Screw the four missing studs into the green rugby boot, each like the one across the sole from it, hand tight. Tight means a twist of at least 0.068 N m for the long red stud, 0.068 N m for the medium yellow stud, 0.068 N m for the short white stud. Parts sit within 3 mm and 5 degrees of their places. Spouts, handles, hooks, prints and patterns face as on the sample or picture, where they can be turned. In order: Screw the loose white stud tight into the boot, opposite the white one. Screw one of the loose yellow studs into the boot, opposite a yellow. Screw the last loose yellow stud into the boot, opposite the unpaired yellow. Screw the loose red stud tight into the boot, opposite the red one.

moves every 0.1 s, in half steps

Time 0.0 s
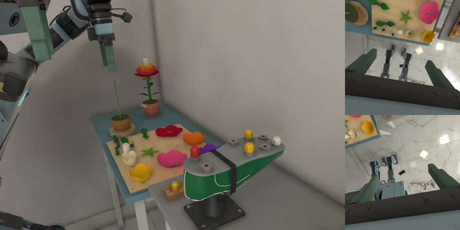C521 R451508361500600500536500407110e408476302 L453531454501600500537500407110e409495515

hold
B501500505
B502500519
B504499536
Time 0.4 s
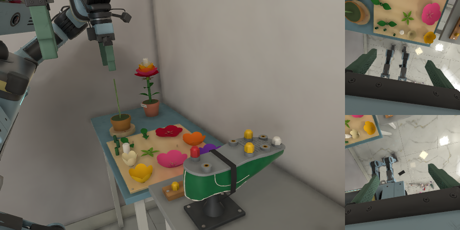C521 R453508364500600500540500408110e411476303 L452531458501600500541500409110e407495516

B506499552
B507499561
B508500563
B507500558
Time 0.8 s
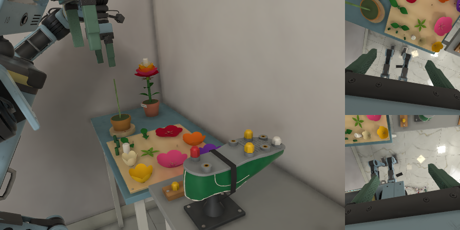C521 R462508382500600500554500416110e431476316 L446531474501600500555500416110e390495524

B506499548
B504499534
B502500517
hold
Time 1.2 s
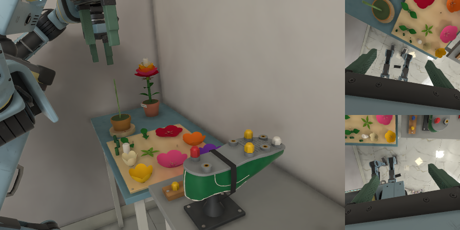C521 R466508394500600500563500422110e442476325 L440531484501600500563500423110e379496528

hold
hold
hold
hold
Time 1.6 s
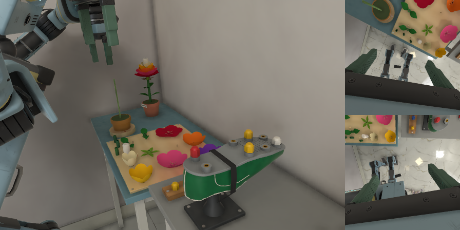C521 R466508394500600500562500422110e442476325 L440531484501600500563500422110e380495528

hold
R516512501500506500460
R535528504500516500460
R557546509500542500460
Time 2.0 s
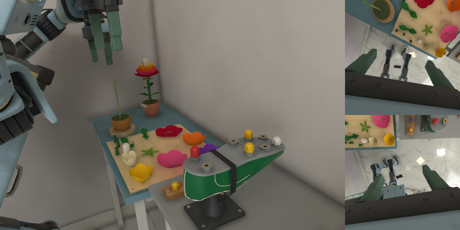C521 R471512394500600500555500416079e444477325 L440531484501600500563500423110e380495528

R573558510500568500460e522502514
R585568511500584500461e537508518
R589572512502592499500e549514519
R594576512502596499500e552516522
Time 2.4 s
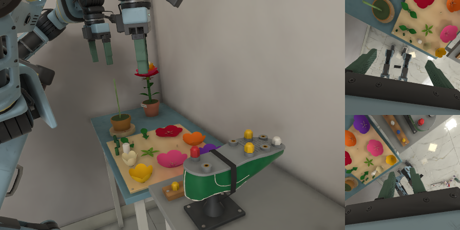C521 R489527396499600500494500400032e451478329 L440531484501600500563500422110e380495528

R592576513500594500500e549514530
R593574514500594500500e544508539
R590570513499592498500e547512540
R583566512499586498500e543512540
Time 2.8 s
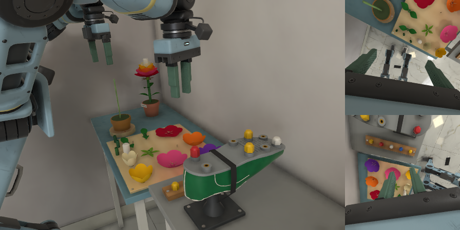C521 R509543398499600500431499428032e462481337 L440531484501600500563500423110e380495528

R573560510501574497500e541516536
R561548509501558497500e537522527
R548538509502540499500e530518521
R536528506502522499500
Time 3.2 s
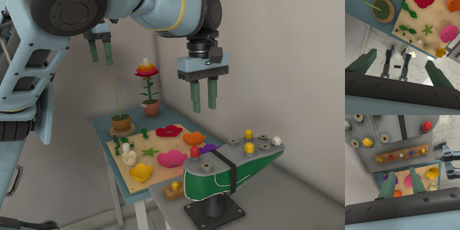C521 R520553399499600500410499457032e470485343 L440531484501600500563500423110e380496528

R521518503500508500500
R510508502
R503502501
hold
hold
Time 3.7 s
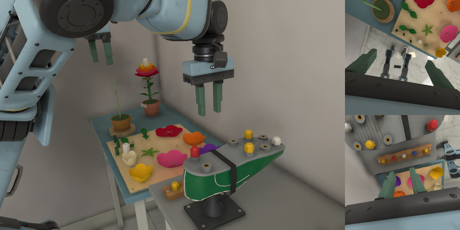C521 R523555400499600500408499461032e472486345 L440531484501600500563500423110e380495528

R497522503
R494548505
R490578507
R490600507
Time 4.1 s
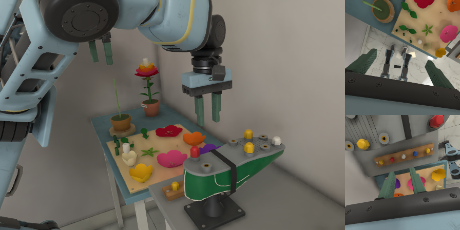C521 R522565401500600500408499460032e474488345 L440531484501600500563500423110e380495528

R494608505502498499500
R499600503
R500586500
R500568500
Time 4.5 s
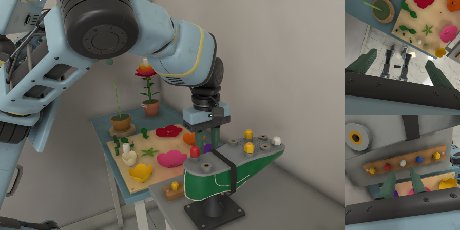C521 R521584401500600500409500460032e480495348 L440531484501600500563500423110e380495528

R498548501
R500532500
R500516500
hold
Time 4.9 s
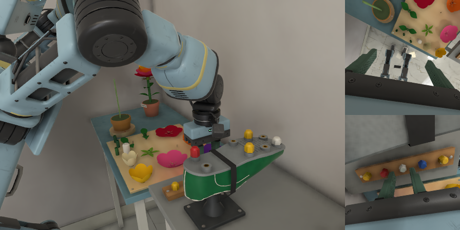C521 R521594401500600500409500460032e483498350 L440531484501600500563500423110e380495528

hold
R498518501
R499538503
R499540503
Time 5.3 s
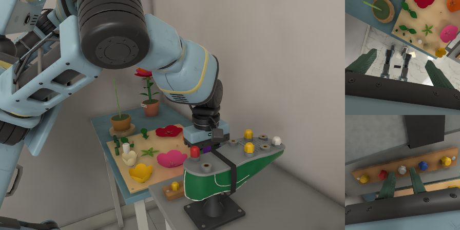C521 R521598402500600500409500460032e484499351 L440531484501600500563500423110e380495528

R501528502
R500514500
hold
hold
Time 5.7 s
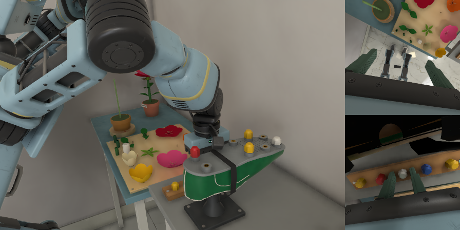C521 R521602402500600500409500459032e485501352 L440531484501600500563500423110e380495528

R500500500500500500482
hold
hold
R500500500
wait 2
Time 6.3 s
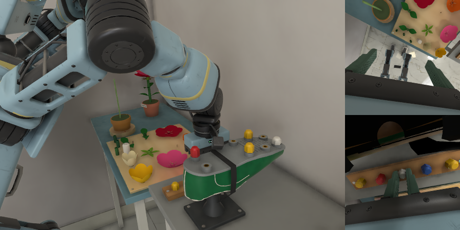C521 R521602402500600500409500459017e485501352 L440531484501600500563500423110e380495528

R500480500
R500454500
R500424500
R499404498498496501500
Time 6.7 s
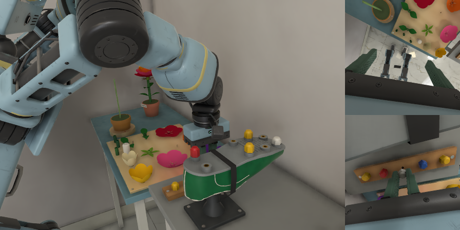C521 R521593402500600500409500459017e482497349 L440531484501600500563500423110e380495528

R500390500498474501500
R504382500500446500500
R516382497500424500500
R533392491499410498500
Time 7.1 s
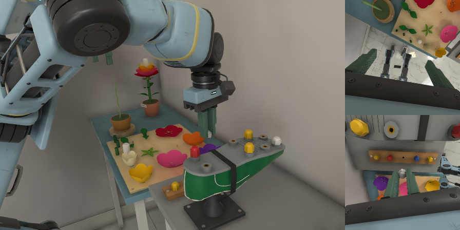C521 R523568402500600500429500430017e477492344 L440531484501600500563500423110e380495528

R564430486499406498500e520534495
R592466479500408500500e543566507
R602494473498416501500e544560524
R595502476500424500500
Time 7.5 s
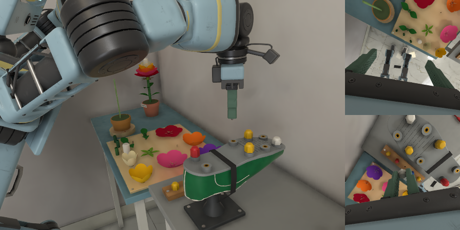C521 R539558397500600500487500401017e483502345 L440531484501600500563500423110e380496528

R578504484499438498500
R562506487499456498500
R544510491499476498500
R528512494499490498500
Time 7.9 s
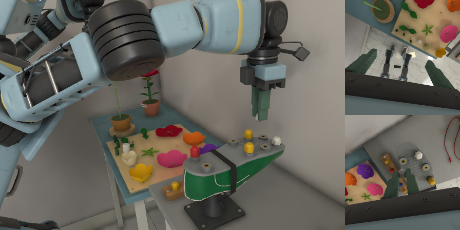C521 R553558393500600500522500402017e488505353 L440531484501600500563500423110e380495528

R514508498
hold
hold
hold
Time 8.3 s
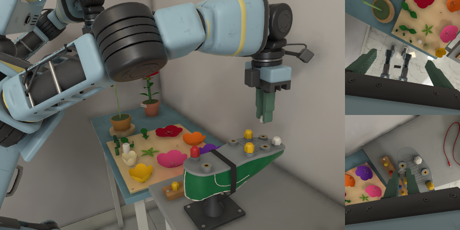C521 R555559393500600500523499403017e488506355 L440531484501600500563500423110e380495528

hold
R500512500500496500500
R500526500500492500500
R499534498501490502500
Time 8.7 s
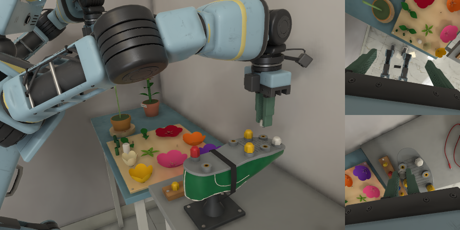C521 R555562393500600499526499403017e488507354 L440531484501600500563500423110e380495528

R501532497503490501500
R500526500
R500520500
R500514500
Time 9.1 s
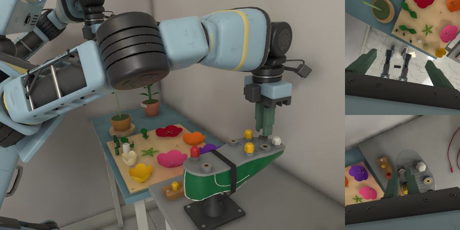C521 R555568393500600501530501405017e489509353 L440531484501600500563500423110e380495528

R500510500500506500500
R502508499498528501500
R502504499498556501500
R502504499498582501500
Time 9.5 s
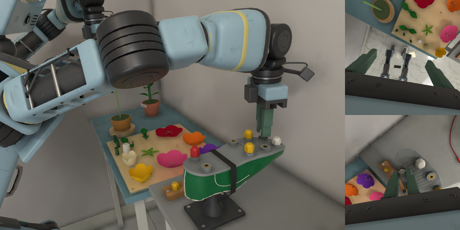C521 R555568393500600500510501400017e489509353 L440531484501600500563500423110e380495528

R502504499498600501500
R502504499498608501500
R502506499498610501500e498498501
R500506500500612500500
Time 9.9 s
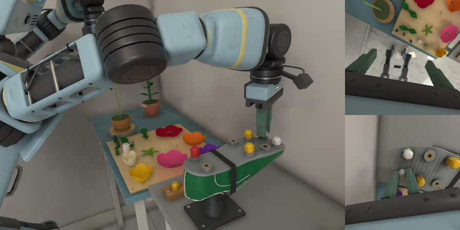C521 R555569393500600500430500429017e489507354 L440531484501600500563500423110e380495528

R500506500501612502500
R500506500499610503500
R500506500499610503500
R500506500499610503500
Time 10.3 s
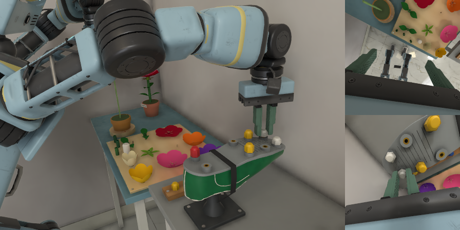C521 R555569393500600500400500503017e488504356 L440531484501600500563500423110e380495528

R500506500499610503500
R500506500499610503500
R500506500499610503500
R500506500499610503500
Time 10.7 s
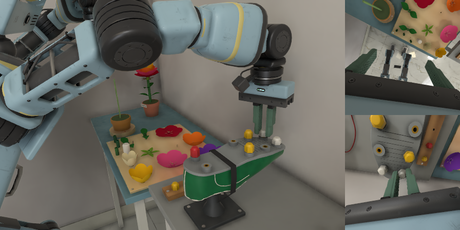C521 R555568393500600500434500575017e487501359 L440531484501600500563500423110e380495528

R500506500498610501500
R500506500498610501500
R500506500499610503500
R500506500501612502500
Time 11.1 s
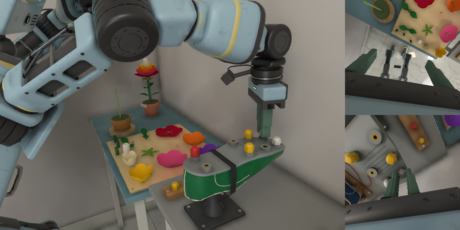C521 R555568393500600500508500600017e486498362 L440531484501600500563500423110e380495528

R500506500499612503500
R501504502499612503500
R501504502499610503500
R501502502501608502500
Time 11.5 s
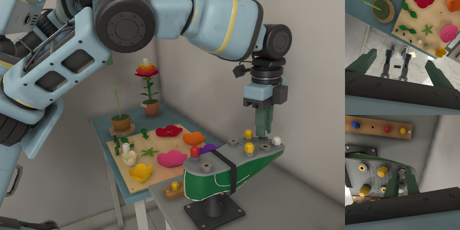C521 R555568393500600500579500561017e485495367 L440531484501600500563500423110e380495528

R501502502499608503500
R501500502498608501500e498496510
R501500502498602501500
R501498502500580500500e499498503
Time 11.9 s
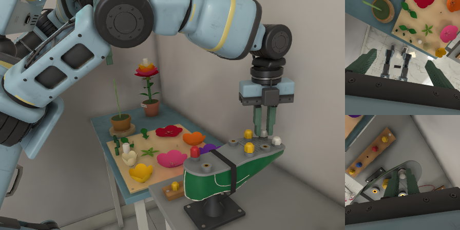C521 R555568392500600500600500497017e484493370 L440531484501600500563500423110e380495528

R501496502500552500500
R501496502500526500500e501502493
R501496502500508500500
hold
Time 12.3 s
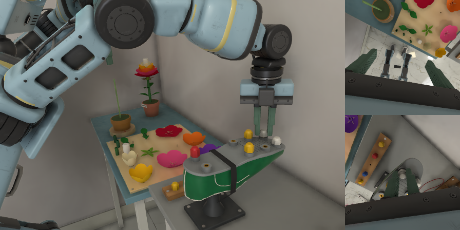C521 R555568392500600500596500472017e484494369 L440531484501600500563500423110e380495528

hold
R500500500500500500500
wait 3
R500498500502484499509e502504486
R500496500502462499500e505512473
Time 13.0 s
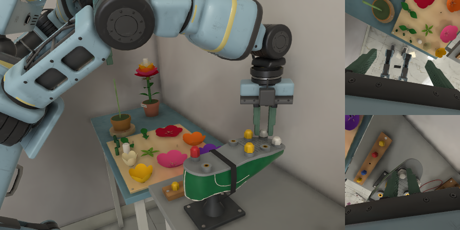C521 R555568393500600500597500476019e484494368 L440531484501600500563500423110e380495528

R498496501500434500500e512528455
R500498500500408500500e513536452
R502500499502396499500
R502500499501394497500
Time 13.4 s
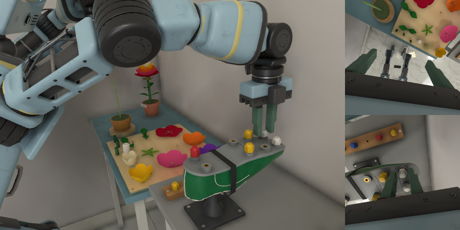C521 R555568393500600500588500547026e487500360 L440531484501600500563500423110e380495528

R500500500501396497500
R500502500500394500500
R500502500500394500500
R500500500499394498500
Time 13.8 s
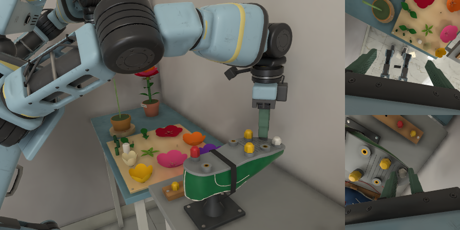C521 R555568393500600500529500596026e487502358 L440531484501600500563500423110e380495528

R499500498501394497500
R500500500502394499500
R500502500500392500500
R500500500499394498500
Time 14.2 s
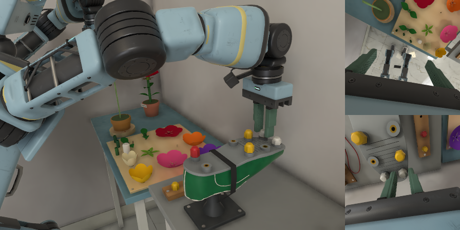C521 R555568393500600500461500592026e488505356 L440531484501600500563500423110e380495528

R500500500501394497500e505516487
R500500500500394500500
R500502500500394500500
R500500500502394499500
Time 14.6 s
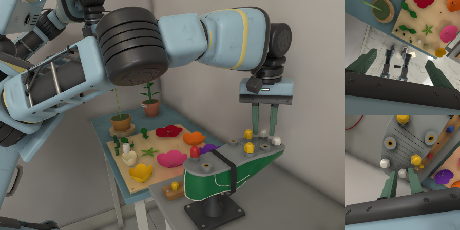C521 R555568393500600500404500527026e489507354 L440531484501600500563500423110e380495528

R499500498502394499500
R500500500499394498500
R500500500499394498500
R500500500500400500500
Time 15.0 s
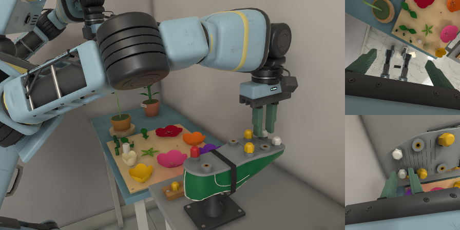C521 R555568393500600500409500459026e489509353 L440531484501600500563500423110e380495528

R500500500500430500500
R500502500500468500488
R500500500500502500500
R500500500500530500500
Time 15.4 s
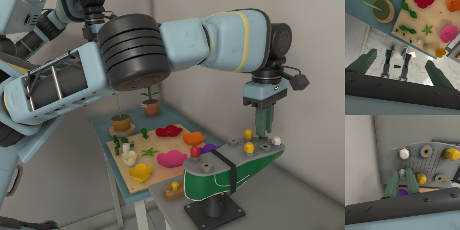C521 R555568393500600500423500436017e489510353 L440531484501600500563500423110e380495528

R500500500500564500500
R500500500500592500500
R500500500501604502500
R500500500501606502500e499494503
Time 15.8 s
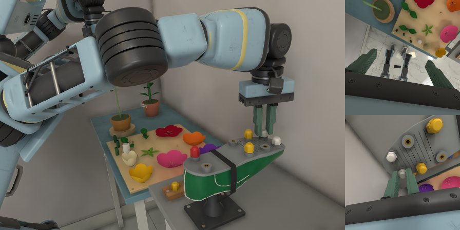C521 R555568393500600500400500498017e489508353 L440531484501600500563500423110e380495528

R500500500499606503500
R500500500499606503500
R500500500498606501500
R500500500500606500500
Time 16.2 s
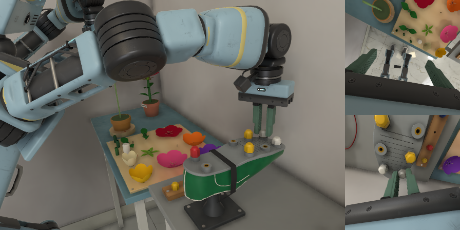C521 R554568393500600500429500570017e488505355 L440531484501600500563500423110e380495528

R502500499500604500500
R502500499499604503500e497494508
R502502499499606503500
R502502499498606501500
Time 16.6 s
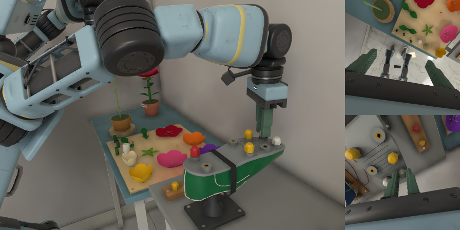C521 R554568393500600500500500600017e488503357 L440531484501600500563500423110e380495528

R502502499500604500500
R502502499500606500500
R502502499498606501500
R502502499499606503500
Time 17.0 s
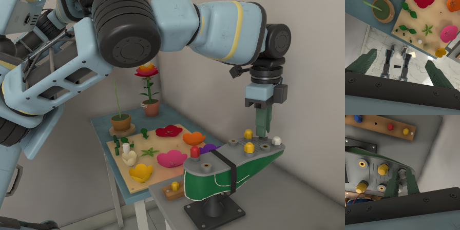C521 R554568393500600500571500571017e487500359 L440531484501600500563500423110e380495528

R502502499499604503500e497492512
R502502499498604501500
R501502497498600501500e499498503
R501502497499592503500
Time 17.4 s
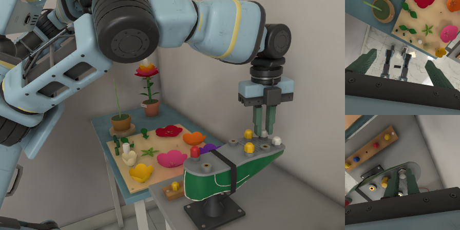C521 R555568393500600500599499511017e486498361 L440531484501600500563500423110e380495528

R501502497499572503500e502504499
R499502498498548501500
R499502498500524500500e503506492
hold
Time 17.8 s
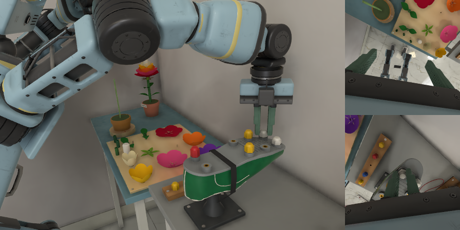C521 R555568393500600500596500472017e486499361 L440531484501600500563500423110e380495528

hold
hold
R499502498498482501510
R499502498498462501500
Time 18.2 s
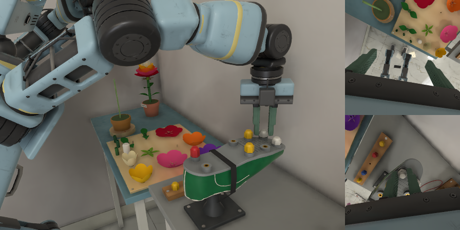C521 R555569393500600500598500480027e486499360 L440531484501600500563500423110e380495528

R500500500500434500500
R500500500500408500500
R500500500499396498500
R500500500501394497500
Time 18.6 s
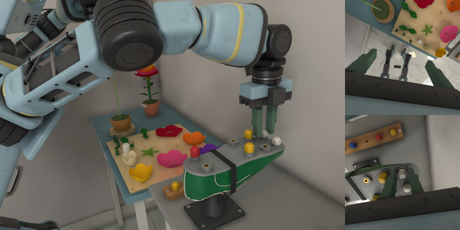C521 R555569393500600500589500546027e487501358 L440531484501600500563500423110e380495528

R500498500502394499500
R500500500500394500500
R500500500499394498500
R500500500501394497500e505514487
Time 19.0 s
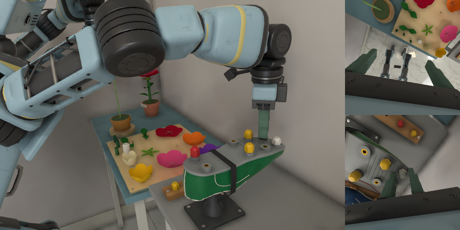C521 R555569393500600500538500592027e488504356 L440531484501600500563500423110e380495528

R500500500502394499500
R500500500500392500500
R500500500499394498500
R500500500501394497500
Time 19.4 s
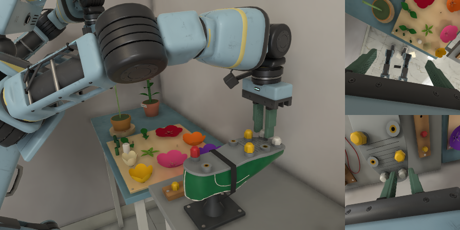C521 R555569393500600500461500592027e488506354 L440531484501600500563500423110e380495528

R500500500502394499500e505516491
R500500500500394500500
R502500499500394500500
R500500500501392497500
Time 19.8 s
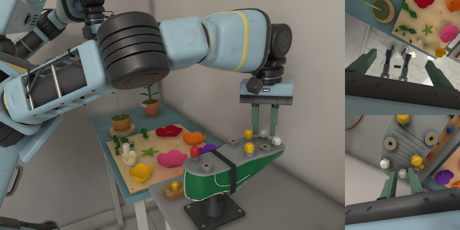C521 R555569393500600500404500527027e489509353 L440531484501600500563500423110e380495528

R500500500501394497500
R500500500500394500500
R500500500500394500500
R500500500499400498500e504514494
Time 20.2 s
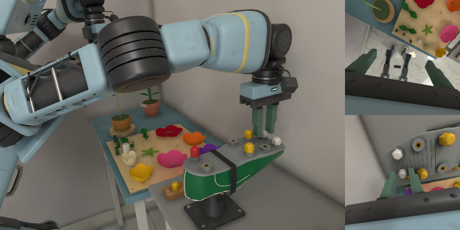C521 R555569393500600500413500451027e489510352 L440531484501600500563500423110e380495528

R499500498499430498500
R500500500500466500487
R500500500500502500500
R498500501501530502500
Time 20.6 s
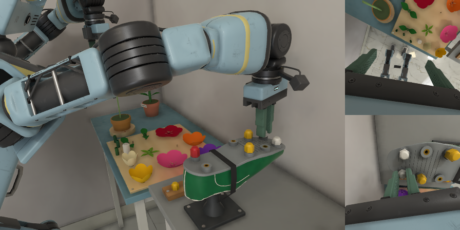C521 R555569393500600500425500434017e490512352 L440531484501600500563500423110e380495528

R498500501501564502500
R498500501499592503500
R498500501499604503500
R500500500501606502500
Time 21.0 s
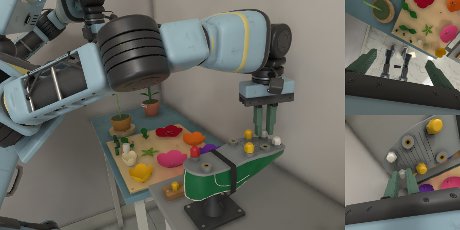C521 R555569392500600500400500498017e489510353 L440531484501600500563500423110e380495528

R500500500501606502500e502496504
R501500502498606501500
R501500502500604500500
R503500501500606500500
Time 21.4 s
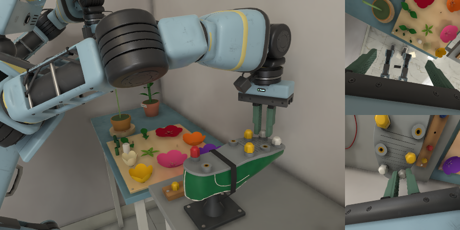C521 R554569393500600500428500570017e489508353 L440531484501600500563500422110e380495528

R503502501501606502500
R503502501500606500500
R503502501500606500500e500494504
R504502500500606500500
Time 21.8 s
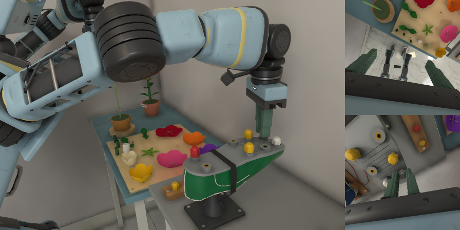C521 R554569393500600500499500600017e488506355 L440531484501600500563500423110e380495528

R504502498498606501500
R504502498498606501500
R504502498498606501500
R504502498498606501500
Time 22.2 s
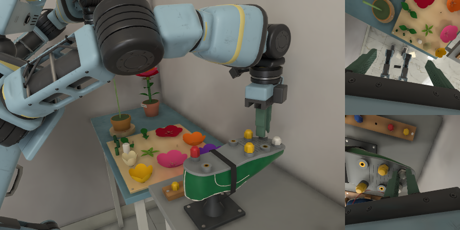C521 R554569393500600500571500570017e487503357 L440531484501600500563500423110e380495528

R504502498498606501500e497492508
R503502497498604501500
R501502497501600502500
R501502497499592503500
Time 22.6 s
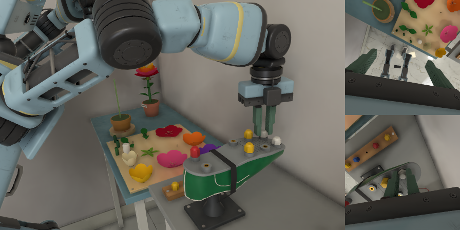C521 R555569393500600501600500502017e487501359 L440531484501600500563500423110e380495528

R501502497499572503500
R501502497498546501500
R501502497498522501500
hold
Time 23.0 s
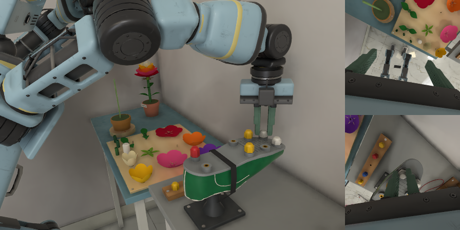C521 R555568393500600500596500473017e486499361 L440531484501600500563500423110e380495528

R498502496500500500500
R498502496500500500500
hold
R500500500500500500500
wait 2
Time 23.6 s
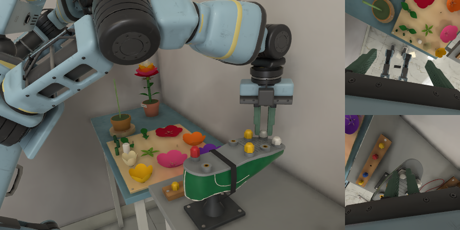C521 R555568393500600501596500472017e486499360 L440531484501600500563500423110e380495528

hold
R499502498498484501510
R498502496498464501500
R500502496500434500500
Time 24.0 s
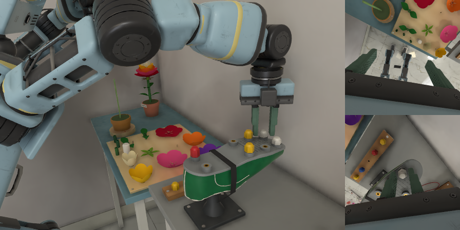C521 R555569393500600500600500491027e487499360 L440531484501600500563500423110e380495528

R500500500500408500500
R500500500499396498500
R500500500501394497500
R500500500502394499500
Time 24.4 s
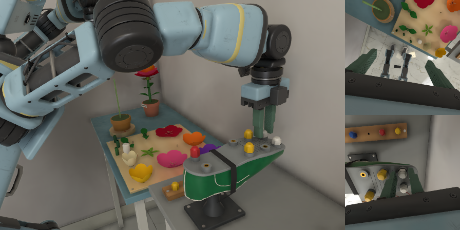C521 R555569393500600500578500563027e487502358 L440531484501600500563500423110e380495528

R500500500500394500500
R500500500499394498500e505516487
R500500500501394497500
R501500497502394499500
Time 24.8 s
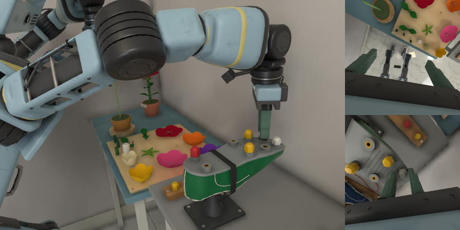C521 R555569393500600500510500600027e488505355 L440531484501600500563500423110e380495528

R500500500500394500500
R500500500499392498500
R500500500501394497500
R500500500500396500500
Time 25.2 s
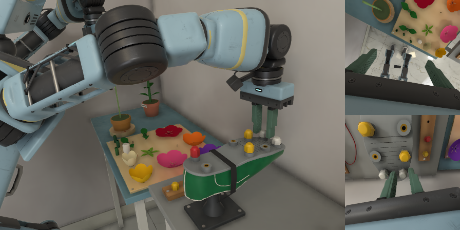C521 R555569393500600500443500582027e489507354 L440531484501600500563500423110e380495528

R500500500500394500500e504516494
R500500500502394499500
R500500500501394497500
R500500500499394498500
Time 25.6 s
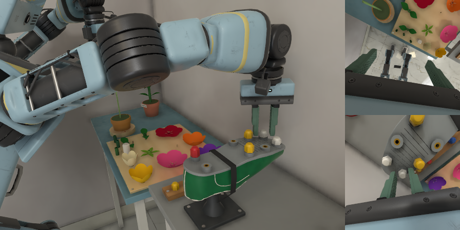C521 R555569393500600500400500508027e489509352 L440531484501600500563500423110e380495528

R500500500499394498500
R500500500500394500500
R500500500500400500500
R500500500500428500500
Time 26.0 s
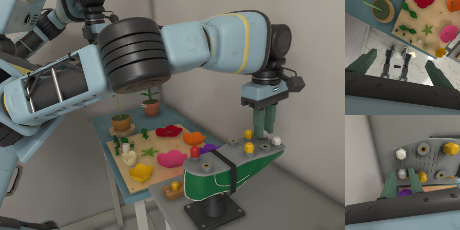C521 R555569393500600500418500443027e490511352 L440531484501600500563500423110e380495528

R500500500500466500487
R500500500500502500500e501506497
R500500500500532500500
R499500498500566500500
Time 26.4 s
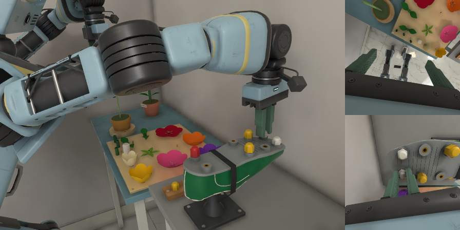C521 R555569393500600500420500440017e490511352 L440531484501600500563500423110e380495528

R500500500501592502500
R500500500501602502500
R500500500498606501500
R500500500499606503500e499498503
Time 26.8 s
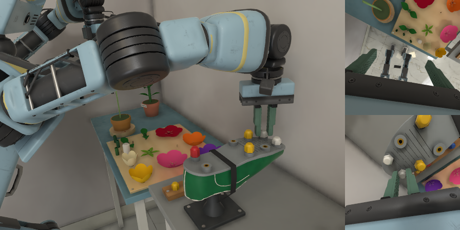C521 R554569393500600500402500518017e489509353 L440531484501600500563500423110e380495528

R500500500501606502500
R500500500500606500500
R502500499500604500500
R502500499501604502500
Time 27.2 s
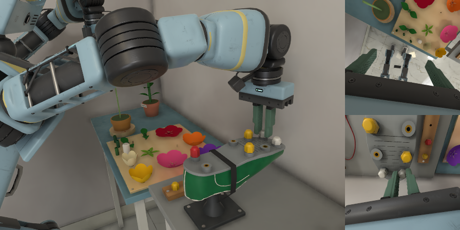C521 R554569393500600500443500582017e489508353 L440531484501600500563500423110e380495528

R502500499499606503500
R502502499498606501500
R502502499498606501500e499492507
R502502499498606501500
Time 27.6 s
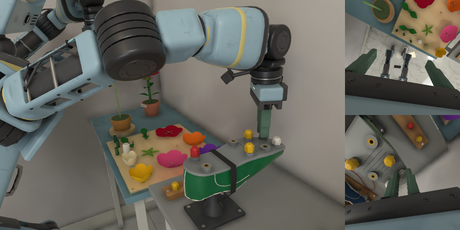C521 R554569393500600500519500598017e488505355 L440531484501600500563500423110e380495528

R504502498498606501500
R504502498498606501500
R504502498498606501500
R501502497498604501500
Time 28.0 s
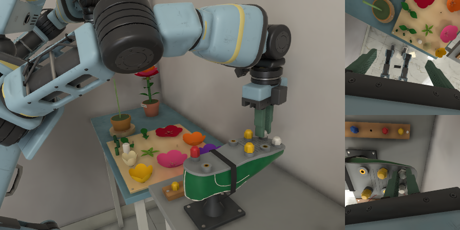C521 R554569393500600500583500556017e487502357 L440531484501600500563500423110e380495528

R501502497498604501500e497492508
R501502497499602503500
R501502497499592503500
R501502497499570503500
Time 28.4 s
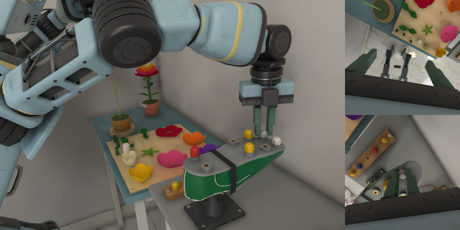C521 R555569393500600500599500488017e487500359 L440531484501600500563500423110e380495528

R501502497498548501500
R499502498498524501500
hold
hold
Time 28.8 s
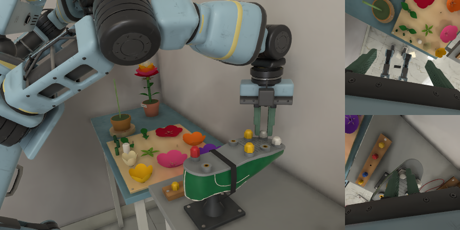C521 R555569393500600500596500472017e486499361 L440531484501600500563500423110e380495528

R499502498500484500510
R499502498500464500500
R501502497500434500500
R500500500499408498500
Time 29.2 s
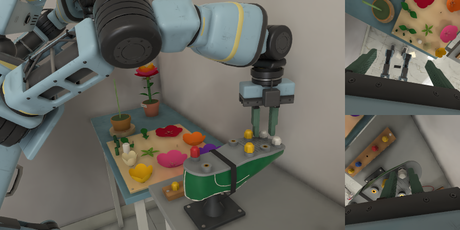C521 R555569393500600500600500499027e487500360 L440531484501600500563500422110e380495528

R500500500499396498500
R500498500500394500500
R499500498500394500500
R499500498501394497500e505514482
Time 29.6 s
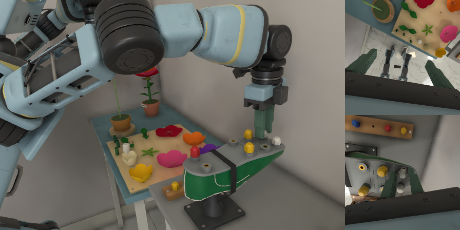C521 R555569392500600500564500577027e488503357 L440531484501600500563500423110e380495528

R500500500501394497500
R500500500500394500500
R500500500500394500500
R500500500502394499500
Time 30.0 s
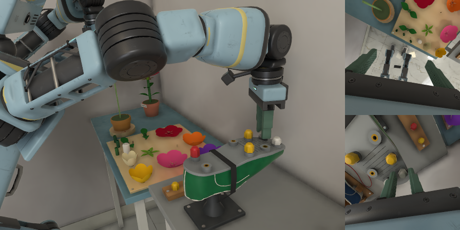C521 R555569393500600500500500600027e488505355 L440531484501600500563500423110e380495528

R500500500501394497500
R500500500501394497500e505514491
R500500500499394498500
R502500499500394500500
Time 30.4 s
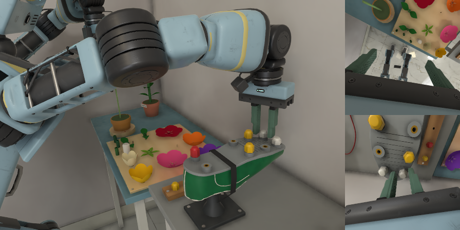C521 R555569393500600500428500570027e489508353 L440531484501600500563500423110e380495528

R500500500500394500500
R500500500501394497500
R500500500501394497500e502512490
R500500500500394500500
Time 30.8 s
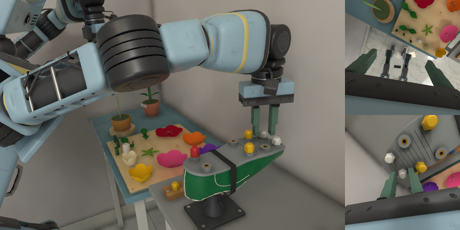C521 R555569393500600500401500488027e489510352 L440531484501600500563500423110e380495528

R500502500500394500500
R500500500500400500500
R500500500499428498500
R500500500500466500487
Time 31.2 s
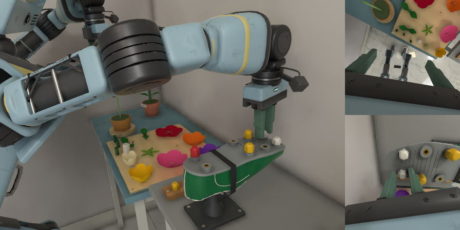C521 R555569393500600500426500433027e490511352 L440531484501600500563500423110e380495528

R500500500500502500500
R500500500500532500500
R498500501500566500500e499500498
R498500501501592502500
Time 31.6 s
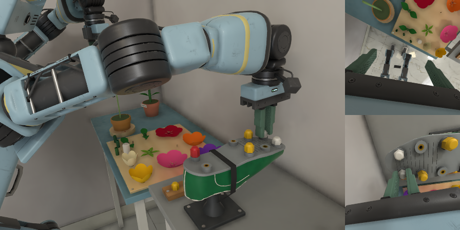C521 R555569393500600500412500452017e490511352 L440531484501600500563500423110e380495528

R498500501501602502500
R500500500499606503500
R500500500499606503500
R501500502500606500500e499494503
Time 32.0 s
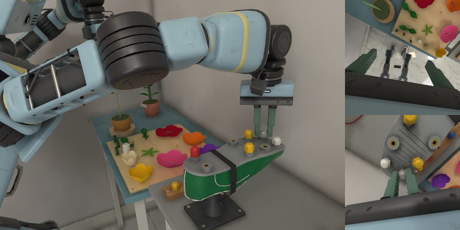C521 R554569392500600500407500537017e489509353 L440531484501600500563500423110e380495528

R501500502500606500500
R503500501500604500500
R503500501500606500500
R503500501501606502500
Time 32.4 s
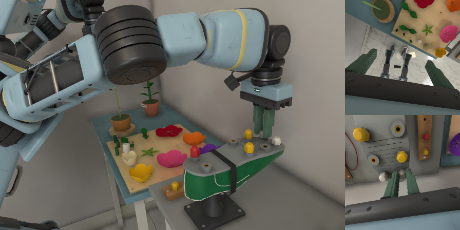C521 R554569393500600500461500592017e488507354 L440531484501600500563500423110e380495528

R503500501501606502500e501494506
R504502500498606501500
R504502498498606501500
R500500500500478500500
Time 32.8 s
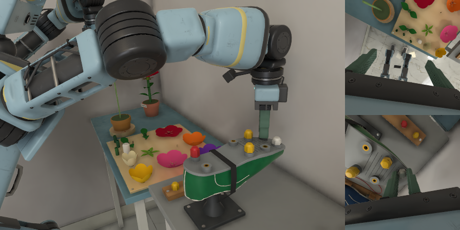C521 R555569393500600500528500596019e488505356 L440531484501600500563500423110e380495528

R498500501502434499500
hold
hold
hold
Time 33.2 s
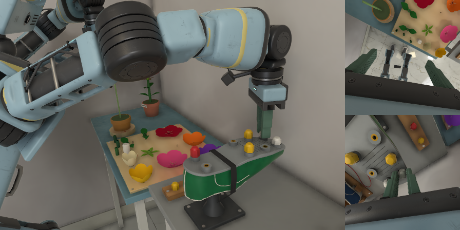C521 R555569393500600500499500600019e488506355 L440531484501600500563500423110e380495528

R498500501500528500500
R498500501501556502500
R498500501501566502500
R498500501501564502500
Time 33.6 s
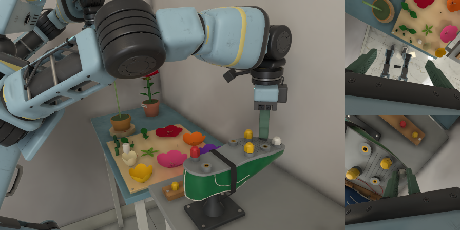C521 R555569393500600500531500595019e488504356 L440531484501600500563500423110e380495528

R498500501500540500500
R500500500500516500500
hold
hold
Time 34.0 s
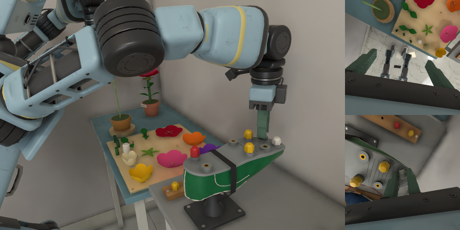C521 R554569393500600501547500588019e488504356 L440531484501600500563500423110e380495528

R500500500500502500513
hold
R500498500
hold
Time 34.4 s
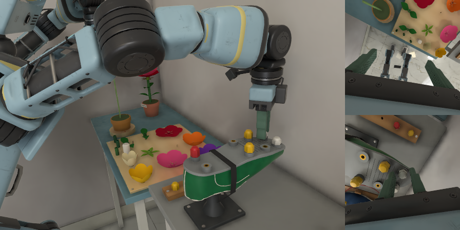C521 R554569393500600501548499588032e488504356 L440531484501600500563500423110e380495528

R500488500500498500500
R500470500e497496499
R499458503500478500500e498494501
R495458509500444500500e498496501
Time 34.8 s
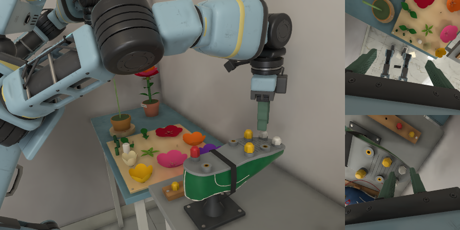C521 R554564393500600501541500591032e487503356 L440531484501600500563500423110e380495528

R489468518499418498500e498494501
R482484528499404498500
R479492536502400499500
R477498537502400499500
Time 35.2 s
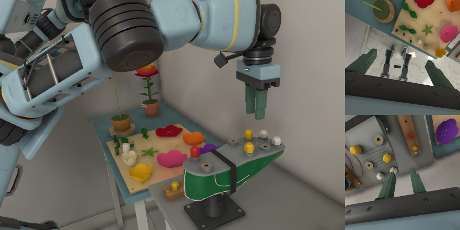C521 R550559400500600501466499594032e487502357 L440531484501600500563500423110e380495528

R477502537499400498500
R477504537499400498500
R480512533502400499500
R483522530502400499500e507516501
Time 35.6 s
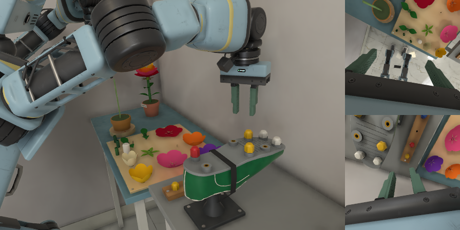C521 R546561408500600500411500545032e488502358 L440531484501600500563500423110e380495528

R487532524502400499500e511524499
R491540518500398500500e510528498
R492544512500406500500
R495552509502422499500
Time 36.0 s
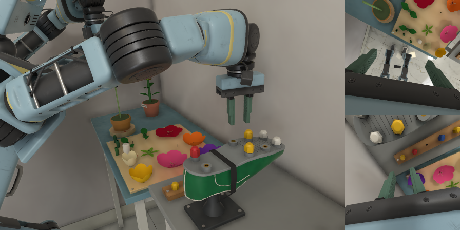C521 R544569411500600500403500476032e490507358 L440531484501600500563500423110e380495528

R496566506502448499500
R497584503500476500500
R498584501
R500574500
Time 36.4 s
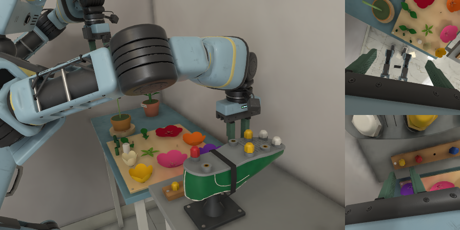C521 R544584412499600500409500460032e492513358 L440531484501600500563500423110e380495528

R500558500
R500540500
R500524500
hold
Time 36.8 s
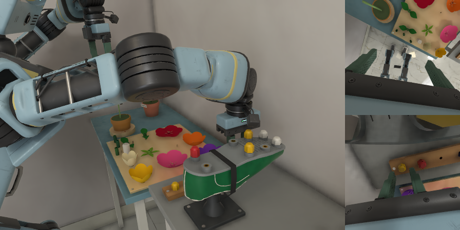C521 R544594412500600500408500460032e493517359 L440531484501600500563500423110e380495528

hold
hold
R502512499
R502526499
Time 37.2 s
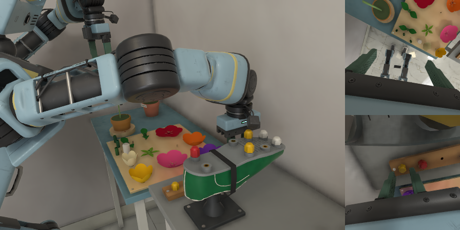C521 R544596412500600500408500460032e493517359 L440531484501600500563500423110e380495528

R502532499
R503528501
R500522500
R500516500
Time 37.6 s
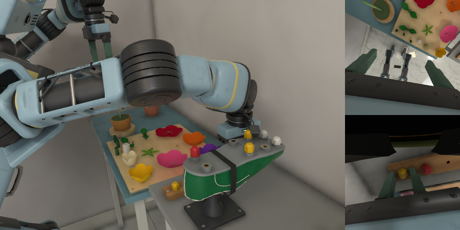C521 R544601412500600500408500460032e494520361 L440531484501600500563500423110e380495528

R500508500
hold
R498500501500500500482
hold
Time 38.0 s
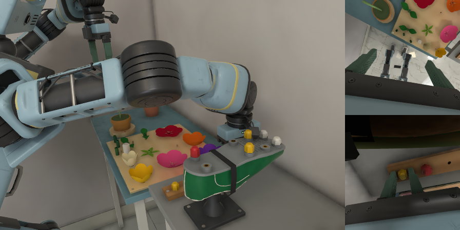C521 R544602412500600500408500460019e494520361 L440531484501600500563500423110e380495528

hold
hold
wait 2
R502478499e496494491
R502452499e494486487
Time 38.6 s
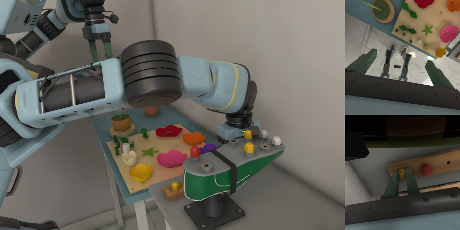C521 R544600412500600500408500460017e494520360 L440531484501600500563500423110e380495528

R500422500e489470485
R498400501500494500500e487462486
R499386498499470498500e487464486
R502384495499442498500e486466489
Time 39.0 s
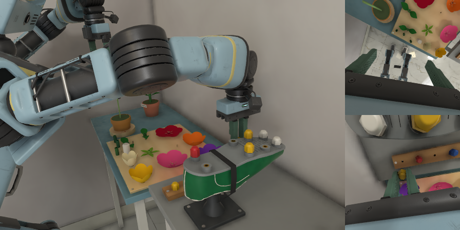C521 R544580412500600500412501452017e491513357 L440531484501600500563500423110e380495528

R504386485500420500500
R505394469500408500500
R513428437499404498500
R520464409499404498500
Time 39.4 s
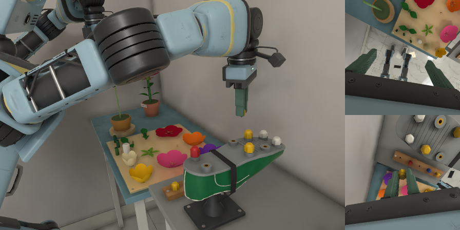C521 R545559405501600501459501409017e488507352 L440531484501600500563500423110e380495528

R524488399500408500500
R521498402500416500500
R516500420499434498500
R514500434499450498500
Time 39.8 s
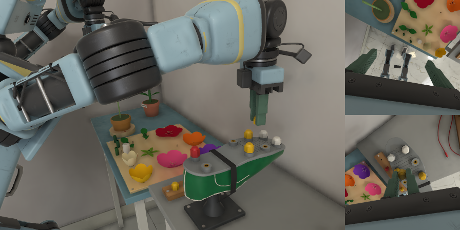C521 R549558384500600501519501402017e486511341 L440531484501600500563500423110e380495528

R509500454499472498500
R506502471498490501500
R504500485498496501500
hold
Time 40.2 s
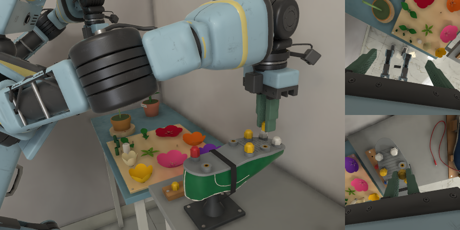C521 R550558377500600501532501405017e485513338 L440531484501600500563500423110e380495528

R500500500
hold
hold
R500512500
R501524502500502500500
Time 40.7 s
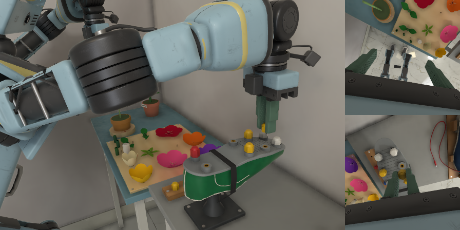C521 R550558377500600500532500405017e485513338 L440531484501600500563500423110e380495528

R500534500e504520494
R498534501
R498526501
R500518500
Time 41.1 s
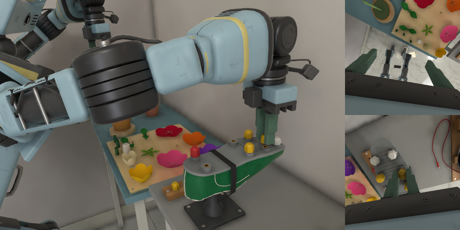C521 R550565377500600500531500405017e485516337 L440531484501600500563500423110e380495528

R500514500
R500512500500506500500
R500506500500528500500
R500504500500556500500
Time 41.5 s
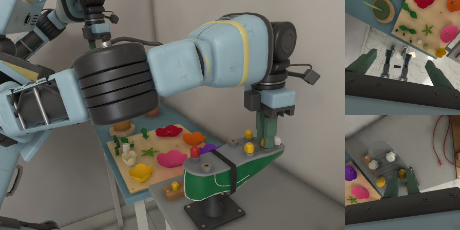C521 R550567377500600500523500403017e485517336 L440531484501600500563500423110e380495528

R500502500500582500500
R499502498501600502500
R499502498501606502500
R499502498501608502500e499500498
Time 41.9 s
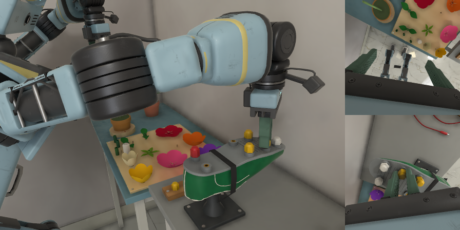C521 R550567377501600500446501416017e485515337 L440531484501600500563500423110e380495528

R499502498501608502500
R499502498501608502500
R499502498501608502500
R499502498501608502500e503502501
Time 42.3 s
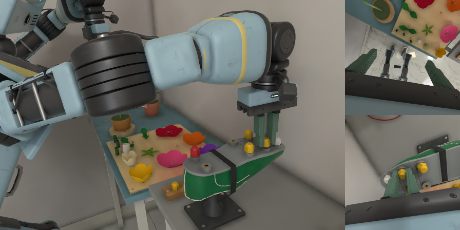C521 R550567377501600500402501481017e484514337 L440531484501600500563500423110e380495528

R499502498502610504500
R499502498502608504500
R499502498499608503500
R497502499499608503500
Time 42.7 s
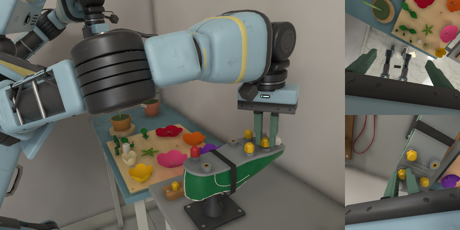C521 R550567377501600500418501558017e484513337 L440531484501600500563500423110e380495528

R497502499501610502500
R497502499501610502500e500498500
R497502499502608504500
R497502499502608504500
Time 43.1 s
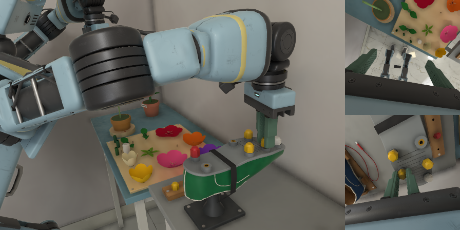C521 R550567377501600500486500599017e484512337 L440531484501600500563500423110e380495528

R497502499502608504500
R497502499501608502500e501496502
R497502499499608503500
R497500499502608504500
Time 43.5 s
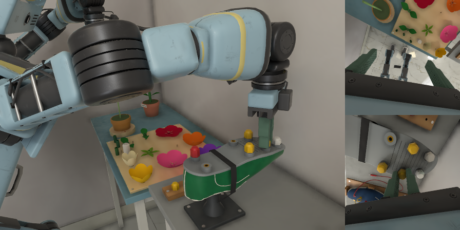C521 R550567377501600500562500579017e484511338 L440531484501600500563500423110e380495528

R497500499502608504500
R498498501501608502500e499494503
R498496501501608502500
R498496501501608502500
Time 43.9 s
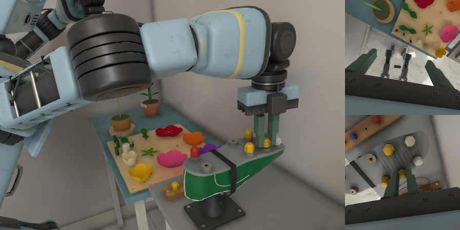C521 R550567377501600500600499509017e483509338 L440531484501600500563500423110e380495528

R498494501501608502500
R498494501501604502500e498490505
R498492501501580502500
R498492501501550502500
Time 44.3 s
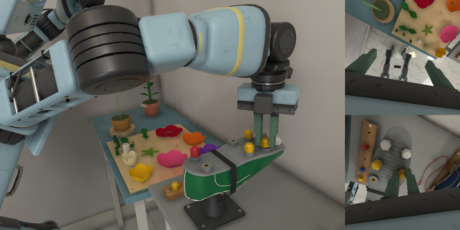C521 R550567377501600500584500446017e483507340 L440531484501600500563500423110e380495528

R498492501501524502500
hold
hold
R498498501500500500500
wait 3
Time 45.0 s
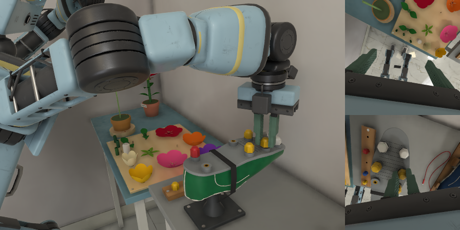C521 R550567377500600500580500440017e483506340 L440531484501600500563500423110e380495528

R500500500
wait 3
R498498501500498500509
R498496501500484500500
R500494500500464500500
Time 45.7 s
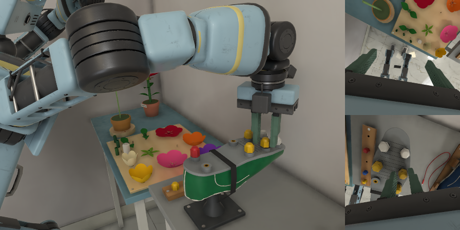C521 R550567377500600500583500444026e483506340 L440531484501600500563500423110e380495528

R500496500500432500500
R500500500499404498500
R500502500499392498500
R500500500500388500500e504516494
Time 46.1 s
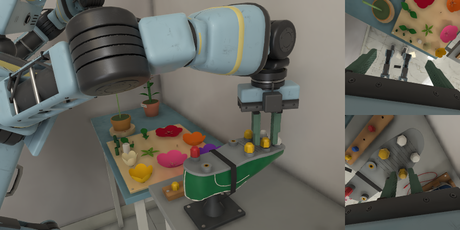C521 R550567377500600500600500505026e483507339 L440531484501600500563500423110e380495528

R500500500500390500500
R499502498499388498500
R500502500499386498500 L500500500
R500500500500386500500
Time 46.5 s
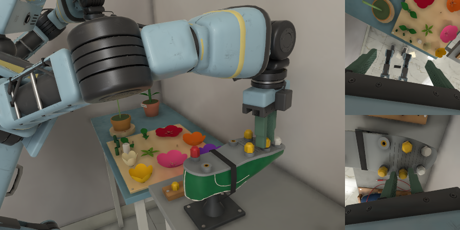C521 R550567377500600500571500570026e484510338 L440531484501600500563500423110e380495528

R500500500500388500500
R500502500501388497500e501512493
R500502500501388497500
R499500498499388498500
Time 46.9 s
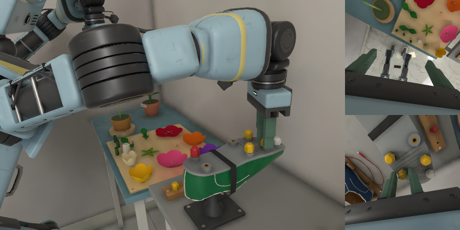C521 R550567377500600500484500599026e484512337 L440531484501600500563500423110e380495528

R500498500499390498500
R500502500500388500500e504512498
R500502500500388500500
R502502499499390498500
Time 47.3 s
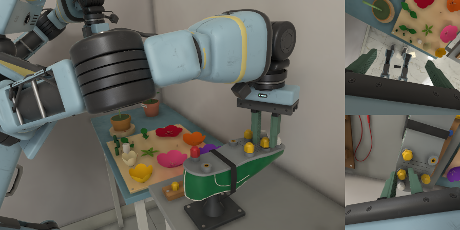C521 R550567377500600500416500555026e484513337 L440531484501600500563500423110e380495528

R500500500499388498500
R500502500500388500500
R500502500500388500500e504514498
R500500500499388498500
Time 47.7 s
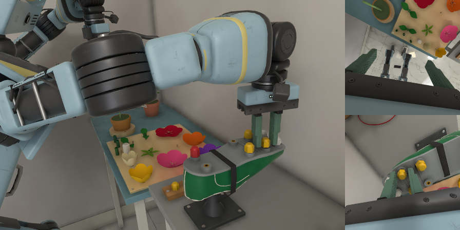C521 R550567377500600500403500474026e485515337 L440531484501600500563500423110e380495528

R500500500499390498500
R500500500502388499500
R500502500500388500500
R500502500499394498500
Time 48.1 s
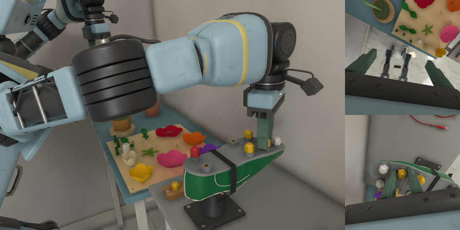C521 R550568377500600500454500411026e485516336 L440531484501600500563500423110e380495528

R500500500499426498500
R500500500500466500488
R500500500500502500500
R500500500500532500500
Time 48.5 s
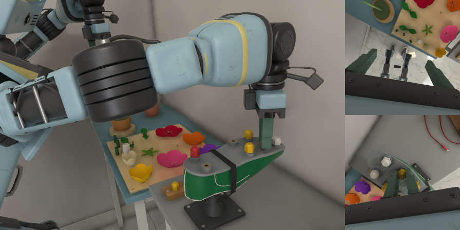C521 R550568377500600500486500401017e485516336 L440531484501600500563500423110e380495528

R500500500501568502500e500502500
R500500500501596502500
R499500498501608502500
R499500498501610502500
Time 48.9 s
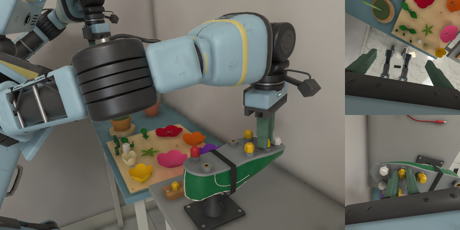C521 R550568377500600500436501423017e485515336 L440531484501600500563500423110e380495528

R499500498499612503500e502498504
R499500498499612503500
R499500498501612502500
R499500498501612502500
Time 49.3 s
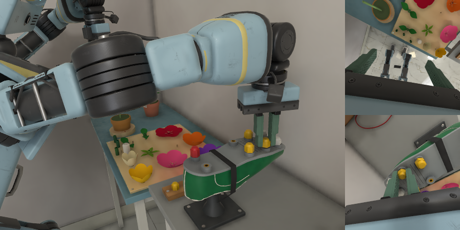C521 R550568378501600500400501496017e485514337 L440531484501600500563500423110e380495528

R499500498501612502500
R497500499501612502500e500498500
R497500497501612502500
R497500497502612504500
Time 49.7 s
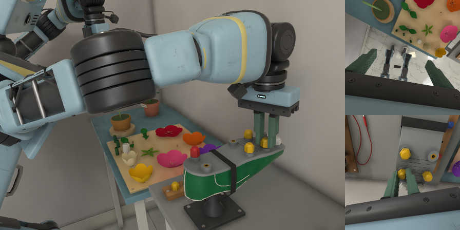C521 R550568377501600500438501578017e484513337 L440531484501600500563500423110e380495528

R497500499502612504500
R497500499502612504500e499494503
R496500500502612504500
R496500500502612504500
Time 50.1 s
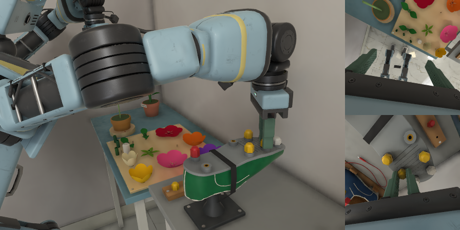C521 R550568377501600500507500600017e484511338 L440531484501600500563500423110e380495528

R496500500500610504500e499496503
R496500500500612504500
R496500502501612502500
R496500502501612502500
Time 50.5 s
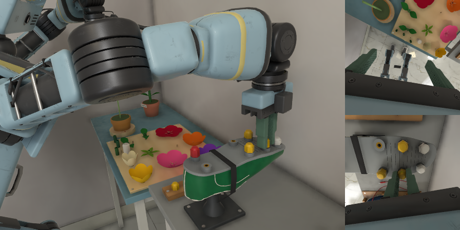C521 R550568377501600500584499554017e484510338 L440531484501600500563500423110e380495528

R496500502502612504500
R496502502502610504500e499496503
R496502502501604502500
R499500503501594502500
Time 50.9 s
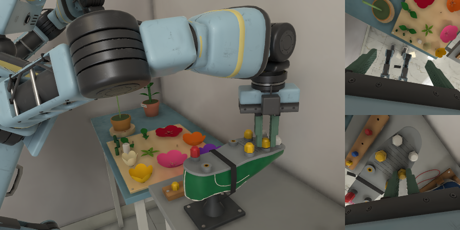C521 R550568377501600500597499475017e483508339 L440531484501600500563500423110e380495528

R499500503501570502500
R499500503501546502500
R499500503501524502500
hold
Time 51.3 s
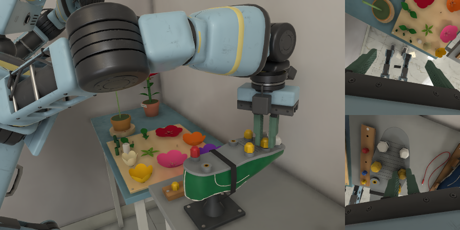C521 R550568377500600500580499441017e483506340 L440531484501600500563500423110e380495528

hold
R499500503502484499509
R499500503502462499500
R500500500500430500500
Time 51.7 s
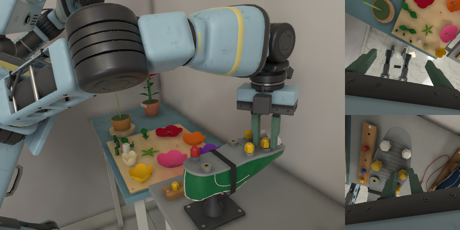C521 R550568377501600500587499451026e483506340 L440531484501600500563500423110e380495528

R499502498500404500500e504516494
R500502500500392500500
R500500500499388498500
R500498500499388498500
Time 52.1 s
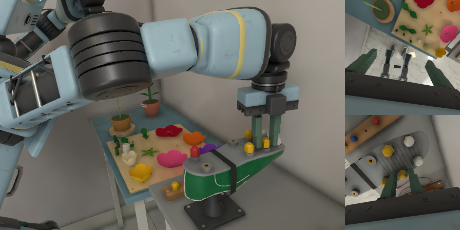C521 R550568377500600500597500526026e483509339 L440531484501600500563500423110e380495528

R500500500499388498500
R500500500499390498500e504514494
R500500500500388500500
R500500500500388500500
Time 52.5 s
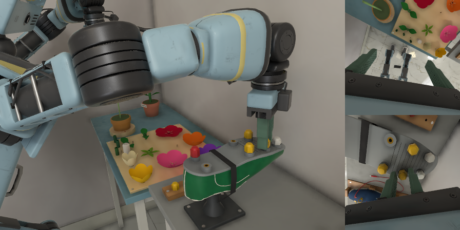C521 R550568377500600500546500589026e484511338 L440530484501600500563500422110e380495528

R500500500499388498500
R500500500501388497500
R500500500501388497500e502512495
R500500500499386498500
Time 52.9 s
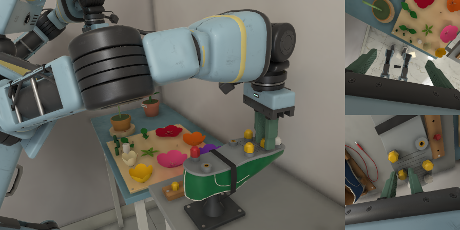C521 R550568377500600501474500597026e484513337 L440531484501600500563500423110e380495528

R500502500499390498500
R500500500500390500500
R499500498500388500500
R500498500499388498500e503512497
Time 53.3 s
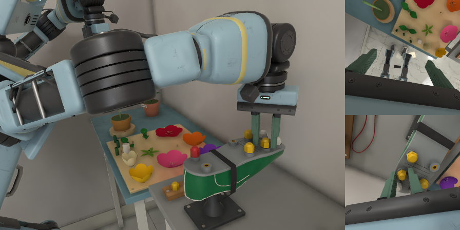C521 R550568377500600500407500536026e484514337 L440531484501600500563500423110e380495528

R500500500499390498500
R500502500499390498500
R500500500499388498500
R500500500500388500500
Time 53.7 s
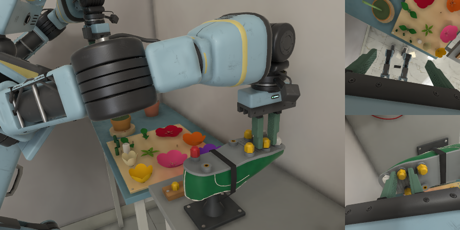C521 R550568377501600500411501455026e485515336 L440531484501600500563500423110e380495528

R500500500500388500500
R502500499499388498500
R500500500499394498500e501510497
R500500500500428500500
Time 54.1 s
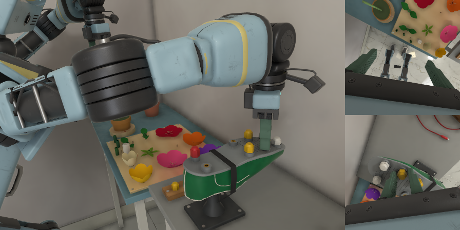C521 R550568377500600500473500404026e485516336 L440531484501600500563500423110e380495528

R500500500500466500488
R500500500500502500500
R500500500500532500500
R500500500500568500500
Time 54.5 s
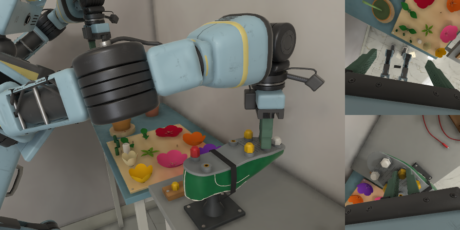C521 R550568377500600500476500403017e485516336 L440531484501600500563500423110e380495528

R500500500501596502500
R499500498501608502500
R499500498501612502500e503500501
R499500498501612502500
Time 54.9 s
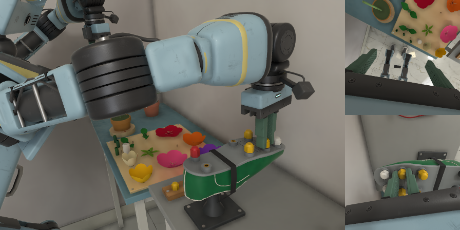C521 R550568377500600500415501447017e485515337 L440531484501600500563500423110e380495528

R499500498501612502500
R499500498499612503500
R499502498499610503500
R499502498501612502500e500500500
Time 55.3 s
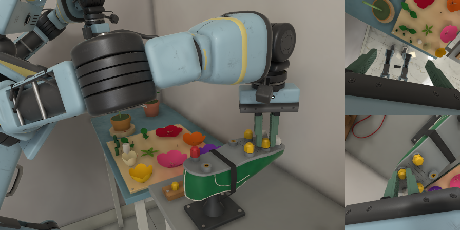C521 R550568377501600500401501517017e484514337 L440531484501600500563500423110e380495528

R497502499501612502500
R497502499501610502500
R497502499502612504500
R497502499502612504500
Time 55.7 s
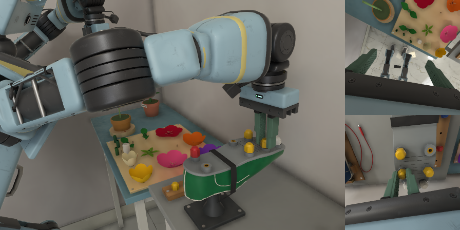C521 R550568377501600500455500589017e484513337 L440531484501600500563500423110e380495528

R497502499502612504500e500498500
R497502499501612502500
R496502500501612502500
R496502500502612504500
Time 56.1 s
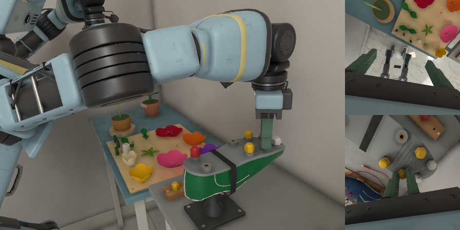C521 R550568377501600500537500593017e484511338 L440531484501600500563500423110e380495528

R496502500502610504500e499496503
R496502502501612502500
R496502502501610502500
R496502502502612504500
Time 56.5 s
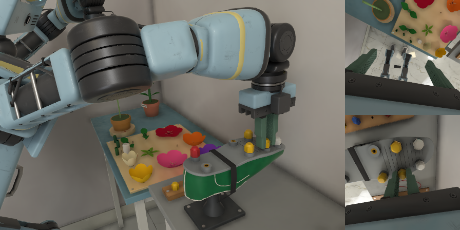C521 R550568377501600500594499535017e483509338 L440531484501600500563500423110e380495528

R496502502502610504500e499494503
R498502501502604504500
R498502501501592502500
R499502503501570502500
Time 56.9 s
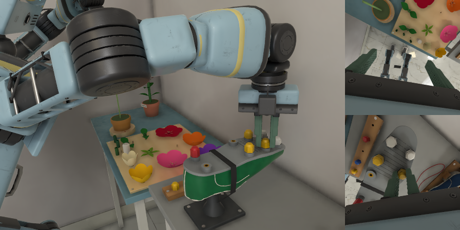C521 R550568377501600500592499460017e483507340 L440531484501600500563500423110e380495528

R499502503501546502500
R499502503501524502500
hold
hold
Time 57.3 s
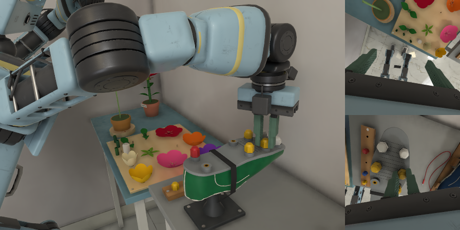C521 R550568377500600500580500440017e483506340 L440531484501600500563500423110e380495528

R498502501500484500510
R499502503500464500500
R500500500502432499500e503514492
R500500500502406499500
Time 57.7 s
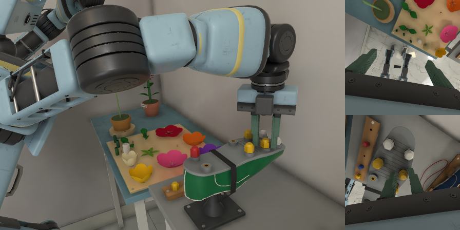C521 R550568377500600500590500456027e483507339 L440531484501600500563500423110e380495528

R500500500499396498500
R500500500499396498500
R500500500499394498500
R500500500499394498500e504514494
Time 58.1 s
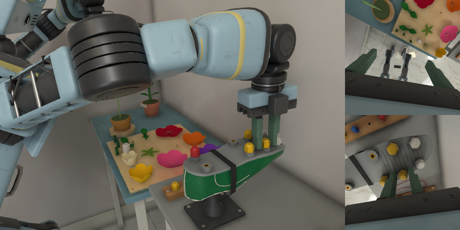C521 R550568377500600500591500540027e483509339 L440531484501600500563500423110e380495528

R500500500499392498500
R500500500500394500500
R500500500500396500500
R500500500499394498500
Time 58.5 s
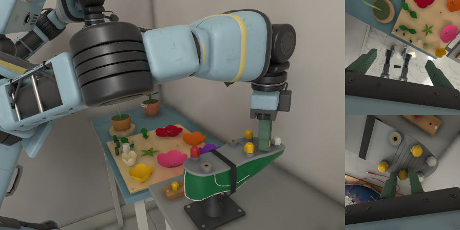C521 R550568377500600500535500594027e484511338 L440531484501600500563500423110e380495528

R500500500499394498500e500510496
R500500500500394500500
R502500499500394500500
R500500500501394497500
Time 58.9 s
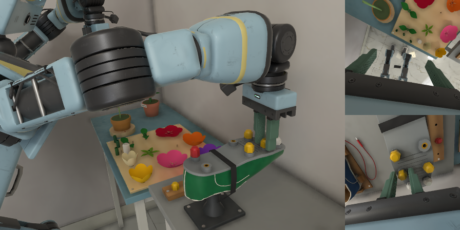C521 R550568377500600500457500590027e484513338 L440531484501600500563500423110e380495528

R500500500501394497500
R500500500499394498500e504510498
R500500500499392498500
R500500500500394500500
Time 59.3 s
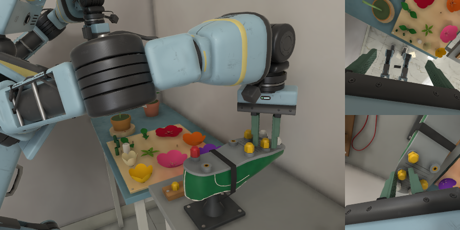C521 R550568377501600500405500532027e484514337 L440531484501600500563500423110e380495528

R500498500500394500500
R500500500499398498500
R500500500499430498500
R500500500500468500487
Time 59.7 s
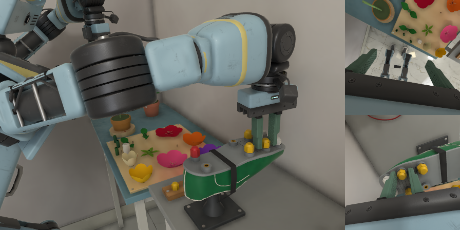C521 R550568377501600500406501465027e485515337 L440531484501600500563500423110e380495528

R500500500500502500500
R500500500500530500500e502506499
R497500499501564502500
R497500499501592502500
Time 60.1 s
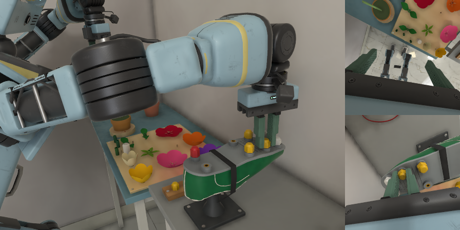C521 R550568377501600500401501485017e485515336 L440531484501600500563500423110e380495528

R498500501499606503500
R498500501501608502500
R498500501501606502500e500500500
R498502501501606502500
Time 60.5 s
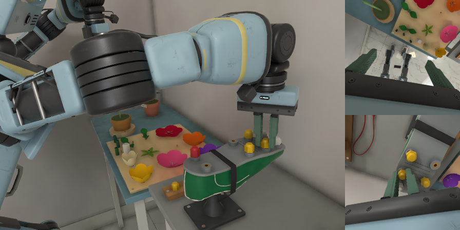C521 R550568377501600500414501551017e484514337 L440531484501600500563500423110e380495528

R498502501501606502500
R498502501502606504500
R498502501502606504500
R498502501501606502500
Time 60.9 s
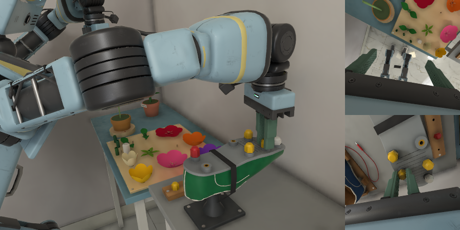C521 R550568377500600500486500599017e484512338 L440531484501600500563500423110e380495528

R498502501501606502500e500498500
R498502501501604502500
R498502501501604502500
R498502501501606502500
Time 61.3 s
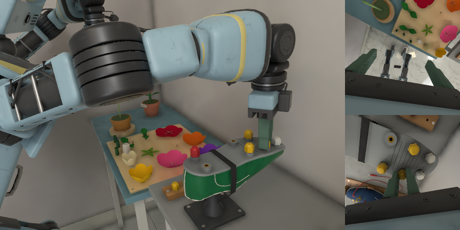C521 R550568377501600500560500580017e484511338 L440531484501600500563500423110e380495528

R498502501501606502500
R498502501503604503500e501498502
R498502501503606503500
R498502501501604502500
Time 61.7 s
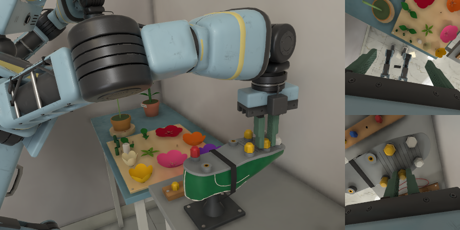C521 R550568377501600500599499513017e483509339 L440531484501600500563500423110e380495528

R498502501501600502500
R498502501501592502500e498496501
R498502501501570502500
R498502501501546502500
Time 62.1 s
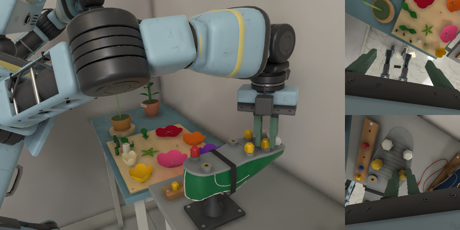C521 R550568377501600500587499451018e483507339 L440531484501600500563500423110e380495528

R497502499501526502500
hold
hold
R500500500500500500500
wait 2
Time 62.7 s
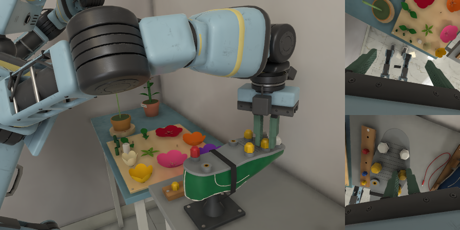C521 R550568377501600500581499441018e483507340 L440531484501600500563500423110e380495528

hold
R499500498500500500514
R497500499
R497500499501502502500
hold
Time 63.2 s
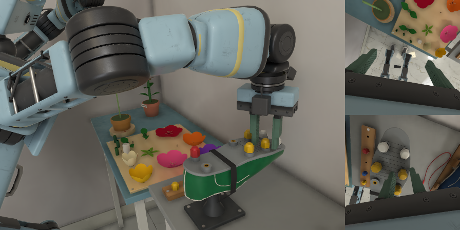C521 R550568377501600501581500441032e483507339 L440531484501600500563500423110e380495528

R500498500
R500482500
R498464501500496500500
R486458504499470498500
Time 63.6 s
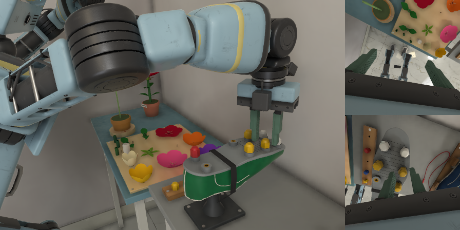C521 R550564377500600501581500442032e483506340 L440531484501600500563500423110e380495528

R472464506499440498500
R460478508499418498500
R456492509498406501500
R454500510498402501500e490518469
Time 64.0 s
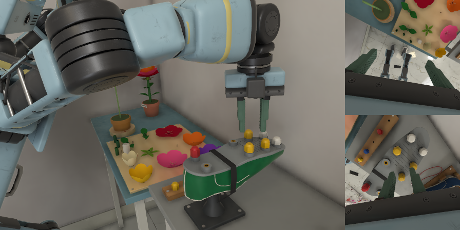C521 R542559379500600500600500494032e480505335 L440531484501600500563500423110e380495528

R454500510500402500500e492524468
R454500510500402500500e490522469
R454500510499402498500
R454500510499404498500
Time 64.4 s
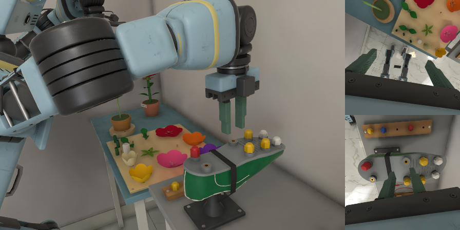C521 R532559382501600500578499563032e477510328 L440530484501600500563500423110e380495528

R454500510500402500500
R455500512500402500500
R455500512500404500500
R452500511498402501500
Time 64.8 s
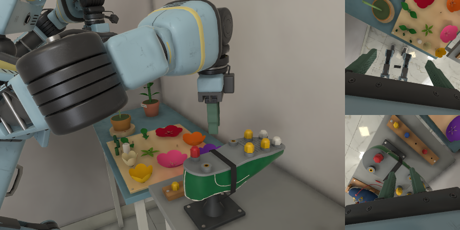C521 R522559385501600500515499599032e476513324 L440531484501600500563500423110e380495528

R454500510498402501500e499522487
R454500510500402500500
R454502510500404500500
R455500512500402500500
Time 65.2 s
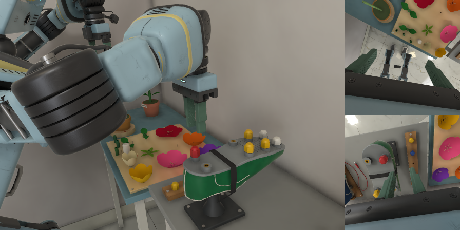C521 R512560388500600500445500583032e475517321 L440531484501600500563500423110e380495528

R455500512500402500500
R457506511500402500500
R460516510500402500500
R468528508500404500500
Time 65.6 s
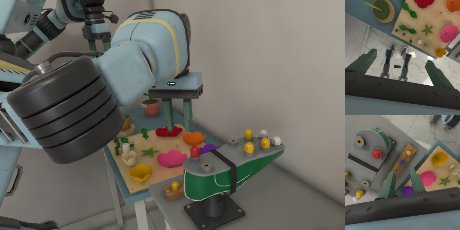C521 R504560390500600500406500533032e474519320 L440531484501600500563500423110e380495528

R474538505500404500500
R480556505500418500500
R486572504500438500500
R495582503500466500500
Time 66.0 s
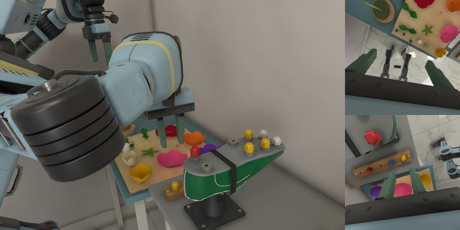C521 R498573392500600500406500465032e475524319 L440531484501600500563500423110e380495528

R498590501500488500500
R498582501500498500500
R500568500
R500548500
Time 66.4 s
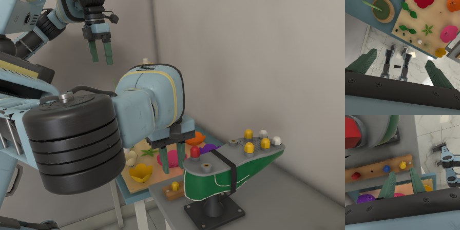C521 R498590392500600500409500460032e475528319 L440531484501600500563500423110e380495528

R500532500
R500516500
R500506500
hold
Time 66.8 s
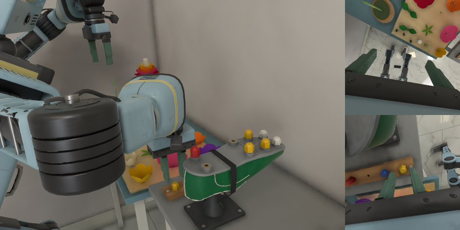C521 R498595392500600500408500460032e475529319 L440531484501600500563500423110e380495528

hold
R499512503e503506503
R500524504
R499532503
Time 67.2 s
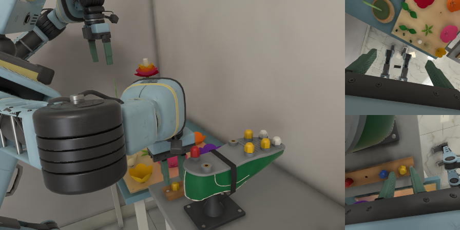C521 R498598392500600500408500460032e476529320 L440531484501600500563500423110e380495528

R499530503
R498522501
R500514500
R500508500
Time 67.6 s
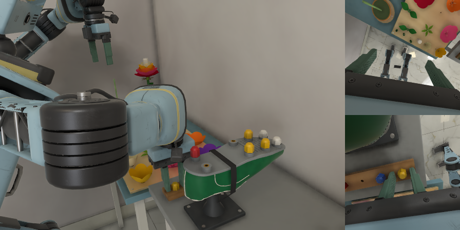C521 R498602393500600500408500460032e477529321 L440531484501600500563500423110e380495528

hold
hold
R500500500500500500482
hold
hold
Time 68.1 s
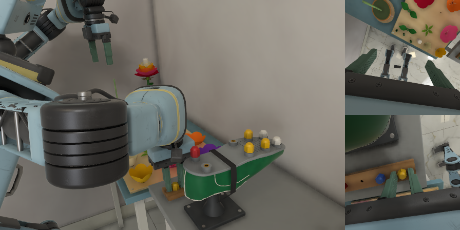C521 R498603393500600500408500460018e477529321 L440531484501600500563500423110e380495528

hold
hold
hold
R500478500
R500454500
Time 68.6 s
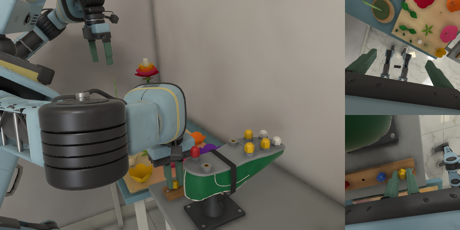C521 R498599393500600500408500460017e477529320 L440531484501600500563500423110e380495528

R500428500
R499412498500496500500
R500398500500478500500
R500396500498456501500
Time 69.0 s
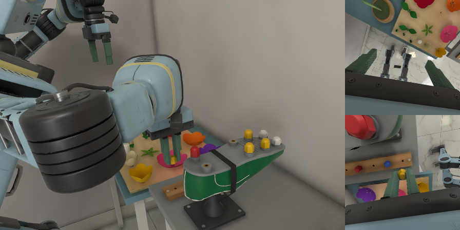C521 R498580393500600501414501450017e475527319 L440531484501600500563500423110e380495528

R504398500498432501500
R514404498499414498500
R534422493499408498500
R555438490498408501500
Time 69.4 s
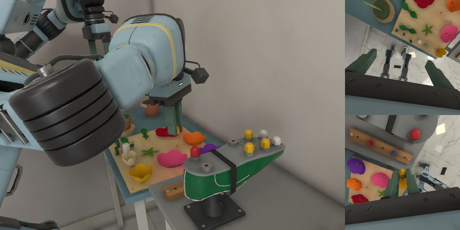C521 R503561391500600500460501409017e475520320 L440531484501600500563500423110e380495528

R570464490498412501500e509478520
R581488489500414500500
R584502487499416498500
R587502488499416498500
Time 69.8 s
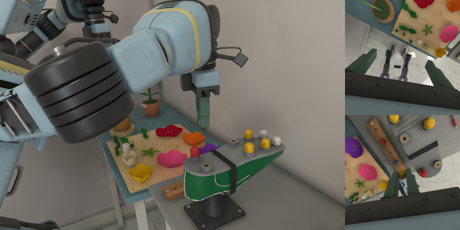C521 R520558388500600500521500402017e477515325 L440531484501600500563500423110e380495528

R579500490499428498500
R566500491501446497500
R548502493501466497500
R531502495499484498500
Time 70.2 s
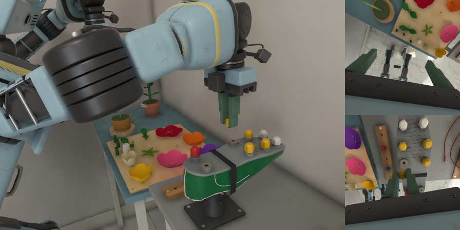C521 R533558386500600500554500416017e480512330 L440531484501600500563500423110e380495528

R516500497
hold
R502500499
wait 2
R500502500
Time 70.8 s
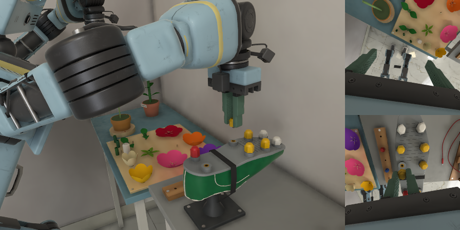C521 R534558386500600500554500416017e480512332 L440531484501600500563500423110e380495528

R500512500
R500524500
R501532502
R501532502
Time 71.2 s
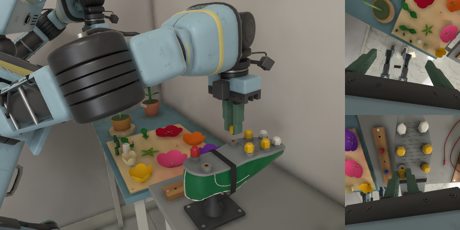C521 R535563386500600500554500416017e481513331 L440531484501600500563500423110e380495528

R500526500
R500518500
R500514500
R500510500500506500500
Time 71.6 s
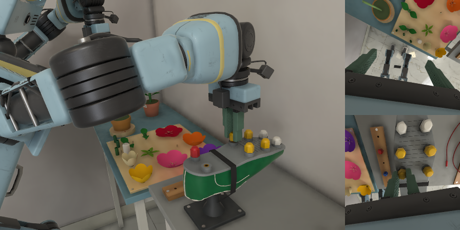C521 R534567386500600500554500416017e481514331 L440531484501600500563500423110e380495528

R500506500501530502500
R500504500501556502500e502506499
R500504500500582500500
R500504500500600500500
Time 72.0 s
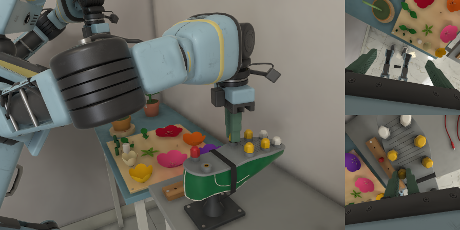C521 R534567386500600500519500402017e481515331 L440531484501600500563500423110e380495528

R500504500501606502500
R500504500501608502500
R502504499501608502500
R502504499501608502500e500500500
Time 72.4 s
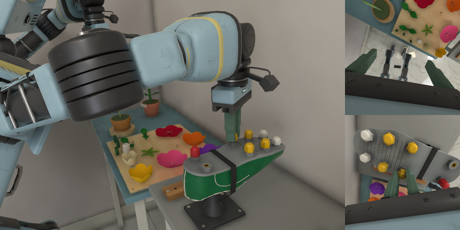C521 R534567386500600500436500423017e481513331 L440531484501600500563500423110e380495528

R499504498501608502500
R499504498501608502500
R499504498501608502500
R499504498501610502500
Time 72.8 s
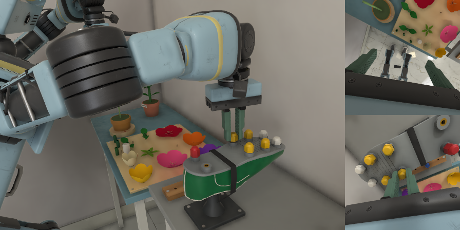C521 R535567386501600500400501493017e480512331 L440531484501600500563500423110e380495528

R499504498501608502500e501498502
R499504498501608502500
R499504498501610502500
R499504498499608503500
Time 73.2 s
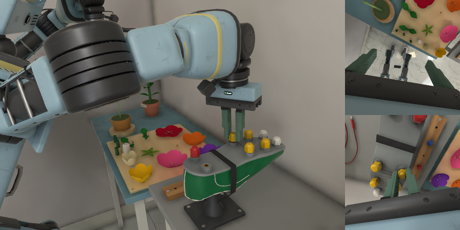C521 R535567386501600500425501567017e480510331 L440531484501600500563500423110e380495528

R497504499499608503500
R497504499501608502500e498494501
R497504499501608502500
R497504499502608504500
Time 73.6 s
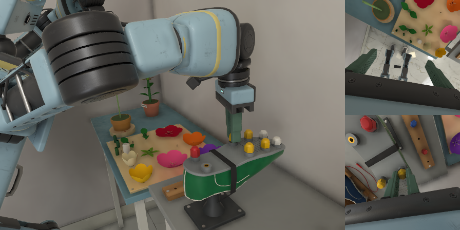C521 R535567386501600500485500599017e479508332 L440531484501600500563500423110e380495528

R497504499502610504500
R497502499501608502500e496490502
R498502501501608502500
R498500501502606504500
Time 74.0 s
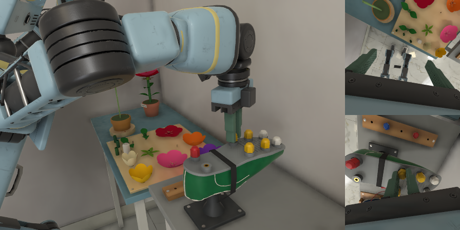C521 R535567386501600500569499573017e479505333 L440531484501600500563500422110e380495528

R498500501501608502500
R498498501501608502500e496486506
R498498501501608502500
R499496503501602502500
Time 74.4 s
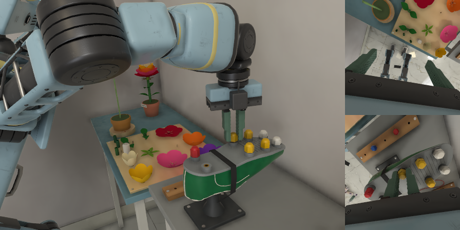C521 R535567385500600500600500501017e478501335 L440531484501600500563500423110e380495528

R499496503501578502500
R499494503501550502500
R499494503500524500500
hold
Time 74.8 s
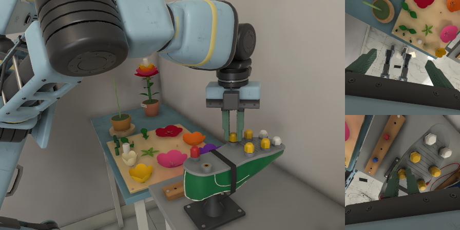C521 R535567385500600500595500468017e477498336 L440531484501600500563500423110e380495528

hold
R498500501500500500500
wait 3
R500500500500500500500
hold
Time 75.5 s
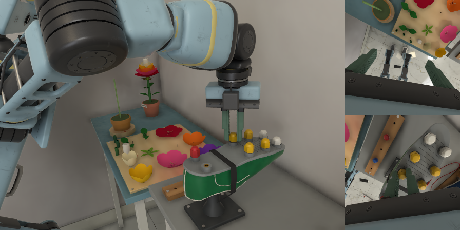C521 R535567385500600500595500467017e477498337 L440531484501600500563500423110e380495528

hold
hold
R500500500500496500510
R499498503500482500500
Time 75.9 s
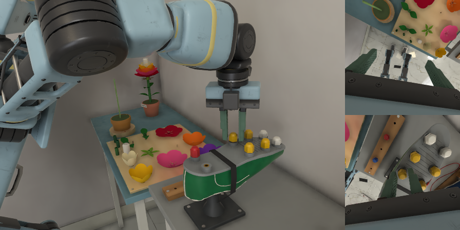C521 R535567385500600500595500470027e477498337 L440531484501600500563500423110e380495528

R499496503500462500500
R500496500500432500500
R500500500500404500500
R500500500500390500500
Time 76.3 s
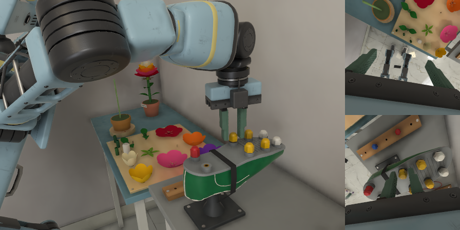C521 R534566386500600500597500526027e478500335 L440531484501600500563500423110e380495528

R500500500500388500500
R502500499500388500500e506524489
R500502500499388498500
R500502500501388497500
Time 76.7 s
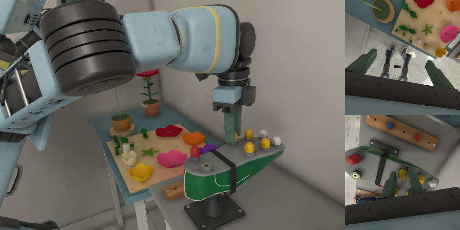C521 R534567386500600500545500590027e479505333 L440531484501600500563500423110e380495528

R500500500500390500500
R500500500500390500500
R500502500499388498500
R499500498499388498500
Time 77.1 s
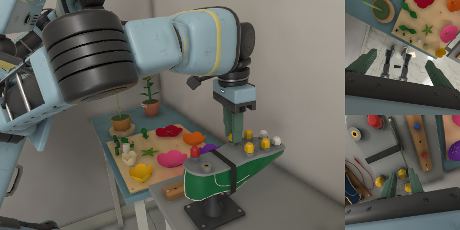C521 R534567386500600500474500597027e479507332 L440531484501600500563500423110e380495528

R499500498500388500500e504518494
R500500500500388500500
R502502499500388500500
R501502502502388499500
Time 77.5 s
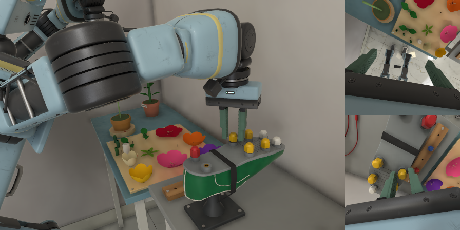C521 R535567386500600500407500536027e480510332 L440531484501600500563500423110e380495528

R500502500500388500500
R500500500499388498500
R500500500499388498500
R500502500500388500500e503514497
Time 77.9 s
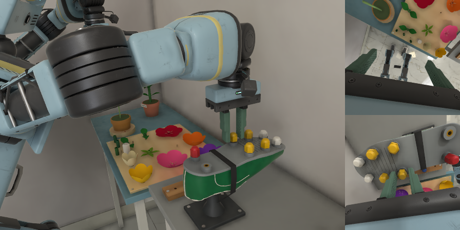C521 R534567386500600500411500454027e480511331 L440531484501600500563500423110e380495528

R500500500500388500500
R500500500500388500500
R500500500499388498500
R500502500501388497500
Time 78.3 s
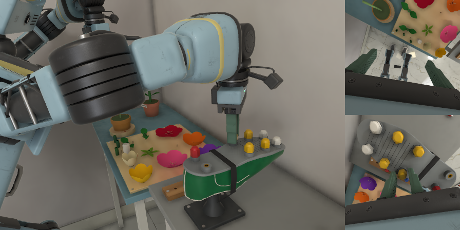C521 R534567386500600500474500403027e481513331 L440531484501600500563500423110e380495528

R500500500500396500500
R500500500500426500500
R500500500500466500487
R500500500500502500500
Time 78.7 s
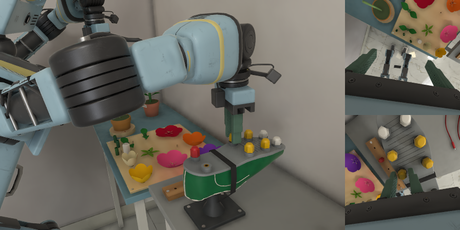C521 R534567386500600500518500402019e481514331 L440531484501600500563500423110e380495528

R500500500500530500500e502506499
R500500500500566500500
R500500500501596502500
R500500500501610502500
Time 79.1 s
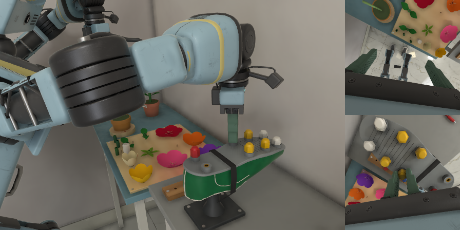C521 R534567386500600500474500403017e481514331 L440531484501600500563500423110e380495528

R500500500501614502500
R500500500501612502500
R499500498499612503500e498496501
R499500498501612502500
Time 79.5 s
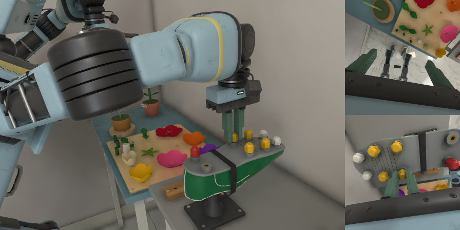C521 R535567386500600500406500465017e480512331 L440531484501600500563500423110e380495528

R499500498501612502500
R499500498501612502500
R499500498499610503500
R499500498499610503500e499494503
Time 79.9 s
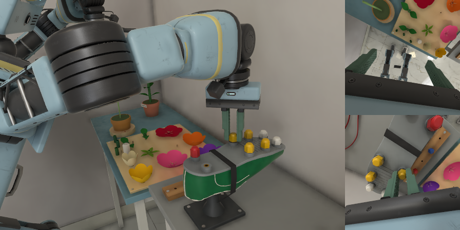C521 R535567386500600500411500545017e480510332 L440531484501600500563500423110e380495528

R499500498501612502500
R497500499501612502500
R497500499501612502500
R498500501501612502500
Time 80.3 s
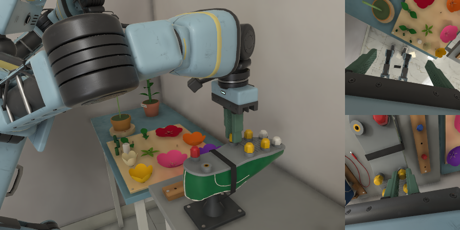C521 R535567386501600500464500593017e479508332 L440531484501600500563500423110e380495528

R498502501501612502500e500492504
R498502501501612502500
R498502501502612504500
R498502501502612504500
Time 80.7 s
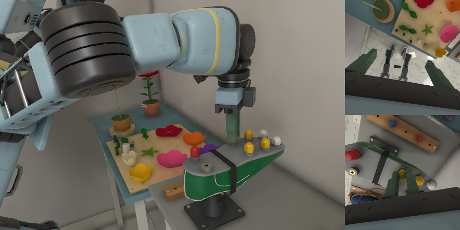C521 R535567386501600500555500584017e479506333 L440531484501600500563500422110e380495528

R498502501501612502500e496486506
R498502501501612502500
R498502501501610502500
R498502501501604502500
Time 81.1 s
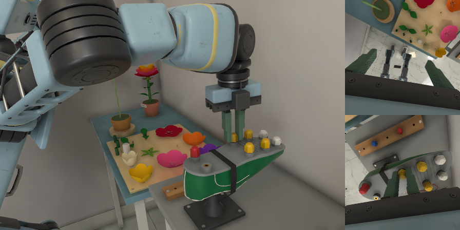C521 R535567386501600500599499516017e478502335 L440531484501600500563500423110e380495528

R498502501501592502500e499490507
R499502503501570502500
R499502503501548502500
R499502503501524502500
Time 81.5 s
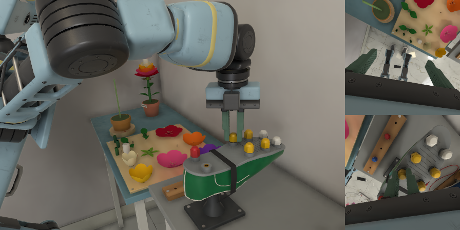C521 R535567385501600500596499472017e477499336 L440531484501600500563500423110e380495528

hold
hold
R500500500500500500500
hold
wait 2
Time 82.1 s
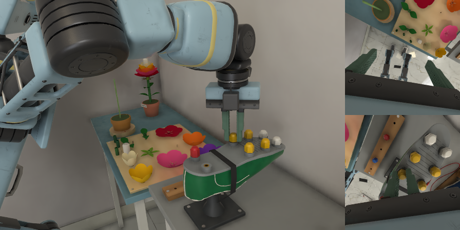C521 R535567385501600499595499468017e477499336 L440531484501600500563500423110e380495528

R499500503501482502510
R499502503503462501500
R499502503502432499500
R500500500499404498500
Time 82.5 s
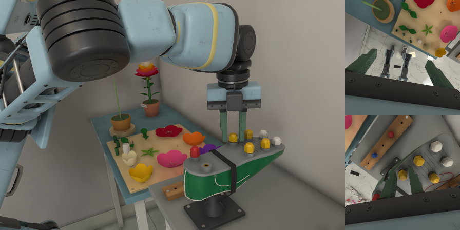C521 R534568386500600500599500488027e478501335 L440531484501600500563500423110e380495528

R500500500499390498500
R500500500500388500500
R500500500500388500500e507524490
R501500497499390498500
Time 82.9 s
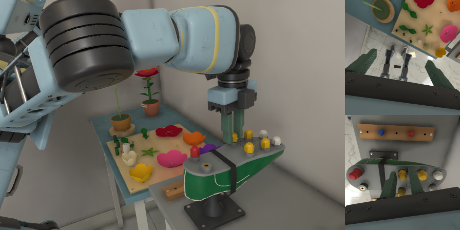C521 R534568386500600500570500571027e479505334 L440531484501600500563500423110e380495528

R502500499499388498500
R500500500500388500500
R500500500500388500500
R500500500499388498500
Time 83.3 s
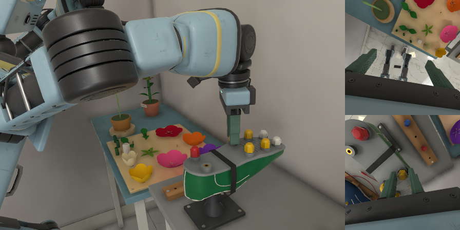C521 R535568386500600500494500600027e479507333 L440531484501600500563500423110e380495528

R500500500499390498500
R500500500500388500500e504518494
R500500500500388500500
R500500500500388500500
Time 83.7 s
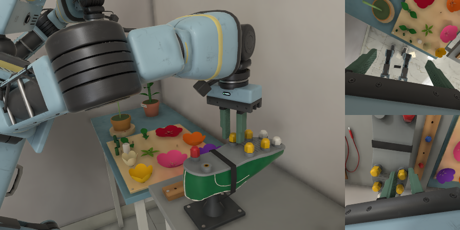C521 R535568386500600500422500563027e480510332 L440531484501600500563500423110e380495528

R500500500502388499500
R500500500502390499500
R500500500499388498500
R500500500499388498500
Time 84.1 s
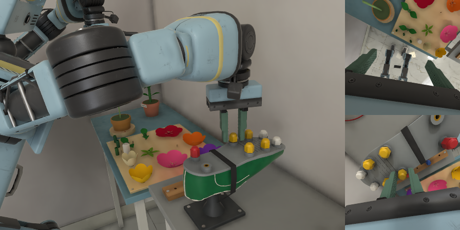C521 R534567386500600500401500484027e480512331 L440531484501600500563500423110e380495528

R500500500499388498500e503512497
R500500500500388500500
R500500500500388500500
R500500500499388498500
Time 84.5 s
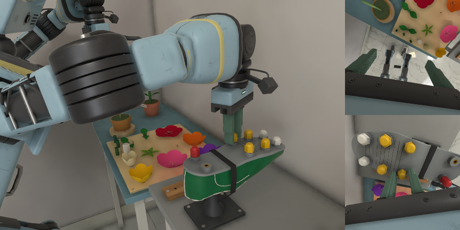C521 R534568386500600500446500416027e481513331 L440531484501600500563500423110e380495528

R500500500499388498500
R500500500500396500500
R500500500500426500500
R500500500500464500487
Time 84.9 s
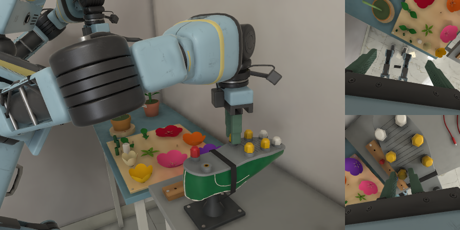C521 R535567386500600500515500401027e481514331 L440531484501600500563500423110e380495528

R500500500500502500500e502508499
R500500500500532500500
R500500500500566500500
R500500500501596502500
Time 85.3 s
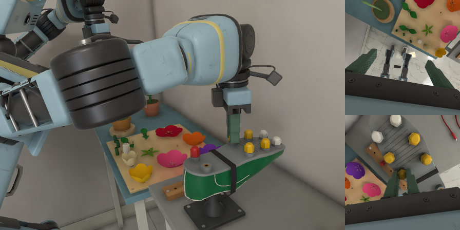C521 R535567386500600500502500400017e481515331 L440531484501600500563500423110e380495528

R500500500501610502500
R500500500501612502500
R500500500500612500500e501498502
R500500500499612503500
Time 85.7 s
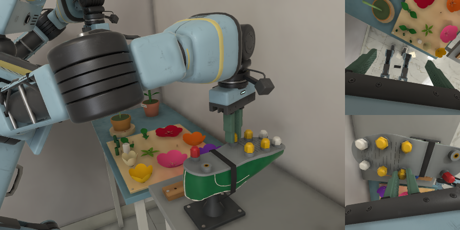C521 R535568386501600500422501437017e481513331 L440531484501600500563500423110e380495528

R500500500501612502500
R500500500500610500500
R500500500501610502500
R500500500501612502500
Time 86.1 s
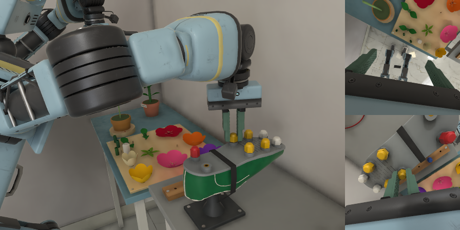C521 R535568386500600500401500516017e480511331 L440531484501600500563500423110e380495528

R500500500501612502500e498496501
R500500500501612502500
R498500501501612502500
R498500501501612502500
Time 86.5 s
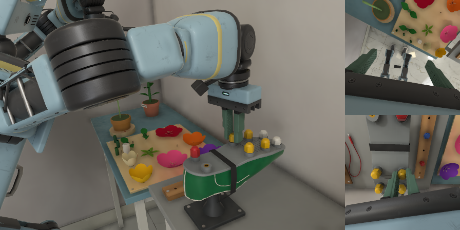C521 R535568386500600500446500584017e480509332 L440531484501600500563500423110e380495528

R498500501501612502500e499492503
R498502501501606502500
R498502501501580502500
R498502501501552502500
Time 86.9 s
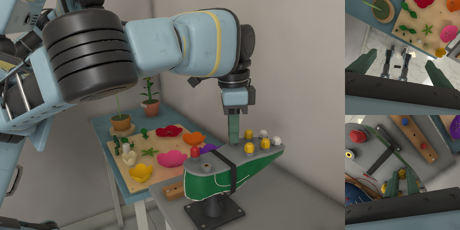C521 R535568386501600500517500599017e479507333 L440531484501600500563500422110e380495528

R498502501501540502500
R498502501501538502500
R498502501501536502500
R498502501501542502500
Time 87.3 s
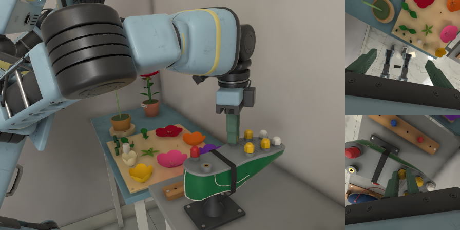C521 R535568386500600500545500590017e479506333 L440531484501600500563500423110e380495528

R498502501501568502500e498496501
R498502501501594502500
R498502501501608502500
R499502503501610502500
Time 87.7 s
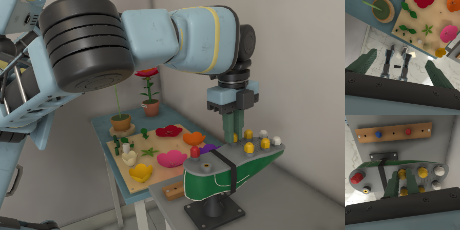C521 R535568386500600500589500545017e478503334 L440531484501600500563500423110e380495528

R499502503501604502500e496488506
R499502503501594502500
R499502503501570502500
R499502503503546501500
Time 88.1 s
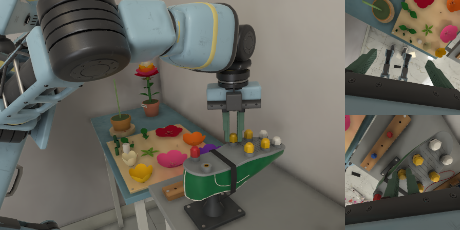C521 R535568386500600499598500479017e478500336 L440531484501600500563500423110e380495528

R499502503503524501500
hold
hold
R500500500500500500500
hold
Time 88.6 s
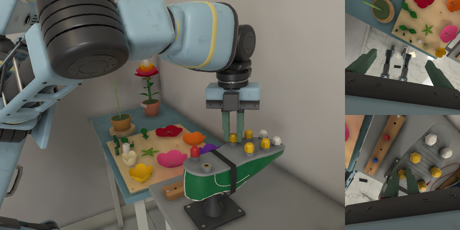C521 R535568386500600500595499468017e477499336 L440531484501600500563500423110e380495528

hold
hold
R499500503500482500510
R499502503500462500500
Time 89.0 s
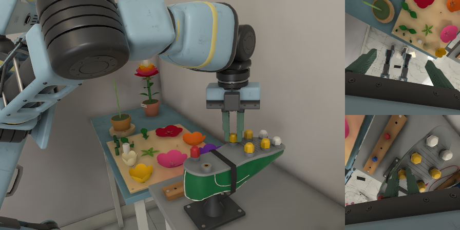C521 R535568386500600500597500477024e477499336 L440531484501600500563500423110e380495528

R499502503500434500500
R500500500500408500500
R499500498500396500500
R499500498500394500500
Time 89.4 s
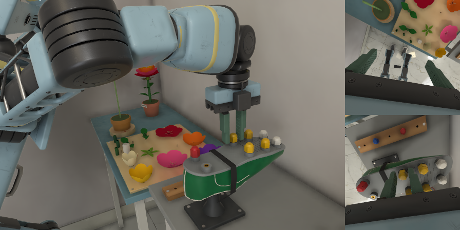C521 R534568386500600500590500543027e478502335 L440531484501600500563500423110e380495528

R500500500502396499500e507522490
R502500499499394498500
R502500499499394498500
R500500500500394500500
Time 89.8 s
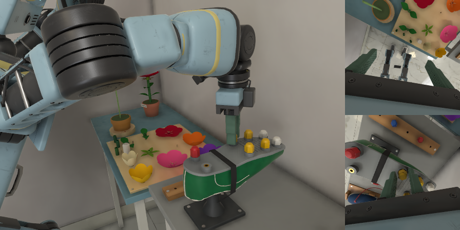C521 R535568386500600500541500591027e479506333 L440531484501600500563500423110e380495528

R500500500500394500500
R500500500499394498500e504518494
R500498500501394497500
R500500500500394500500
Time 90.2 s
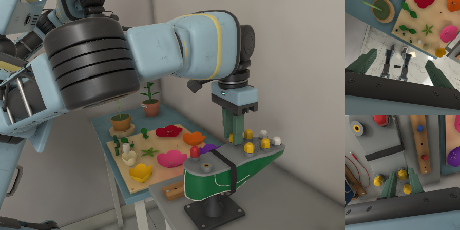C521 R534568386500600500464500593027e480509332 L440531484501600500563500423110e380496528

R500498500500394500500
R500500500500394500500
R500500500500394500500
R500500500499394498500
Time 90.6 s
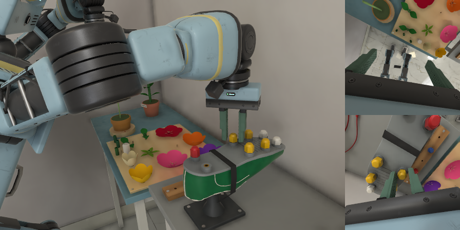C521 R534567386500600500408500540027e480511332 L440531484501600500563500423110e380495528

R500500500501394497500
R500500500500394500500e503514497
R500500500500394500500
R500500500500400500500
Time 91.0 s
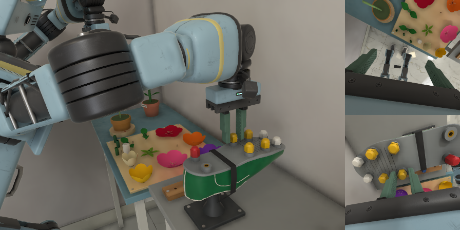C521 R534568386500600500411500454027e481513331 L440531484501600500563500423110e380496528

R500500500500430500500
R500500500500466500487
R500500500500502500500
R500500500500530500500
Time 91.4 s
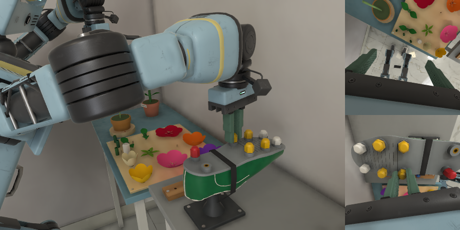C521 R535567386500600500421500439017e481513331 L440531484501600500563500423110e380495528

R500500500500564500500
R500500500500592500500
R500500500500604500500e500498500
R500500500501604502500
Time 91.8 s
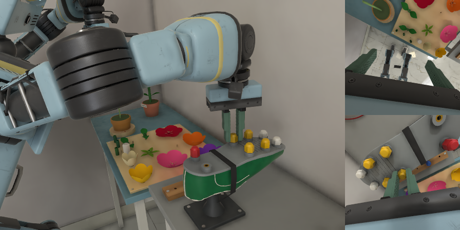C521 R535568386500600500400500502017e480512331 L440530484501600500563500422110e380495528

R500500500501604502500
R500500500501606502500
R500500500501606502500
R500500500501606502500
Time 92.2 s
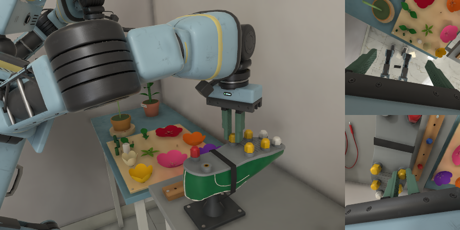C521 R535568386500600500431500572017e480510332 L440531484501600500563500423110e380495528

R498500501501606502500e498496501
R498500501501606502500
R498500501501606502500
R498502501501606502500
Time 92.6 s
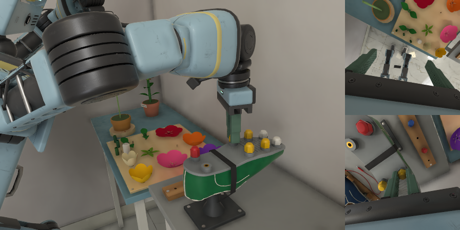C521 R535568386500600500503500600017e479508332 L440531484501600500563500423110e380496528

R498502501501606502500
R498502501501604502500e499492503
R498502501501606502500
R498502501501606502500
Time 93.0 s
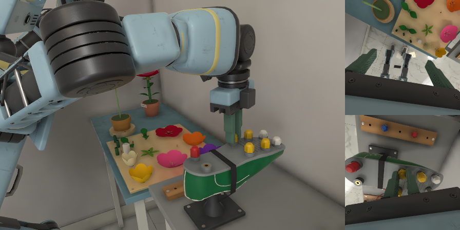C521 R535568386501600500574499568017e479505333 L440531484501600500563500422110e380495528

R498502501501604502500
R498502501501604502500
R498502501501600502500e497488508
R498502501501592502500
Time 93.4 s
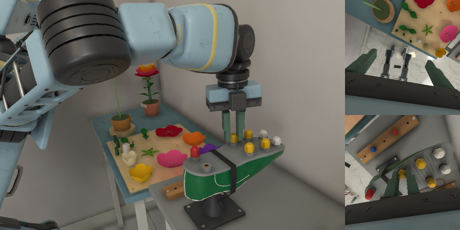C521 R535568386501600500600499499017e478501335 L440531484501600500563500423110e380495528

R498502501501570502500
R499502503501546502500
R498502501501524502500
hold
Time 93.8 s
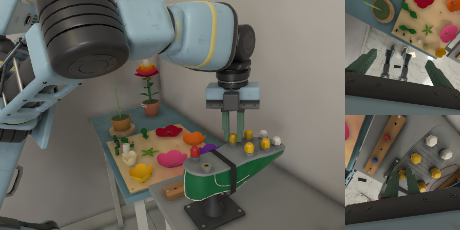C521 R535568386501600500595499470018e477499336 L440531484501600500563500423110e380496528

hold
hold
R500500500500500500500
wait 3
R500500500500500500514
hold
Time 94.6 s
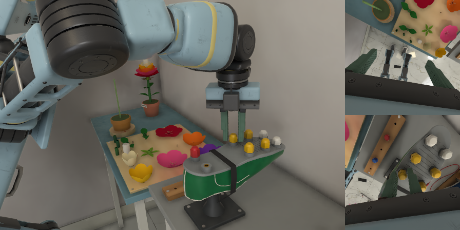C521 R535568386501600500595499470023e477499336 L440531484501600500563500423110e380496528

R497500499501502502500
hold
R500492500500500500500
R500476500500496500500
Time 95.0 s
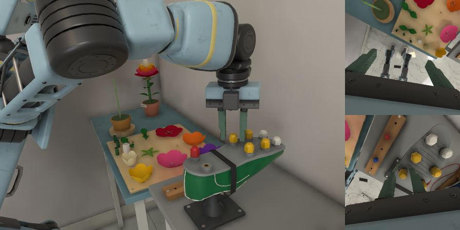C521 R534566386500600500595500470032e477499336 L440531484501600500563500423110e380496528

R499464503500480500500
R500468509500448500500
R499476516500420500500
R499488521499406498500
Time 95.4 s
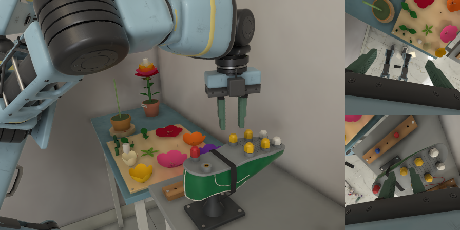C521 R534560388500600500599500513032e477498337 L440531484501600500563500423110e380496528

R498494523499402498500
R496498524500402500500
R497498526500402500500e512514508
R497500528500402500500
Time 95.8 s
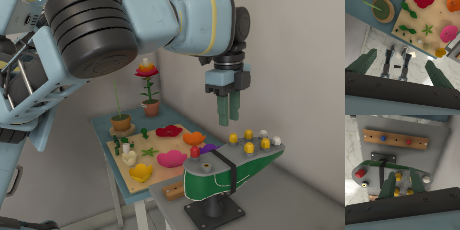C521 R534559394500600500564500577032e479500339 L440530484501600500563500423110e380495528

R495500527500402500500
R495500527502402499500
R495500527502402499500
R497504526501402497500
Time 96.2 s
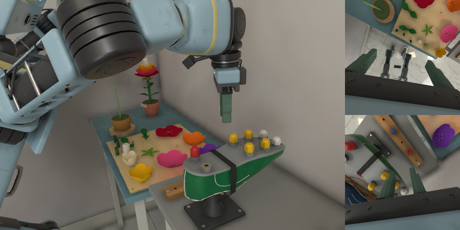C521 R533559399500600500506500600032e481501342 L440531484501600500563500423110e380495528

R497508526499402498500e510512513
R498512523500402500500e512516512
R499516521500402500500e510516508
R499518516502402499500
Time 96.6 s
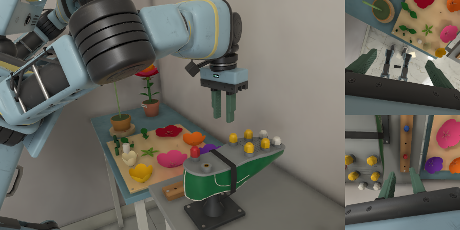C521 R533562404500600500431500572032e484504345 L440531484501600500563500423110e380496528

R498522514502402499500
R499524512502400499500
R498526510499402498500
R499526507499402498500
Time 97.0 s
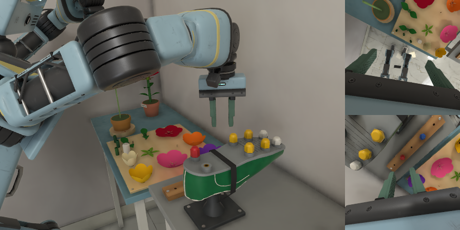C521 R532567406500600500401500515032e486507346 L440531484501600500563500423110e380496528

R498530505500410500500
R500542504500430500500e510528498
R500556504502454499500e511528499
R499574503500478500500e510526502
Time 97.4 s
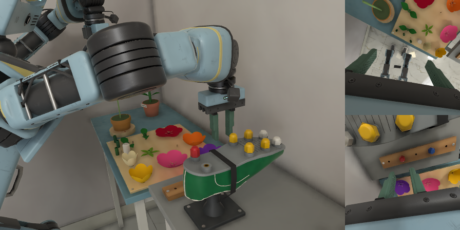C521 R532578408500600500408500461032e488512346 L440531484501600500563500423110e380496528

R501580502500494500500
R500574500
R500560500
R500540500
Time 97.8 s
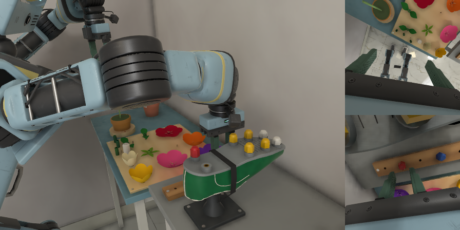C521 R532593408500600500408500460032e490516347 L440531484501600500563500423110e380495528

R500524500
R500512500
R500504500
hold
hold
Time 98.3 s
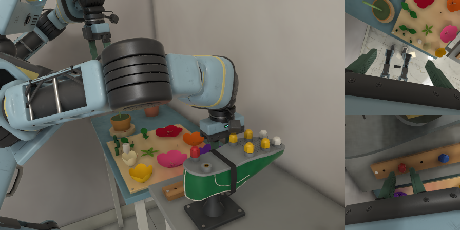C521 R532595408500600500408500460032e490517348 L440531484501600500563500423110e380495528

R502518499
R503536497
R501536497
R500526500
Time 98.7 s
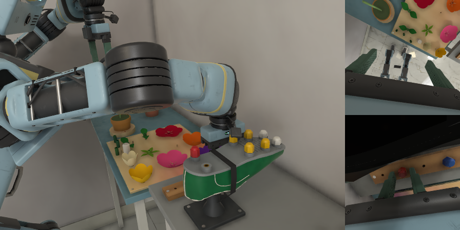C521 R532601407500600500408500460032e491519349 L440531484501600500563500423110e380496528

R500514500
hold
hold
R500500500500500500482
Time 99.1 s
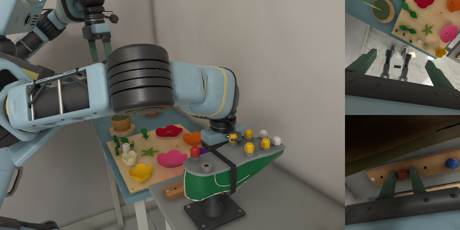C521 R532602407500600500408500460032e491520349 L440531484501600500563500423110e380495528

hold
hold
hold
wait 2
R500478500
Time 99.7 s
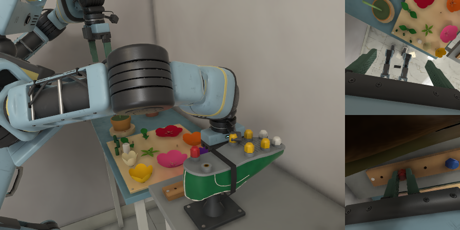C521 R533602407500600500408500460017e491519349 L440531484501600500563500423110e380495528

R499454498
R499424498
R500402500500496500500e487478482
R500388500500474500500e487474486
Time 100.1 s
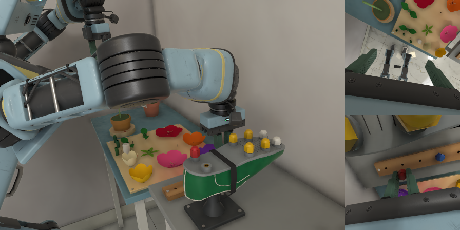C521 R532587407501600500409501459017e489515346 L440531484501600500563500423110e380496528

R498386496500448500500e487470491
R494388487500426500500e486470489
R491396471499410498500e485482476
R480430439499404498500
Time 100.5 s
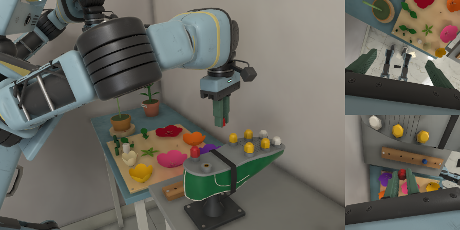C521 R531563404501600501441501419017e485510342 L440531484501600500563500423110e380496528

R471462410497402499500
R466484394498400501500
R464496393498402501500
R465502401497410499500
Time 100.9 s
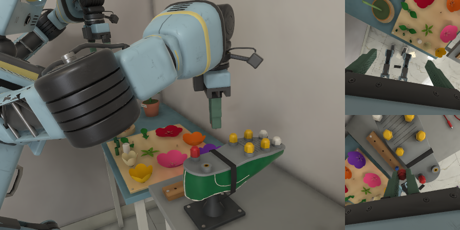C521 R525558386500600501502501400017e478520324 L440531484501600500563500422110e380496528

R469504409497420499500
R474504424498438501500
R479502441498458501500
R487502462498476501500
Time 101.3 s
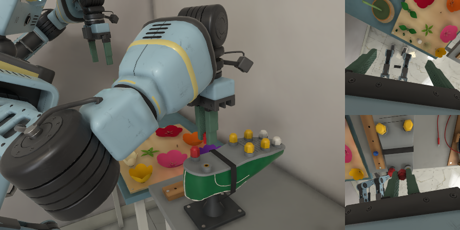C521 R517558368500600501555500417017e471534314 L440531484501600500563500423110e380496528

R493502479
R496502486e495510494
R498500490e496506495
Re496502495
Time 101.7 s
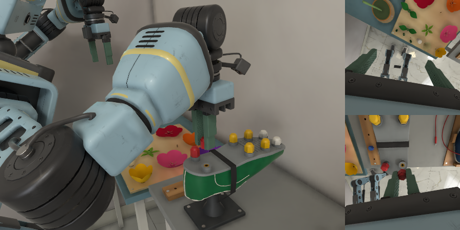C521 R516558364500600500559500419017e470537313 L440530484501600500563500423110e380495528

Re497500497
Re497498497
Re500498500
hold
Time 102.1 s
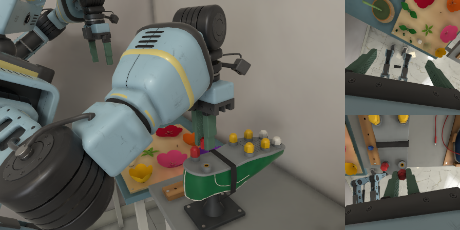C521 R516558364500600500558500419017e470537312 L440531484501600500563500423110e380495528

R500502500
R500510500
R500522500500498500500
R501530502
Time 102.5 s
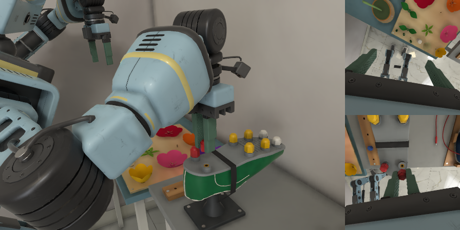C521 R516561364500600500559500419017e469538312 L440531484501600500563500423110e380495528

R499534503e491508491 Le500500500
R500528500
R499522498
R500514500502498499500
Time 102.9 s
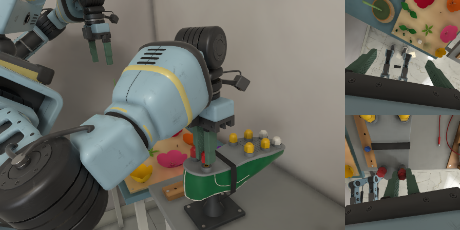C521 R516567364500600500559500419017e468540311 L440531484501600500563500423110e380495528

R500510500500500500500
R500506500500522500500
R500504500500550500500
R498500501500576500500
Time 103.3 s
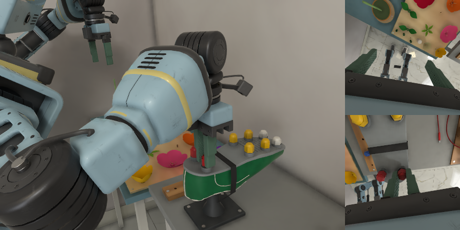C521 R516568364500600500550500413017e468540311 L440531484501600500563500423110e380495528

R500500500500596500500
R500500500500604500500
R500500500501606502500
R499500498501608502500
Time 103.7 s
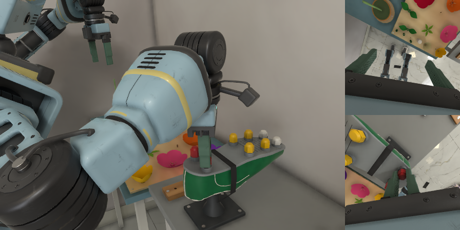C521 R516568364500600500481500402017e468540311 L440531484501600500563500423110e380495528

R499502498500608500500
R499502498500608500500
R499502498503606501500
R499502498503608501500
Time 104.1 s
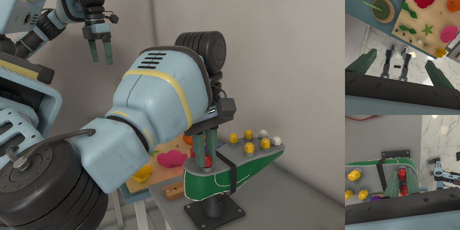C521 R516568365500600500411500454017e468541311 L440531484501600500563500423110e380495528

R499502498501606502500
R499502498501608502500
R497502497501606502500
R497502497501606502500
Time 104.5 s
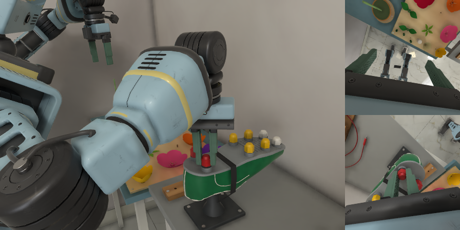C521 R516568365500600500402500522017e468541311 L440531484501600500563500423110e380495528

R497502497501606502500
R497502497501606502500
R497502497501608502500e498496496
R497502497501606502500
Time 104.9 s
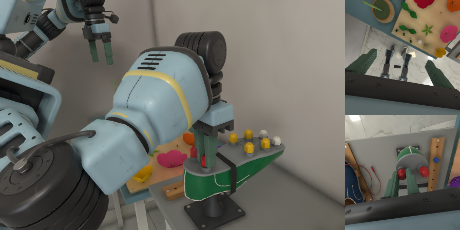C521 R516568364501600500456500590017e468541311 L440531484501600500563500423110e380495528

R495502498501606502500
R496500500501608502500
R496500500502606504500
R496498500503606503500
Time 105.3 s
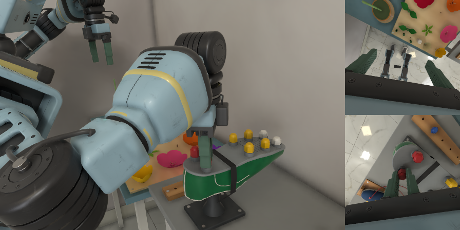C521 R516568364501600500525500597017e468540311 L440531484501600500563500423110e380495528

R496498500503606501500
R496496500501606502500
R496496500501606502500
R496494500503606501500
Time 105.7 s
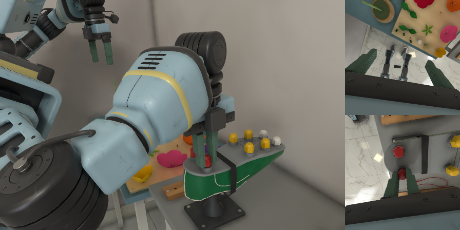C521 R516568364501600500591500541017e468541311 L440531484501600500563500423110e380495528

R496494502503604501500
R496492502503584501500
R496492502503556501500
R498490501503528501500
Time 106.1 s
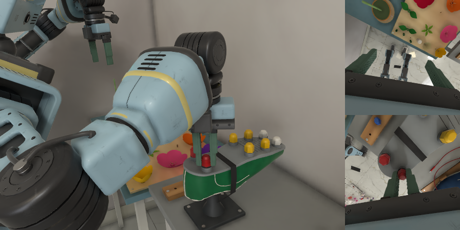C521 R516568364500600500598500481017e468541311 L440531484501600500563500423110e380495528

hold
hold
R498498501500500500500
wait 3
R500500500
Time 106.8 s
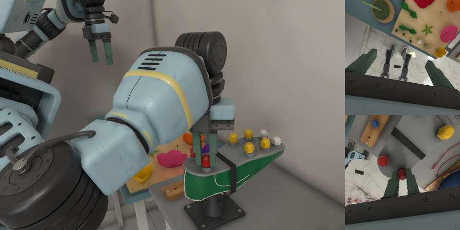C521 R516568364500600500597500476017e468541311 L440531484501600500563500423110e380495528

hold
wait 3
R498496501500484500510
R498492501500464500500
R498492501500432500500
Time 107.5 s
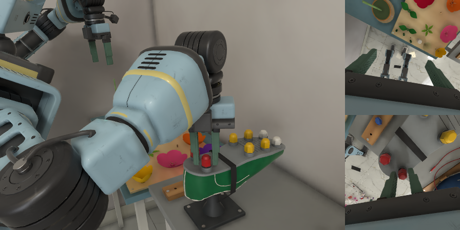C521 R516568364500600500599500489027e468541311 L440531484501600500563500423110e380495528

R500498500499404498500
R500502500499390498500
R500502500500388500500
R500502500500388500500
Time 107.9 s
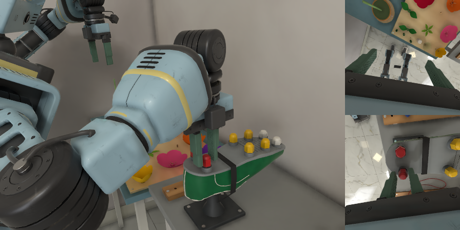C521 R516567364500600500585500553027e468541311 L440531484501600500563500423110e380495528

R500500500499388498500
R500500500499388498500
R500502500499388498500
R500502500500388500500
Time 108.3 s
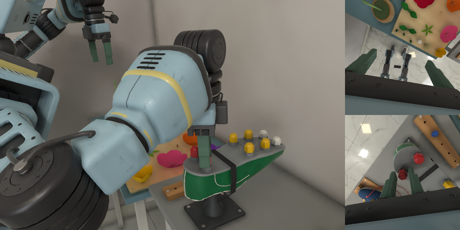C521 R516568364500600500507500600027e468541311 L440531484501600500563500423110e380495528

R500502500500388500500
R500500500499388498500
R500500500499388498500
R500500500499388498500
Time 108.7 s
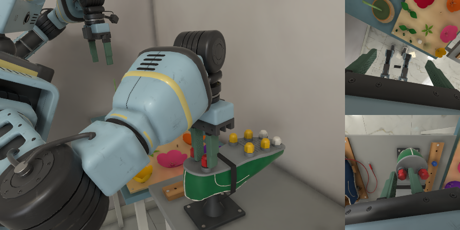C521 R516568364500600500431500572027e468542311 L440531484501600500563500423110e380495528

R500502500500388500500
R500502500498388501500
R503502501499388498500e498494496
R501500502499388498500
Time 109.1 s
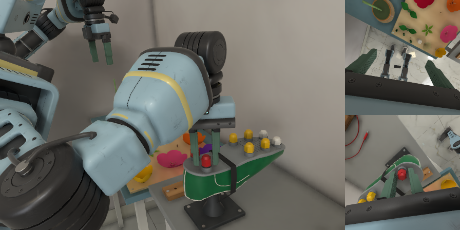C521 R516568365500600500400500497027e468541311 L440531484501600500563500423110e380495528

R500502500500388500500
R500500500500388500500
R500502500500388500500
R500502500499388498500
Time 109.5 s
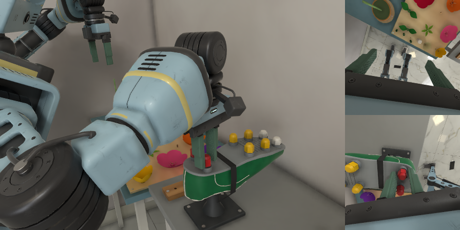C521 R516568365500600500436500423027e468541311 L440531484501600500563500423110e380495528

R500502500499388498500
R500500500499388498500
R500500500498394501500
R500500500498426501500
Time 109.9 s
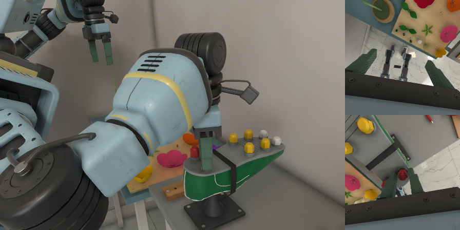C521 R516569365500600501503501400027e468541311 L440531484501600500563500423110e380495528

R500500500500466500487
R500500500500502500500
R500500500500532500500
R501500502500566500500
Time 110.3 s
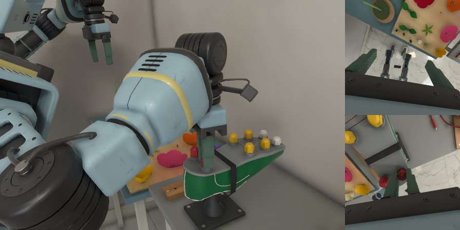C521 R516569364500600500516500401017e468541311 L440531484501600500563500423110e380495528

R500500500500596500500
R500500500500610500500
R500500500501612502500
R500500500503612501500
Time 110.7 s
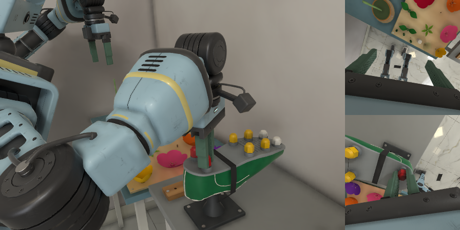C521 R516569365500600500443500418017e468542311 L440531484501600500563500423110e380495528

R500500500502612499500e498496496
R500500500500612500500
R500500500501612502500
R500500500501610502500
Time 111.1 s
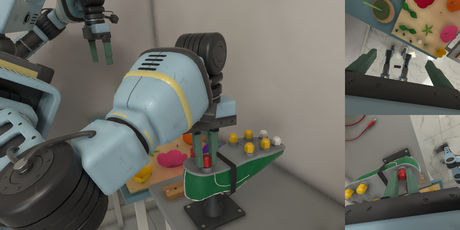C521 R516569365500600500401500488017e468541311 L440531484501600500563500423110e380495528

R500500500500606500500
R500500500500580500500
R500500500502554499500
R500500500502540499500
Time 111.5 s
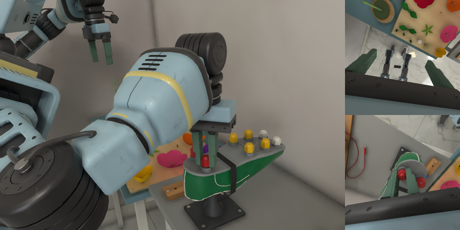C521 R516569365500600500410500543017e468541311 L440531484501600500563500423110e380495528

R500500500501536502500
R500500500501536502500
R500500500500542500500
R498500501500568500500
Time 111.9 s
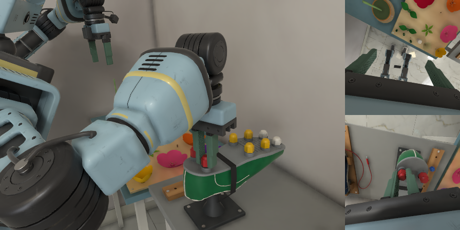C521 R516569364500600500426500567017e468541311 L440531484501600500563500423110e380495528

R498500501503596501500
R498500501503608501500
R498500501501612502500
R498500501501612502500
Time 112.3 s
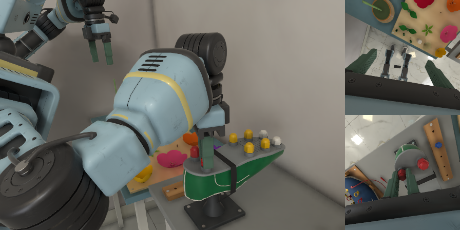C521 R516569364500600500498500600017e468541311 L440531484501600500563500423110e380495528

R498500501503612501500
R498500501503612501500
R498500501501612502500
R498500501501612502500
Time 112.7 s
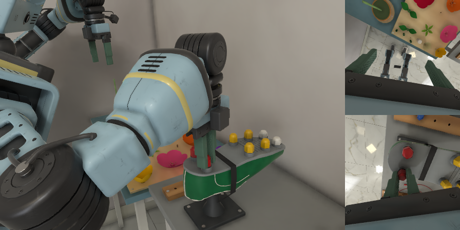C521 R516569364500600500573500569017e468542311 L440531484501600500563500423110e380495528

R499502503503610501500e498494496
R499500503503604501500
R499500503501592502500
R499500503503572501500
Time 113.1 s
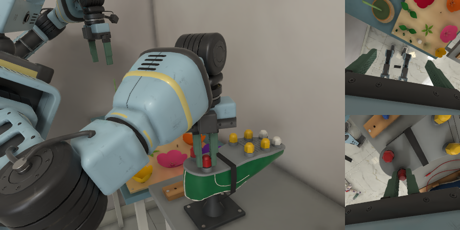C521 R516569364500600499600500499017e468541311 L440531484501600500563500423110e380495528

R499500503503546501500
R499500503500524500500
hold
hold
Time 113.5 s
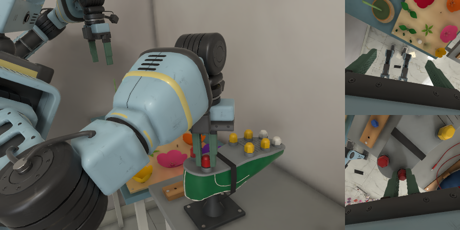C521 R516569364500600500597500476017e468541311 L440531484501600500563500423110e380495528

R500500500500500500500
hold
hold
hold
R499500503502482499510
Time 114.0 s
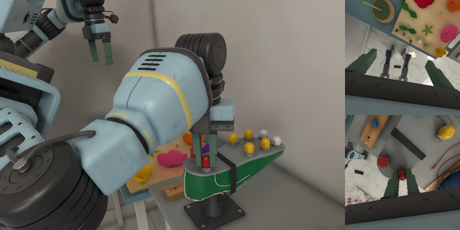C521 R516569364500600500597500478017e468541311 L440531484501600500563500423110e380495528

R499500503502462499500
R499500503500432500500
R500500500500404500500
R502500499500390500500
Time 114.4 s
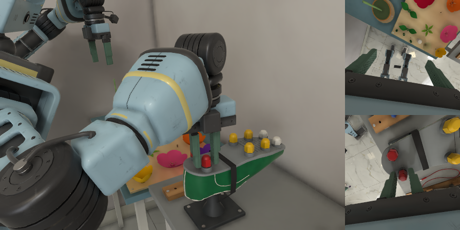C521 R516569365500600500594500534027e468541311 L440531484501600500563500423110e380495528

R502500499500388500500
R500500500499390498500
R500500500499388498500
R500500500499386498500
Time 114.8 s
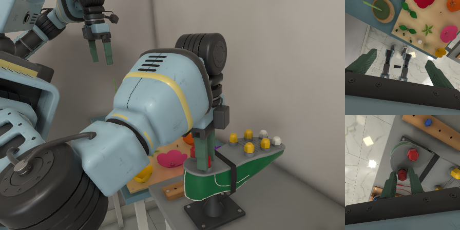C521 R516569365500600500547500588027e468541311 L440531484501600500563500423110e380495528

R500500500499388498500
R500500500499390498500
R500500500500390500500
R500500500498388501500
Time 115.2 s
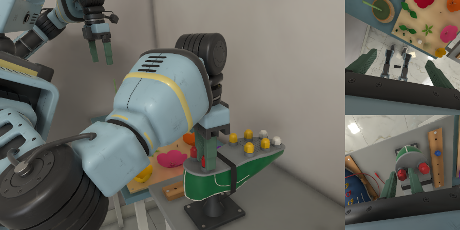C521 R516569365500600500456500590027e468542311 L440531484501600500563500423110e380495528

R500500500499388498500
R500500500499388498500
R500500500500388500500
R500498500500388500500e498494496
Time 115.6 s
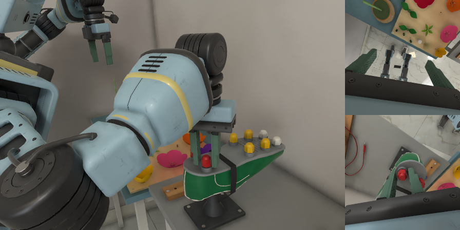C521 R516569365500600500407500537027e468542311 L440531484501600500563500423110e380495528

R500498500499388498500
R500500500499388498500
R500500500500390500500
R500500500500390500500
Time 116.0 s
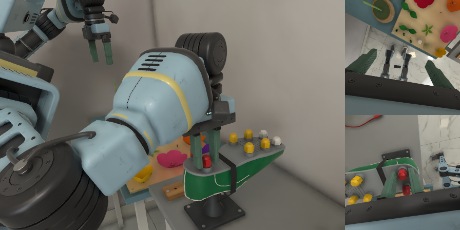C521 R516569365500600500410500457027e468541311 L440531484501600500563500423110e380495528

R500500500499388498500
R500500500499388498500
R500500500497386499500
R500500500498388501500
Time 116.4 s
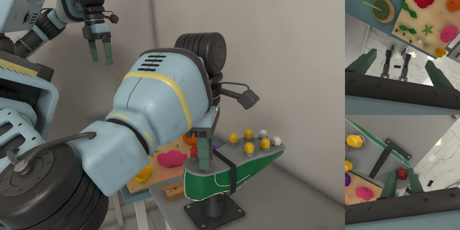C521 R516569365500600500482500402027e468541311 L440531484501600500563500423110e380495528

R500500500500394500500
R500500500500426500500
R500500500500466500487
R500500500500502500500
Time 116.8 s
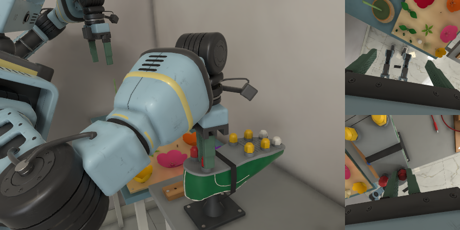C521 R516569364500600500526500404017e468541311 L440531484501600500563500423110e380495528

R500500500500532500500
R500500500500566500500
R500500500500596500500
R500500500500610500500
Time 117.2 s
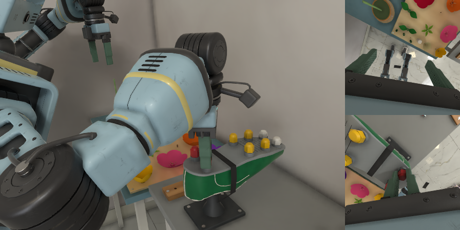C521 R516569364500600500472500404017e468542311 L440531484501600500563500423110e380495528

R500500500501612502500
R498500501503612501500e498496496
R500500500500614500500
R500500500500612500500
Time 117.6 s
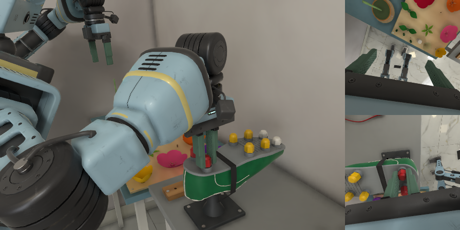C521 R516569364500600500410500457017e468541311 L440531484501600500563500423110e380495528

R500500500502612499500
R500500500503612501500
R500500500501612502500
R500500500501612502500
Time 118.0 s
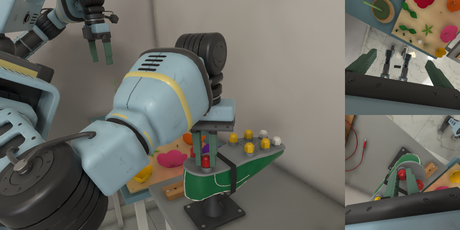C521 R516569364500600500408500538017e468541311 L440531484501600500563500423110e380495528

R500500500500612500500
R500500500500612500500
R500500500503612501500
R500500500503614501500
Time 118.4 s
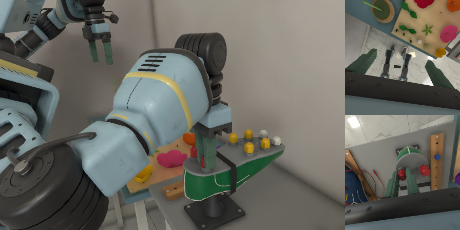C521 R516569364500600500466500594017e468541311 L440531484501600500563500423110e380495528

R500500500501612502500
R500500500501612502500
R500500500500612500500
R500500500500612500500
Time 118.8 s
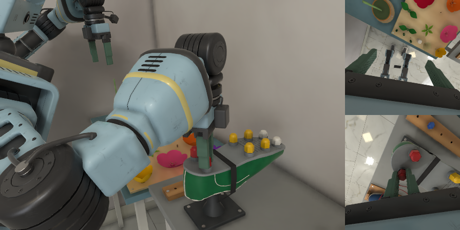C521 R516569364500600500539500592017e468542311 L440531484501600500563500423110e380495528

R500500500501610502500
R500500500501610502500
R500500500502612499500e498494496
R500500500502604499500
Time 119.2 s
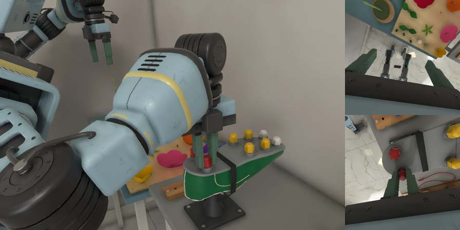C521 R516569364500600500597500524017e468541311 L440531484501600500563500423110e380495528

R500500500501594502500
R500500500501570502500
R500500500500546500500
R500500500500524500500
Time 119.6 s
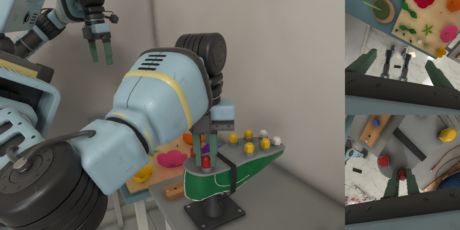C521 R516569364500600500598500478017e468541311 L440531484501600500563500423110e380495528

hold
hold
R500500500502484499510
R500500500500464500500
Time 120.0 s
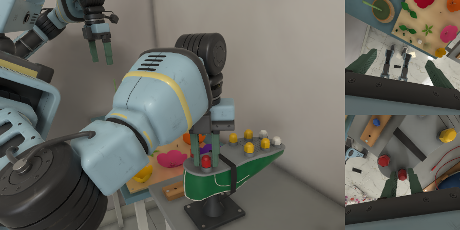C521 R516569364500600500599500485027e468541311 L440531484501600500563500423110e380495528

R500500500500434500500
R500500500500408500500
R500500500500396500500
R500500500500394500500
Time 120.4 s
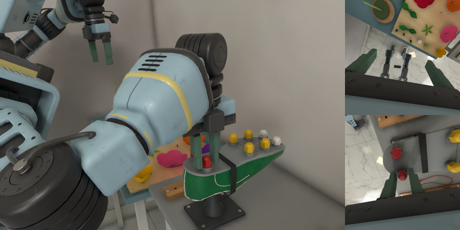C521 R516569364500600500591500541027e468541311 L440531484501600500563500423110e380495528

R500500500499394498500
R500500500499394498500
R498500501499394498500
R500500500500394500500
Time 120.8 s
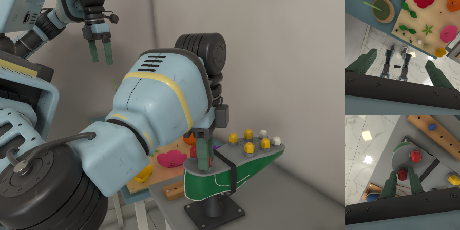C521 R516569365500600500525500597027e468541311 L440531484501600500563500423110e380495528

R500500500500392500500
R500500500499394498500
R500500500499394498500
R500500500499394498500
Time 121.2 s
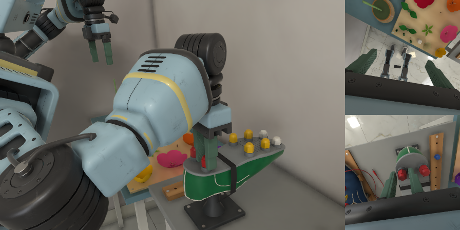C521 R516569365500600500448500585027e468542311 L440531484501600500563500423110e380495528

R500500500500394500500
R500500500500396500500
R500500500499394498500
R500500500499392498500e498494496
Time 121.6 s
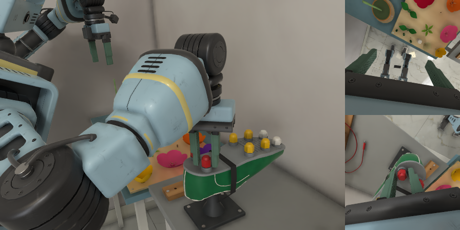C521 R516569365500600501405500532027e468542311 L440531484501600500563500423110e380495528

R500500500499394498500
R500500500498394501500
R500500500500394500500
R500500500500400500500
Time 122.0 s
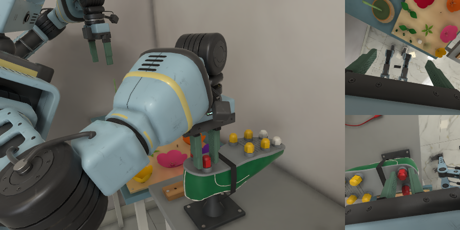C521 R516569364500600501415500447027e468541311 L440531484501600500563500423110e380495528

R500500500499430498500
R500500500499466498487
R500500500500502500500
R500500500501532502500
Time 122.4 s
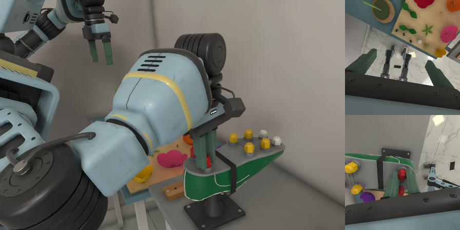C521 R516569365500600500426500433017e468541311 L440531484501600500563500423110e380495528

R500500500501564502500
R500500500500592500500
R500500500500604500500
R500500500501606502500
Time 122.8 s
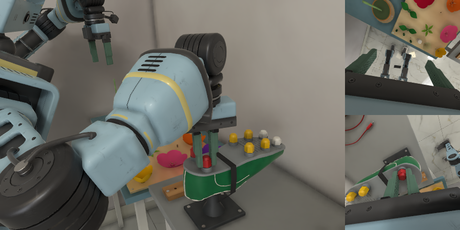C521 R516569365500600500401500484017e468541311 L440531484501600500563500423110e380495528

R500500500501604502500
R500500500501606502500
R500500500500606500500
R500500500502606499500
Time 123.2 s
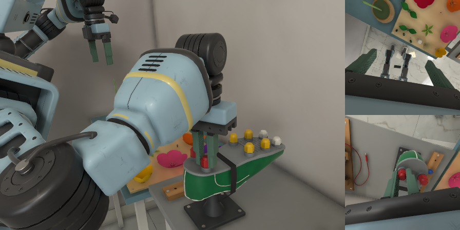C521 R516569365500600500425500567017e468541311 L440531484501600500563500423110e380495528

R500500500503604501500
R498500501501606502500
R498500501501606502500
R498500501501606502500
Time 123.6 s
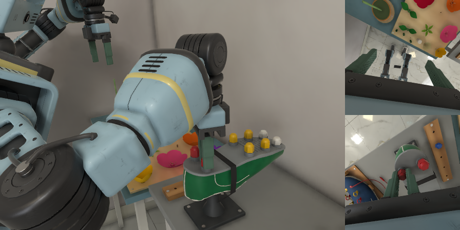C521 R516569364500600500495500600017e468542311 L440531484501600500563500423110e380495528

R498500501501604502500e498496496
R498500501503606501500
R498500501501604502500
R498500501501604502500
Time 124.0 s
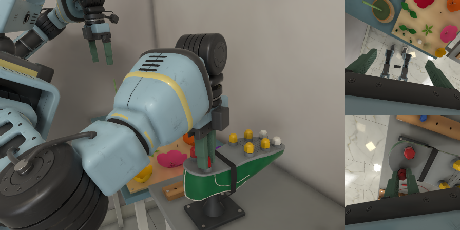C521 R516569364500600500567500574017e468541311 L440531484501600500563500423110e380495528

R498500501502606499500
R498500501501604502500
R499500503501600502500
R499500503503594501500
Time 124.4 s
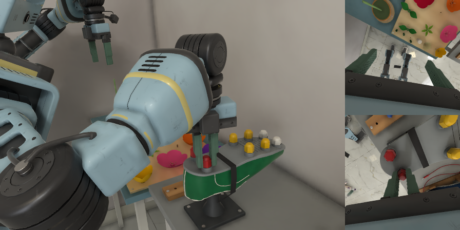C521 R516569364500600500600500507017e468541311 L440531484501600500563500423110e380495528

R499500503503570501500
R499500503500546500500
R499500503500524500500
hold
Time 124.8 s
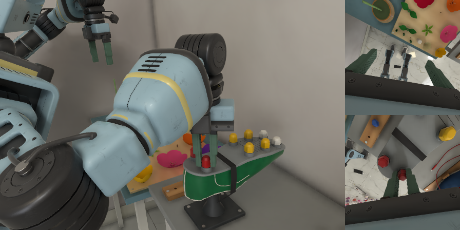C521 R516569364500600500597500478017e468541311 L440531484501600500563500423110e380495528

hold
R500500500502502499515
hold
hold
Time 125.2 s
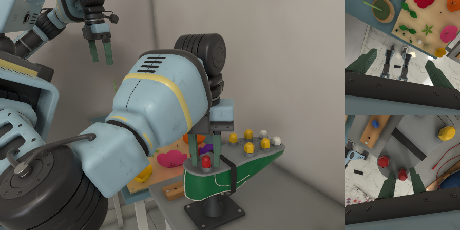C521 R516569365501600500597499477032e468542311 L440531484501600500563500423110e380495528

R500498500
R500496500
R500484500
R500470500
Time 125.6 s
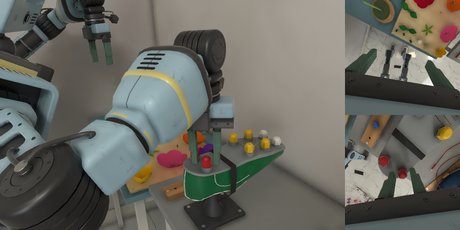C521 R516567364501600500597499477032e468541311 L440531484501600500563500423110e380495528

R500470500
R500478500
R500482500
R500484500
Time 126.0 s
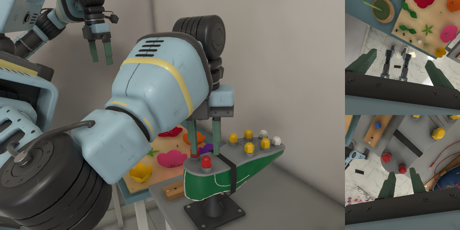C521 R516562364501600500597499477032e469539312 L440531484501600500563500423110e380495528

R498484501
R498484501
R500482500
R502482499
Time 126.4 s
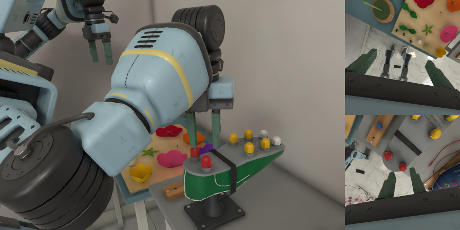C521 R516558364501600500597499477032e470537312 L440531484501600500563500423110e380495528

R501482502
R499486503e503488503
R499492503501498502500e503492501
Re503498501
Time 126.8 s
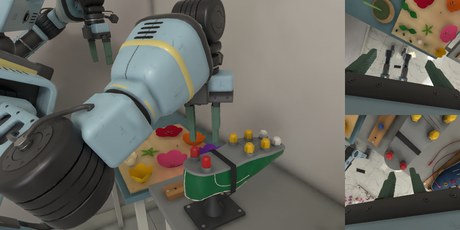C521 R516555365500600501597500478032e470535313 L440531484501600500563500423110e380495528

R500502500500500500500e500500500
Re500500500
hold
hold
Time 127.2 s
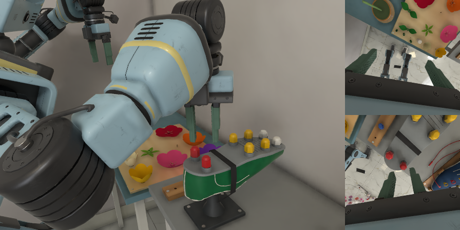C521 R516556365500600501597500477032e470535313 L440531484501600500563500423110e380495528

hold
hold
R498494501502500499500
R496490502505500497500
R495488503505498496500e496504495
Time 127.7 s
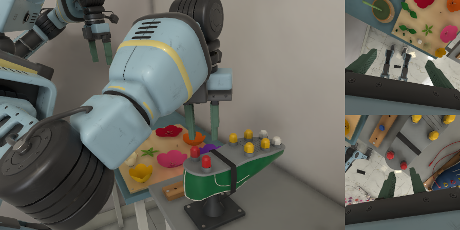C521 R515554365501600503597499477032e470535313 L440531484501600500563500423110e380495528

R494486501505498496500e492494493 Le499498498
R496484500505500496500e493494494
R495484498505500497500e493496494
R492476497506500495500e490496492 Le499498498
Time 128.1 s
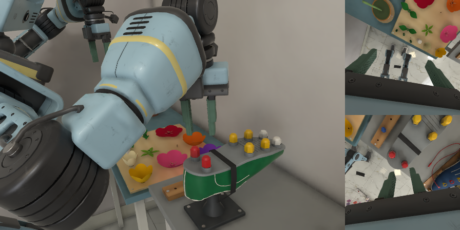C521 R514551365504600506597497478032e469535311 L440530484501600500563500423110e379494528

R482462495514500487500
R472448491521500484500
R468452488519500484500
R475468489511500490500
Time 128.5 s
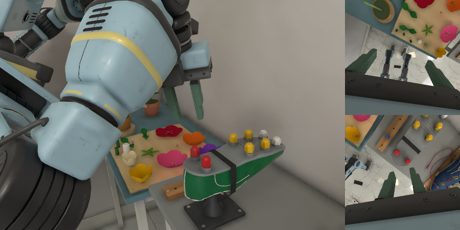C521 R509542363515597518597489477032e464538308 L440530484501600500563500422110e379494528

R488484497505500496500
hold
hold
hold
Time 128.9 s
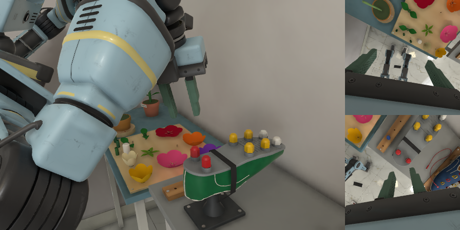C521 R508541363516597519597488477032e463538307 L440531484501600500563500423110e379494528

hold
hold
hold
hold
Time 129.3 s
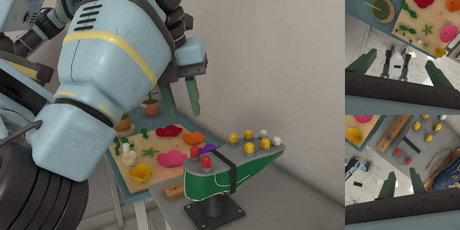C521 R508541363516597519597488477032e463538307 L440531484501600500563500423110e379494528

hold
hold
hold
hold
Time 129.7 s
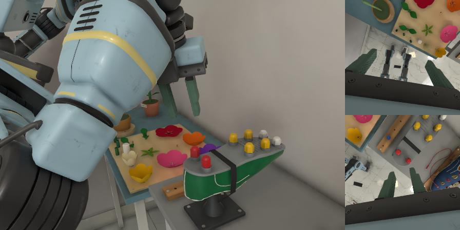C521 R508541363516597519597488477032e463538307 L440531484501600500563500423110e379494528

done
